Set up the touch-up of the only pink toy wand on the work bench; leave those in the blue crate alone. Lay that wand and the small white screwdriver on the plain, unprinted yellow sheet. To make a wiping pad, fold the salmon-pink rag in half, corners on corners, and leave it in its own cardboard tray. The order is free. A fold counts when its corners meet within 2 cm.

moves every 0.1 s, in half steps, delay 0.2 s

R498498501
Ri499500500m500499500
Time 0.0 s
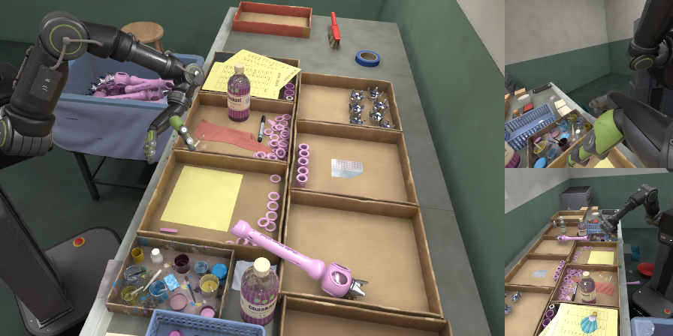C545 R456661421534560428410501457084t516498613i525600610m507602614r489602610l471598591e402598444

Ri497500500m499483499r499492502l500498501
Ri495500500m499459487r498467499l501481506
Ri494500499m500453466r499447479l502457498
Ri495500499m500469463r500456457l503451476
Rm501488471r501480457l503468463
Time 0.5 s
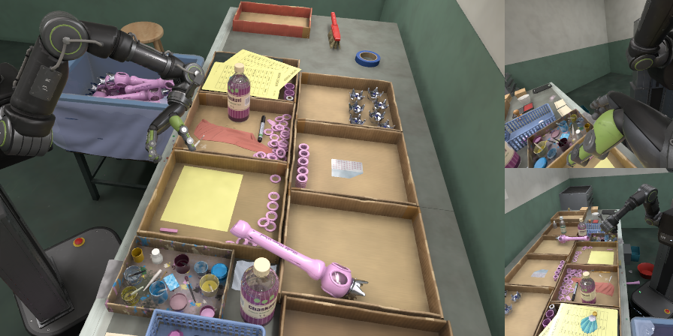C545 R456661421534560428410501457071t516498613i521600610m506571608r487579612l471585596e402598444

Rm501497489l501490472
Rm500499495r500501491l500501488
Rm500500497r500500497l500500495
hold
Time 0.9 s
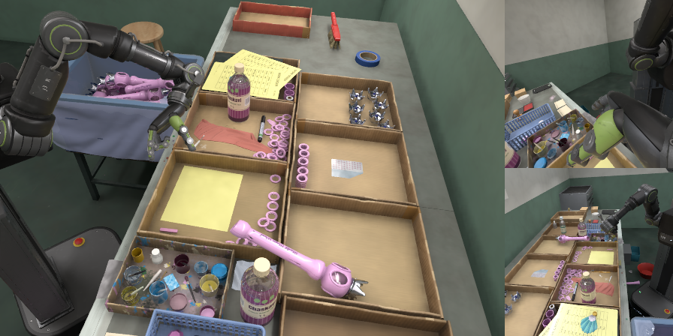C545 R456661421534560428410501457061t516498613i517600609m506550573r488547566l474544562e402598444

hold
hold
R498506524513506496500t500502500i499496501
R499512547527510493500t500508500i500488496
R500516561535514492500t500511496i502482488
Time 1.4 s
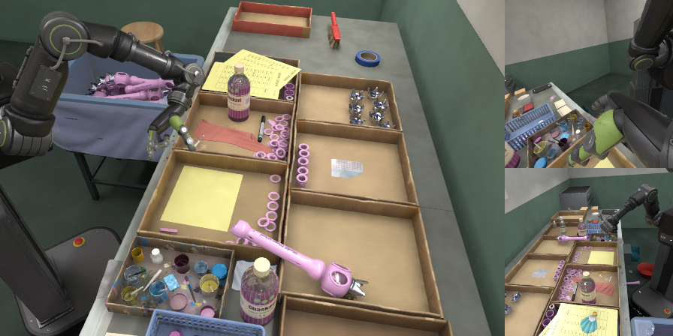C545 R456661421534560428409501458061t516498613i517600609m506550571r488546564l474544558e402598444

R500516561537514492500t501511491
R500518561537514492500t502512486i502491492
R500518561537512492500t502511487i501491498
R500518561537512492500t501511492i501489500
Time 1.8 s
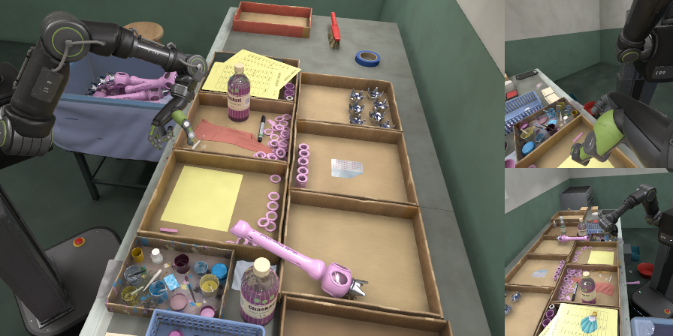C545 R456664431532572439407513466040t517510610i519582599m506550571r488546564l474544558e403598442

R500516561537514492500t500510496i500495500
R499516559537514492500t500511499i501496500
R500518557537514492500t500502499r500500499
R500520555537512492500t501505497i501492497m500500498r500500498l500500498
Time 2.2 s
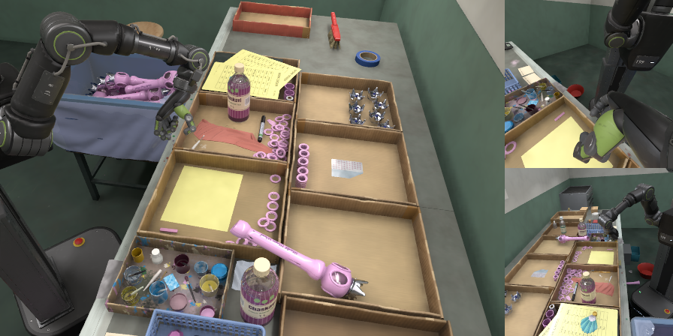C545 R456669445532585458405526482020t518525597i520572597m506550571r488546564l474544558e405597438

R499520553537514492500t500499500i500499500m500500501r501500500l500501500
R498518551537514492500t500502501m500500501r500500501l500500501
R498518551537514492500t500502501i500501501m500500501r500500501l500500501
R499520553535514497500t501506498i501494498m500500498r500500499l500500499e508500485
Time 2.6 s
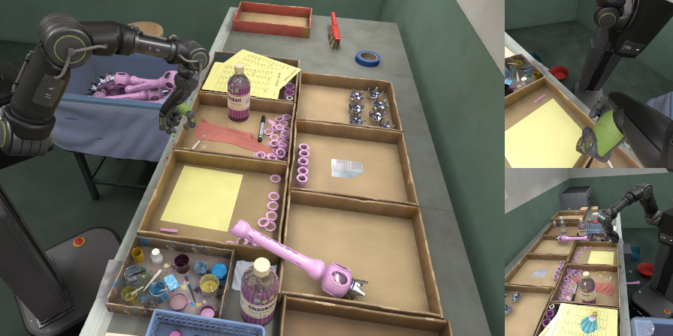C545 R457673456534591476406534498014t519529596i521567597m506550570r488546563l474544557e406596433

R501524559530516502500t500501500i500501500m500500499r499500500l501500500
R503532566522518514500m500500501r500500501l500500501
R506538574515520525500t499499501m500500501r500500501l500500501
R508542573510520530500
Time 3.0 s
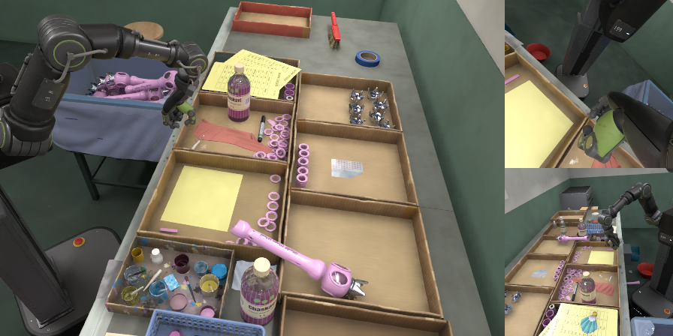C545 R457677467533594493407534516010t519532597i521567596m506550570r488546563l474544558e410598432

R509544569511520532500
R506544561510520530500
R504548556510520530500
R504556549509518527500
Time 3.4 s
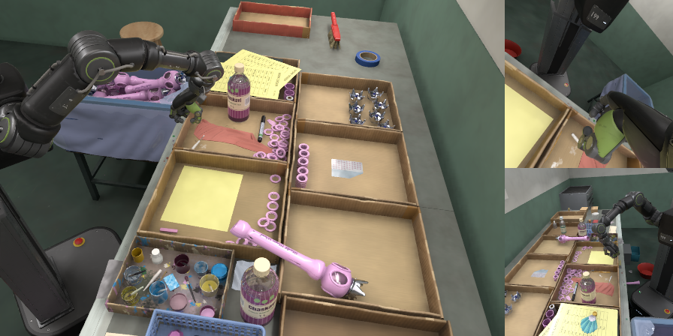C545 R458685480515599496405516529012t518532597i521569597m506550571r488546564l474544558e419609437

R504564543506514519500
R503566533504508511500
R499560523
R496538512
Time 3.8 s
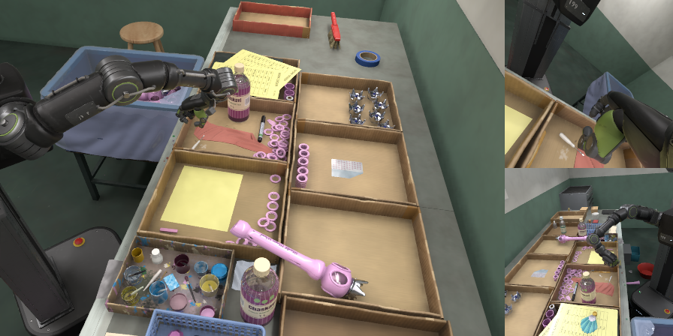C545 R459697491496600501409496541012t518532597i521569597m506550571r488546564l474544558e428630443

R497514503
hold
hold
hold
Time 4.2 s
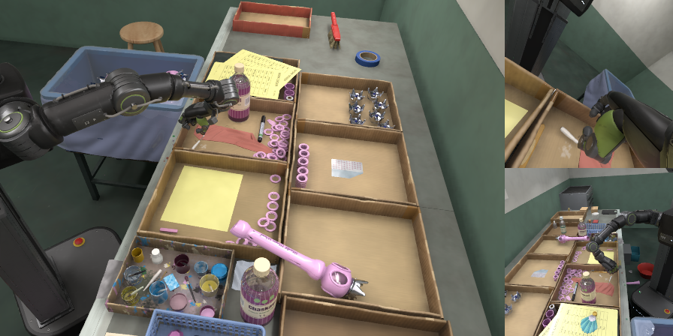C545 R459704493495600502409494542012t518532597i521569597m506550571r488546564l474544558e428634445

hold
hold
R496498501
R496496501
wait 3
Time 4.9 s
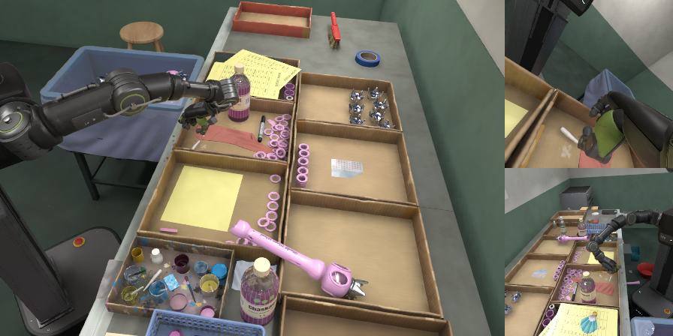C545 R459704493495600502409494542012t518532597i521569597m506550571r488546564l474544558e428634445

R498522501
R498544501499498498500
R499562498
R500560500
R498552501502500499500
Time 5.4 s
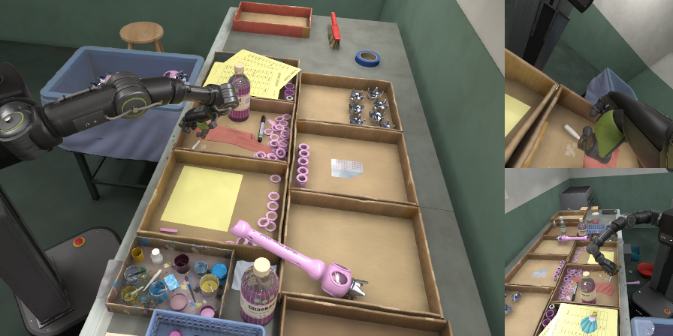C545 R459709493495600502409495541012t518532597i521569597m506550571r488546564l474544558e428636445

R496538501
R496520501
hold
R498500501
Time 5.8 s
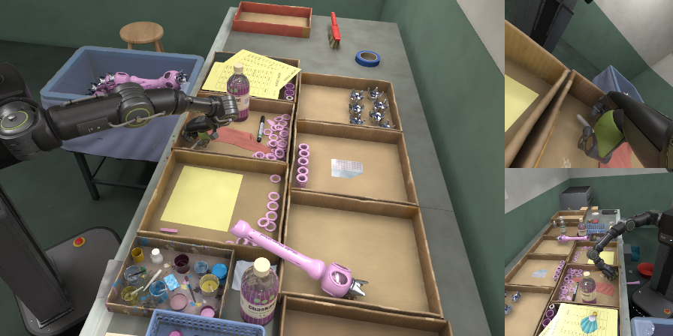C545 R460719493495600502409495541012t518532597i521569597m506550571r488546564l474544558e429645446

Ri499500501
hold
hold
hold
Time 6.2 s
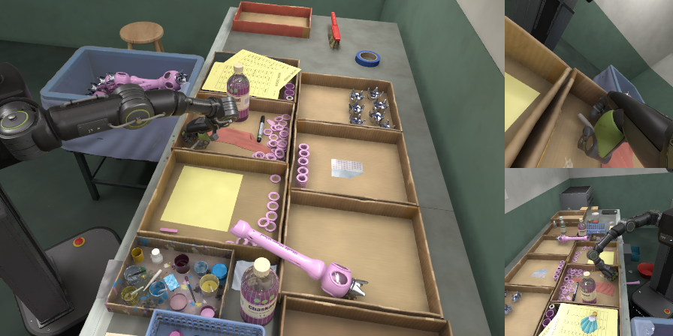C545 R460719493495600502409495541012t518532597i520569598m506550571r488546564l474544558e429646446

R498500501i500500499
hold
R497502499
hold
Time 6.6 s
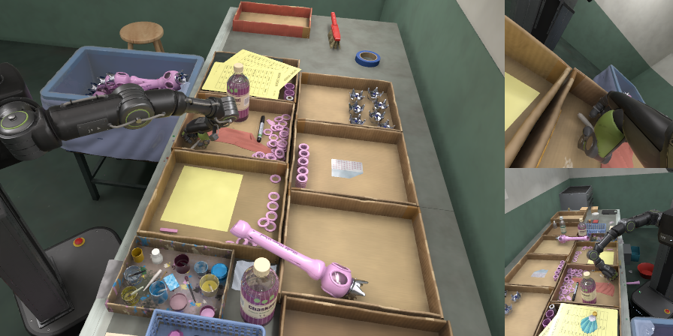C545 R460720493496600502409495541012t518532597i520569597m506550571r488546564l474544558e429646446

hold
hold
Rt500503500i500498500
Rt500505500i500496500
Ri500495500
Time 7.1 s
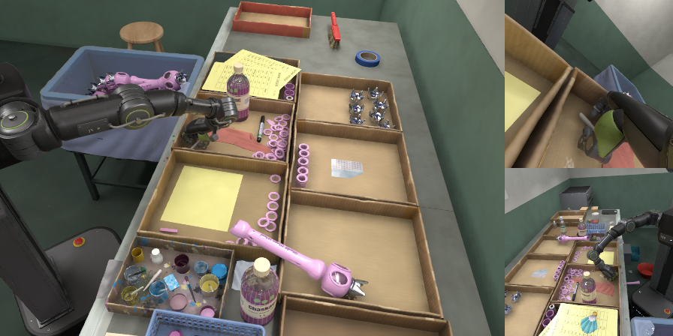C545 R460720493495600502409495541012t518532597i521569597m506550571r488546564l474544558e429646446

Ri501495499
Ri501495499
Rt500501500i501495499
Rt500501500i500495499
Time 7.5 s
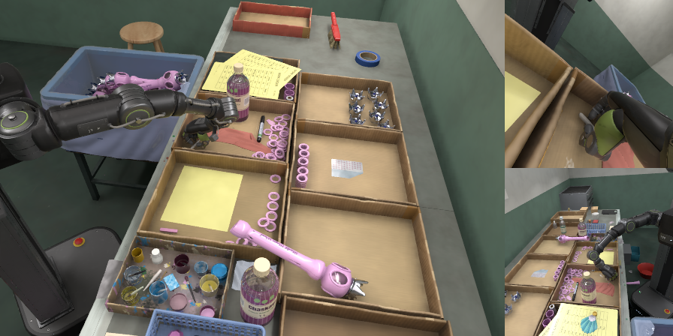C545 R460720493496600502409495541004t518536597i521564597m506550571r488546564l474544558e429646446

Rt500502500i500496499
Rt500504500i501496499
Rt500505500
R496500501t500505500
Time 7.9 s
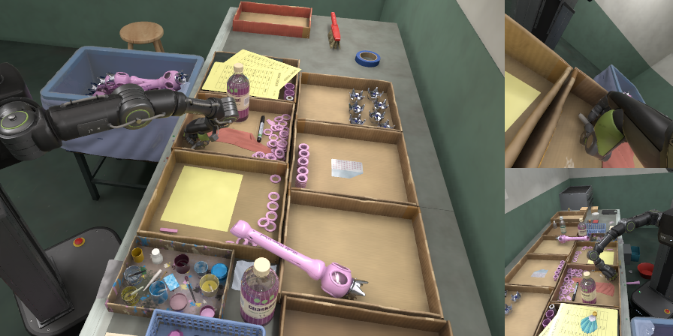C545 R460720493496600502409495541000t518538597i522558596m506550571r488546564l474544558e429646446

Rt500505499i500501500
Rt501501499i500499499r500500499
Rt501503497i500497498m500500498r500500498l500500498
Rm500500497
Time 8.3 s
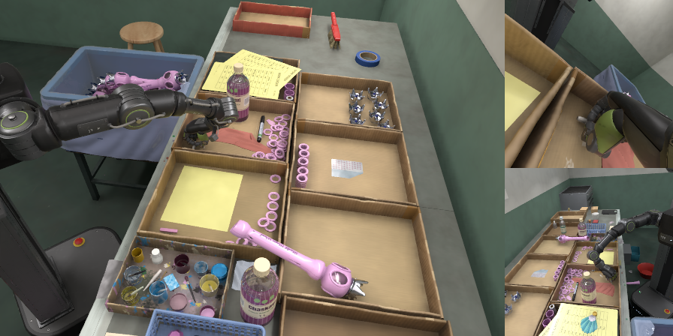C545 R459720493496600502409495541000t518542598i523557595m506550571r488546564l474544558e429646446

Rr500500498
R498494501t500502499i500498500
R496488501t500497500i499505502m500500501r501500500
R494484502t500491501i498512503m500500502r500500502l500500501
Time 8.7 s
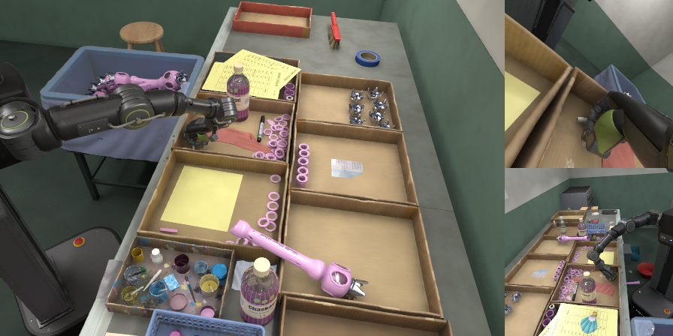C545 R459720493496600502409495541000t518542597i523556594m506550568r488546562l474544557e429646446

R494484502t500489501i498513502
R496486501m500500502
Ri499505500l500500501
hold
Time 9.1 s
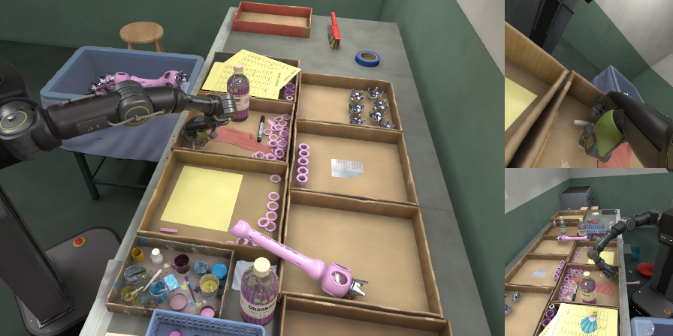C545 R459718493496600502409495541008t518534597i521567597m506550570r488546563l474544557e429643446

Ri500503501
hold
hold
R496498499505486496500
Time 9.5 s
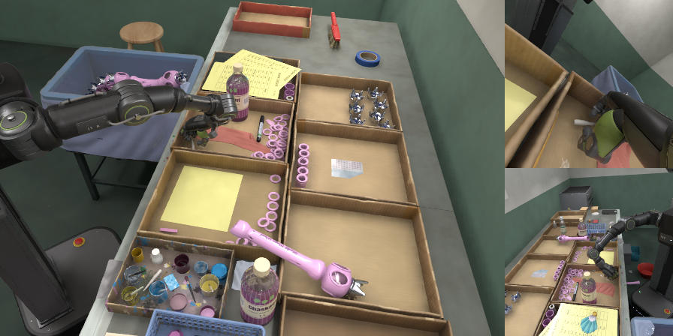C545 R459717493495600502409495541013t518531598i520570598m506550571r488546563l474544558e429643446

R495496497509474495500
R495496497513466496500
R495498497513464496500
R495500497515464495500i499501500
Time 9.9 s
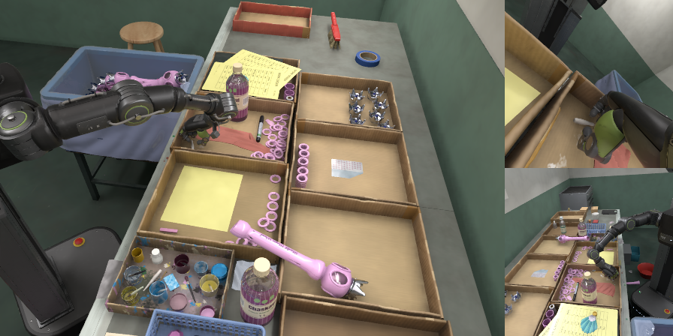C545 R459717493497600507404495528013t518531598i521570598m506550571r488546563l474544558e429643447

R493500498513464494500i499501499
R495498497513464494500
R495498497513464496500i500500499
R497500497515466495500
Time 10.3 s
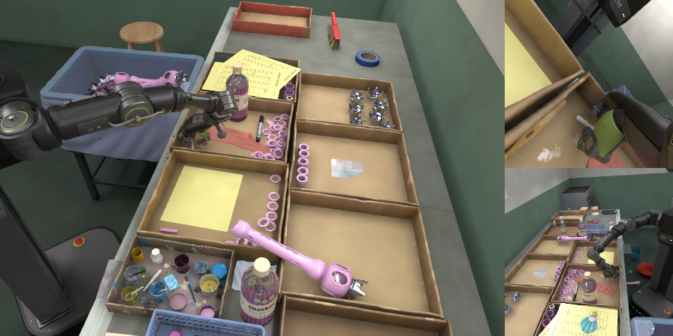C545 R458717493497599516400497503013t518531598i520571597m506550571r488546563l474544558e428645448

R497502497513468496500
R497504499511474494500i500499501
R496510499507480496500
R496516499
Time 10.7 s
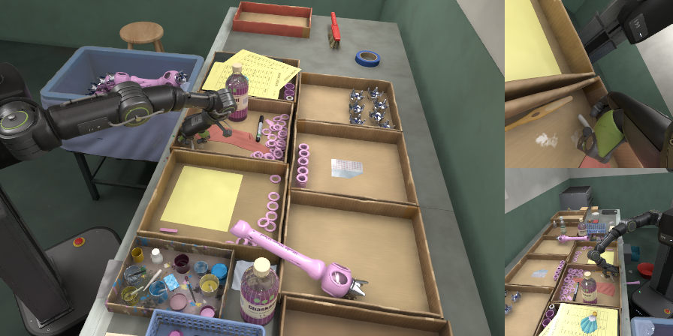C545 R458718493496597524402501481013t518531598i520570597m506550571r488546563l474544558e428646448

R496520499
R498514501500500500500
R496504501
hold
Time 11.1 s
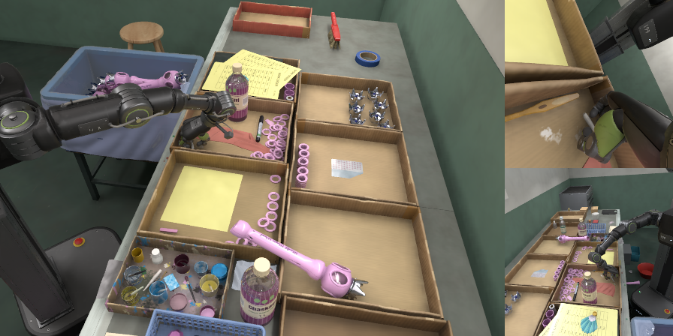C545 R458721492496597525403502477013t518531598i520570598m506550571r488546563l474544558e427648449

hold
Ri500501500
Rt500505500i500495500
hold
hold
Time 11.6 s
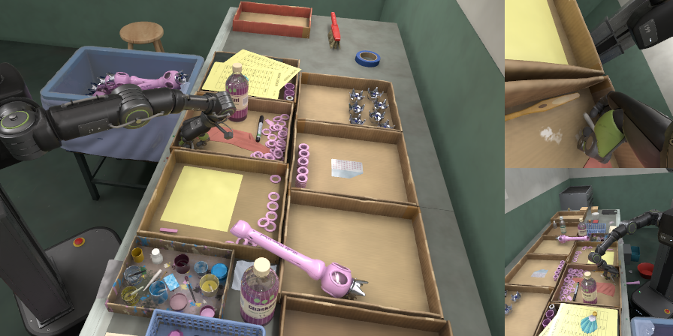C545 R457721493496597525403502477013t518531597i521569597m506550571r488546563l474544558e427648449

Ri501495499
Ri501495499
Rt500501500i501495499
R497500499t500502500i500495498
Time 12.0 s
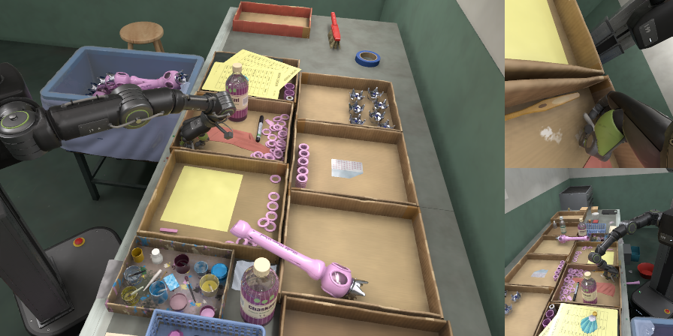C545 R458721493496597525403502477005t518536597i521563597m506550571r488546563l474544558e427648449

Rt500502500i500496498
Rt500504500
Rt501500500i500499500
Rt501503498i500498499m500500498r500500498l500500498
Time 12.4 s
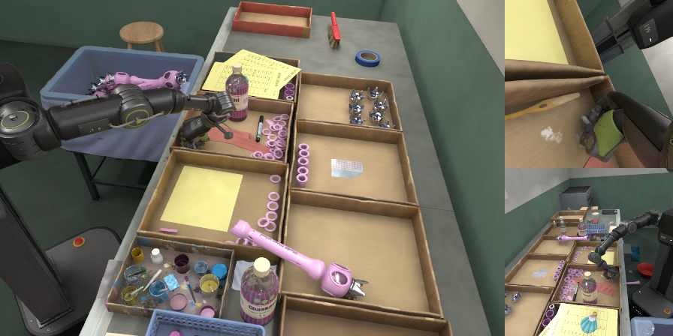C545 R458721493496597525403502477001t518537597i522558595m506550571r488546563l474544558e427648449

Rm500499497
Rt501504498i500497499r500500498
Rm500500497r500500498l501500498
Rm500500497r500500498
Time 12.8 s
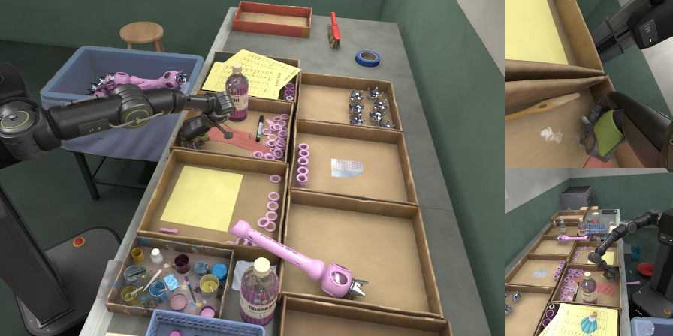C545 R458721493496597525403502477000t518537597i522558595m506549569r488546562l474544556e427648449

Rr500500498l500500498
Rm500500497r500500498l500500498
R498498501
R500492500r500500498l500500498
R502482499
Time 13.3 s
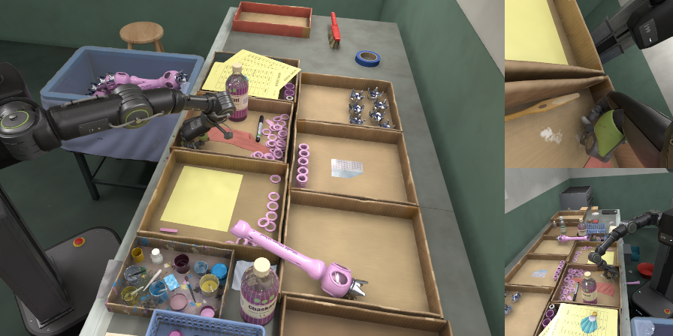C545 R457721492496597525403502477000t518537597i522558595m506549565r488546559l474544554e427648449

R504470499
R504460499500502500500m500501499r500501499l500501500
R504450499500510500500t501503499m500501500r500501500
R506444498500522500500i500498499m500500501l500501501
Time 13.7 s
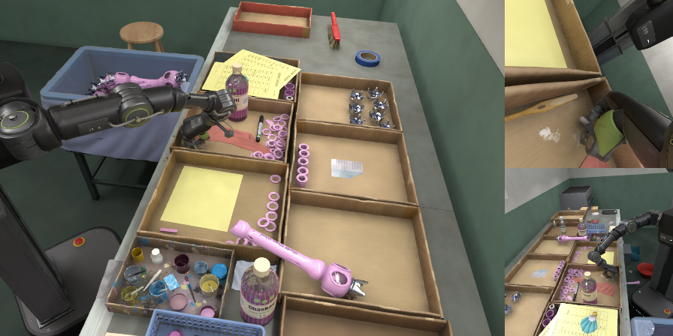C545 R458718492496597525403502477000t518538597i522557595m506550564r488546557l474544552e427646449

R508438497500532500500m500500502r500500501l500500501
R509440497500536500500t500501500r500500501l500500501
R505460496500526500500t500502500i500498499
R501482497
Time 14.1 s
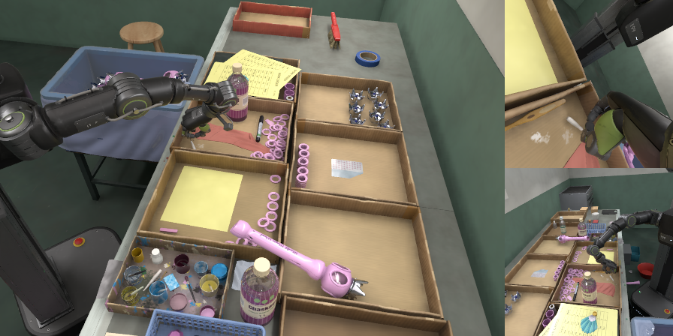C545 R460708492499597526401502490000t519540596i523555594m507550564r488547557l474545553e428636445

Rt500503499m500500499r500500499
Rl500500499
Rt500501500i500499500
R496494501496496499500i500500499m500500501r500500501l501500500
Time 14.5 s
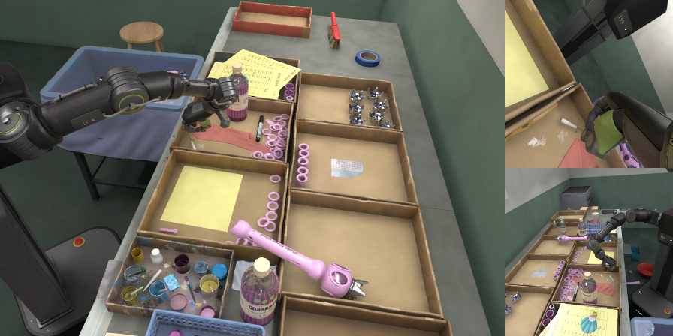C545 R461703492502597526400502501000t519541596i523555595m507550564r488547558l474545553e429631442

R491484503485488499500t500498501i499504501m500500502l500500501
R487474504476478498500t500494501i499510502m500501503r500499504
R485468505470474498500t500491501i498512502m500500505r500500503l500499504
R487472504472476497500i499509502r500501503l500499504
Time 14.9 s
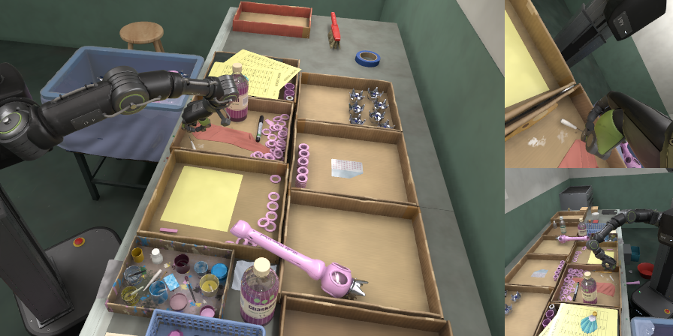C545 R461702491501598522400502498000t519541596i522556595m507550565r488547558l475545553e428632444

R490484501480484498500i499505501m500499503r500500503l500499504
R494494500m500500502
hold
hold
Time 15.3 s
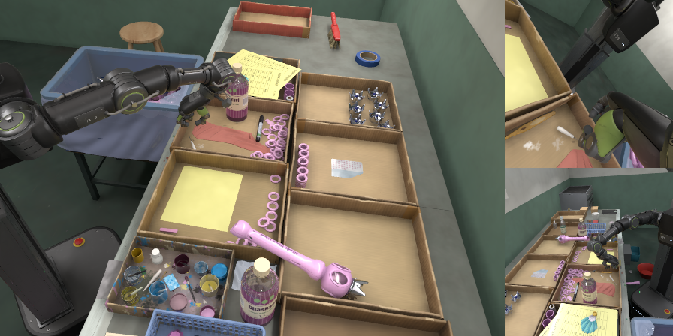C545 R459697492501600505402502482010t519533597i521568597m507550570r488547562l474544557e425639452

hold
hold
R496504501e500504500
R497518499e500518500
R497536499e500536500
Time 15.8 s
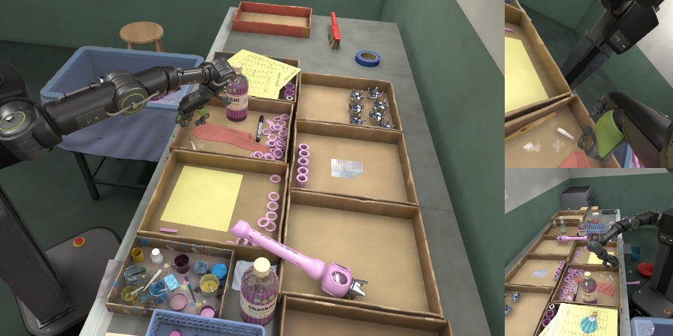C545 R458697492501600504402501482011t519532597i521569597m507550571r488546563l474544558e425639452

R498552501e499552498
R498554501e500554500
R498554501e500554500
R498544501e499546498
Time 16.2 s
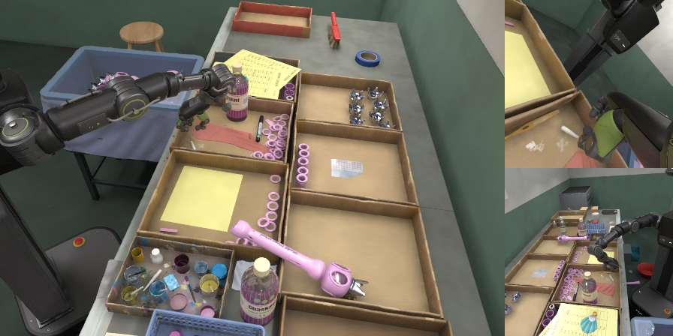C545 R458703492501600504402501482011t519532597i521569597m507550571r488546563l474544558e425645452

R498536501e499540498
R497522499e499528498
Re501514502
hold
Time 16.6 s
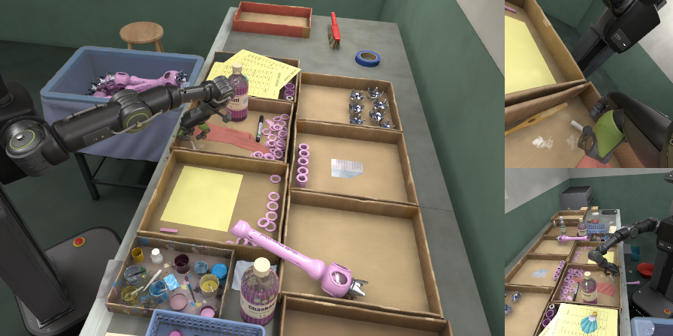C545 R458714492501600504402501482011t519532597i521569597m507550571r488546563l474544558e425656452

hold
hold
R498500501
R498500501
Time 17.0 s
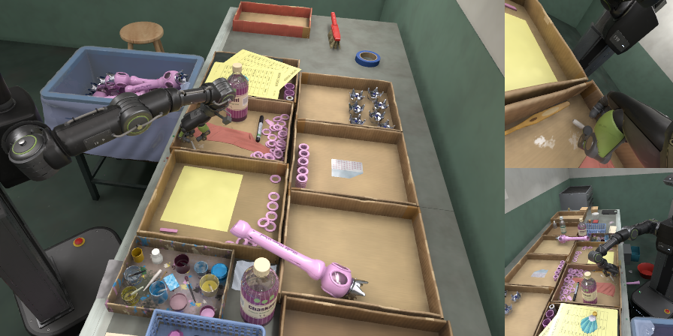C545 R458714492501600504402501482011t519532597i521569597m507550571r488546563l474544558e425656452

R496508501
R494516500
R494522500
R496522501502500499500
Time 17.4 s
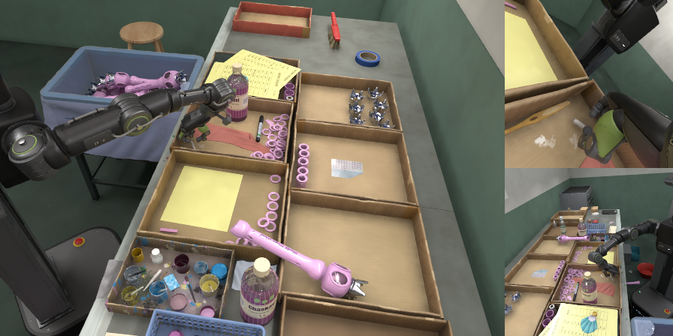C545 R458715492501600504402501482011t519532597i521569597m507550571r488546563l474544558e425657452

R496522501
R496518501
R498510501
R497504499
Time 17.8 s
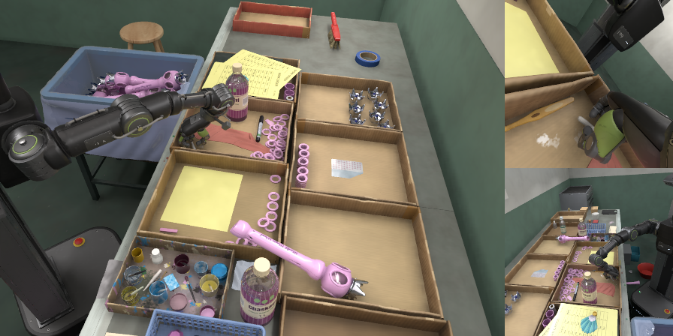C545 R458720492501600505402501482011t519532597i521569597m507550571r488546563l474544558e425658452

hold
hold
hold
hold
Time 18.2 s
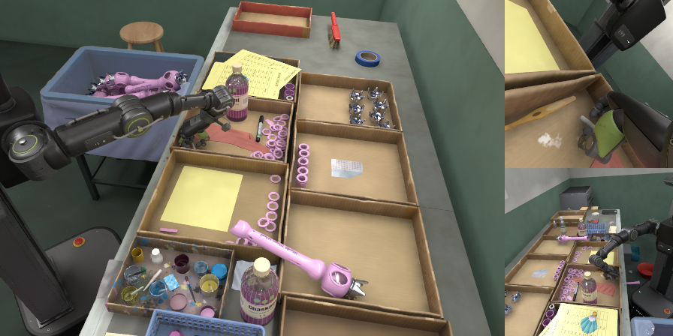C545 R458721492501600505402501482011t519532597i521569597m507550571r488546563l474544558e425658452

R498500501
hold
R498502501
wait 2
Rt500502501i501497500
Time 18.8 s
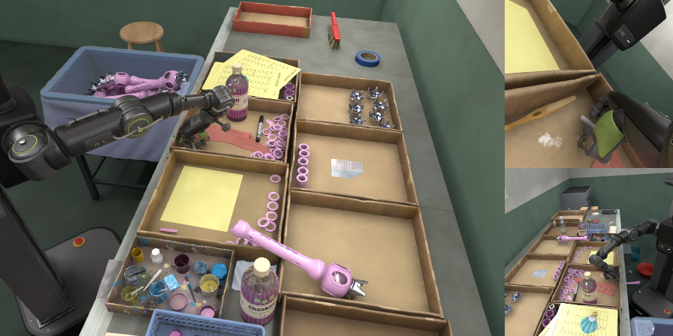C545 R458721492501600505402502482011t519532597i521569597m507550571r488546563l474544558e425659452

Rt500505500i501495499
hold
Ri501495499
Ri501496500
Ri500496500
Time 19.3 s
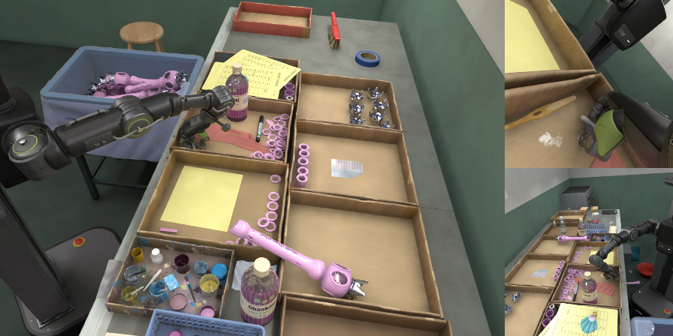C545 R458721492501600505402502482005t519537597i522564596m507550571r488546563l474544558e425659452

Rt500501501i500496499
Rt499502501i500495499
Rt500499501i500499500
Rt500501499i500498498m500500499r500500499l500500499
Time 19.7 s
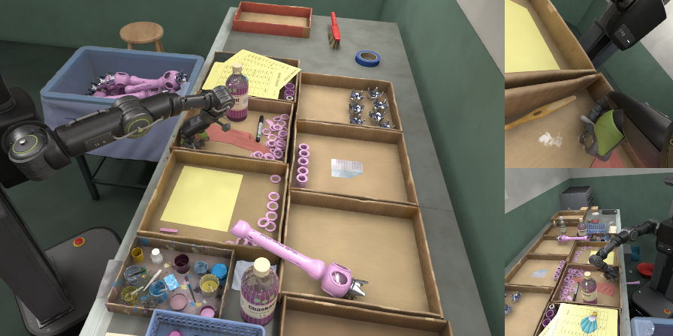C545 R458721492501600505402502482001t519538596i522560596m507550571r488546563l474544558e425659452

Rt501502498i501497497m500499497r500500498l500500498
Rl501500498
Rt500504499m500500497r500500498l501500498
Rm500500497r500500498l501500498
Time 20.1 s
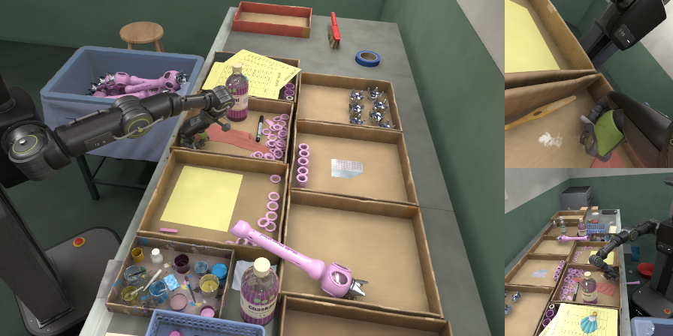C545 R458721492501600505402502482001t519538596i522559596m507550570r488547563l474544557e425659452

Rt500503500i500497499r500500498l500500498
Rm500500497r500500498l500500498
R498496501
R498492501t500503499m500500498r500500498l500500499
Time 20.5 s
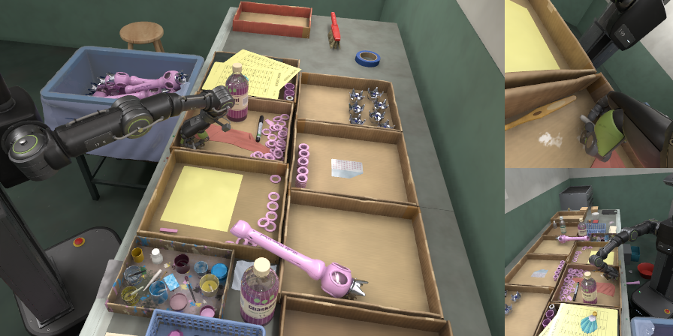C545 R458721492501600505402502482000t519538596i522559596m507550566r488547560l475544554e425659452

R498488501
R500482500
R500476500
R502470499i501496498m500501499r500501499l500501499
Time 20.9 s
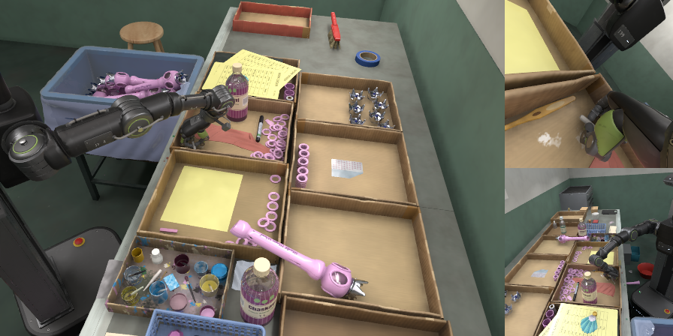C545 R458720492501600505402501482000t519538596i522559596m507550564r488547558l475544553e425658452

R504466499500504500500
R504462499500512500500
R506456498500518500500
R506446498500522500500
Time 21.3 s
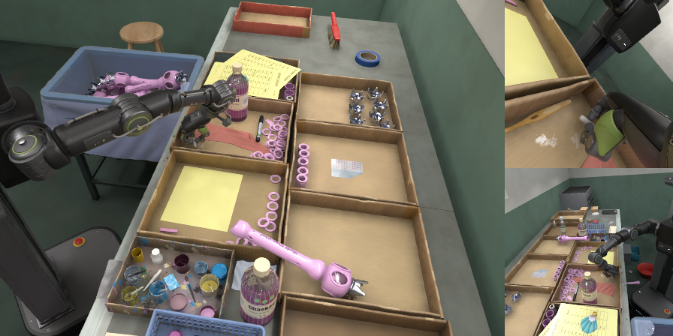C545 R459715492501600505401501483000t519538596i522559596m507551563r488547557l475545552e425656452

R508440493500528500500
R512436485500534500500
R514446478502538499500
R511460477506538498500
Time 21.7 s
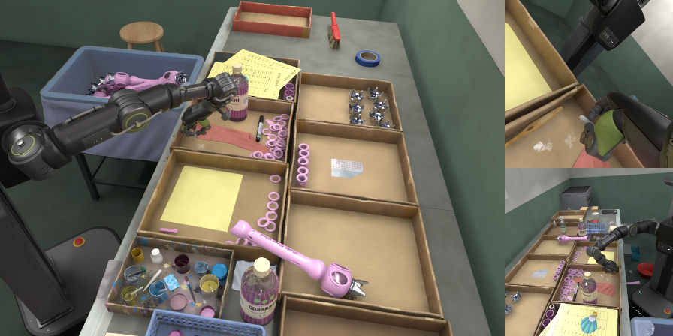C545 R460706491501600505400501497000t519538596i522559596m507551563r488547557l475545552e425651449

R509474476509538497500
R506482475511538494500
R506486473511540494500
R507486470509540495500
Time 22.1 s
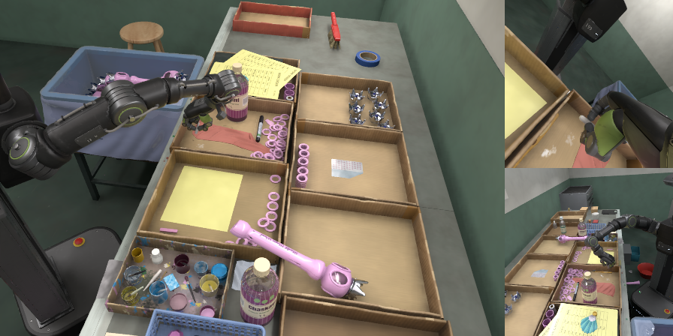C545 R463697487504600508403502526000t519538596i522559596m507551563r488547557l475545552e425635437

R508488468509538495500
R508490468511538494500
R506492466511538494500
R507492466511540494500e476464447
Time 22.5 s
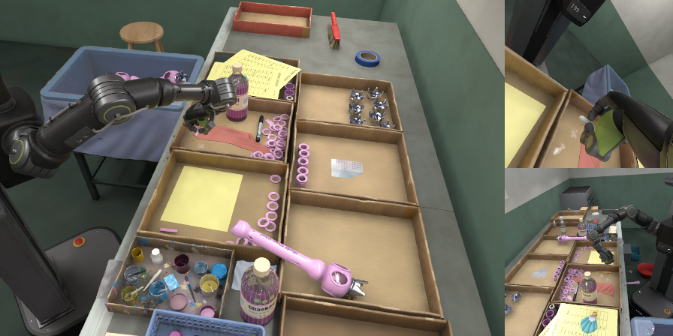C545 R465695482510599512412503548000t519538596i522559596m507551563r488547557l475545552e424628428

R508494468511540494500
R510496467509540495500
R510498467508538497500
R513498464503538503500
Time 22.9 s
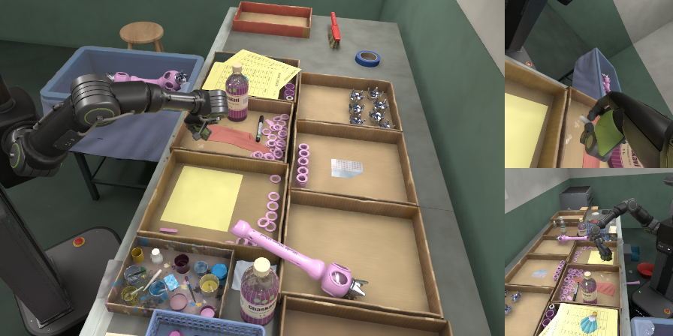C545 R468694474518597516431501572000t519538596i522559596m507551563r488547557l475545552e418620415

R513502464500538506500
R516504465498538507500
R516506465497540510500
R518506465497540510500
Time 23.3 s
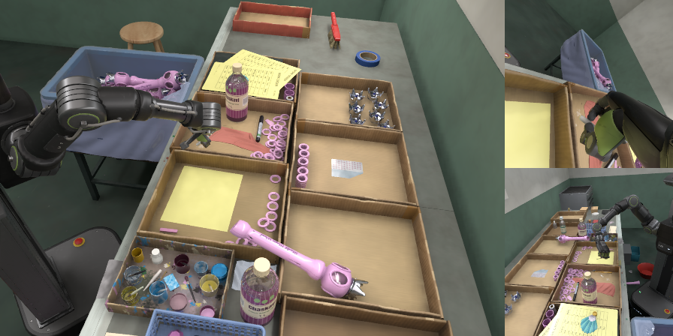C545 R470695467520597513452499588000t519538596i522559596m507551563r488547557l475545552e415618409

R518508465497538510500
R518510465499538509500
R518512465497540510500
R516514467497540510500
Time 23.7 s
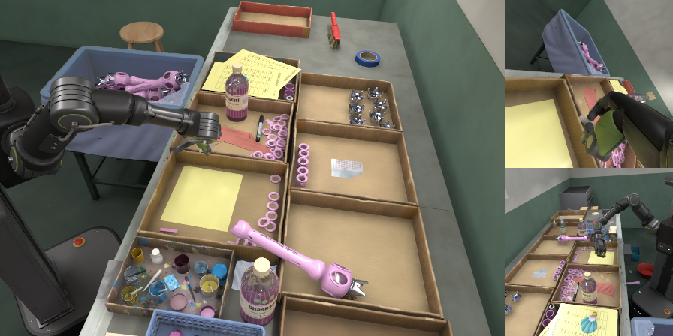C545 R474696461517598507474498597000t519538596i522559596m507551563r488547557l475545552e414617407

R515516470496540508500e492492509
R513520475496538508500
R510532480496538508500
R508552487499536509500t501504499r500500499
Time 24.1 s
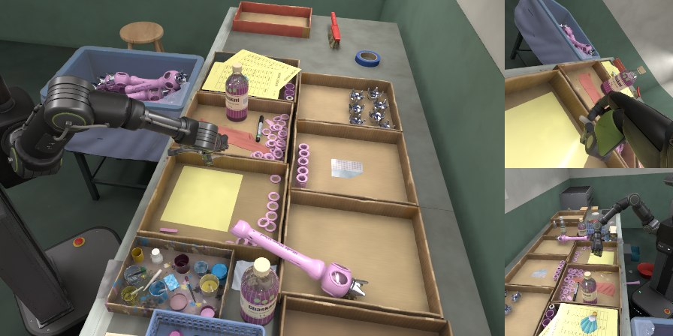C545 R477699454511599501501498600000t519538596i522559596m507551563r488547557l475545552e412616407

R506564492499532509500
R502566499498526507500
R499556503499518503500
R497546503
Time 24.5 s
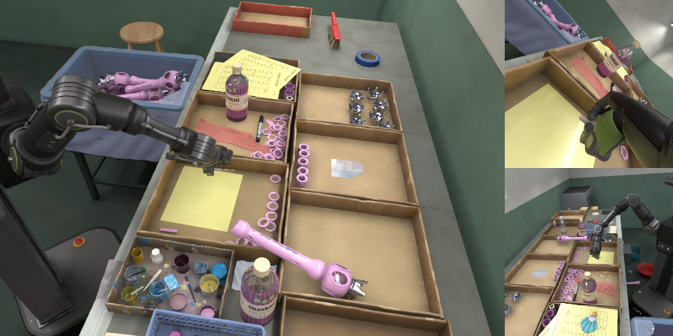C545 R479710450504600498528501596000t519538597i522559597m507551563r488547556l475545552e416618409

R498536501
R498528501
R499516503
R498508501
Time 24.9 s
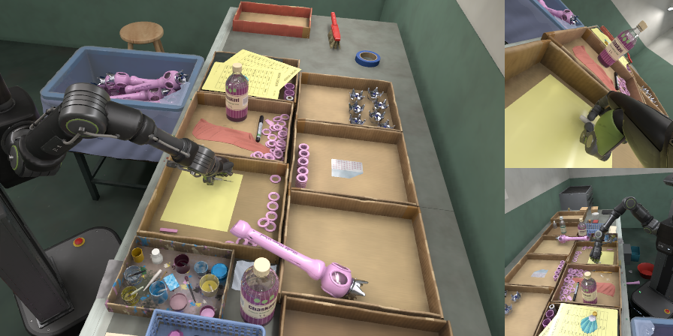C545 R479719451503600497533502594000t519539597i522559597m507551563r488547556l475545552e419622407

hold
hold
hold
Rt500502499i500498499
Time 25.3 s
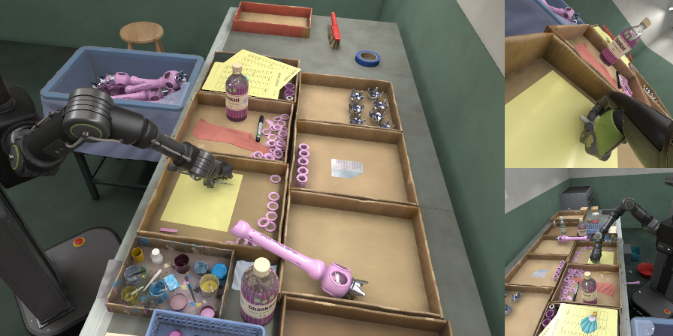C545 R479721451503600497533501594000t519539597i522559597m507551563r488547556l475545552e420623407

Rt500500499i500499500
Rt500499500i500501500
Rt500498500i500502500
Rt500497500i500503500
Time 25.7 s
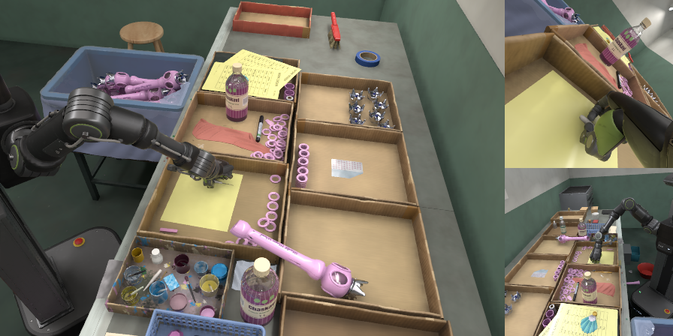C545 R479721451503600497533501594001t519538597i522559597m507551563r488547556l475545552e420623407

Rt500497500i500503501
Rt500494501i499508501m500499504r500499503l500499503
Rt500497500i499506500m500499506r500499504
Rt500499500m500500506r500500503
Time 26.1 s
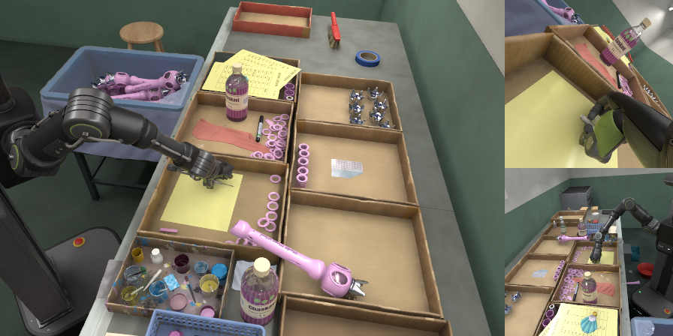C545 R479721451503600497533501594005t519535597i522562597m507551563r488547556l475545552e420623407

Rr500500502
Rm500500502r500500502l500500501
Rr500499503l500500503
Rm500500501r500500503
hold
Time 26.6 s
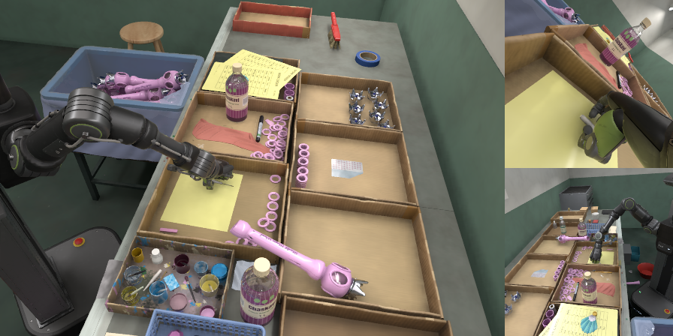C545 R479721451503600497533501594010t519533597i521568597m507550569r488547561l475544555e420623407

R498490501
R498474501
R499452503
R497434503501500497500e469466515
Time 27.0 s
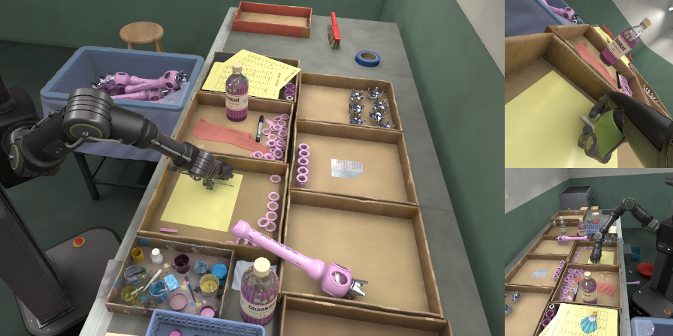C545 R479721451503600497533501594010t519533597i521568597m507550570r488546563l475544558e419623407

R496418506504500494500
R492404509511500488500
R487406530517500482500
R477420558518500479500
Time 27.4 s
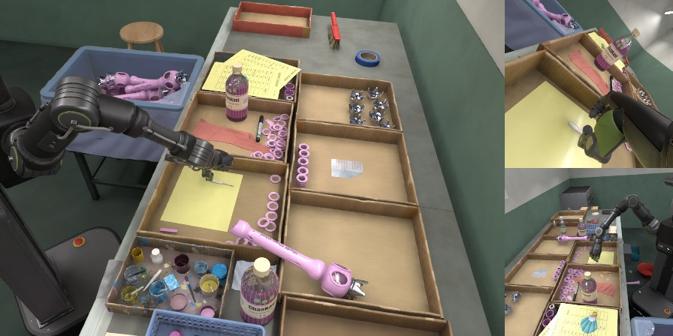C545 R479709451505600498533500594010t519533597i521568597m507550570r488547564l475544558e413616408

R477448563516500484500e467484490
R486474541e484492501
hold
hold
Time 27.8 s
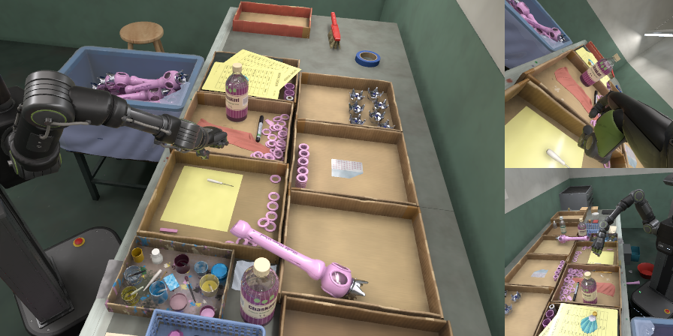C545 R476693460517598510533485593010t519533597i521568597m507550570r488547564l475544558e404611404

hold
R484486541508500493500e491490516
R471474582514500485500e482484529
R463474608517502482500e489490518
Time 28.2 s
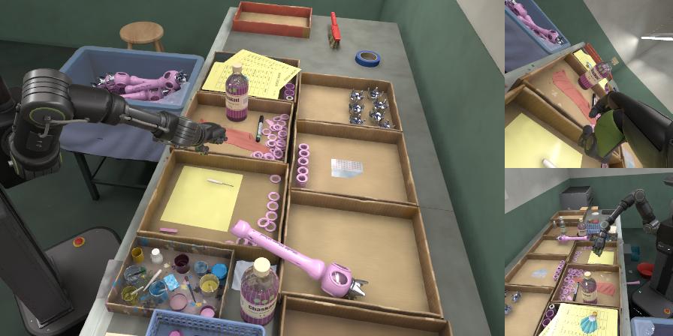C545 R476693461518598511532484593010t519533597i521568597m507550570r488547564l475544558e404611404

R463482608516502484500e514510491
R467490608506502498500
R471498609496500512500
R472506617488500521500
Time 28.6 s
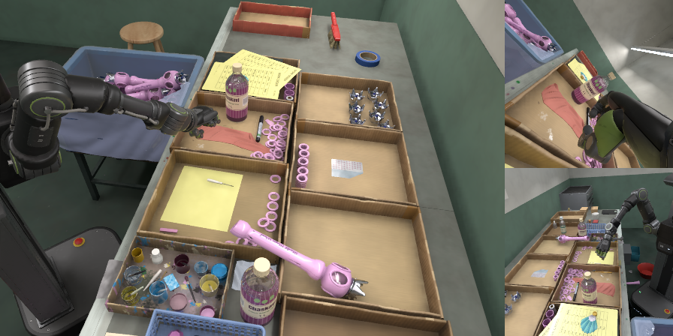C545 R470689480528594520531471591010t519533597i521568597m507550570r488547564l475544558e403609407

R470516618487500523500
R473522608488502521500
R477528594488502521500
R481538576484502522500
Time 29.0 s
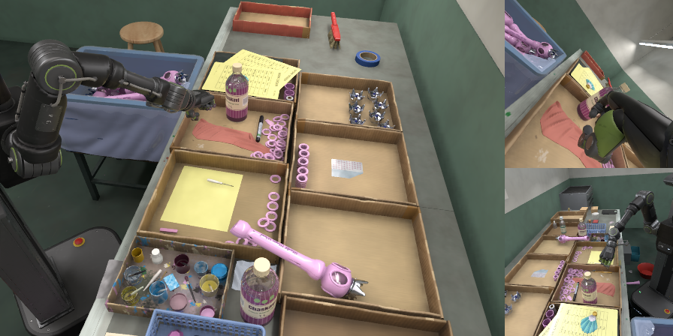C545 R465690501517597514534481592010t519533597i521568597m507550570r488547564l475544558e399609432

R486542553480502522500e505548570
R493530528486502513500
hold
hold
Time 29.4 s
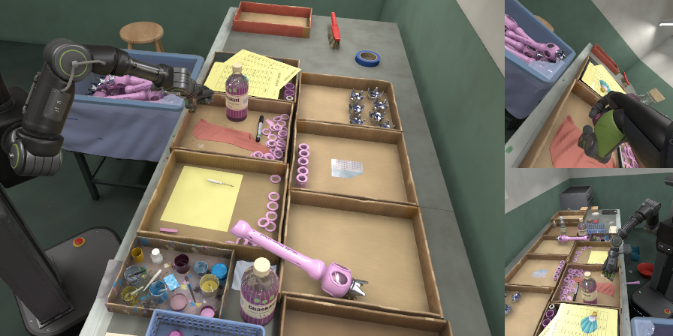C545 R460697517502600502537497593010t519533597i521568597m507550570r488547564l475544558e396618452

hold
R498498501
Rt499499501i499501502m500500501
Rt499494507i499508509m499500511
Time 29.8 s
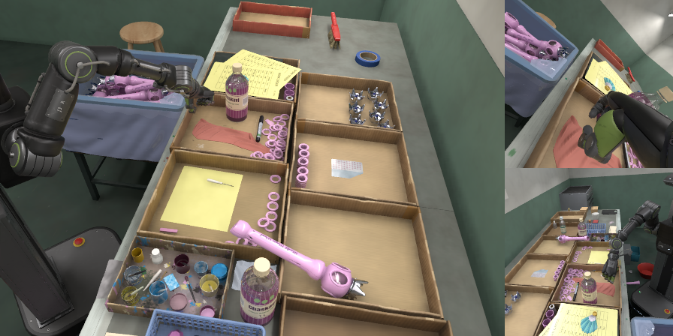C545 R460699518500600500537500593010t519533597i521568597m507550570r488547564l475544558e397619453

Rt498483514i501520513m499510530
Rt498475514i504527509m499536540
Rt499475509i504521503m501551530
Rt500482503i504510500m501540513
Rt500489501i502504500m501521501
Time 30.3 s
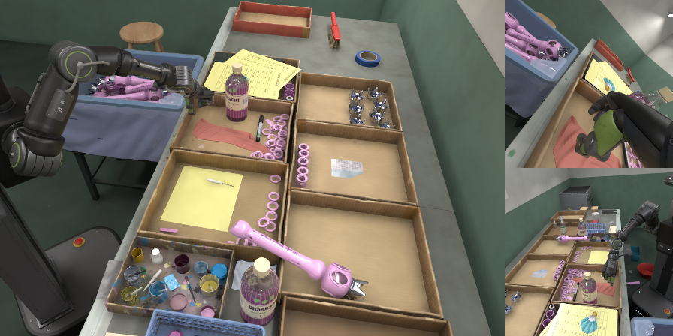C545 R460699518500600500537500593040t517518610i521588610m505560601r488547564l475544558e397619453

Ri502503500m501508500
hold
R497504499t500507500i500496501m500493500
R499514498t500512500i500491503m500488500
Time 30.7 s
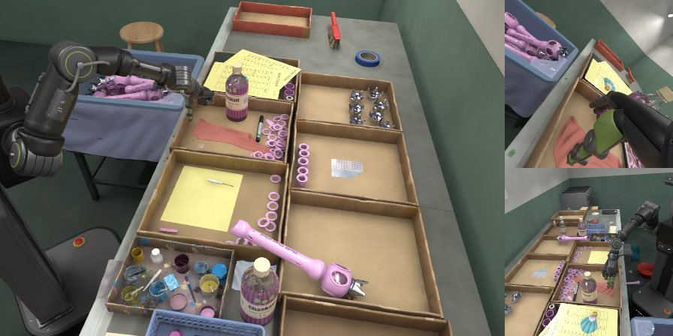C545 R460699518500600500537500593084t516499614i525600610m507601614r488547564l475544558e397619453

R499526498i500488503e519506494
R499530498500502500500t500508499i500495501m500490499e523506492
R499530498t500502500i500496501m500496500e523506492
R499528498500502500500t500503500i500497501m500496500
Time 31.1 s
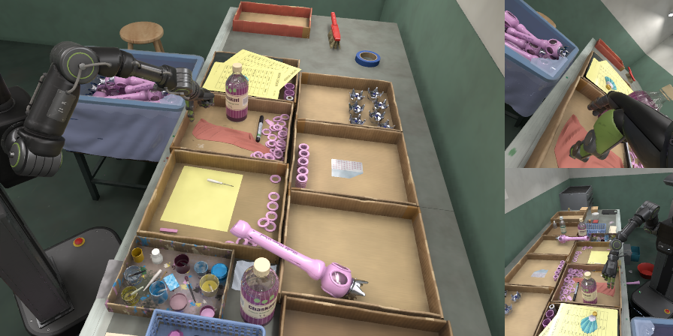C545 R460702517500600500537500593065t516509614i526589613m507591615r488547564l475544558e400620452

R499528498t500499500i500499500m500499500
R497528499t500507500i500497501m500496500r500500499
R497528499t500501500i500501500m500499500r500499500
R499530498t500503500i500499500m500498500
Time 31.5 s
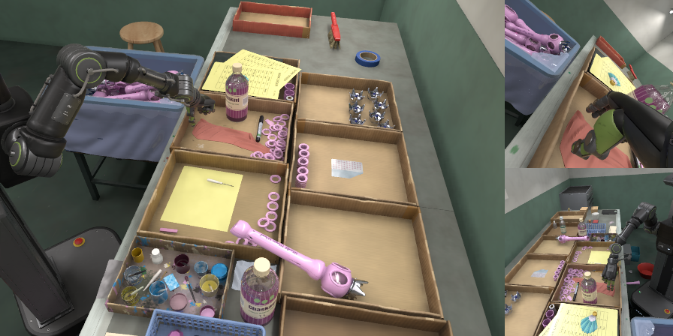C545 R461708517500600500539500592057t516512614i525584613m507586614r488547564l475544558e403622452

R500528500t500500499i500502500m500501500
R498526501i500501500
R498518501r500501500
R497510499
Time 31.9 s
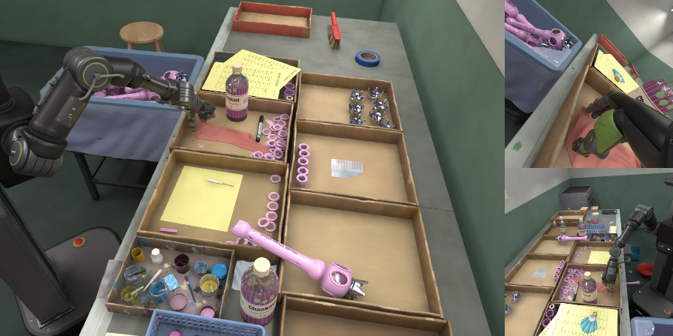C545 R461714517500600500539500592053t517515613i525584613m507585614r488546564l475544558e406623452

hold
Rt500500501
hold
hold
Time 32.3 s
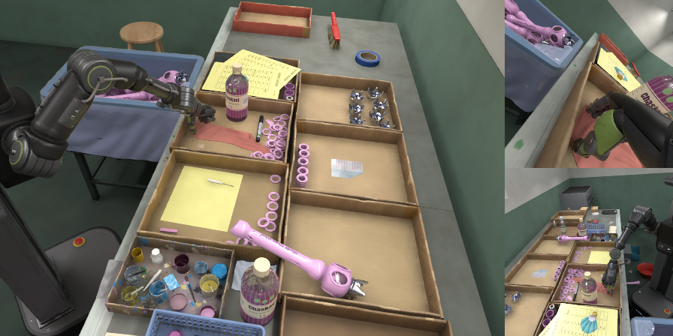C545 R461716517500600500539500592055t516514614i525585613m507586614r488547564l475544558e408625451

R498500501
R498502501
R498504501
R498504501
hold
Rt500500499
hold
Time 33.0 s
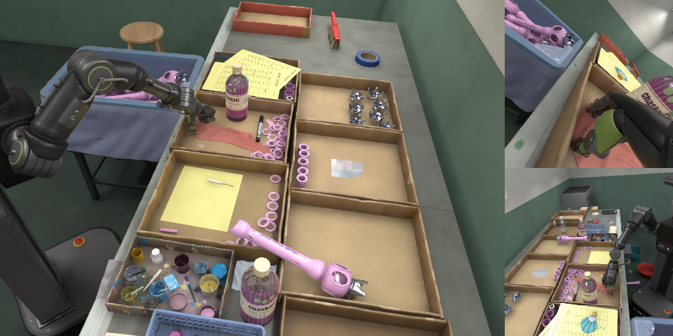C545 R461717517500600500539500592055t516514614i525585613m507585614r488547564l475544558e408625451

hold
R497504499t500506500i500495500m500495500
Rt500511500i500489500m500489500
Rt500512500m500488500
R497506499499500503500t500511500i500494500m500488500
Rt500510500i500495500m500488500
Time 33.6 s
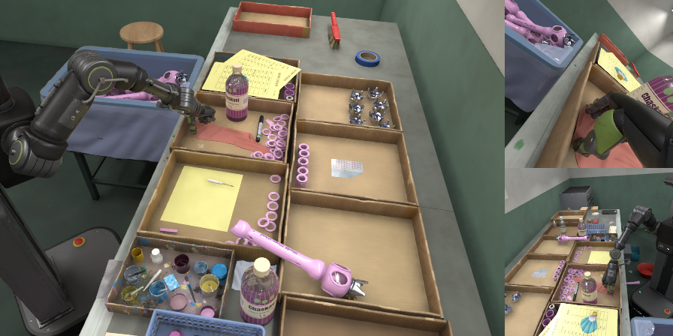C545 R461717517500600500538499592047t516518613i525580614m507582614r488547564l475544558e408625451

R498506501t500510500i500495500m500489500
Rt500510500i500494500m500495500
Rt500504500i500494500m500496500
Rt500505500i500493499
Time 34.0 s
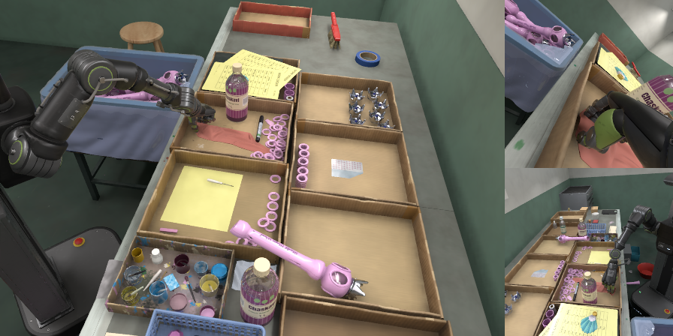C545 R461717517500600500539500592022t516531613i525571614m507566614r488547564l475544558e408625452

Rt502514495i499497499m500492497r500500499l500500499
Rt504528488i499492498m499486494r500500498l500500498
R498504501t504529486i499491498m499485494
Rt503517491i499493499m499491497r500500498l501500498
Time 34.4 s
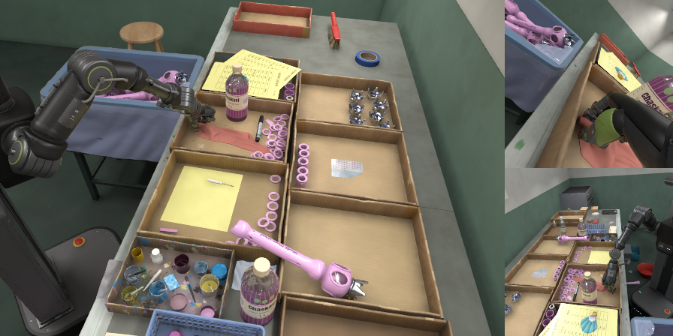C545 R461717517499600500539500592012t516536613i525564613m507563614r488547563l475544558e408625452

R497502499t502513493i499495499m499492497r500500498l501500498
Rt501510496i500497499m499493498r500500498
Rt500505499i500499500m500496499r500500498l500500498
R499504498t500502500i500501500m500497500r500500498l500500498
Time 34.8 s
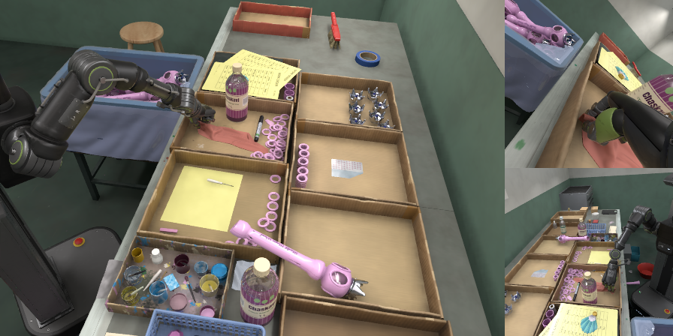C545 R461717517499600500538500592000t518548609i525561612m506557612r488547561l475544555e408625452

Rt500501501m500496500r500500498
Rt499500501m500497500r500500498
Rt499499501i501501500l499501500
Rm500498500
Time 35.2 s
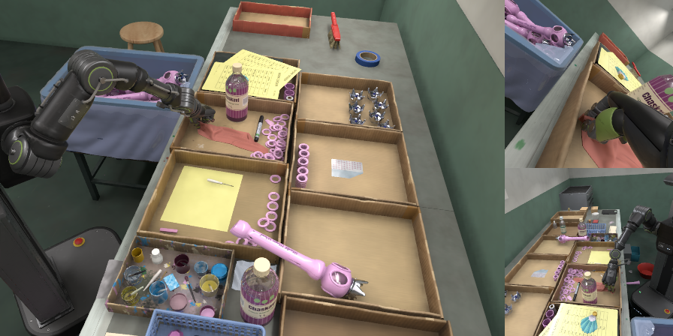C545 R461717517500600500538500592000t518546611i525561612m506557613r488547558l475544553e408625452

Rt499499501i501503501r500500501l499501501
Rr500500502l500500502
R497506499r500500503
Rl500500502
Rt499500500r500500502l500500502
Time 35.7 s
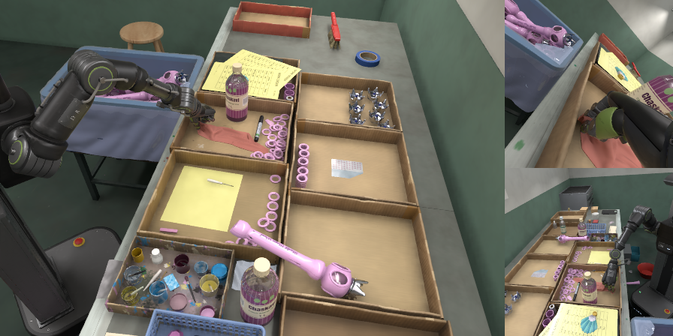C545 R461717517500600500538500592000t518544613i525562613m506555614r488547559l474544554e408625452

hold
Rr500500502
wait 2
Rt500508497i500497499m500496498
Rt502521491i499491498m499490496r500500498l500500499
R497504499t504533482i498486495m498485491l500500498
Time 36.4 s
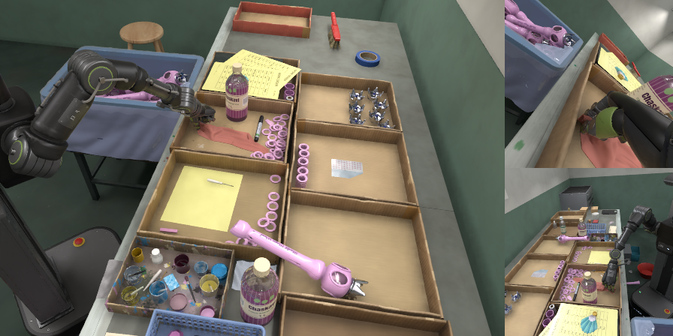C545 R461717517500600500539500592000t517543613i526562613m506555614r488547562l474544556e408625452

Rt505535479i498487495m498482490r500500498
Rr500500498l500500498
Rt505534479r500500498
Rr500500498l501500498
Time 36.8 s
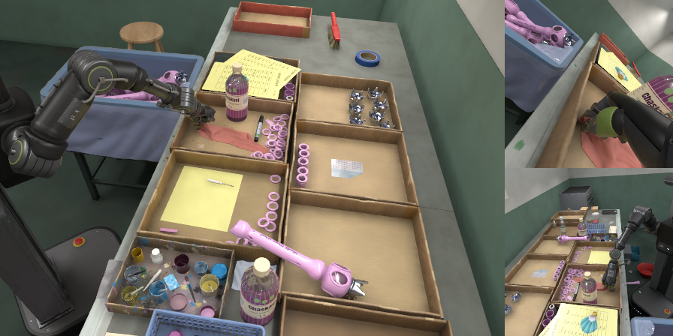C545 R461717517500600500539500592000t517546612i526559612m506555614r488547560l474544555e408625452

Ri497486495r500500498
Rr500500498l500500498
Rt505534479m498481489r500500498
Rt506535479m497480490
Ri495487495r499501499l500501499
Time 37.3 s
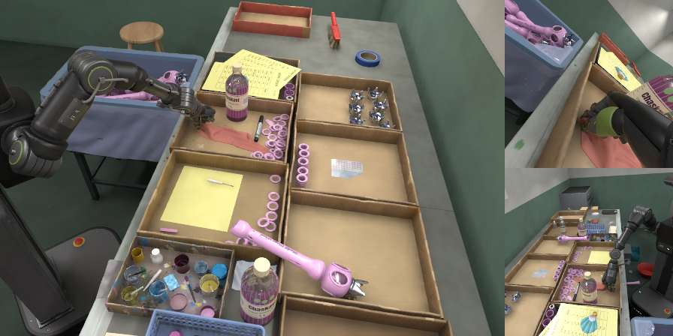C545 R461717517500600500539500592000t517547612i528557612m506554614r488547557l474544552e408625452

Rt506536478
R497506499i495486494m497480489r500501499
hold
hold
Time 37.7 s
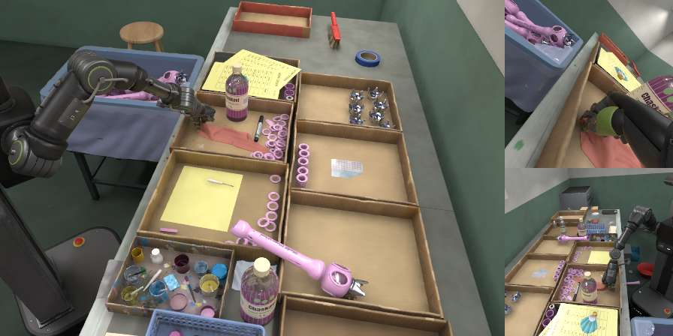C545 R461717517500600500539500592000t517546612i525558612m507553615r488548556l474545551e408625452

Ri500484494
hold
hold
hold
Rm497482488
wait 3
R497498499e501496502
R497484499e501480502
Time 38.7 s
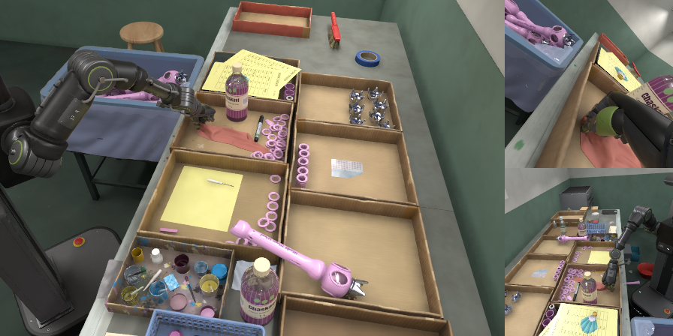C545 R461717517500600500539500592000t517545612i521558612m506552614r488548555l474545551e408625452

R498464501e500462500
R498444501e497450499
R498440501e496448499
R497444499e496450499
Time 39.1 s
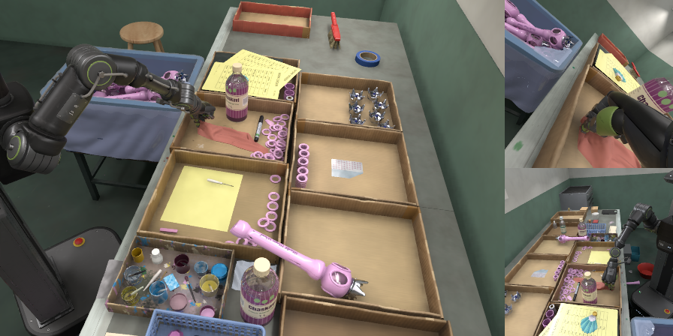C545 R461712517499600500539500592000t517545612i521558612m506552614r488548555l474545551e408621452

R500452500e500454500
R500462500e504458501
R498476501e506470500
hold
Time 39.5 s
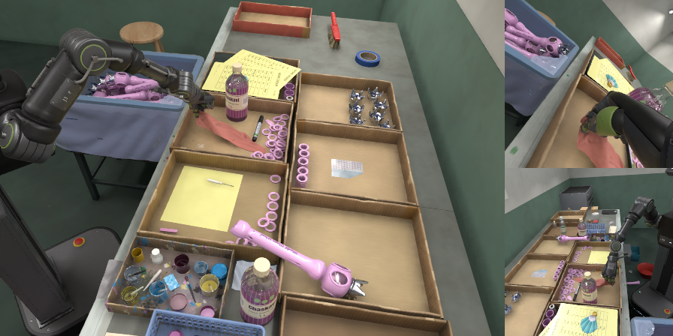C545 R461701517499600500538500592000t517545612i521558612m506552614r488548555l474545551e407610452

hold
hold
hold
hold
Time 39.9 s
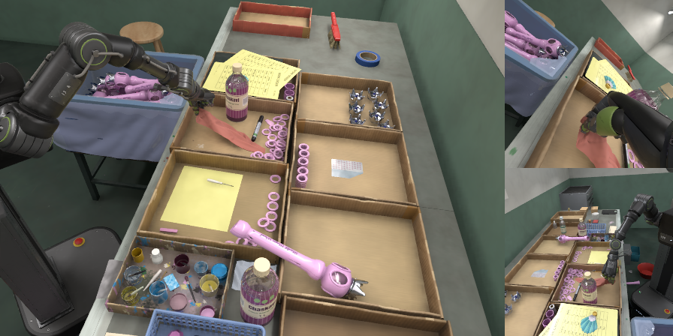C545 R461700517499600500539500592000t517545612i521558612m506552614r488548555l474545551e408608452

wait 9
R494478502
R489456504
R485436507
R481428506
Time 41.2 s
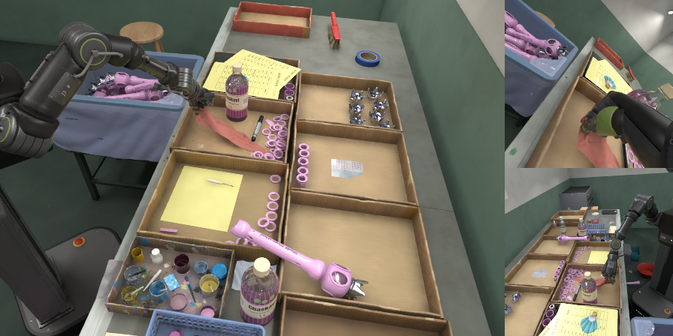C545 R460699517499600500538500592000t517545612i521558612m506552614r488548555l474545551e407607452

R482422508
R480418509e464468487
R480416511e470470481
R480416511e474474479
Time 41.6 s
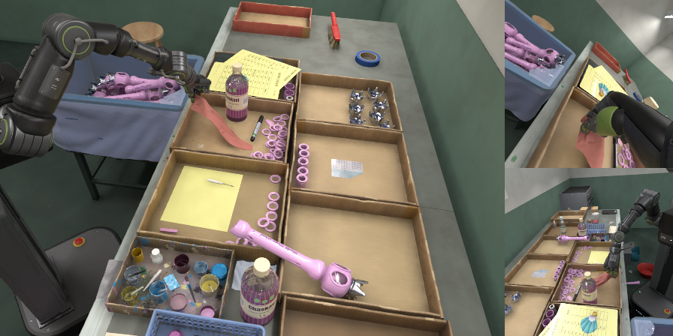C545 R457684519500600500539500592000t517545612i521558612m506552614r488548555l474545551e397600451

R482418508500500500500e477478480
R482422508e480480479
R484428508e482484483
R485436507e485488486
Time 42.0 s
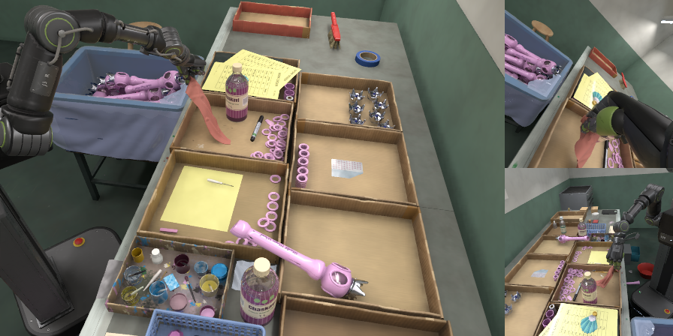C545 R454670520500600500539500592000t517545612i521558612m506552614r488548555l474545551e394596448

R487446506e491490486
R489458506e494492489
R492474503500500500500
R496490501
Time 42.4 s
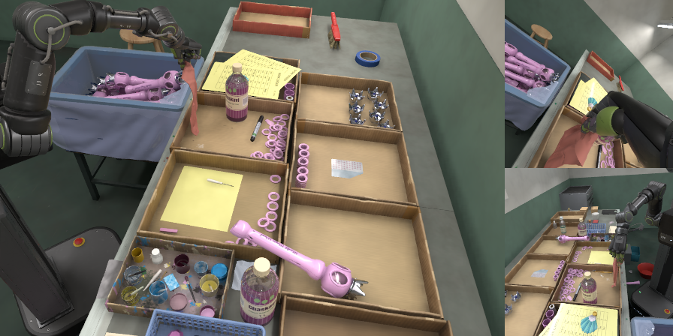C545 R451656522500600500539500592000t517545612i521558612m506552614r488548555l474545551e391593444

hold
hold
hold
hold
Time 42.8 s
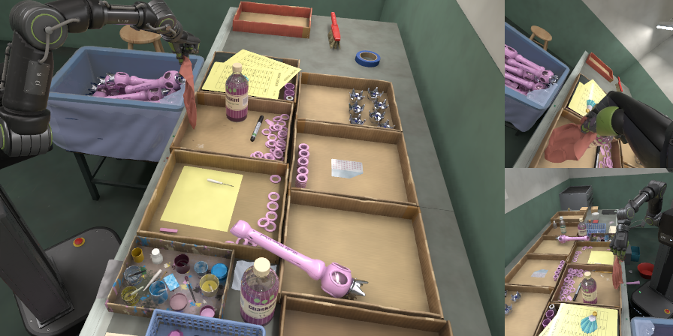C545 R451654522500600500539500592000t517545612i521558612m506552614r488548555l474545551e390593444

hold
hold
hold
hold
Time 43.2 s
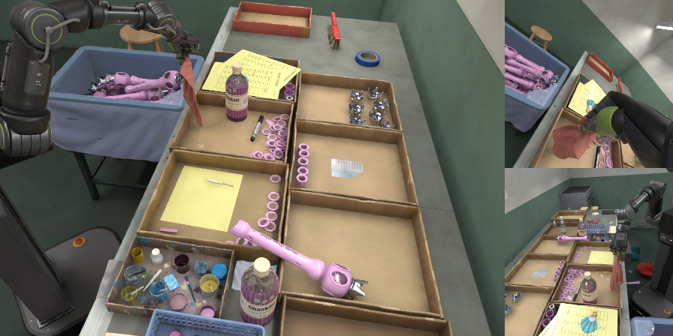C545 R451654522500600500539500592000t517545612i521558612m506552614r488548555l474545551e390593444

hold
hold
hold
hold
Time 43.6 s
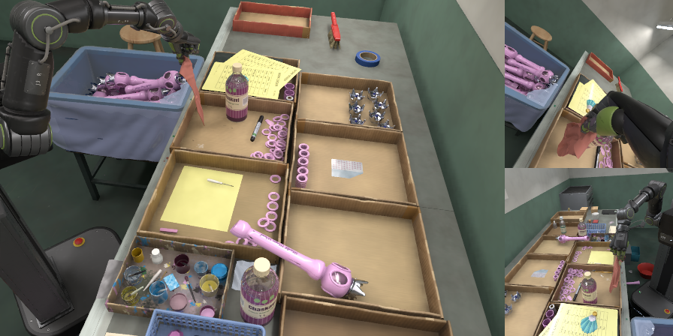C545 R451654522500600500539500592000t517545612i521558612m506552614r488548555l474545551e390593444

hold
hold
hold
hold
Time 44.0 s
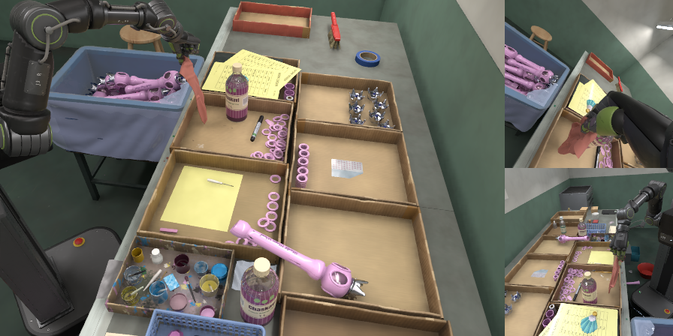C545 R451654522500600500539500592000t517545612i521558612m506552614r488548555l474545551e390593444

hold
hold
hold
hold
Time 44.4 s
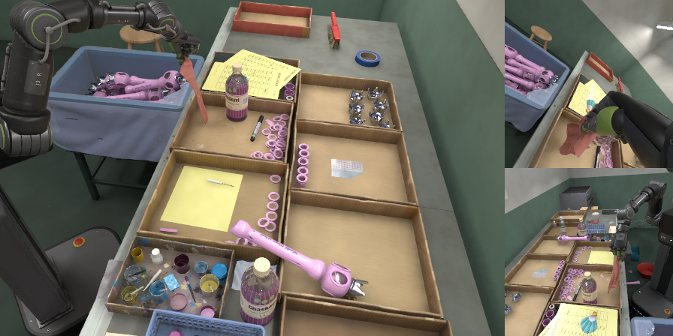C545 R451654522500600500539500592000t517545612i521558612m506552614r488548555l474545551e390593444

hold
hold
hold
hold
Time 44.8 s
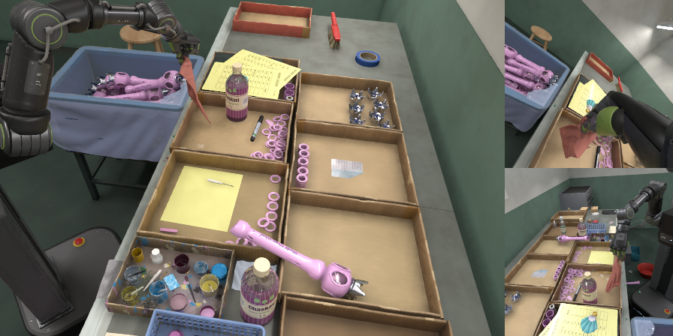C545 R451654522500600500539500592000t517545612i521558612m506552614r488548555l474545551e390593444

hold
hold
hold
hold
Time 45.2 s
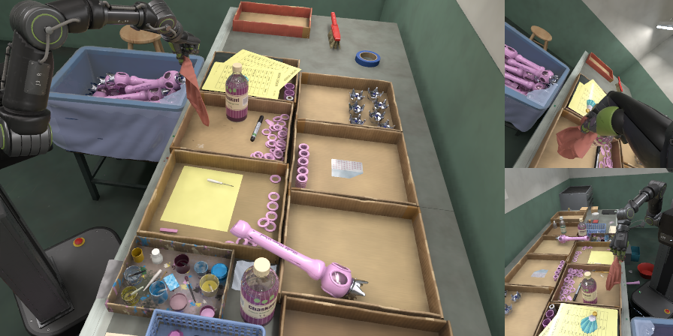C545 R451654522500600500539500592000t517545612i521558612m506552614r488548555l474545551e390593444

hold
hold
hold
hold
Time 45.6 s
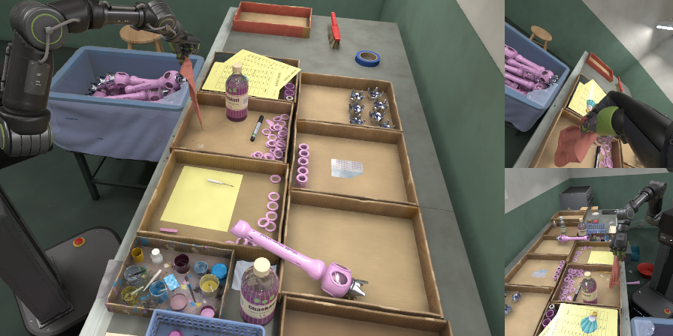C545 R451654522500600500539500592000t517545612i521558612m506552614r488548555l474545551e390593444

hold
hold
hold
hold
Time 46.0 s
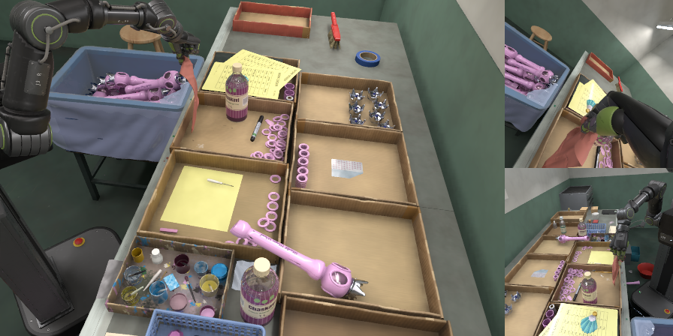C545 R451654522500600500539500592000t517545612i521558612m506552614r488548555l474545551e390593444

hold
hold
hold
hold
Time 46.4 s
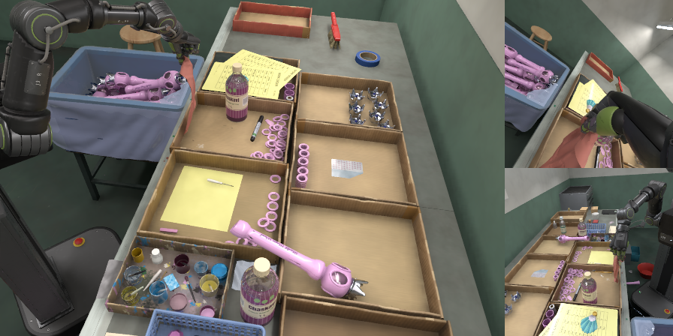C545 R451654522500600500539500592000t517545612i521558612m506552614r488548555l474545551e390593444

hold
hold
hold
hold
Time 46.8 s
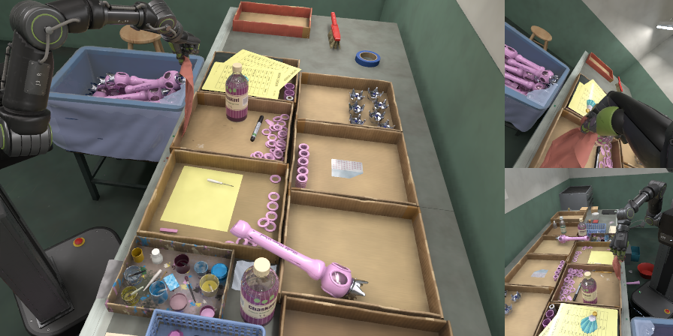C545 R451654522500600500539500592000t517545612i521558612m506552614r488548555l474545551e390593444

hold
hold
hold
hold
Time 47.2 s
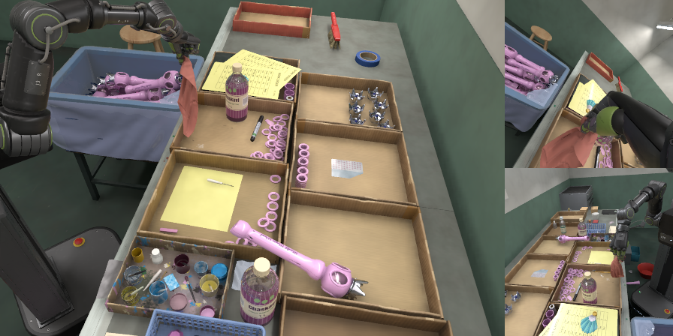C545 R451654522500600500539500592000t517545612i521558612m506552614r488548555l474545551e390593444

hold
hold
hold
hold
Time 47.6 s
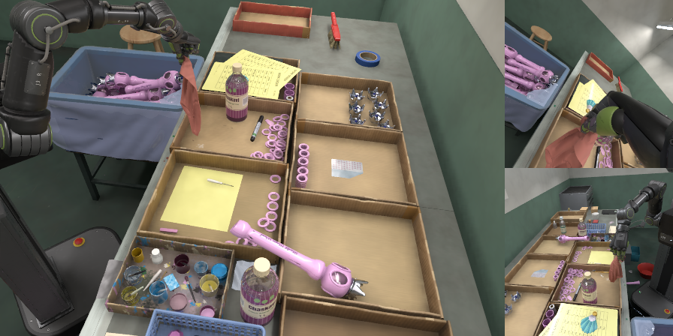C545 R451654522500600500539500592000t517545612i521558612m506552614r488548555l474545551e390593444

hold
hold
hold
hold
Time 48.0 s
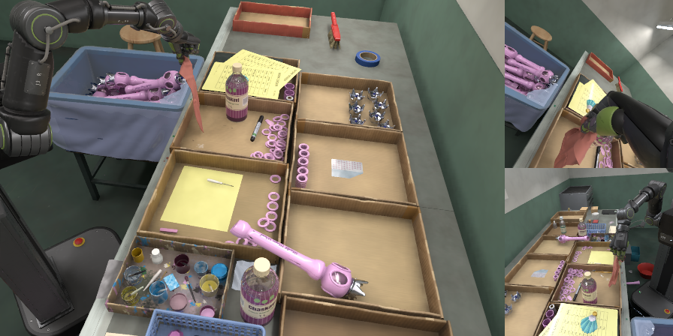C545 R451654522500600500539500592000t517545612i521558612m506552614r488548555l474545551e390593444

hold
hold
hold
hold
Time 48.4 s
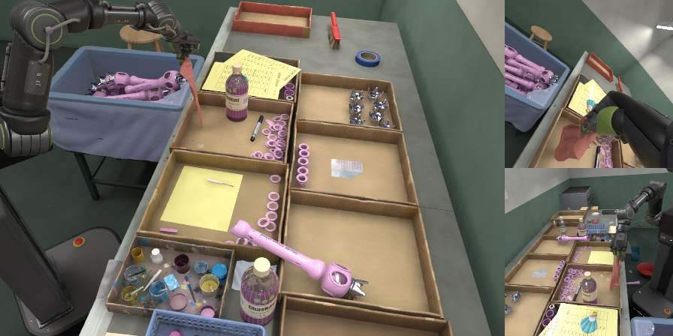C545 R451654522500600500539500592000t517545612i521558612m506552614r488548555l474545551e390593444

hold
hold
hold
hold
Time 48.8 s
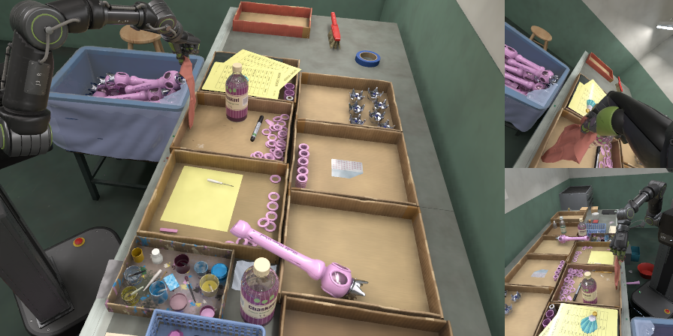C545 R451654522500600500539500592000t517545612i521558612m506552614r488548555l474545551e390593444

hold
hold
hold
hold
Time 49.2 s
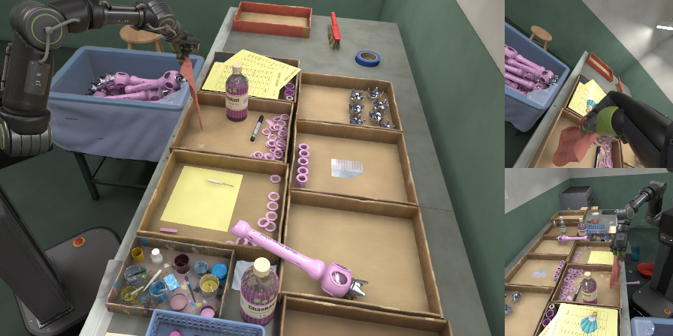C545 R451654522500600500539500592000t517545612i521558612m506552614r488548555l474545551e390593444

hold
R511506494500506500500
R525514487500512500500
R537522483500518500500
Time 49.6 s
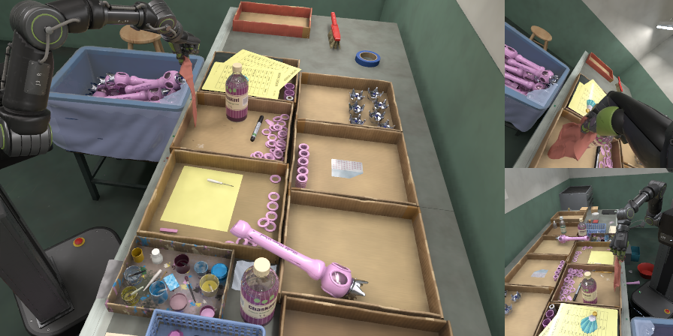C545 R451654522500600500539500592000t517545612i521558612m506552614r488548555l474545551e390593444

R542526481500520500500
R544532479500518500500
R544536479500516500500
R540540480500510500500
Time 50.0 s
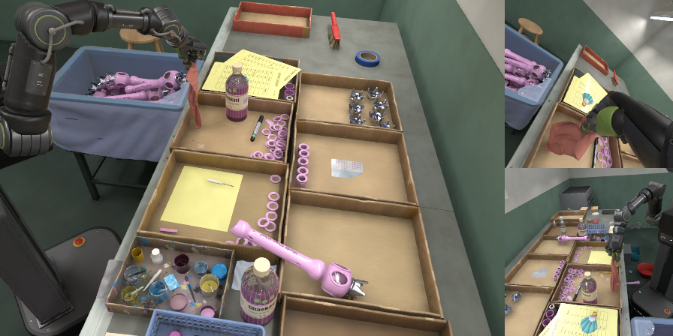C545 R458659519499600500550500587000t517545612i521558612m506552614r488548555l474545551e393595446

R539544483
R536546482501504497500
R536548482
R534548482500502500500
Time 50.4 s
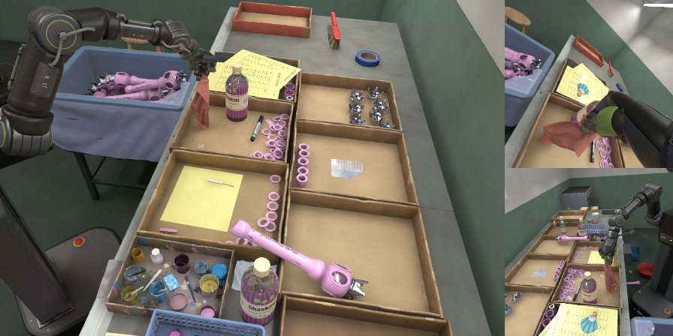C545 R466666516499600500554500584000t517545612i521559612m506552615r488548555l474545551e397597446

R535548484500502500500
R533546485
R529542486
R523536488500502500500
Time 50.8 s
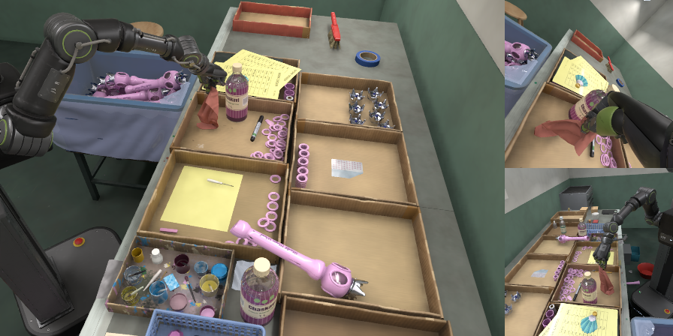C545 R473676512499600500556500583000t517545612i521559612m506552615r488548555l474545551e405601446

R520528491
R511516494
hold
hold
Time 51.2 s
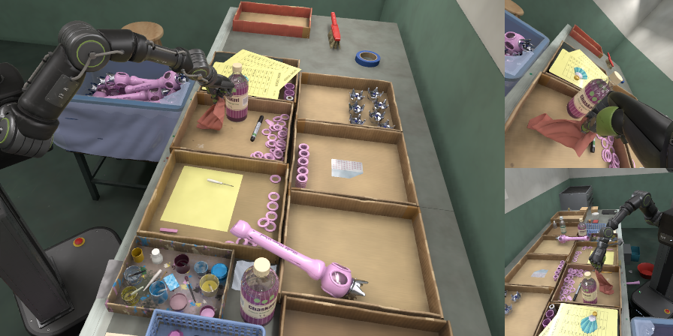C545 R479684509499600500557500582000t517545612i521559612m506552615r488548555l474545551e412606445

hold
hold
hold
hold
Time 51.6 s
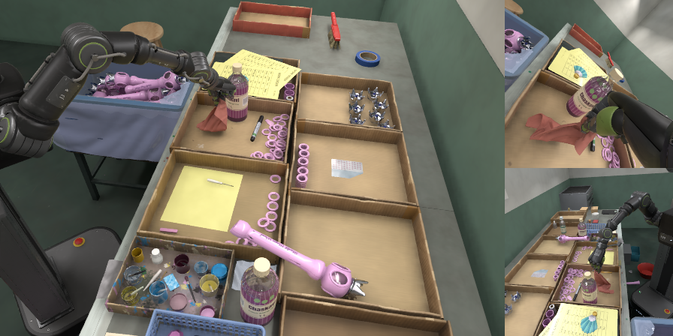C545 R479685509499600501557500582000t517545612i521559612m506552615r488548555l474545551e412605445

hold
hold
hold
hold
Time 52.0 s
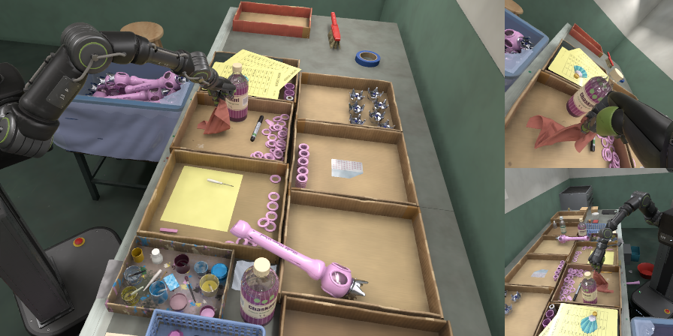C545 R479685509499600501557500582000t517545612i521559612m506552615r488548555l474545551e411605445

hold
hold
hold
hold
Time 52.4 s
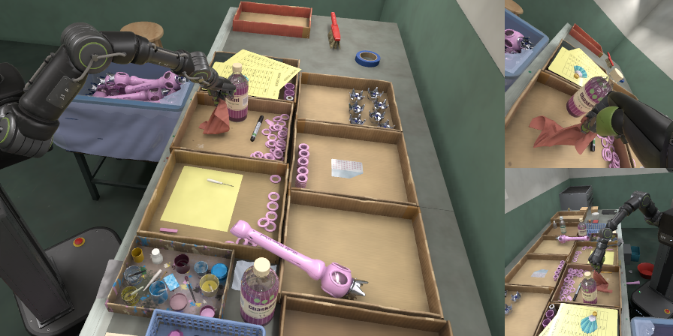C545 R479685509499600501557500582000t517545612i521559612m506552615r488548555l474545551e411605445

hold
hold
hold
hold
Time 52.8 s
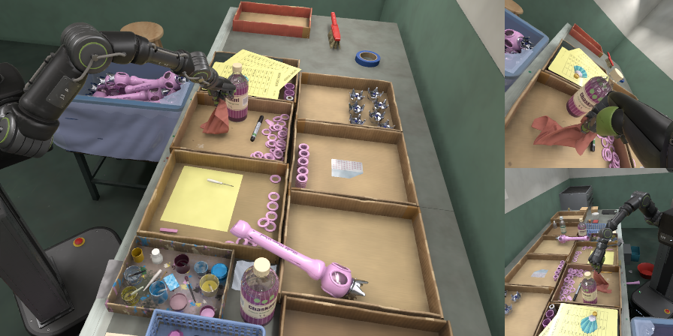C545 R479685509499600501557500582000t517545612i521559612m506552615r488548555l474545551e411605445

hold
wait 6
Re506500492
Re514500480
Re520502472
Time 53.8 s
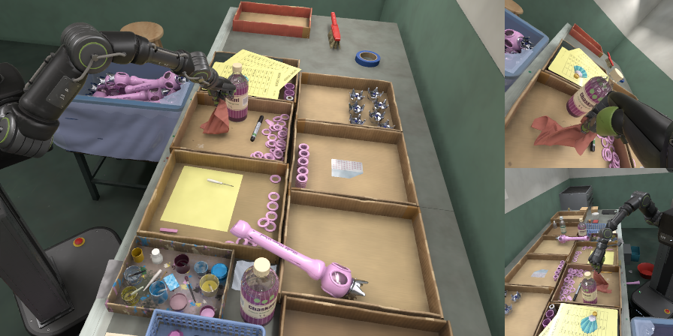C545 R479685509499600500557500582000t517545612i521559612m506552615r488548555l474545551e411605445

Re521504470
Re521506470
Re522506471
Re522508471
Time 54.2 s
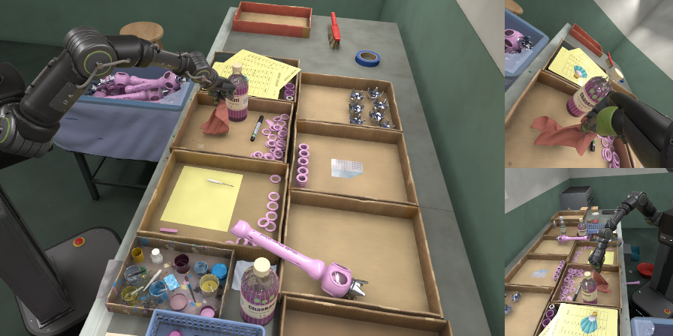C545 R479685509499600501557500582000t517545612i521559612m506552615r488548555l474545551e415606440

Re522510471
R498490501500506500500e509504482
R496478501499514498500e489488499
R494466502499522498500e470474517
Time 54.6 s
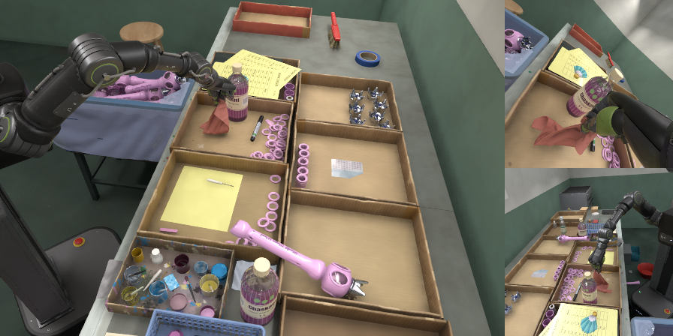C545 R479685509499600501557500582000t517545612i521559612m506552615r488548555l474545551e419607435

R491460503500526500500
R492456503500530500500
R494454502500530500500
R494454502499530498500
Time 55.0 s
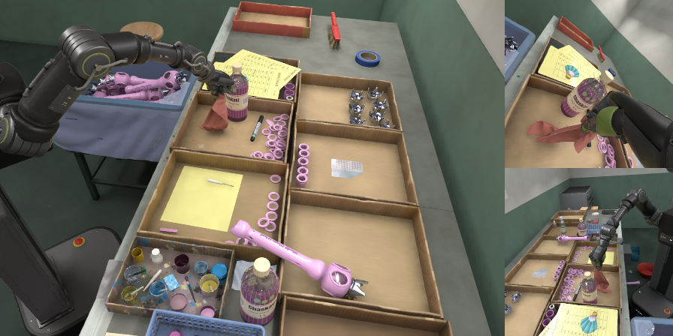C545 R479678510499600501569500572000t517545612i521559612m506552615r488548555l474545551e415604436

R492456503499530498500
R492460503497528499500
R492464503500524500500
R494474502500516500500
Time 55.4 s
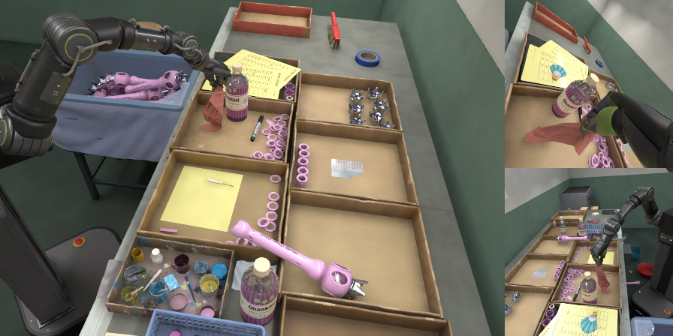C545 R478670510500600501582499557000t517545612i521559612m507552615r488548555l474545551e405599442

R498486501500508500500
hold
hold
hold
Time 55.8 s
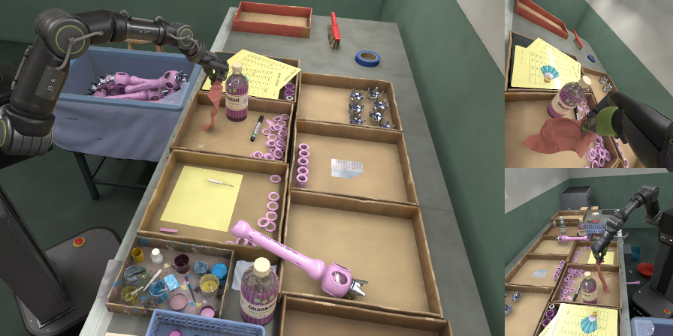C545 R477666510500600501587500549000t517545612i521559612m507552615r488548555l474545551e400598446

hold
hold
hold
hold
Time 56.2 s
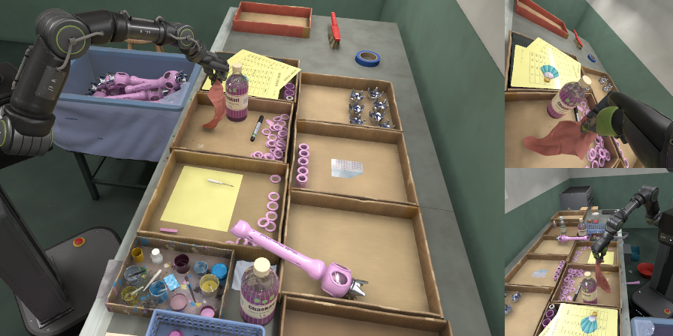C545 R477666510500600500587500549000t517545612i521559612m507552615r488548555l474545551e401598446

hold
hold
hold
hold
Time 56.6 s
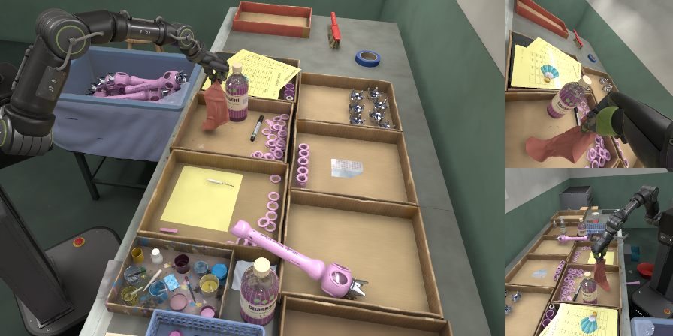C545 R477666510500600500587500549000t517545612i521559612m507552615r488548555l474545551e401598446

hold
hold
hold
hold
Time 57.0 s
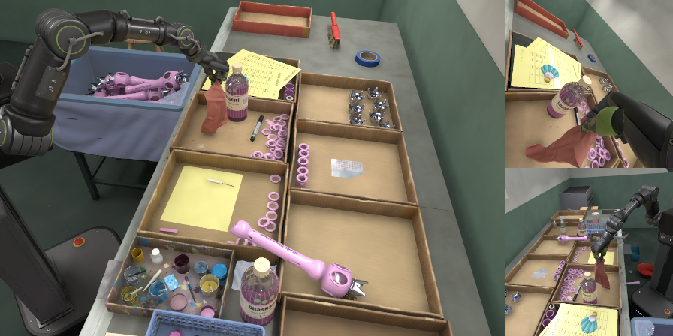C545 R477666510500600500587500549000t517545612i521559612m507552615r488548555l474545551e401598446

hold
hold
hold
hold
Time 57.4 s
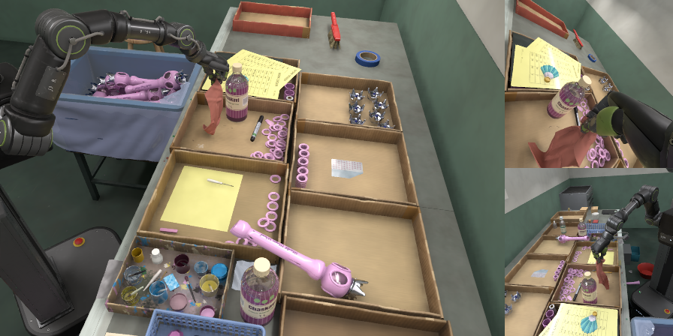C545 R477666510500600500587500549000t517545612i521559612m507552615r488548555l474545551e401598446

hold
hold
hold
hold
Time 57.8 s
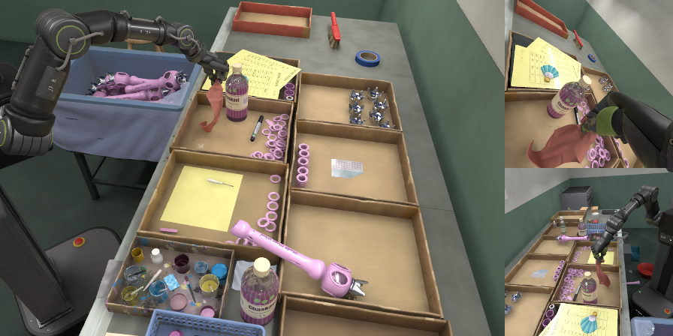C545 R477666510500600500587500549000t517545612i521559612m507552615r488548555l474545551e401598446

R508506493500498500500
R520514485500496500500
R530524477500492500500
R534528476500490500500
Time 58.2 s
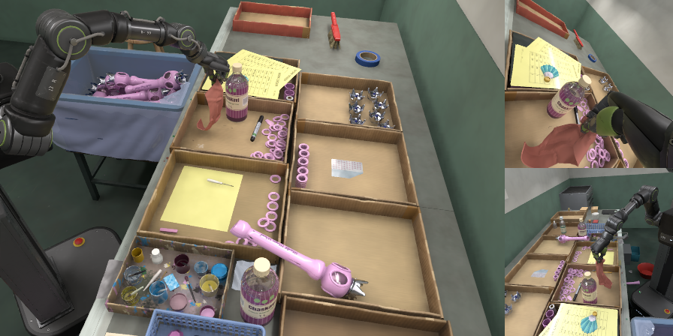C545 R478667509500600500587500550000t517545612i521559612m507552615r488548555l474545551e401598445

R537532477500490500500
R535532478500490500500
R533534478500486500500
R532536481499484498500
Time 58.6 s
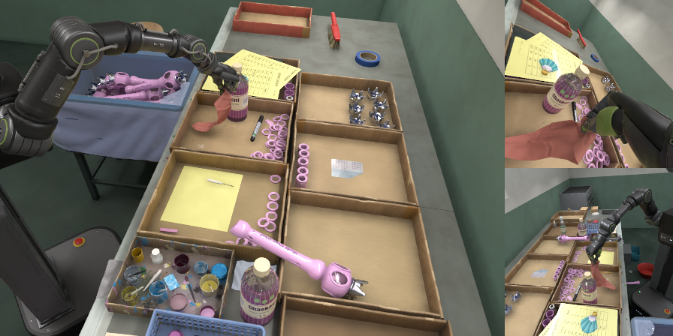C545 R486674504499600500583500556000t517545612i521559612m507552615r488548555l474545551e411602441

R530538482499484498500
R528536482502484499500
R524532483502486499500
R519526487500488500500
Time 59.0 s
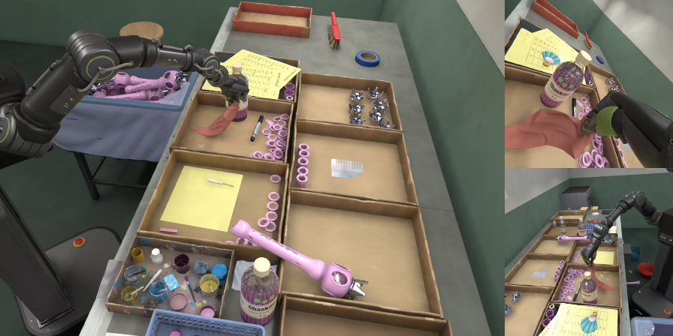C545 R492680501500600500577500563000t517545612i521559612m507552615r488548555l474545551e417606438

R509514495
hold
R498496501
hold
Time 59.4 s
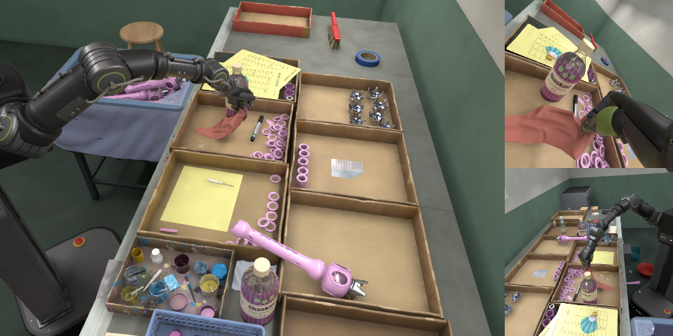C545 R496685499499600500573501568000t517545612i521559612m507552614r488548555l474545551e423612434

hold
hold
hold
hold
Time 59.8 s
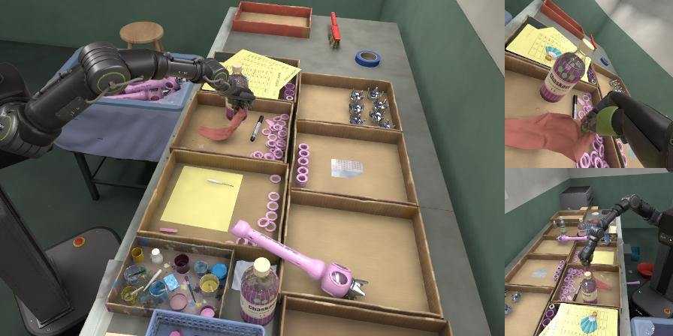C545 R496685499499600500573500568000t517545612i521559612m507552614r488548555l474545551e423612434

hold
hold
hold
hold
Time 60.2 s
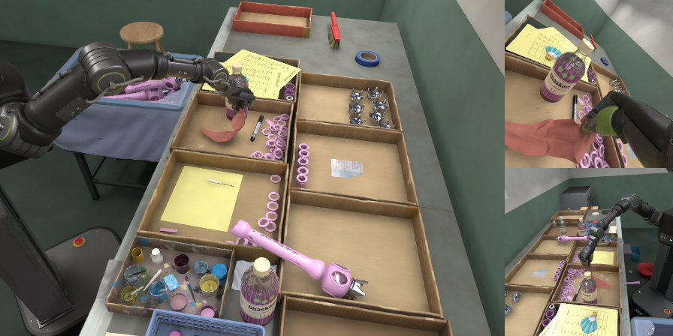C545 R496685499499600500573501568000t517545612i521559612m507552614r488548555l474545551e423612434

hold
hold
hold
hold
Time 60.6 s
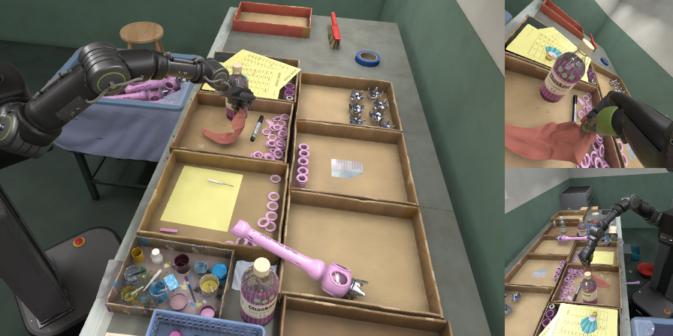C545 R496685499499600500573501568000t517545612i521559612m507552614r488548555l474545551e423612434

hold
hold
hold
hold
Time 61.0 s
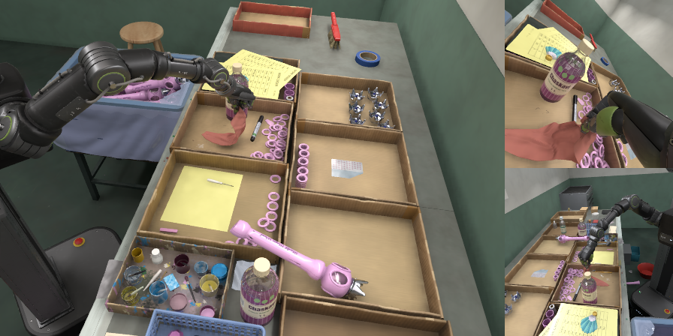C545 R496685499499600500573500568000t517545612i521559612m507552614r488548555l474545551e423612434

hold
hold
hold
R487506504502496499500
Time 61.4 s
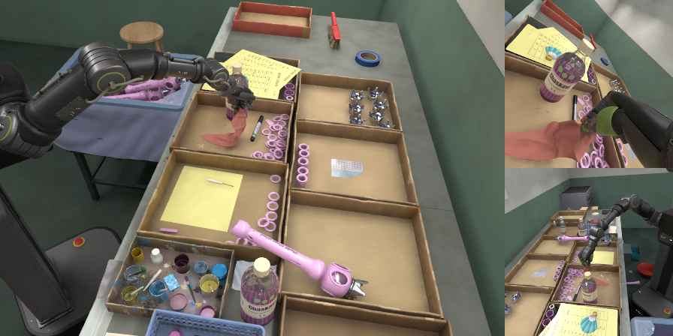C545 R496685499499600500573501568000t517545612i521559612m507552614r488548555l474545551e423612434

R476516510502494499500
R467524515500490500500
R461528517500488500500
R458532519500488500500
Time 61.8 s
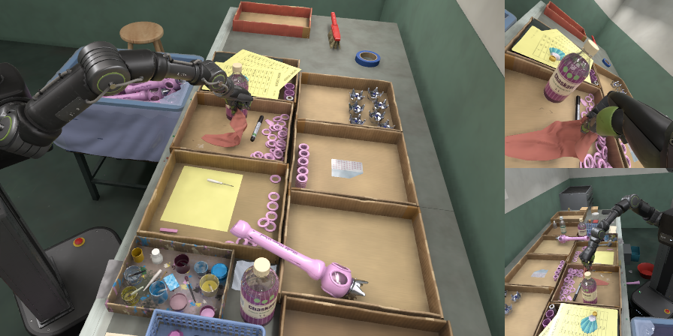C545 R493687500500600501571500570000t517545612i521559612m507552614r488548555l474545551e423611434

R460534518500488500500
R460534518500488500500
R460536518500488500500
R460536518502486499500
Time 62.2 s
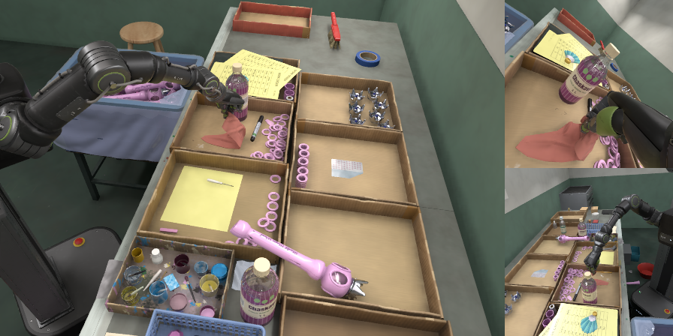C545 R485695504499600500564500576000t517545612i521559612m506552614r488548555l474545551e423612434

R460536518502486499500
R463534517500486500500
R465532516500488500500
R471526514499490498500
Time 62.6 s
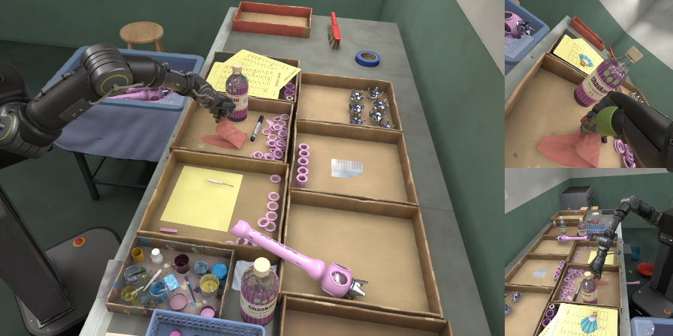C545 R479701507500600501558499581000t517545612i521559612m506552614r488548555l474545551e423613435

R474522511500492500500
R483512506
hold
R498498501
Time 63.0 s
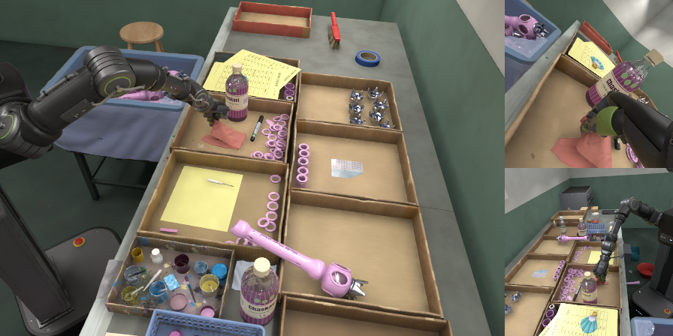C545 R473707509500600500553500585000t517545612i521559612m507552614r488548555l474545551e424615436

hold
hold
hold
hold
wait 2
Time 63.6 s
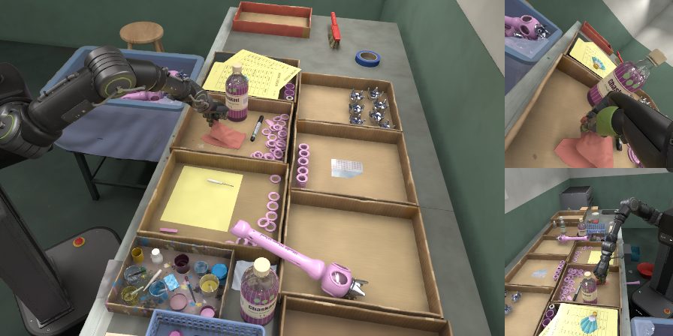C545 R473707510499600501553500585000t517545612i521559612m507552614r488548555l474545551e424616436

hold
hold
hold
hold
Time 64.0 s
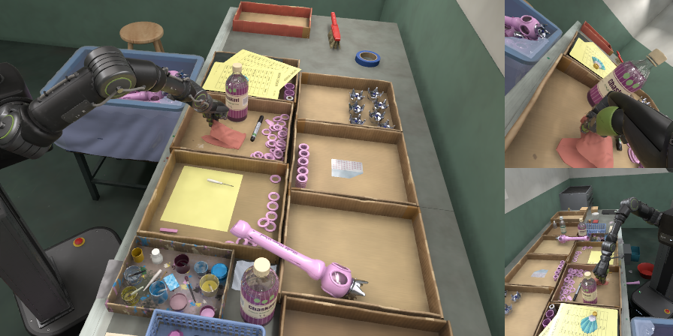C545 R473707510499600501553500585000t517545612i521559612m507552614r488548555l474545551e424616436

hold
hold
hold
hold
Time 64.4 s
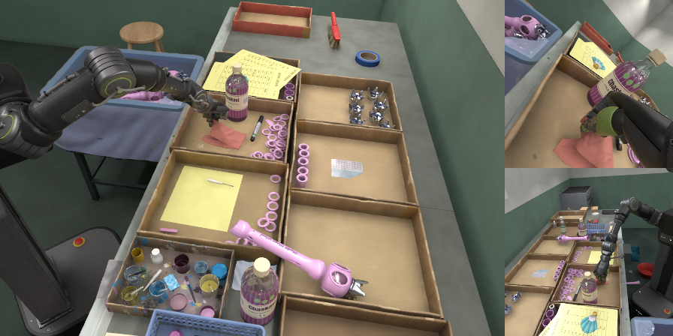C545 R473707510499600501553500585000t517545612i521559612m507552614r488548555l474545551e424616436

hold
hold
hold
hold
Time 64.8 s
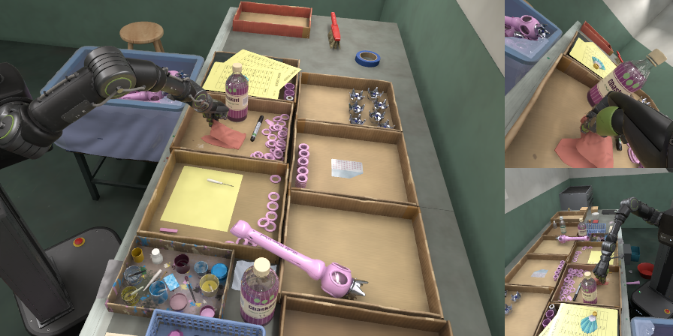C545 R473707510499600501553500585000t517545612i521559612m507552614r488548555l474545551e424616436

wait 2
R495500491500488500500
R492502484500478500500
R490506478500470500500
R489510479500468500500
R488514483500474500500
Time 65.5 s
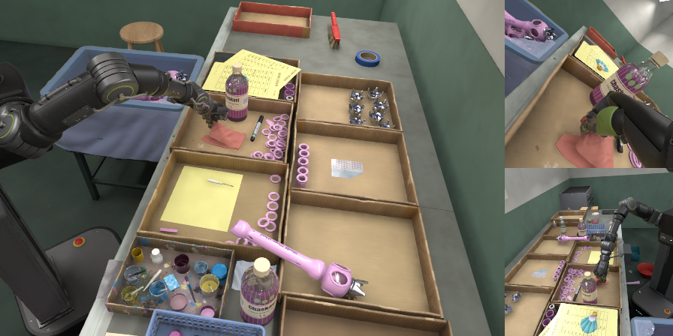C545 R473707508500600500544500590000t517545612i521559612m507552614r488548555l474545551e426617433

R489518485500482500500
R489520491500490500500
R490522495500494500500
R491520499500496500500
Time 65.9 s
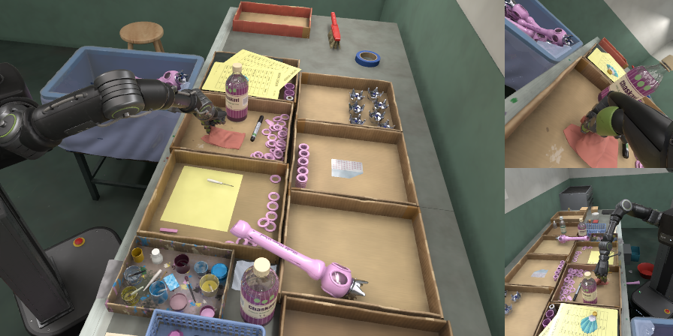C545 R471711504500600500530500596000t517545612i521559612m507552614r488548555l474545551e431622425

R492518501
hold
hold
hold
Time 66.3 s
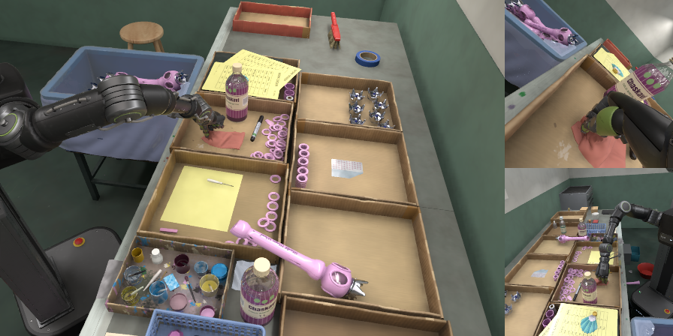C545 R470715504500600500527500596000t517545612i521559612m507552614r488548555l474545551e432625424

hold
hold
hold
hold
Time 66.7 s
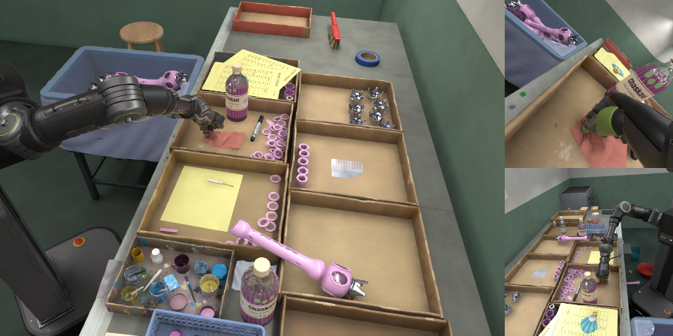C545 R469715504499600500527500596000t517545612i521559612m507553614r488548555l474545551e432625425

hold
hold
hold
hold
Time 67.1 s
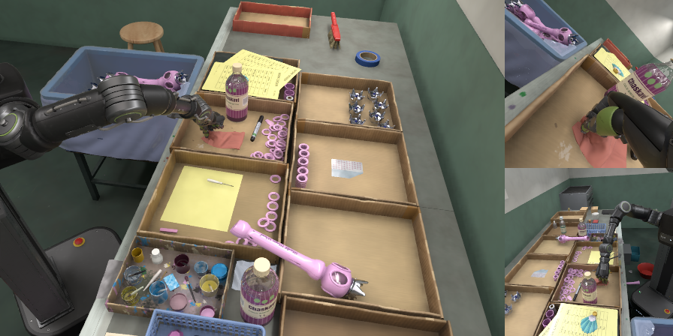C545 R469715504499600500527500596000t517545612i521559612m507553615r488548555l474545551e432625425

hold
hold
hold
hold
hold
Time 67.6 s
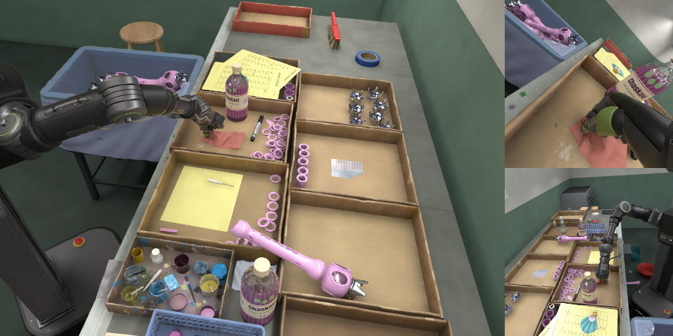C545 R469715504499600500527500596000t517545612i521559612m507553615r488548555l474545551e432625425

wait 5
R494500496500506500500
R492500490500512500500
R489500487499516498500
R490498489499516498500
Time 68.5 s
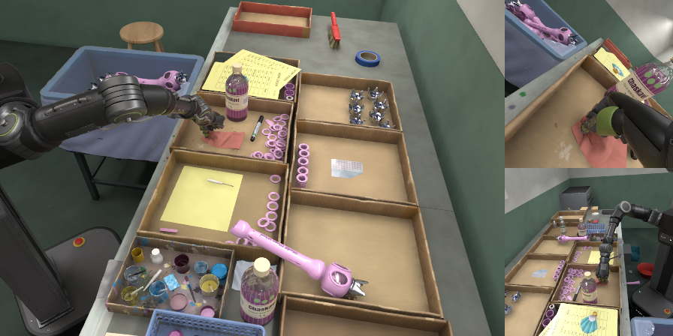C545 R469715504499600500528500596000t517545612i521559612m507553615r488548555l474545551e432625425

R493498492500512500500
hold
hold
hold
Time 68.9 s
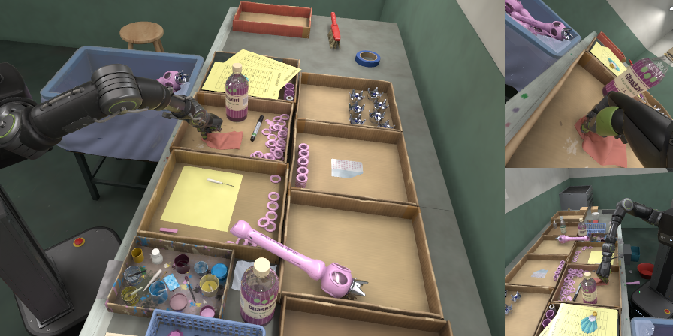C545 R468715501500600500538500593000t517545612i521559612m507553615r488548555l474545551e430620426

hold
Rt505534480i502485494m498484490l500500501
Rt502519491i503493498m500497497r500499503l501499502
Rt500497499i504503501m500510500r500499507l500499504
Rt499487501i504508502m500514500r500500505l500499506
Rt498485501i503509502m500514500r500500502
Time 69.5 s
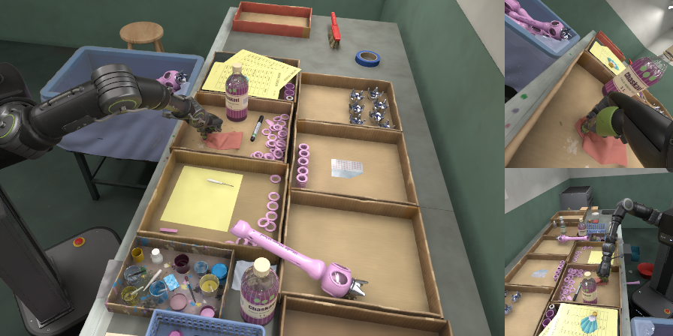C545 R468715501499600500539500592000t517545612i521559612m506553614r488547556l474545551e429620426

Rt499489501m500508500r500499503l500500503
Rt500497500i501502500m500502500
Rl500500501
hold
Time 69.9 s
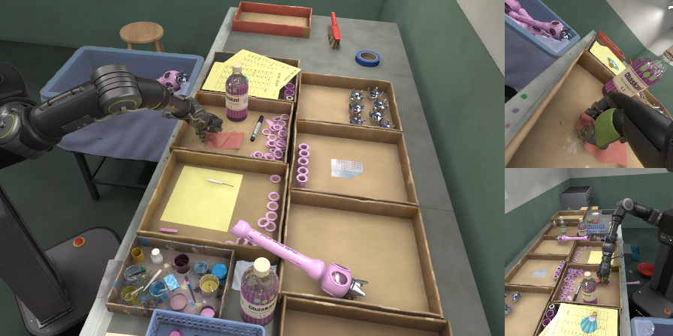C545 R468715501499600500539500592019t516532613i526567613m507568614r488546562l474544557e429620426

hold
hold
hold
R498490501
R498476501
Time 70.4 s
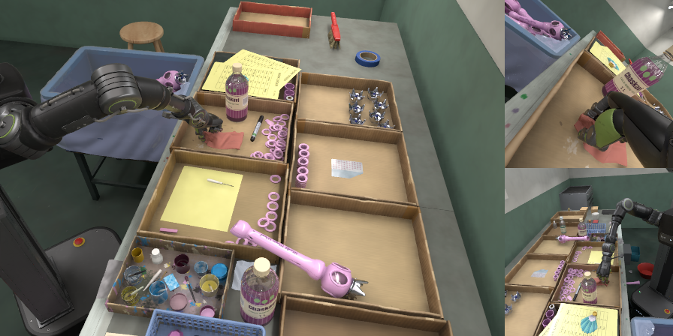C545 R468715501499600500539500592016t516533613i525563613m507567614r488546564l474544558e429620426

R499456503
R503440509
R508436518
R513440527
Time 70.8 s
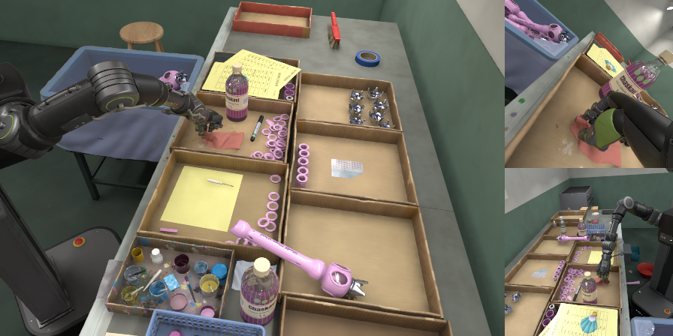C545 R468710501499600500539500592016t516533613i525563613m507567614r488546564l474544558e428617425

R513458525
R505478515
hold
hold
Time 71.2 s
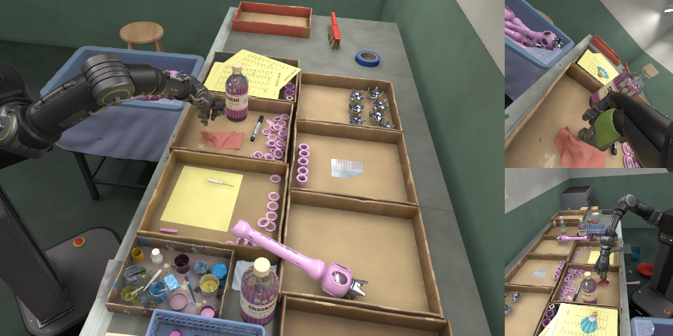C545 R471700506499600500539500592016t516533613i525563613m507567614r488546564l474544558e426614426

hold
R496518499499500498500t500495500i500509501m500505500
R494538500t500493500i500511501m500507500
R491556499
R492560501
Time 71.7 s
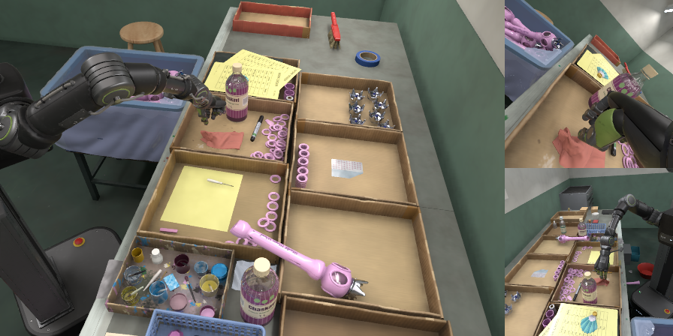C545 R471702506500600500539500592021t516531613i525567613m507570614r488546564l474544558e427615428

R494556500
R496544499
R498522501
hold
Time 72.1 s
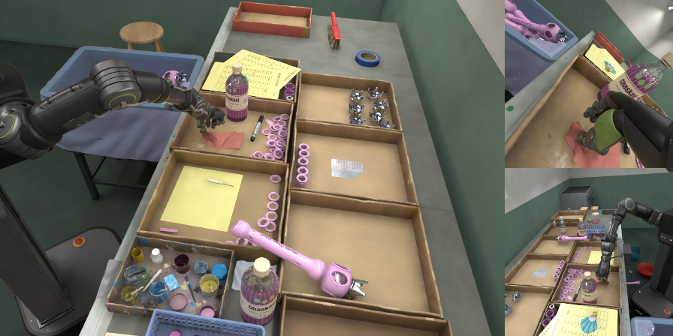C545 R470712506500600500538500592030t516526613i525571614m507574614r488546564l474544558e429620430

R498498501
hold
hold
hold
hold
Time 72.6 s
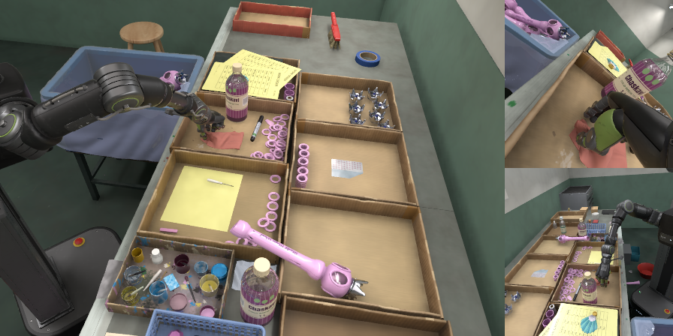C545 R470715506500600500539500592031t516526613i525572614m507574614r488546564l474544558e429622430

Rt500504500i500494499m500495500
hold
Ri501494499m500495500
Rt500503500i501495499m500495500
Rt500503500i501495499m500495500
Rt500503501i500495499m500495500
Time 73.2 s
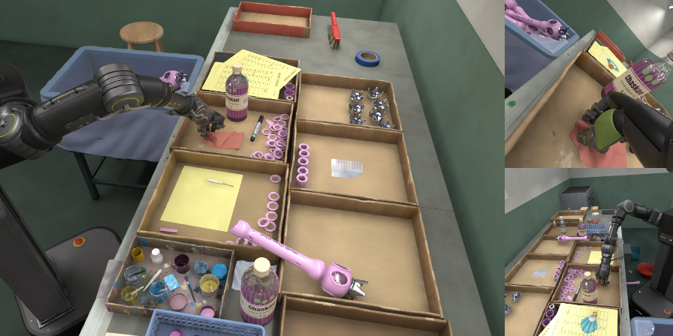C545 R470715506500600500539500592020t516530613i525562613m507569614r488546564l474544558e429621430

Rt500504501i500495499m500495500
Rt500505500i500496499m500495500
Rt500507500i500496499m500495500
Rt500507500m500495500
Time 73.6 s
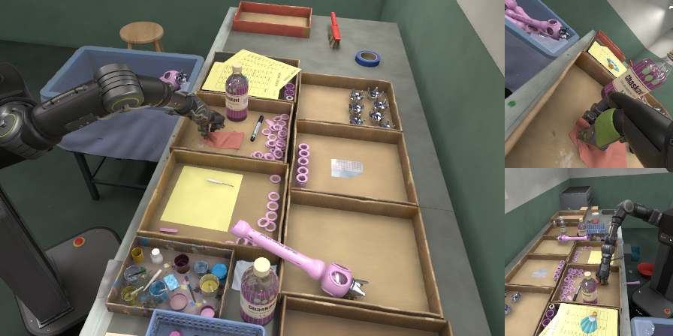C545 R470715506500600500539500592009t516533614i526555611m507563614r488546564l474544558e429621430

Rt500506500m500494500
Rt500507499m500494500
Rm500494500
Rt500508498m500495499
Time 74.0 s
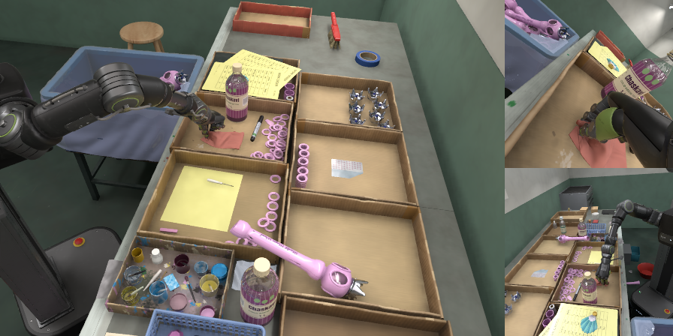C545 R470715506500600500539500592000t516540614i526553610m507556615r488546564l474544558e429621430

hold
Rt501511496i499496498m499494497
Rt504526489i497490495m498487493r500500498l500500498
Rt506538479i495485492m497481489
Rt507540477m497480488r500500497
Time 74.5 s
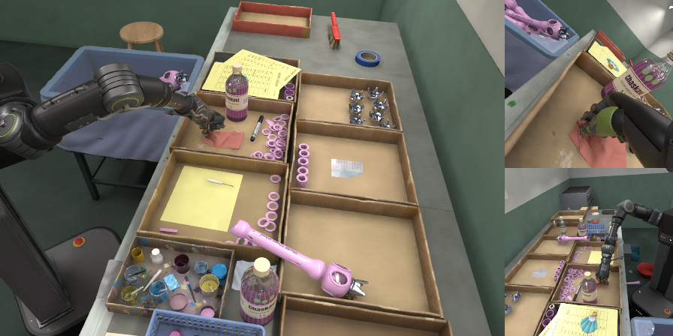C545 R470715506500600500539500592000t516541614i526553610m507554615r488546564l474544558e429621430

Rl501500498
Ri494485492r500500498
Rr500500498l501500498
Rr500500498l500500498
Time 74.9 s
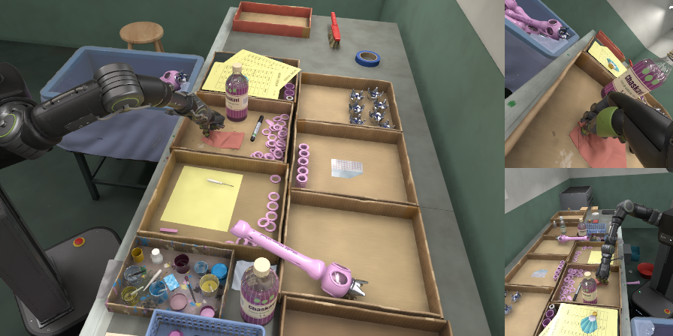C545 R470715506500600500539500592000t515542613i526552610m507553615r488546560l475544555e429621430

Rr500500498
Rr500500498l500500498
Rr500500498
hold
Rr500501499
R496496499l500501499
R492494496
R489494493r499501499
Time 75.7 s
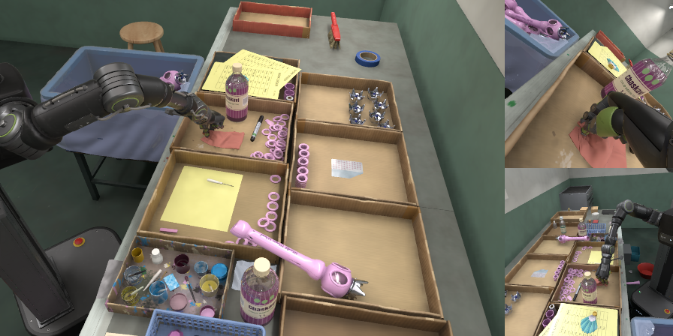C545 R470715506500600500539500592000t515542613i526552610m507553615r488546556l475544552e429621430

R489496491l499501499
R489500491
R491502492r500501499
R492502494
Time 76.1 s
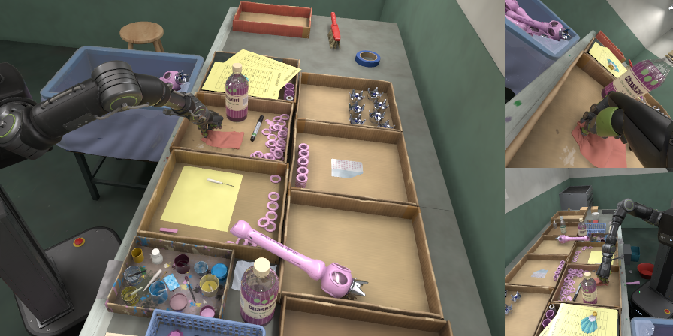C545 R468714504500600500539500592000t515542613i526552610m507553615r488547555l474546551e429620429

hold
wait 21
Rt506531485i496491496m498487492r500500501l500500501
Rt503512495i499503501m500501497r500499502l501498504
Rt501494500i499513503m500512499r500498507l501498506
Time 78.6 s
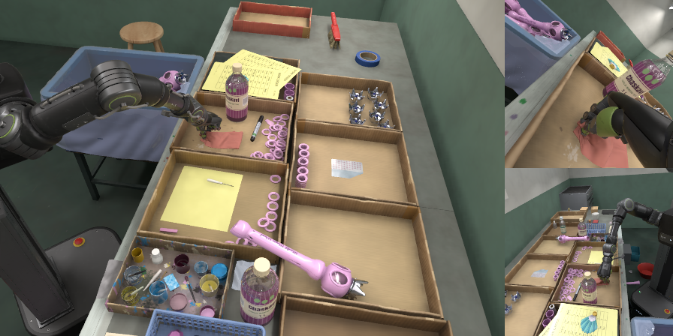C545 R467715503500600500539500592000t515542613i526552610m507553615r488548555l474546550e429619429

Rt501489500i498515503m500513499r500499504l500499503
Rt501486501i499514503m500512500r500500503l500500502
Rt500492501i500508502m500505501r500500504l500500503
Rt500498501
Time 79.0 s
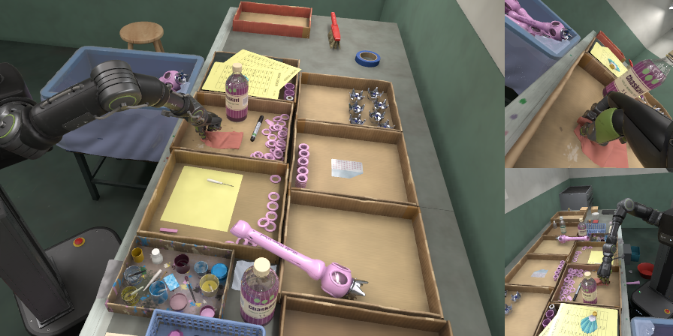C545 R467715503500600500539500592010t516537613i525561612m507565614r488547560l474544555e429619429

Rt500501500i500501500m500499500
Rm500499500
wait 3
R498486501
R498470501
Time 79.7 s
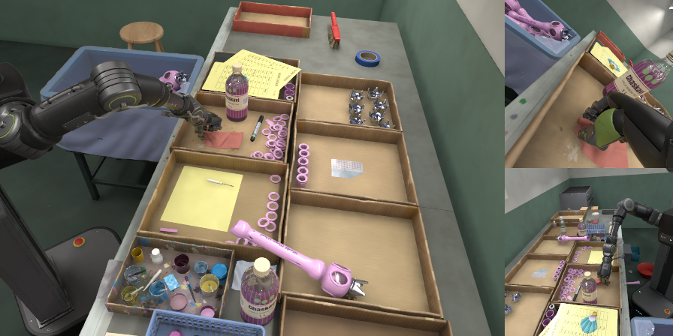C545 R467715503500600500539500592018t517533613i525567613m507567615r488546564l474544558e429619429

R501448497
R505432496
R509422495
R511424496e488476472
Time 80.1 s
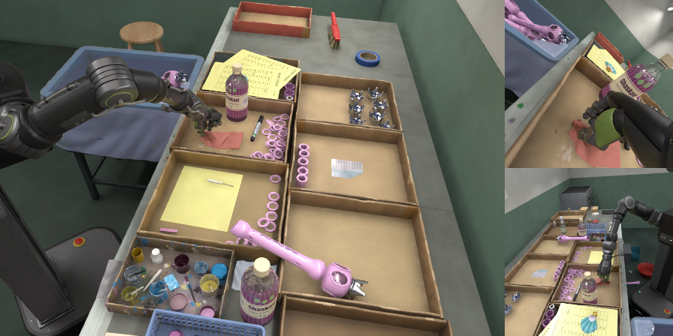C545 R468708503500600500539500592018t517533613i525567613m507567615r488546564l474544558e428616427

R509448497e493486479
R504476499
hold
hold
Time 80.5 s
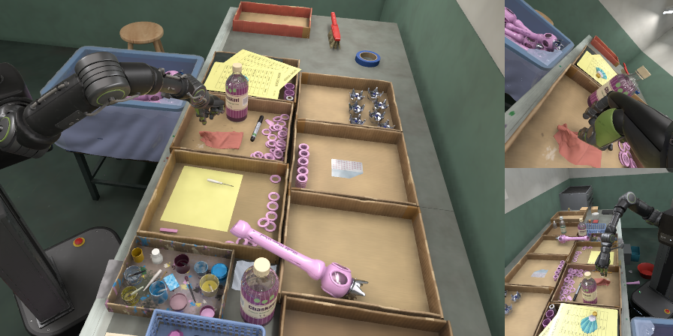C545 R470696502500600500539500592018t517533613i525567613m507567615r488546564l474544558e425611423

hold
hold
R489522506499496498500t500494500i500506501m500506500
R482548510499494498500
R479570511500494500500
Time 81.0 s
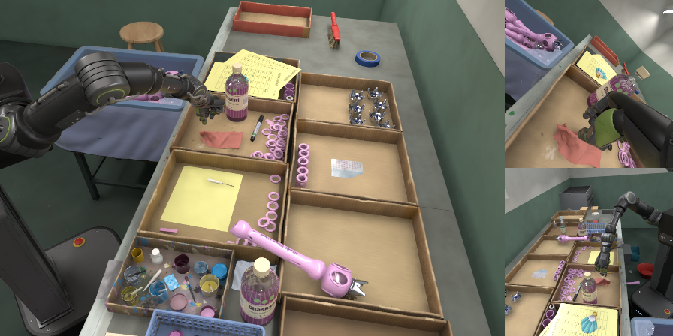C545 R469697502500600500538500593020t516532613i525569614m507569615r488546564l474544558e425612423

R482574510500496500500
R487566506
R493550504
R496526501
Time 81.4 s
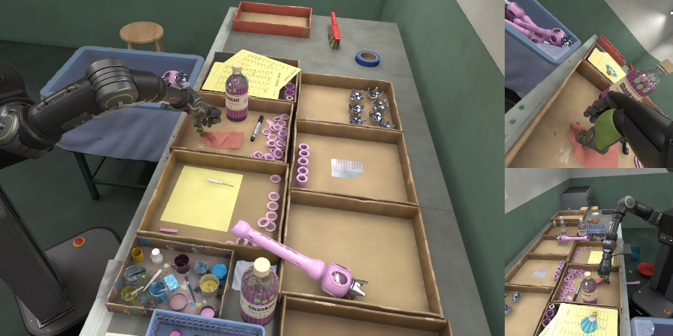C545 R467710504500600499535500594029t516528613i525573614m507573615r488546564l474544558e428616426

R498508501
hold
hold
hold
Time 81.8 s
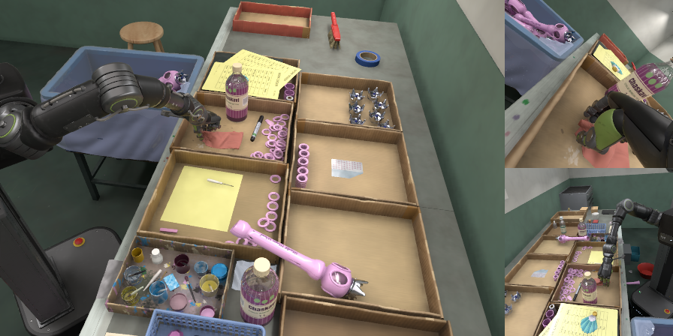C545 R466715504500600500535500594030t516528613i525573614m507573615r488546564l474544558e429620428

Rt500505500i500497500m500494500
hold
Ri500497500m500494500
Rt500504500i500496499m500494499
Rt500504500i500495499m500494499
Ri500497500m500495500
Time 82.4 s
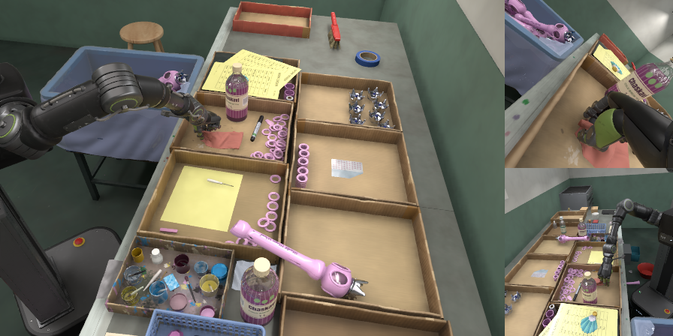C545 R466715504500600500535500594021t516532613i525571614m507568615r488546564l474544558e429620428

Rt500504500i500501500m500496500
Rt500504500i500500501m500496500
Rt500504500i500499500m500495500
Rt500505500m500495500
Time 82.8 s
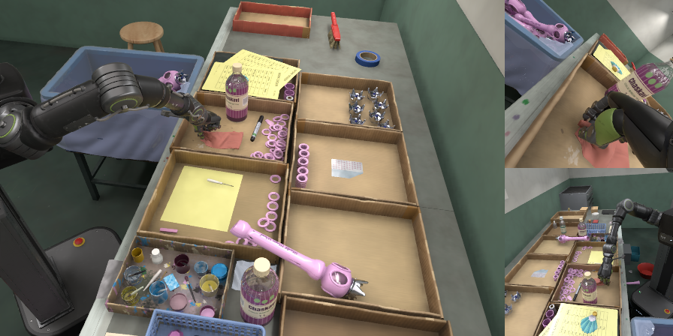C545 R466715504500600500535500594011t517536613i525567613m507561614r488546564l474544558e429620428

Rt500505500i500495499m500495500
Rt500505500i500495499m500495500
Ri500495499m500495500
Rt500505499i501495499
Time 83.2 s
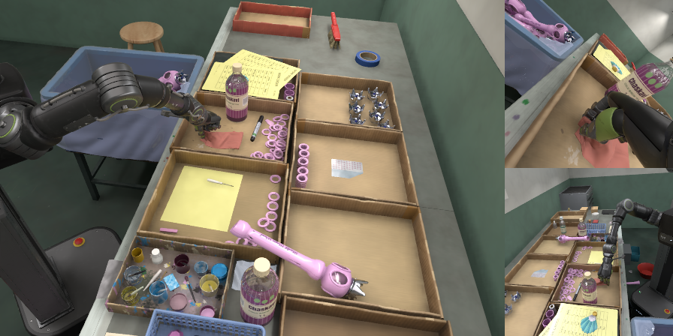C545 R466715504500600500535500594002t516541614i525562613m507556615r488546564l474544558e429620428

Rt500507498m499496499
Rt500508498i500496499
Rt500504499i500495498
Rt502517494i498494498m499490495r500500499l500500499
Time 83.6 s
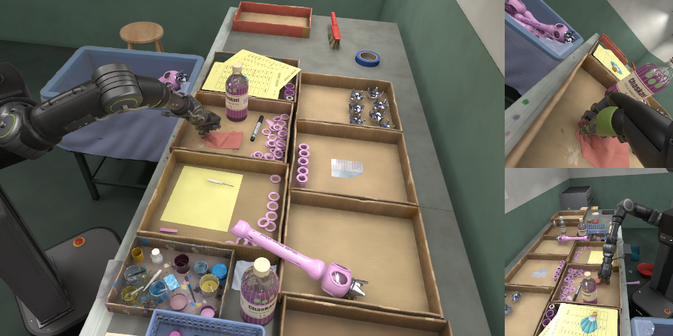C545 R466715504500600500535500594000t516541614i526557611m507554616r488546564l474544558e429620428

Rt504531485i497489495m497483491r500500497l500500498
Rt507541476i495485493m495478487
Rl501500498
Ri495486493r500500498l501500498
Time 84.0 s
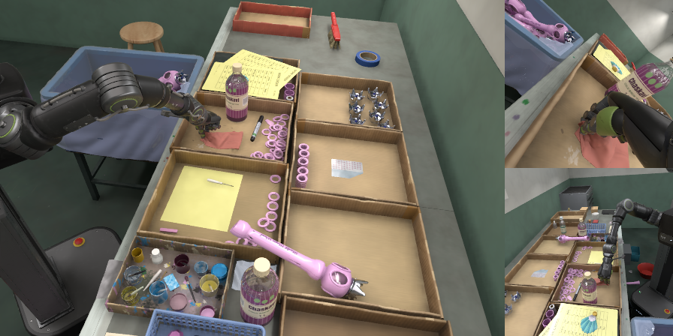C545 R466715504500600500535500594000t516543613i527554610m508554616r488546562l474544557e429620428

Rr500500498
Rr500500498l500500498
Ri496485493r500500498l500500498
Rr500500498
Rr500500498l500500498
Rr500500498
R497498499
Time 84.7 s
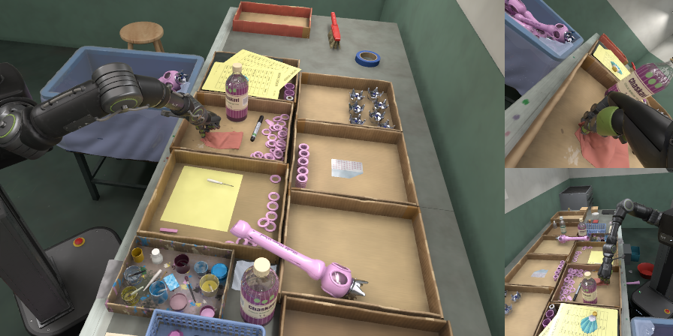C545 R466715504500600500535500594000t516544613i526554611m507554616r488546557l475544552e429620428

R494498494r500501498l500501499
R492496488
R489496485
R488498483r500501499
R488500483l500501500
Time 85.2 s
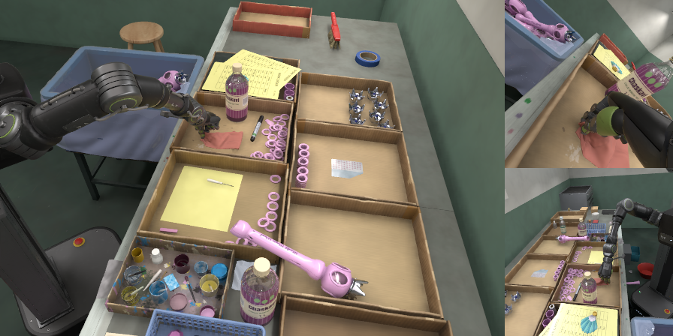C545 R465715503500600500535500594000t516544613i526554611m507553616r488547555l474545551e429619427

R490500482
R489502487
R492500490
R494500496
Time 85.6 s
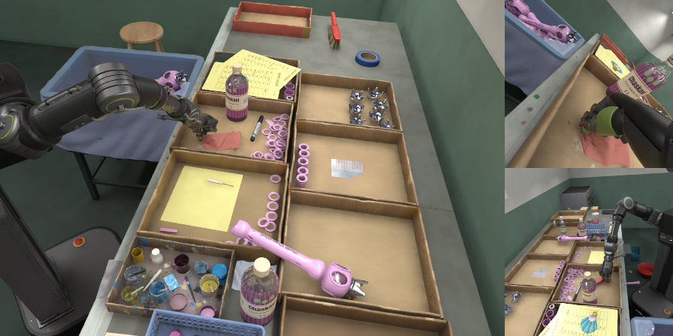C545 R464715500501600500535500594000t516544613i526554611m507553616r488548555l474546551e429618425

hold
hold
hold
hold
hold
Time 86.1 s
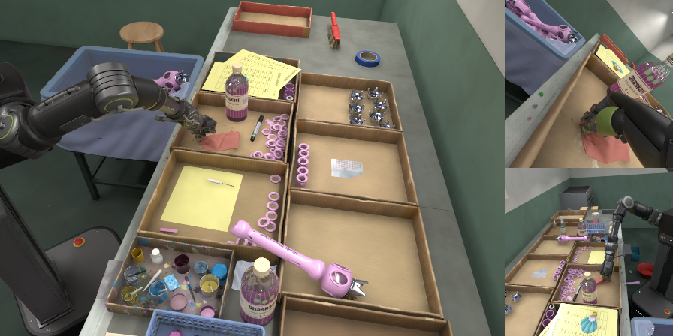C545 R463715498500600500535500594000t516544613i526554611m507554616r488548555l474546551e429617424

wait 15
Rt507538478
Rt506532483i497489495m497484490r500500501l500499501
Rt503515494i499500500m499498497r500500503l500499502
Rt501494500i500510502m500512500r500498506l500499504
Rt500489501i500512503m500512499r500499505l500499506
Rt500486501i499511502m500511499
Rt500492500i500507501m500505499r500500504
Rt500498500i500503500m500501500
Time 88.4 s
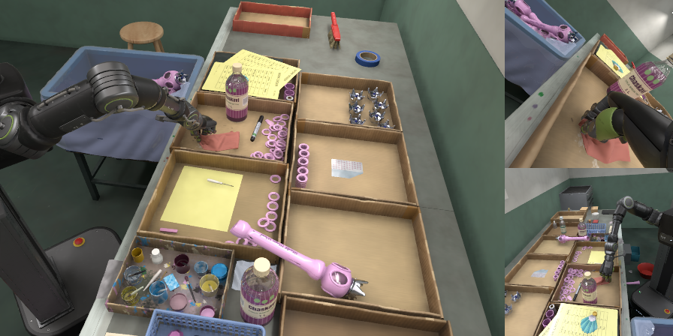C545 R463715498500600500535500594004t517541613i526560612m507562615r488547560l474544555e429617424

hold
hold
hold
hold
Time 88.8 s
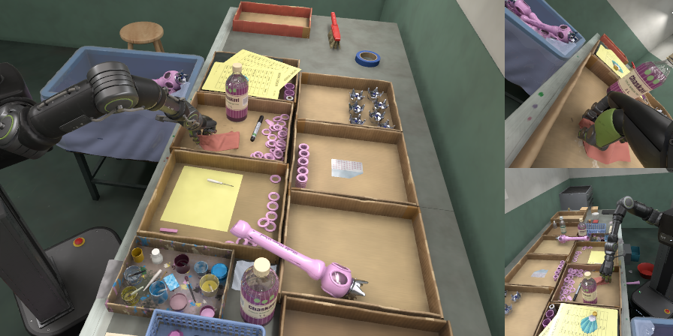C545 R463715498500600500535500594015t516534613i525563613m507567614r488547564l474544558e429617424

hold
R498486501
R498470501
R503450501501500502500
R508434504
R514424504
R516424505
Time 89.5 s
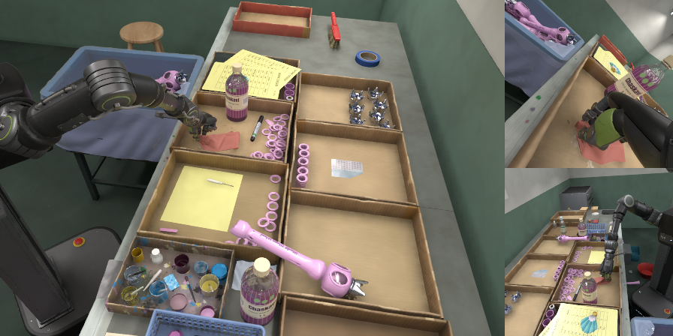C545 R463711498500600500535500594015t516534613i525563613m507567614r488547564l474544558e427615423

R512444504
hold
hold
hold
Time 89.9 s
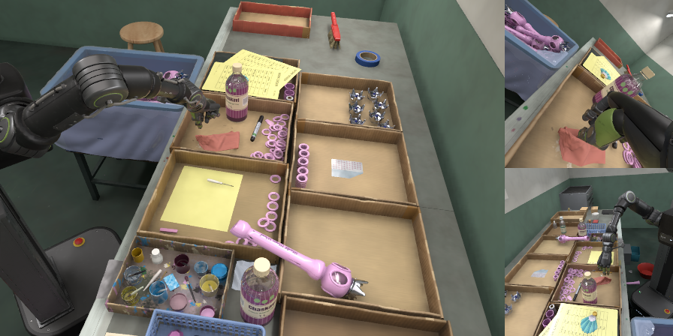C545 R466697499500600500535500594015t516534613i525563613m507567614r488547564l474544558e425610419

R498498501
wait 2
Re494492513
Re488486521
Re485484524
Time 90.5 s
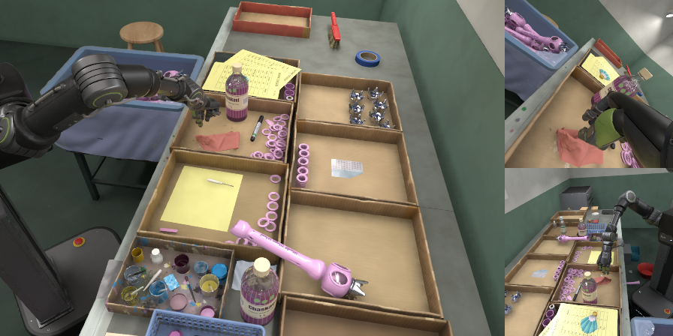C545 R467697499499600500535500594015t516534613i525563613m507567614r488547564l474544558e425610419

Re486486522
Re486488522
R506494492503508497500t500495500i500508501m500505500
R518484477508522493500t500490500i500514501m500510500
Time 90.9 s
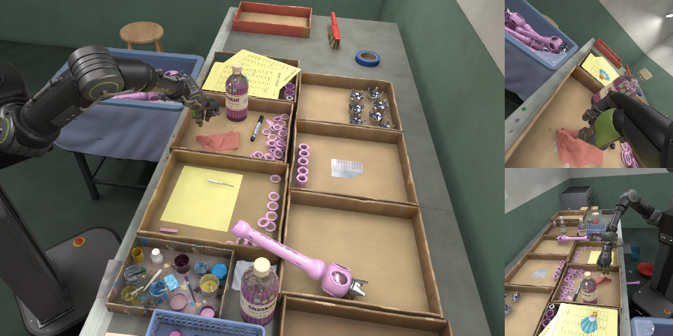C545 R467696499499600500535500594015t516534613i525563613m507567614r488547564l474544558e422608423

R528476463512534492500t500485500i500518501m500515500
R531472456511538490500t500485500i501517500m500515500
R531474456511540490500t500489500
R532474457511540490500
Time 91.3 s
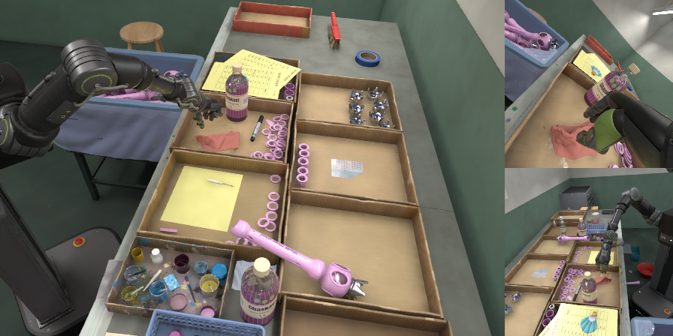C545 R470694495503600504546495589034t516525613i525574614m507576614r488547564l474544558e419604422

R532474457511540490500
R532474457511538490500
R532474457511538490500
R532476457511540490500e480484503
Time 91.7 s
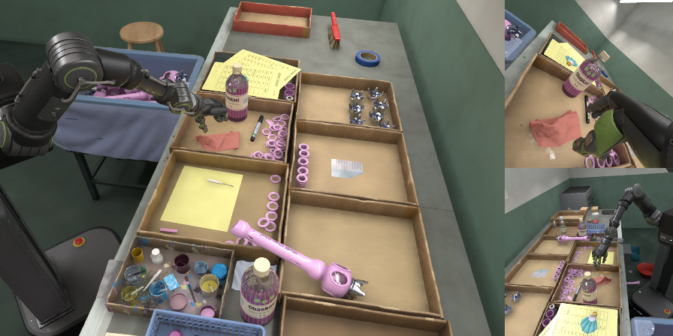C545 R478689486513599511570483570055t516515613i526585613m507586614r488547564l474544558e413598419

R532476457511540490500
R530478456511540490500
R531478456511540490500
R531480456511538490500
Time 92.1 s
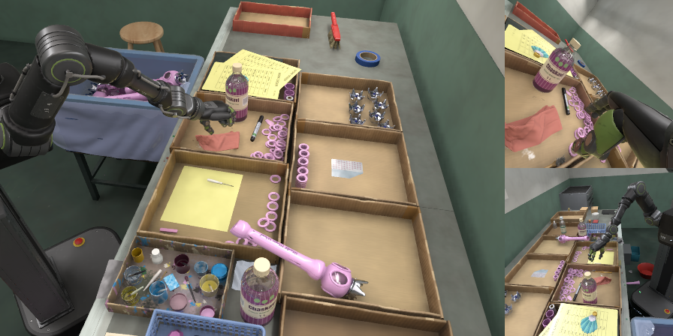C545 R485684477523596515584473547055t516514613i526585613m507586614r488547564l474544558e409595420

R533480453510538492500
R533482449509540497500
R536482445510542499500
R536482445512542498500
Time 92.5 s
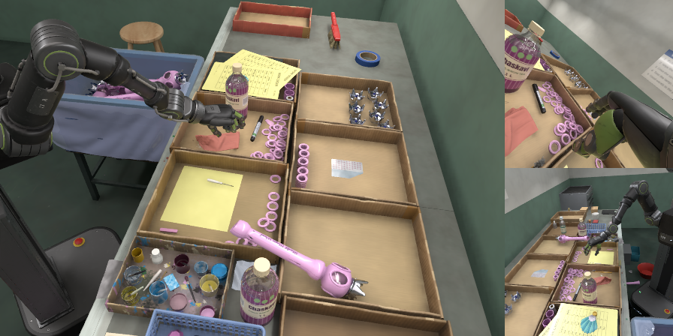C545 R492680468532594515591465521055t516514613i526585613m507586614r488547564l474544558e406594423

R538484443512540498500
R537486441511540501500
R537488441511540501500
R534488444510540499500e497512547
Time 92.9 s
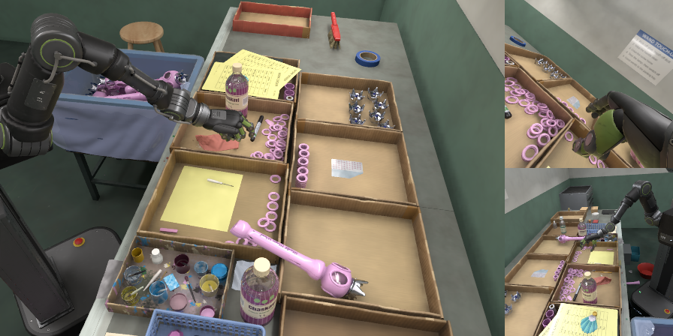C545 R498678458536592513593464496055t516514613i526585613m507586614r488547564l474544558e405594428

R533488442510542499500e500518549
R533488442510542499500e504520543
R533488442512540498500e514516516
R530490439512540498500
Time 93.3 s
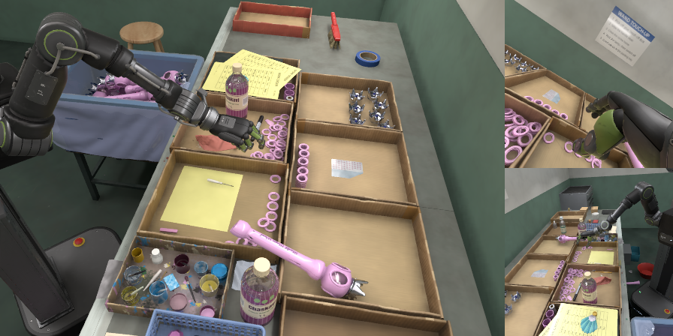C545 R507675445539591510587466464055t516514613i526585613m507586614r488547564l474544558e405597439

R527492436513542500500
R525494437511542501500
R521496438512542498500
R519498437511540494500
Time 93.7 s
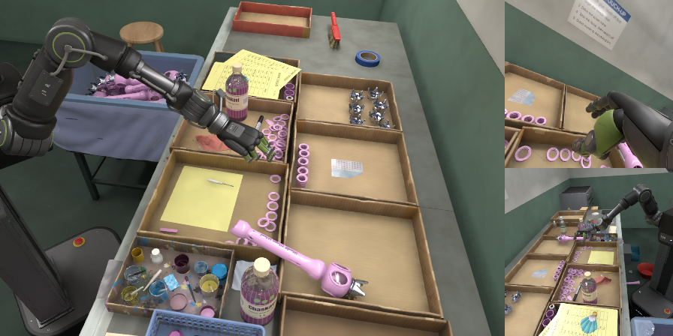C545 R513674434542591507576469442055t516514613i526585613m507586614r488547564l474544558e409598436

R517500437512540492500
R514500436512540492500
R512502435513540494500
R509502434512538492500
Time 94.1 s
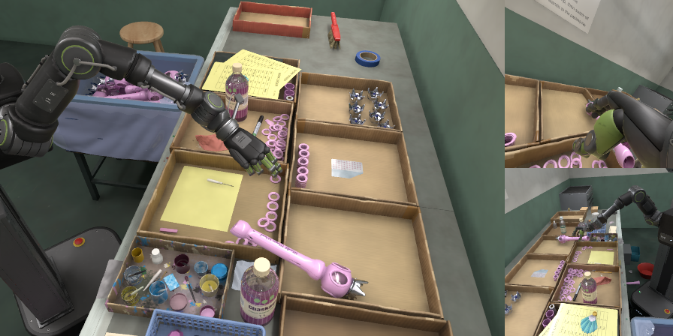C545 R517674420546589501553474419055t516514613i526585613m507586614r488547564l474544558e415602430

R507504434512538492500e523522488
R507504434512540492500e523524488
R505506435513540494500
R507506432512540492500
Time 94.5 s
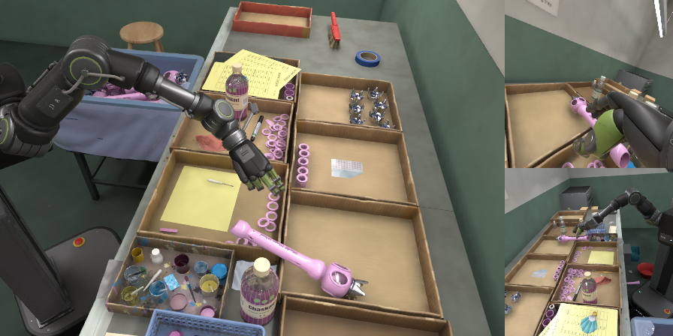C545 R520675408549587497532479407055t516514613i526585613m507586614r488547564l474544558e419605428

R505506433512540492500
R505504435512540492500
R505504435512538492500
R506506437512538492500
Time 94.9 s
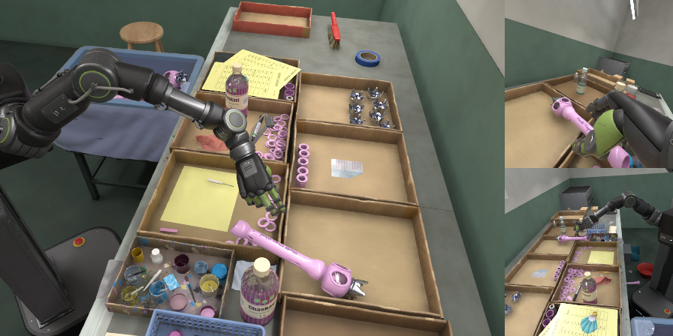C545 R521676395552585491504487401055t516514613i526585613m507586614r488547564l474544558e424610423

R504504448509530495500
R501500472505516496500
hold
hold
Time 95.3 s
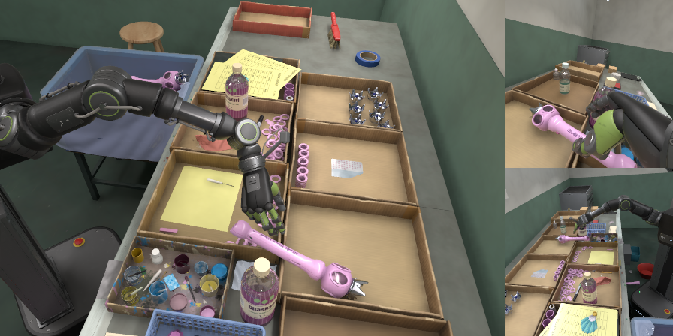C545 R523678382552584484478496403055t516514613i526585613m507586614r488547564l474544558e429618417

hold
Ri499500500m499501500r499495500l501496500
Rr498497503l500497501
Rm500501500r498502508l499499504
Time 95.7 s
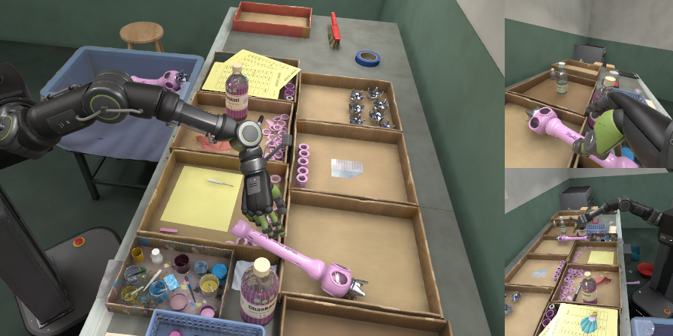C545 R523677381553583484477496403055t516514613i526585613m507586614r488547564l474544558e429618417

Rr499502508l498501507
Rr500503508l498502507
Rr500504508l499502507
Rr500505508l500503507
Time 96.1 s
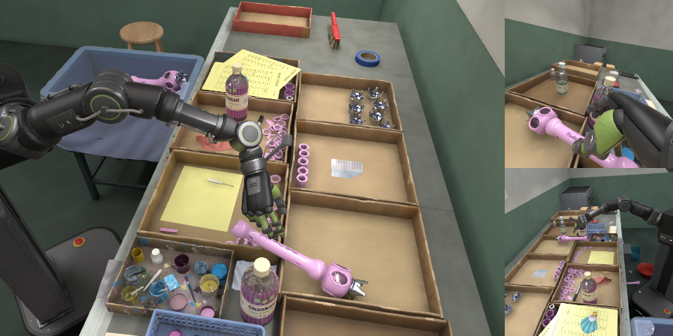C545 R523677381553583484477496403056t516514613i525585613m507587614r486545571l473542562e429618417

Rr501505508l500504507
Rr501506507l500505506
Rr500507507l500505506
Rr500507507l500506506
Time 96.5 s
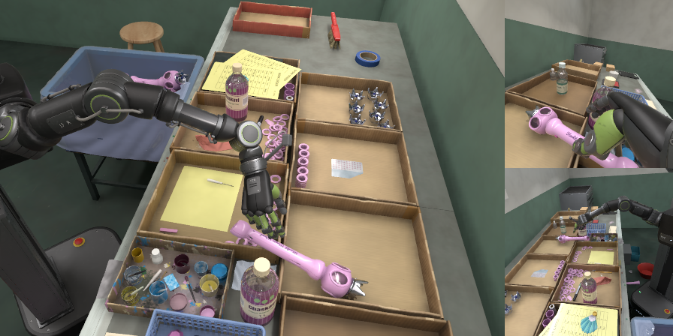C545 R523677381553583484477496403056t516514613i525585613m507587614r487550581l472545571e429618417

Rr500508506l500506506
Rr500509506l500507505
Ri500501500
Rt500496500i500505499m500503500r500505505l500503502
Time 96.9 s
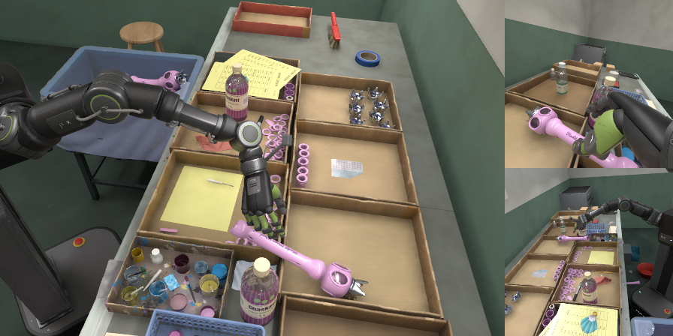C545 R523677381553583484477496403056t516514613i525585613m507587614r487559590l472552579e429618417

Rt500491501i500510498m500508501r501510512l500506507
Rt500486500i500513497m500512500r501523517l500519513
Rt500488500i500511497m500512500r502530513l499533510
Rt500492499m500508499r501524505l499532502
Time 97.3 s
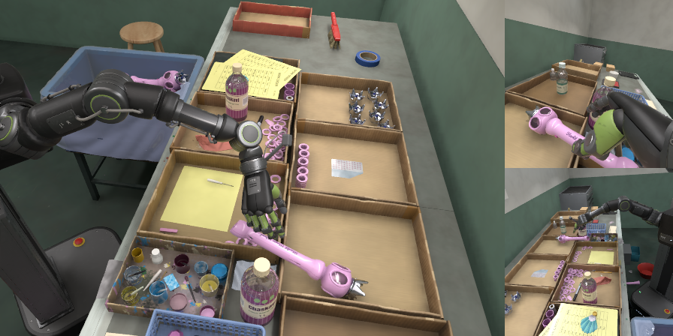C545 R523677381553583484477496403063t516510614i525589613m507590615r487568598l472558584e429618417

Ri500503499
Rr500505498
hold
Rt502514500i500490503m500490501r498507497l498506497
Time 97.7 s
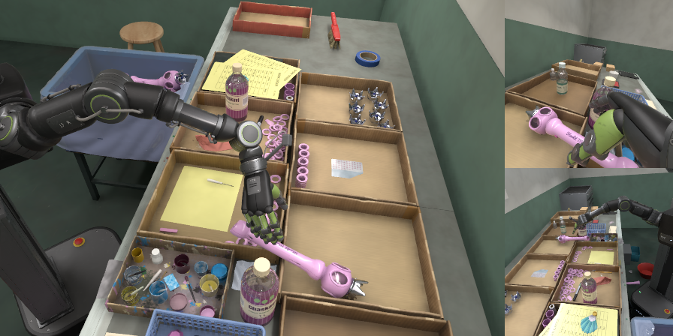C545 R523677381553583484477496403084t516499613i525599610m507602614r488599611l471593593e429618417

Rt502516500m500488501l495508495
Rt502513500i500490503m500489501
Ri500492501m500493499r500507497l497504497
Ri500495501l498504497
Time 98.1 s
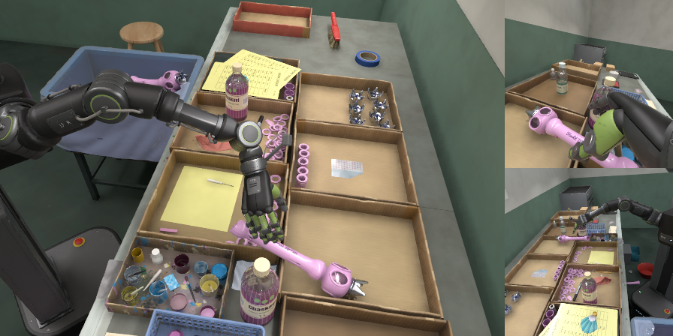C545 R523677381553583484477496403070t517508614i525593612m507594615r487601610l469600589e429618417

Rr500507497
Rm500499500r499507496l498504497
Rr499507496l499504497
Rl499504496
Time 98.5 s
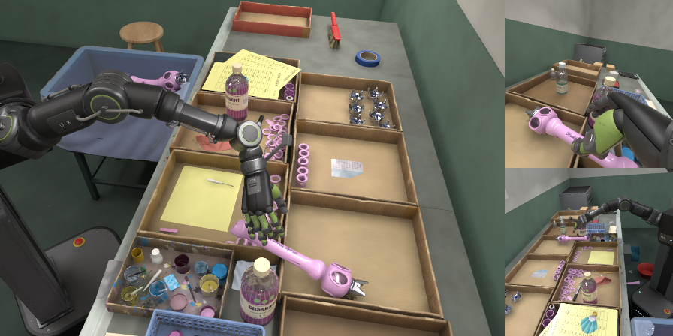C545 R523677381553583484477496403057t518514613i525586613m507587614r487608608l466603588e429618417

hold
hold
R504520492502500506500l499502498
R510544486504500511500
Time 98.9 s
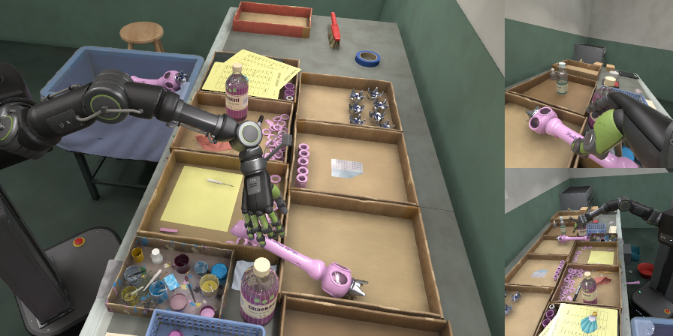C545 R523677381553583484477496403056t518514613i525586613m507587614r486614604l465606585e429618417

R514570478504500518500
R516578478504498518500
R510576480502498512500
R503568484
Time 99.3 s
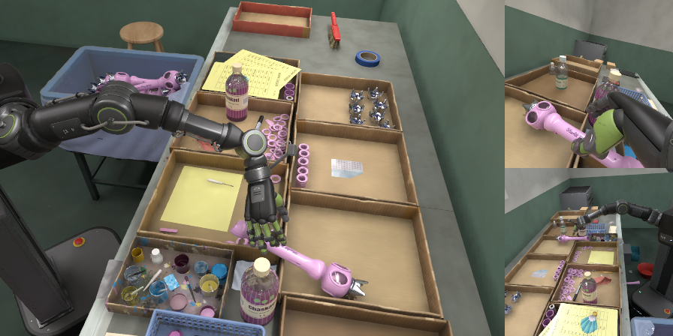C545 R525687379545588486478496403056t518514613i525586613m507587614r486614604l465606585e434631414

R499554492
R499538496502500499500
R497520499
hold
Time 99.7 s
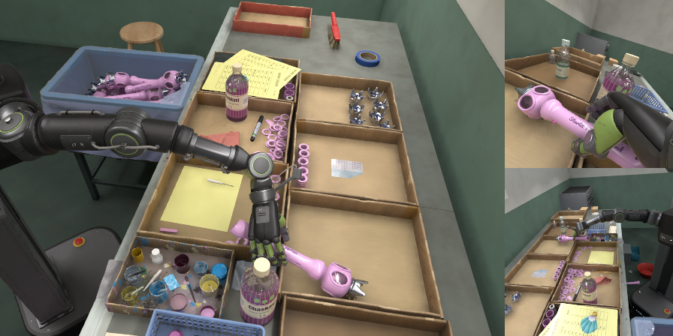C545 R526699376542590487478496402056t518514613i525586613m507587614r486614604l465607584e436640414

hold
hold
hold
hold
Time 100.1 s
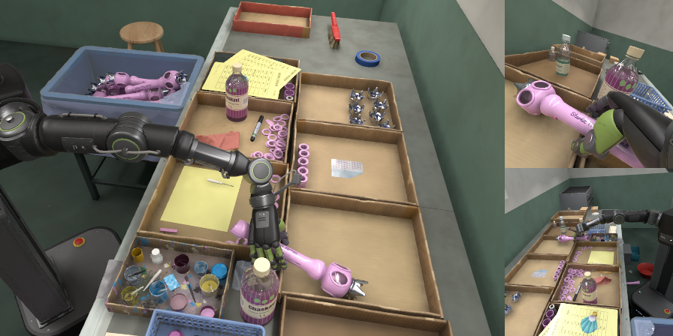C545 R526702376542590487478496402056t518514613i525586613m507587614r486614604l465607584e436643413

Rt501505500i500495500m500493500
Rt503517500i501489501m500491501
Rt502514502i501485500m501490501
Rt503518500i501485499m500486497
Rt503520498i499485498m499486496
Rt504526494i499486497m499486495
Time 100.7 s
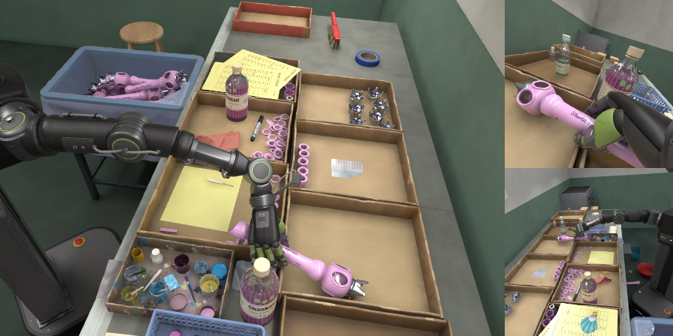C545 R526702376542590487478496402031t520526615i526573614m507574615r486614604l465607584e436643413

Rt504531490m499487494
Rt504531490m499487494
hold
Rt504530490
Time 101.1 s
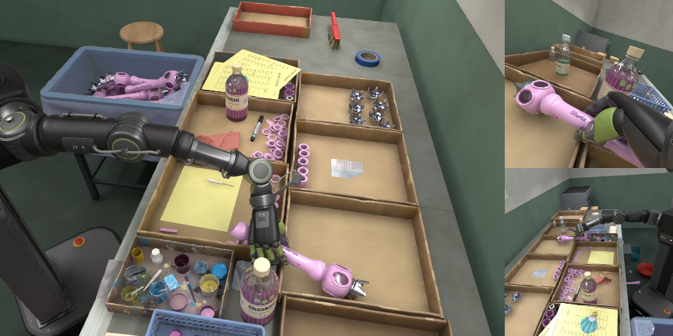C545 R526702376542590487478496402025t521530616i528574614m506567612r486614604l465607584e436643413

hold
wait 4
R496496499
hold
hold
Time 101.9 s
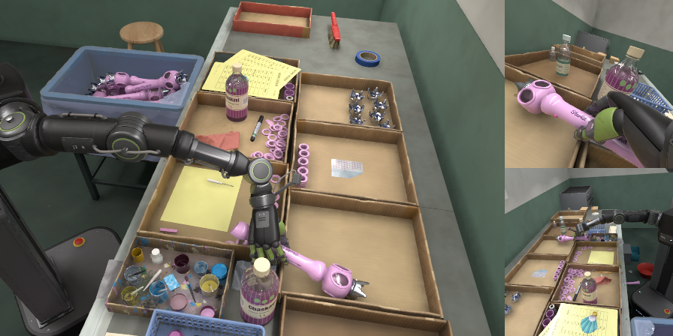C545 R526702376542590487478496402024t522530616i528574614m505567612r486614604l465607584e436642413

hold
R496484501
R496468501
R494452502
R493444504497500499500e496460506
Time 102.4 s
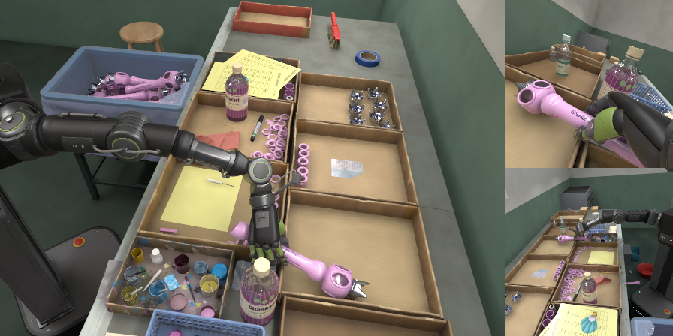C545 R526701376542590487478497402024t522530616i528574614m505567612r486614604l465607584e436640413

R491438510496500495500e491446511
R488434515495502491500e484438516
R484436516494502489500
R484448516494500489500
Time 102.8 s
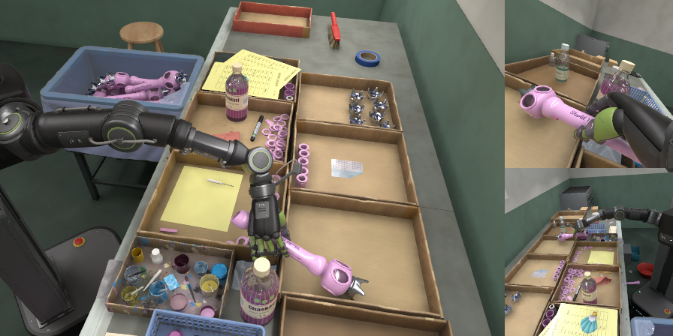C545 R526692376543589487479496402024t523531616i528574614m505567612r486614604l465607584e435633414

R489468512497500491500
R493484504
R496496501
hold
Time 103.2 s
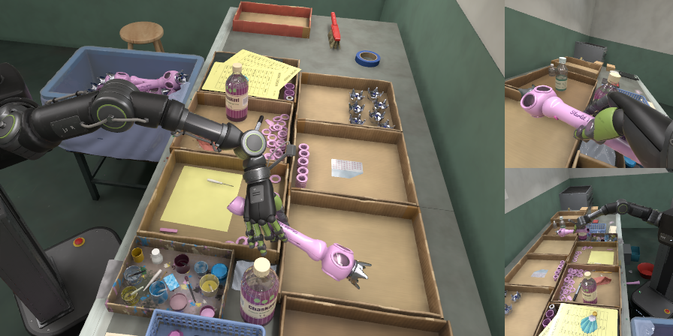C545 R524682379549586484478494403024t523531616i528574614m505567612r486614604l465607584e431622417

hold
hold
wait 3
R484496520497504499500
R467498539497506497500
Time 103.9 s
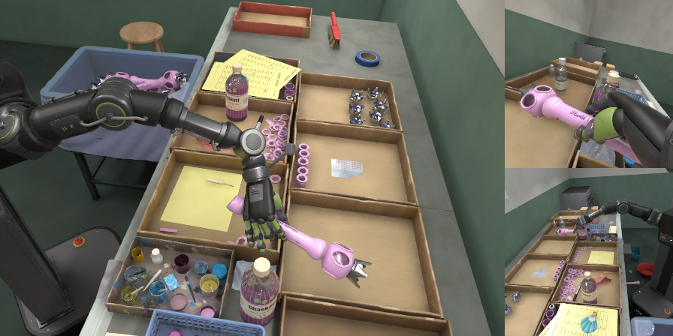C545 R524682379549586484477494403024t523531616i527574614m505567612r486614604l465607584e431622417

R452496558496510495500
R441496564496512495500
R433498576496516495500e474466553
R425500584497518497500e469470559
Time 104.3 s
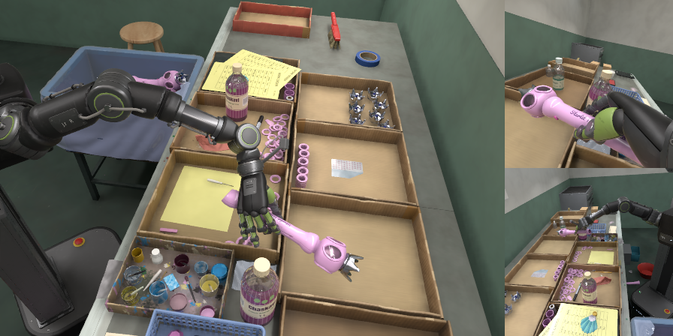C545 R518682387550584480473493404024t523531616i527574614m505567612r486614604l465607584e428616423

R419500593496520495500e468476561
R418500595496518495500e467480558
R418500593496518495500e466484556
R418500593496520495500e467490553
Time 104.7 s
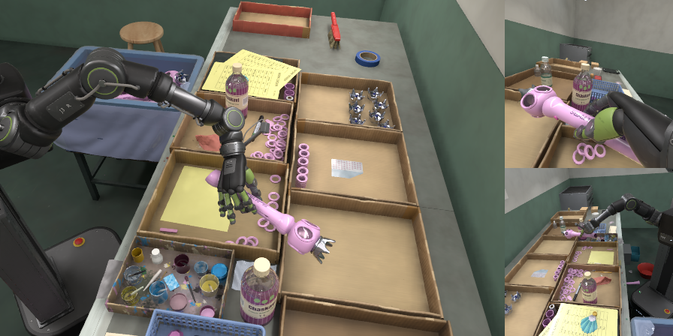C545 R505682401550582473463492407024t523531616i527574614m505567612r486614604l465607584e423611432

R419502593496520495500e469496551
R420504595496520495500e470500548
R424510589497518497500e476508546
R430520581497518497500e488514534
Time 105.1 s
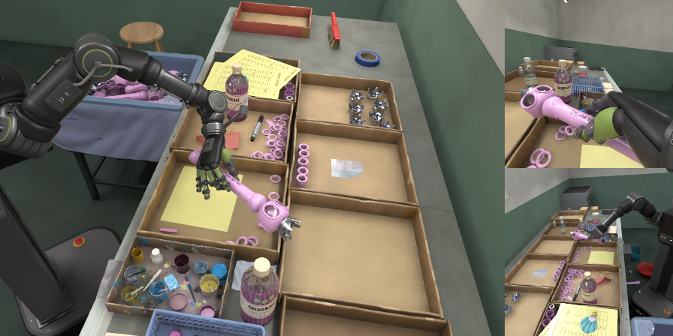C545 R488683421549579464450491414024t523531616i527574614m505567612r486614604l465607584e415609445

R446538560499512496500e505522520
R463550542499508498500
R478554522
R489544512
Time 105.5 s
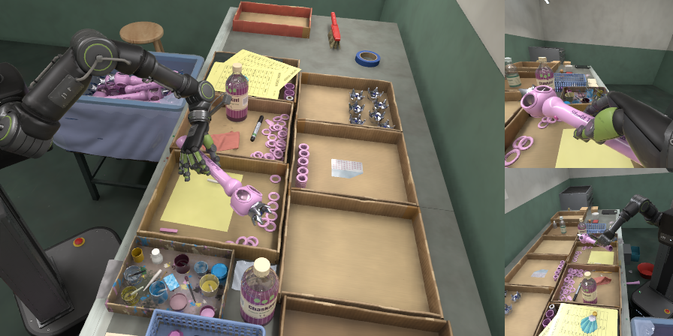C545 R477686434548577458442491419024t523531616i527574614m505567612r486614604l465607584e413611449

R493526504
hold
hold
R498498501
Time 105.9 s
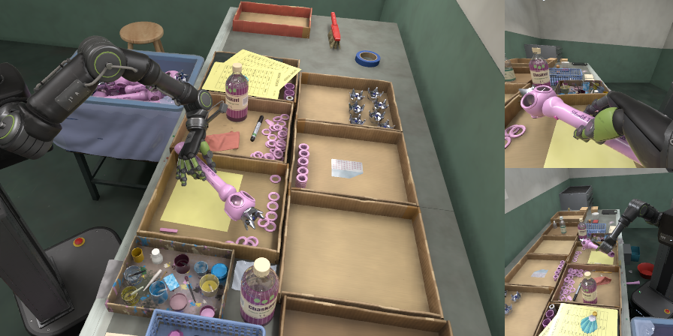C545 R475696437547577457441491420024t523531616i527574614m505567612r486614604l465607584e416616451

hold
hold
R495510504
R493526504
R493538504
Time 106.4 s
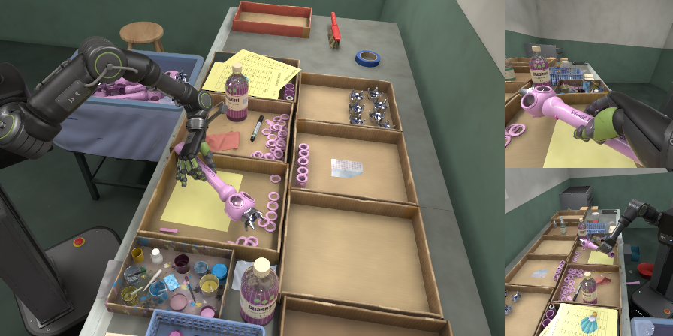C545 R475696437547577457441491420024t523531616i527574614m505567612r486614604l465607584e416616451

R493544504
R493542504
R495540504
R496536501
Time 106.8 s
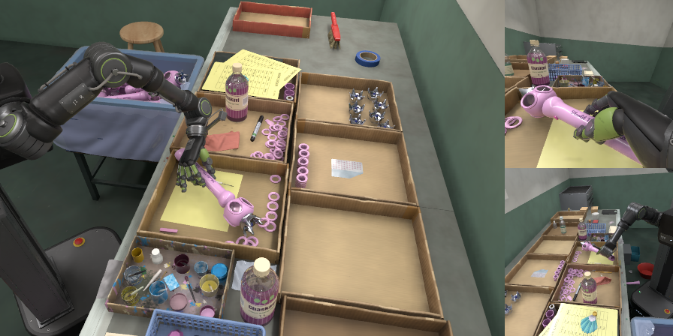C545 R474704438546577457441491420024t523531616i527574614m505567612r486614604l465607584e417620453

R498532501
R498524501
R498518501
hold
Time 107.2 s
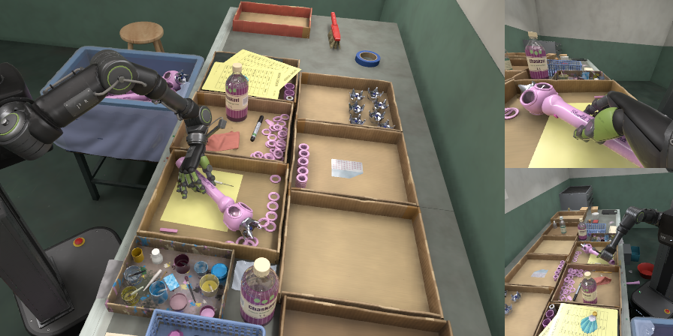C545 R474711438547577457441491420024t523531616i528574614m505567612r486614604l465607584e419626454

R498502501
hold
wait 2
R496498501503498501500
R497500499
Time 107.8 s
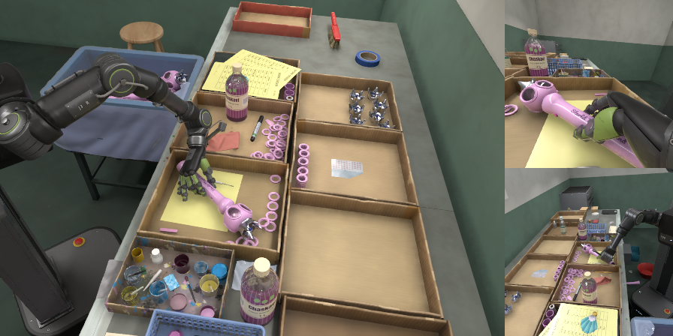C545 R474713438547577457441491420024t523531616i528574614m505567612r486614604l465607584e420628454

hold
R498498501500500500500
hold
hold
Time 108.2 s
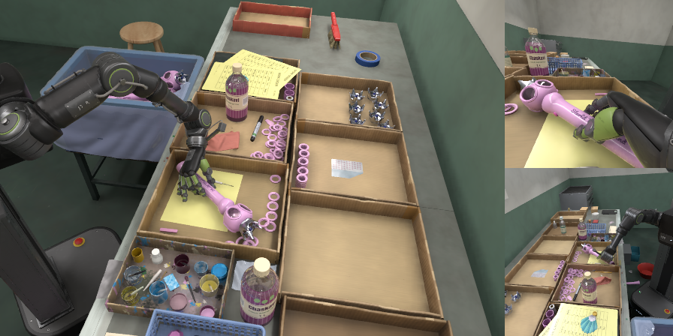C545 R474713438547577458441491419024t524531616i528574614m505567612r486614604l465607584e420627454

R498498501
hold
R498498501500500500500t501515496i499492499m500494497
Rt500501500i500499500m500499500l500501500
Rt500499500i500501500m500501500r500501500
Rt500499500i500501500m500501500
Rt500499500i500502500m500502500r500502499
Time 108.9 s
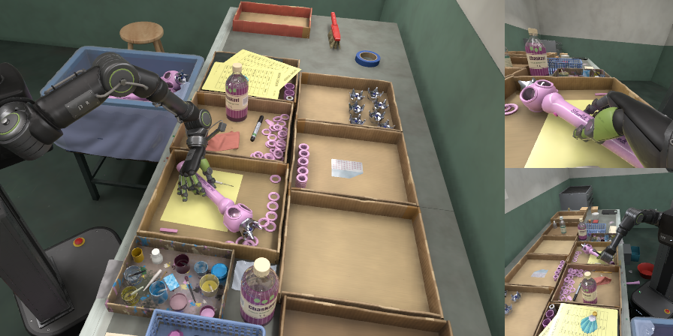C545 R474713438547577457441491420025t524530616i528575614m505568612r486614604l464607584e420628454

Rt500498500i500503500m500503500r500503498l500499501
Rt497491498i499510499m500511501r501498501l502498502
Rt495485497i499516498m501517502r502492505l504494505
Rt495488498i498513499m501514502r502489506l504496503
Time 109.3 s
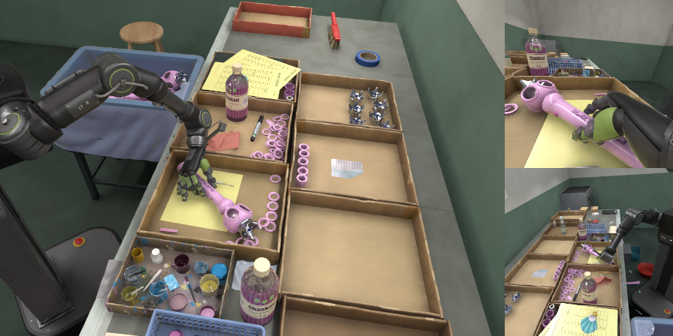C545 R474713438547577457441491420030t524527616i528577614m505570612r486616603l464607584e420627454

Rt496494499i498506499m501506501r501491505l504494504
Rt497499499i498500500m501500500r501494503l503495503
Ri499498500
Ri500499500r500498501
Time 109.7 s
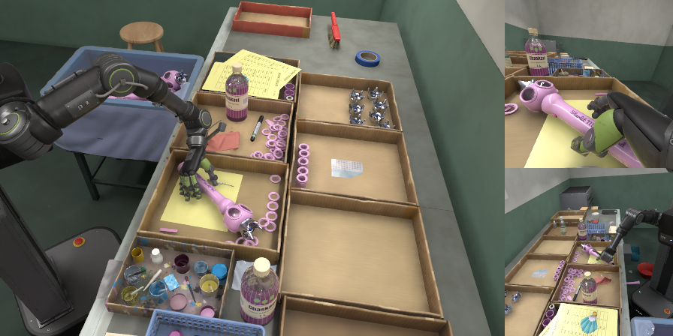C545 R474713438547577457441491419057t518515614i525591612m506586614r488605609l470599590e420627454

Ri500498500
R497490499i500499500
R497476499i500499500r500499501e491484503
R498456501r500497501
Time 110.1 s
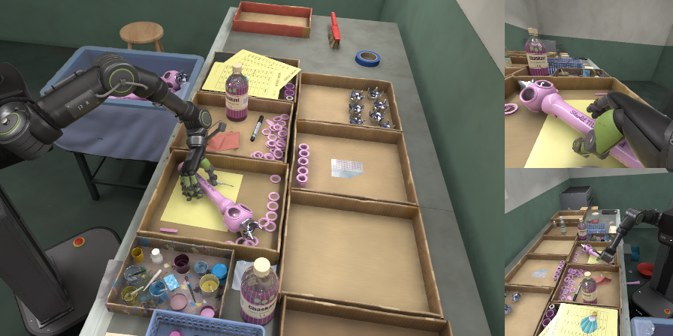C545 R474713438547577457441491419054t517515613i525586613m507585614r488603610l471596592e420627454

R497440499r500497501
R496424495503500501500r500496501
R494414489506500506500l500501499
R494408483512500511500l501500500
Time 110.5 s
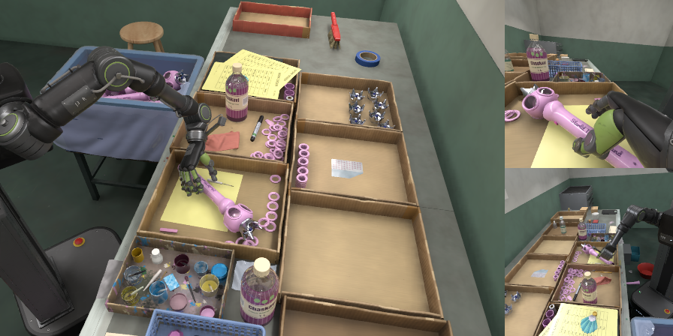C545 R474706438547577458442491419052t517515613i524582614m507585614r488600611l471596592e418622454

R492410477516502516500r500498500l500499500e479430450
R492418475518502515500r500498500l500499501e478440448
R492430477515500514500r500495500l500498501e482454453
R494450483510500511500r500494500l500498501
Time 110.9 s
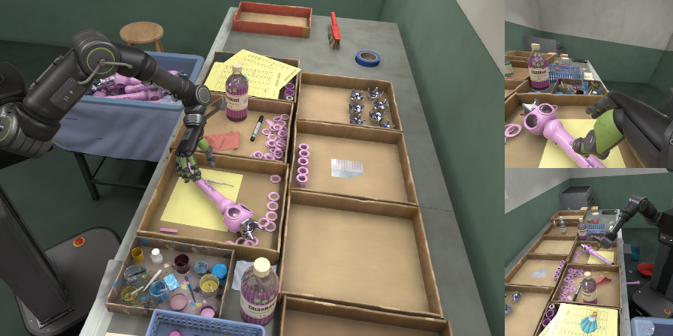C545 R473689435542583464442494419052t517515613i524582614m507585614r488596611l471595592e414608446

Rr500494500l500497502
Rr500495500l500497502
Rr500495500l500497502
R499498503r500497500l501496502
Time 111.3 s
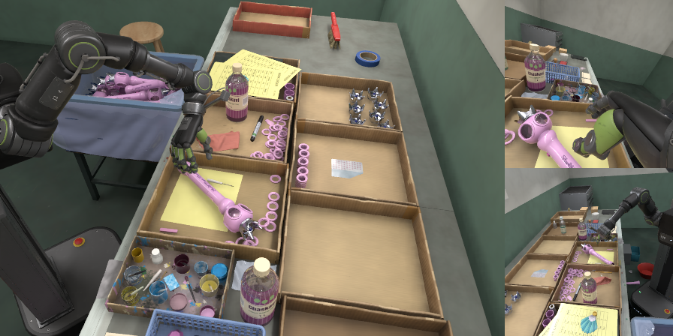C545 R472679431535589471442496418052t517515613i524582614m507585614r488590611l471593593e411602438

Rl501496501
Rl501496501
Rl500497501
hold
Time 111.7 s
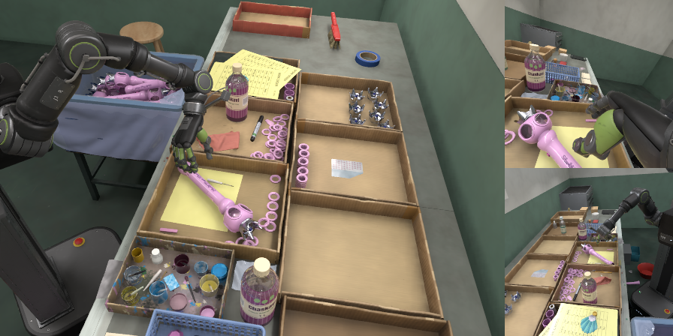C545 R472679432535589470442495419052t517515613i524582614m507585614r488585611l472588596e411602439

hold
hold
hold
hold
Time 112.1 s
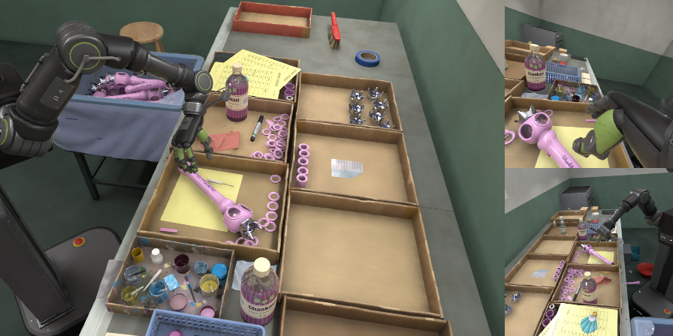C545 R472679432535589470442495419052t517515613i525583614m507585614r488585611l472583597e411602439

hold
hold
hold
hold
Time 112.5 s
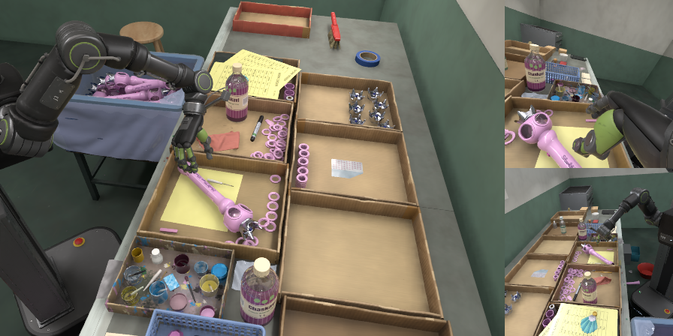C545 R472680432535589470442495419052t517515613i525583614m507585614r488585611l472583597e411602439

done
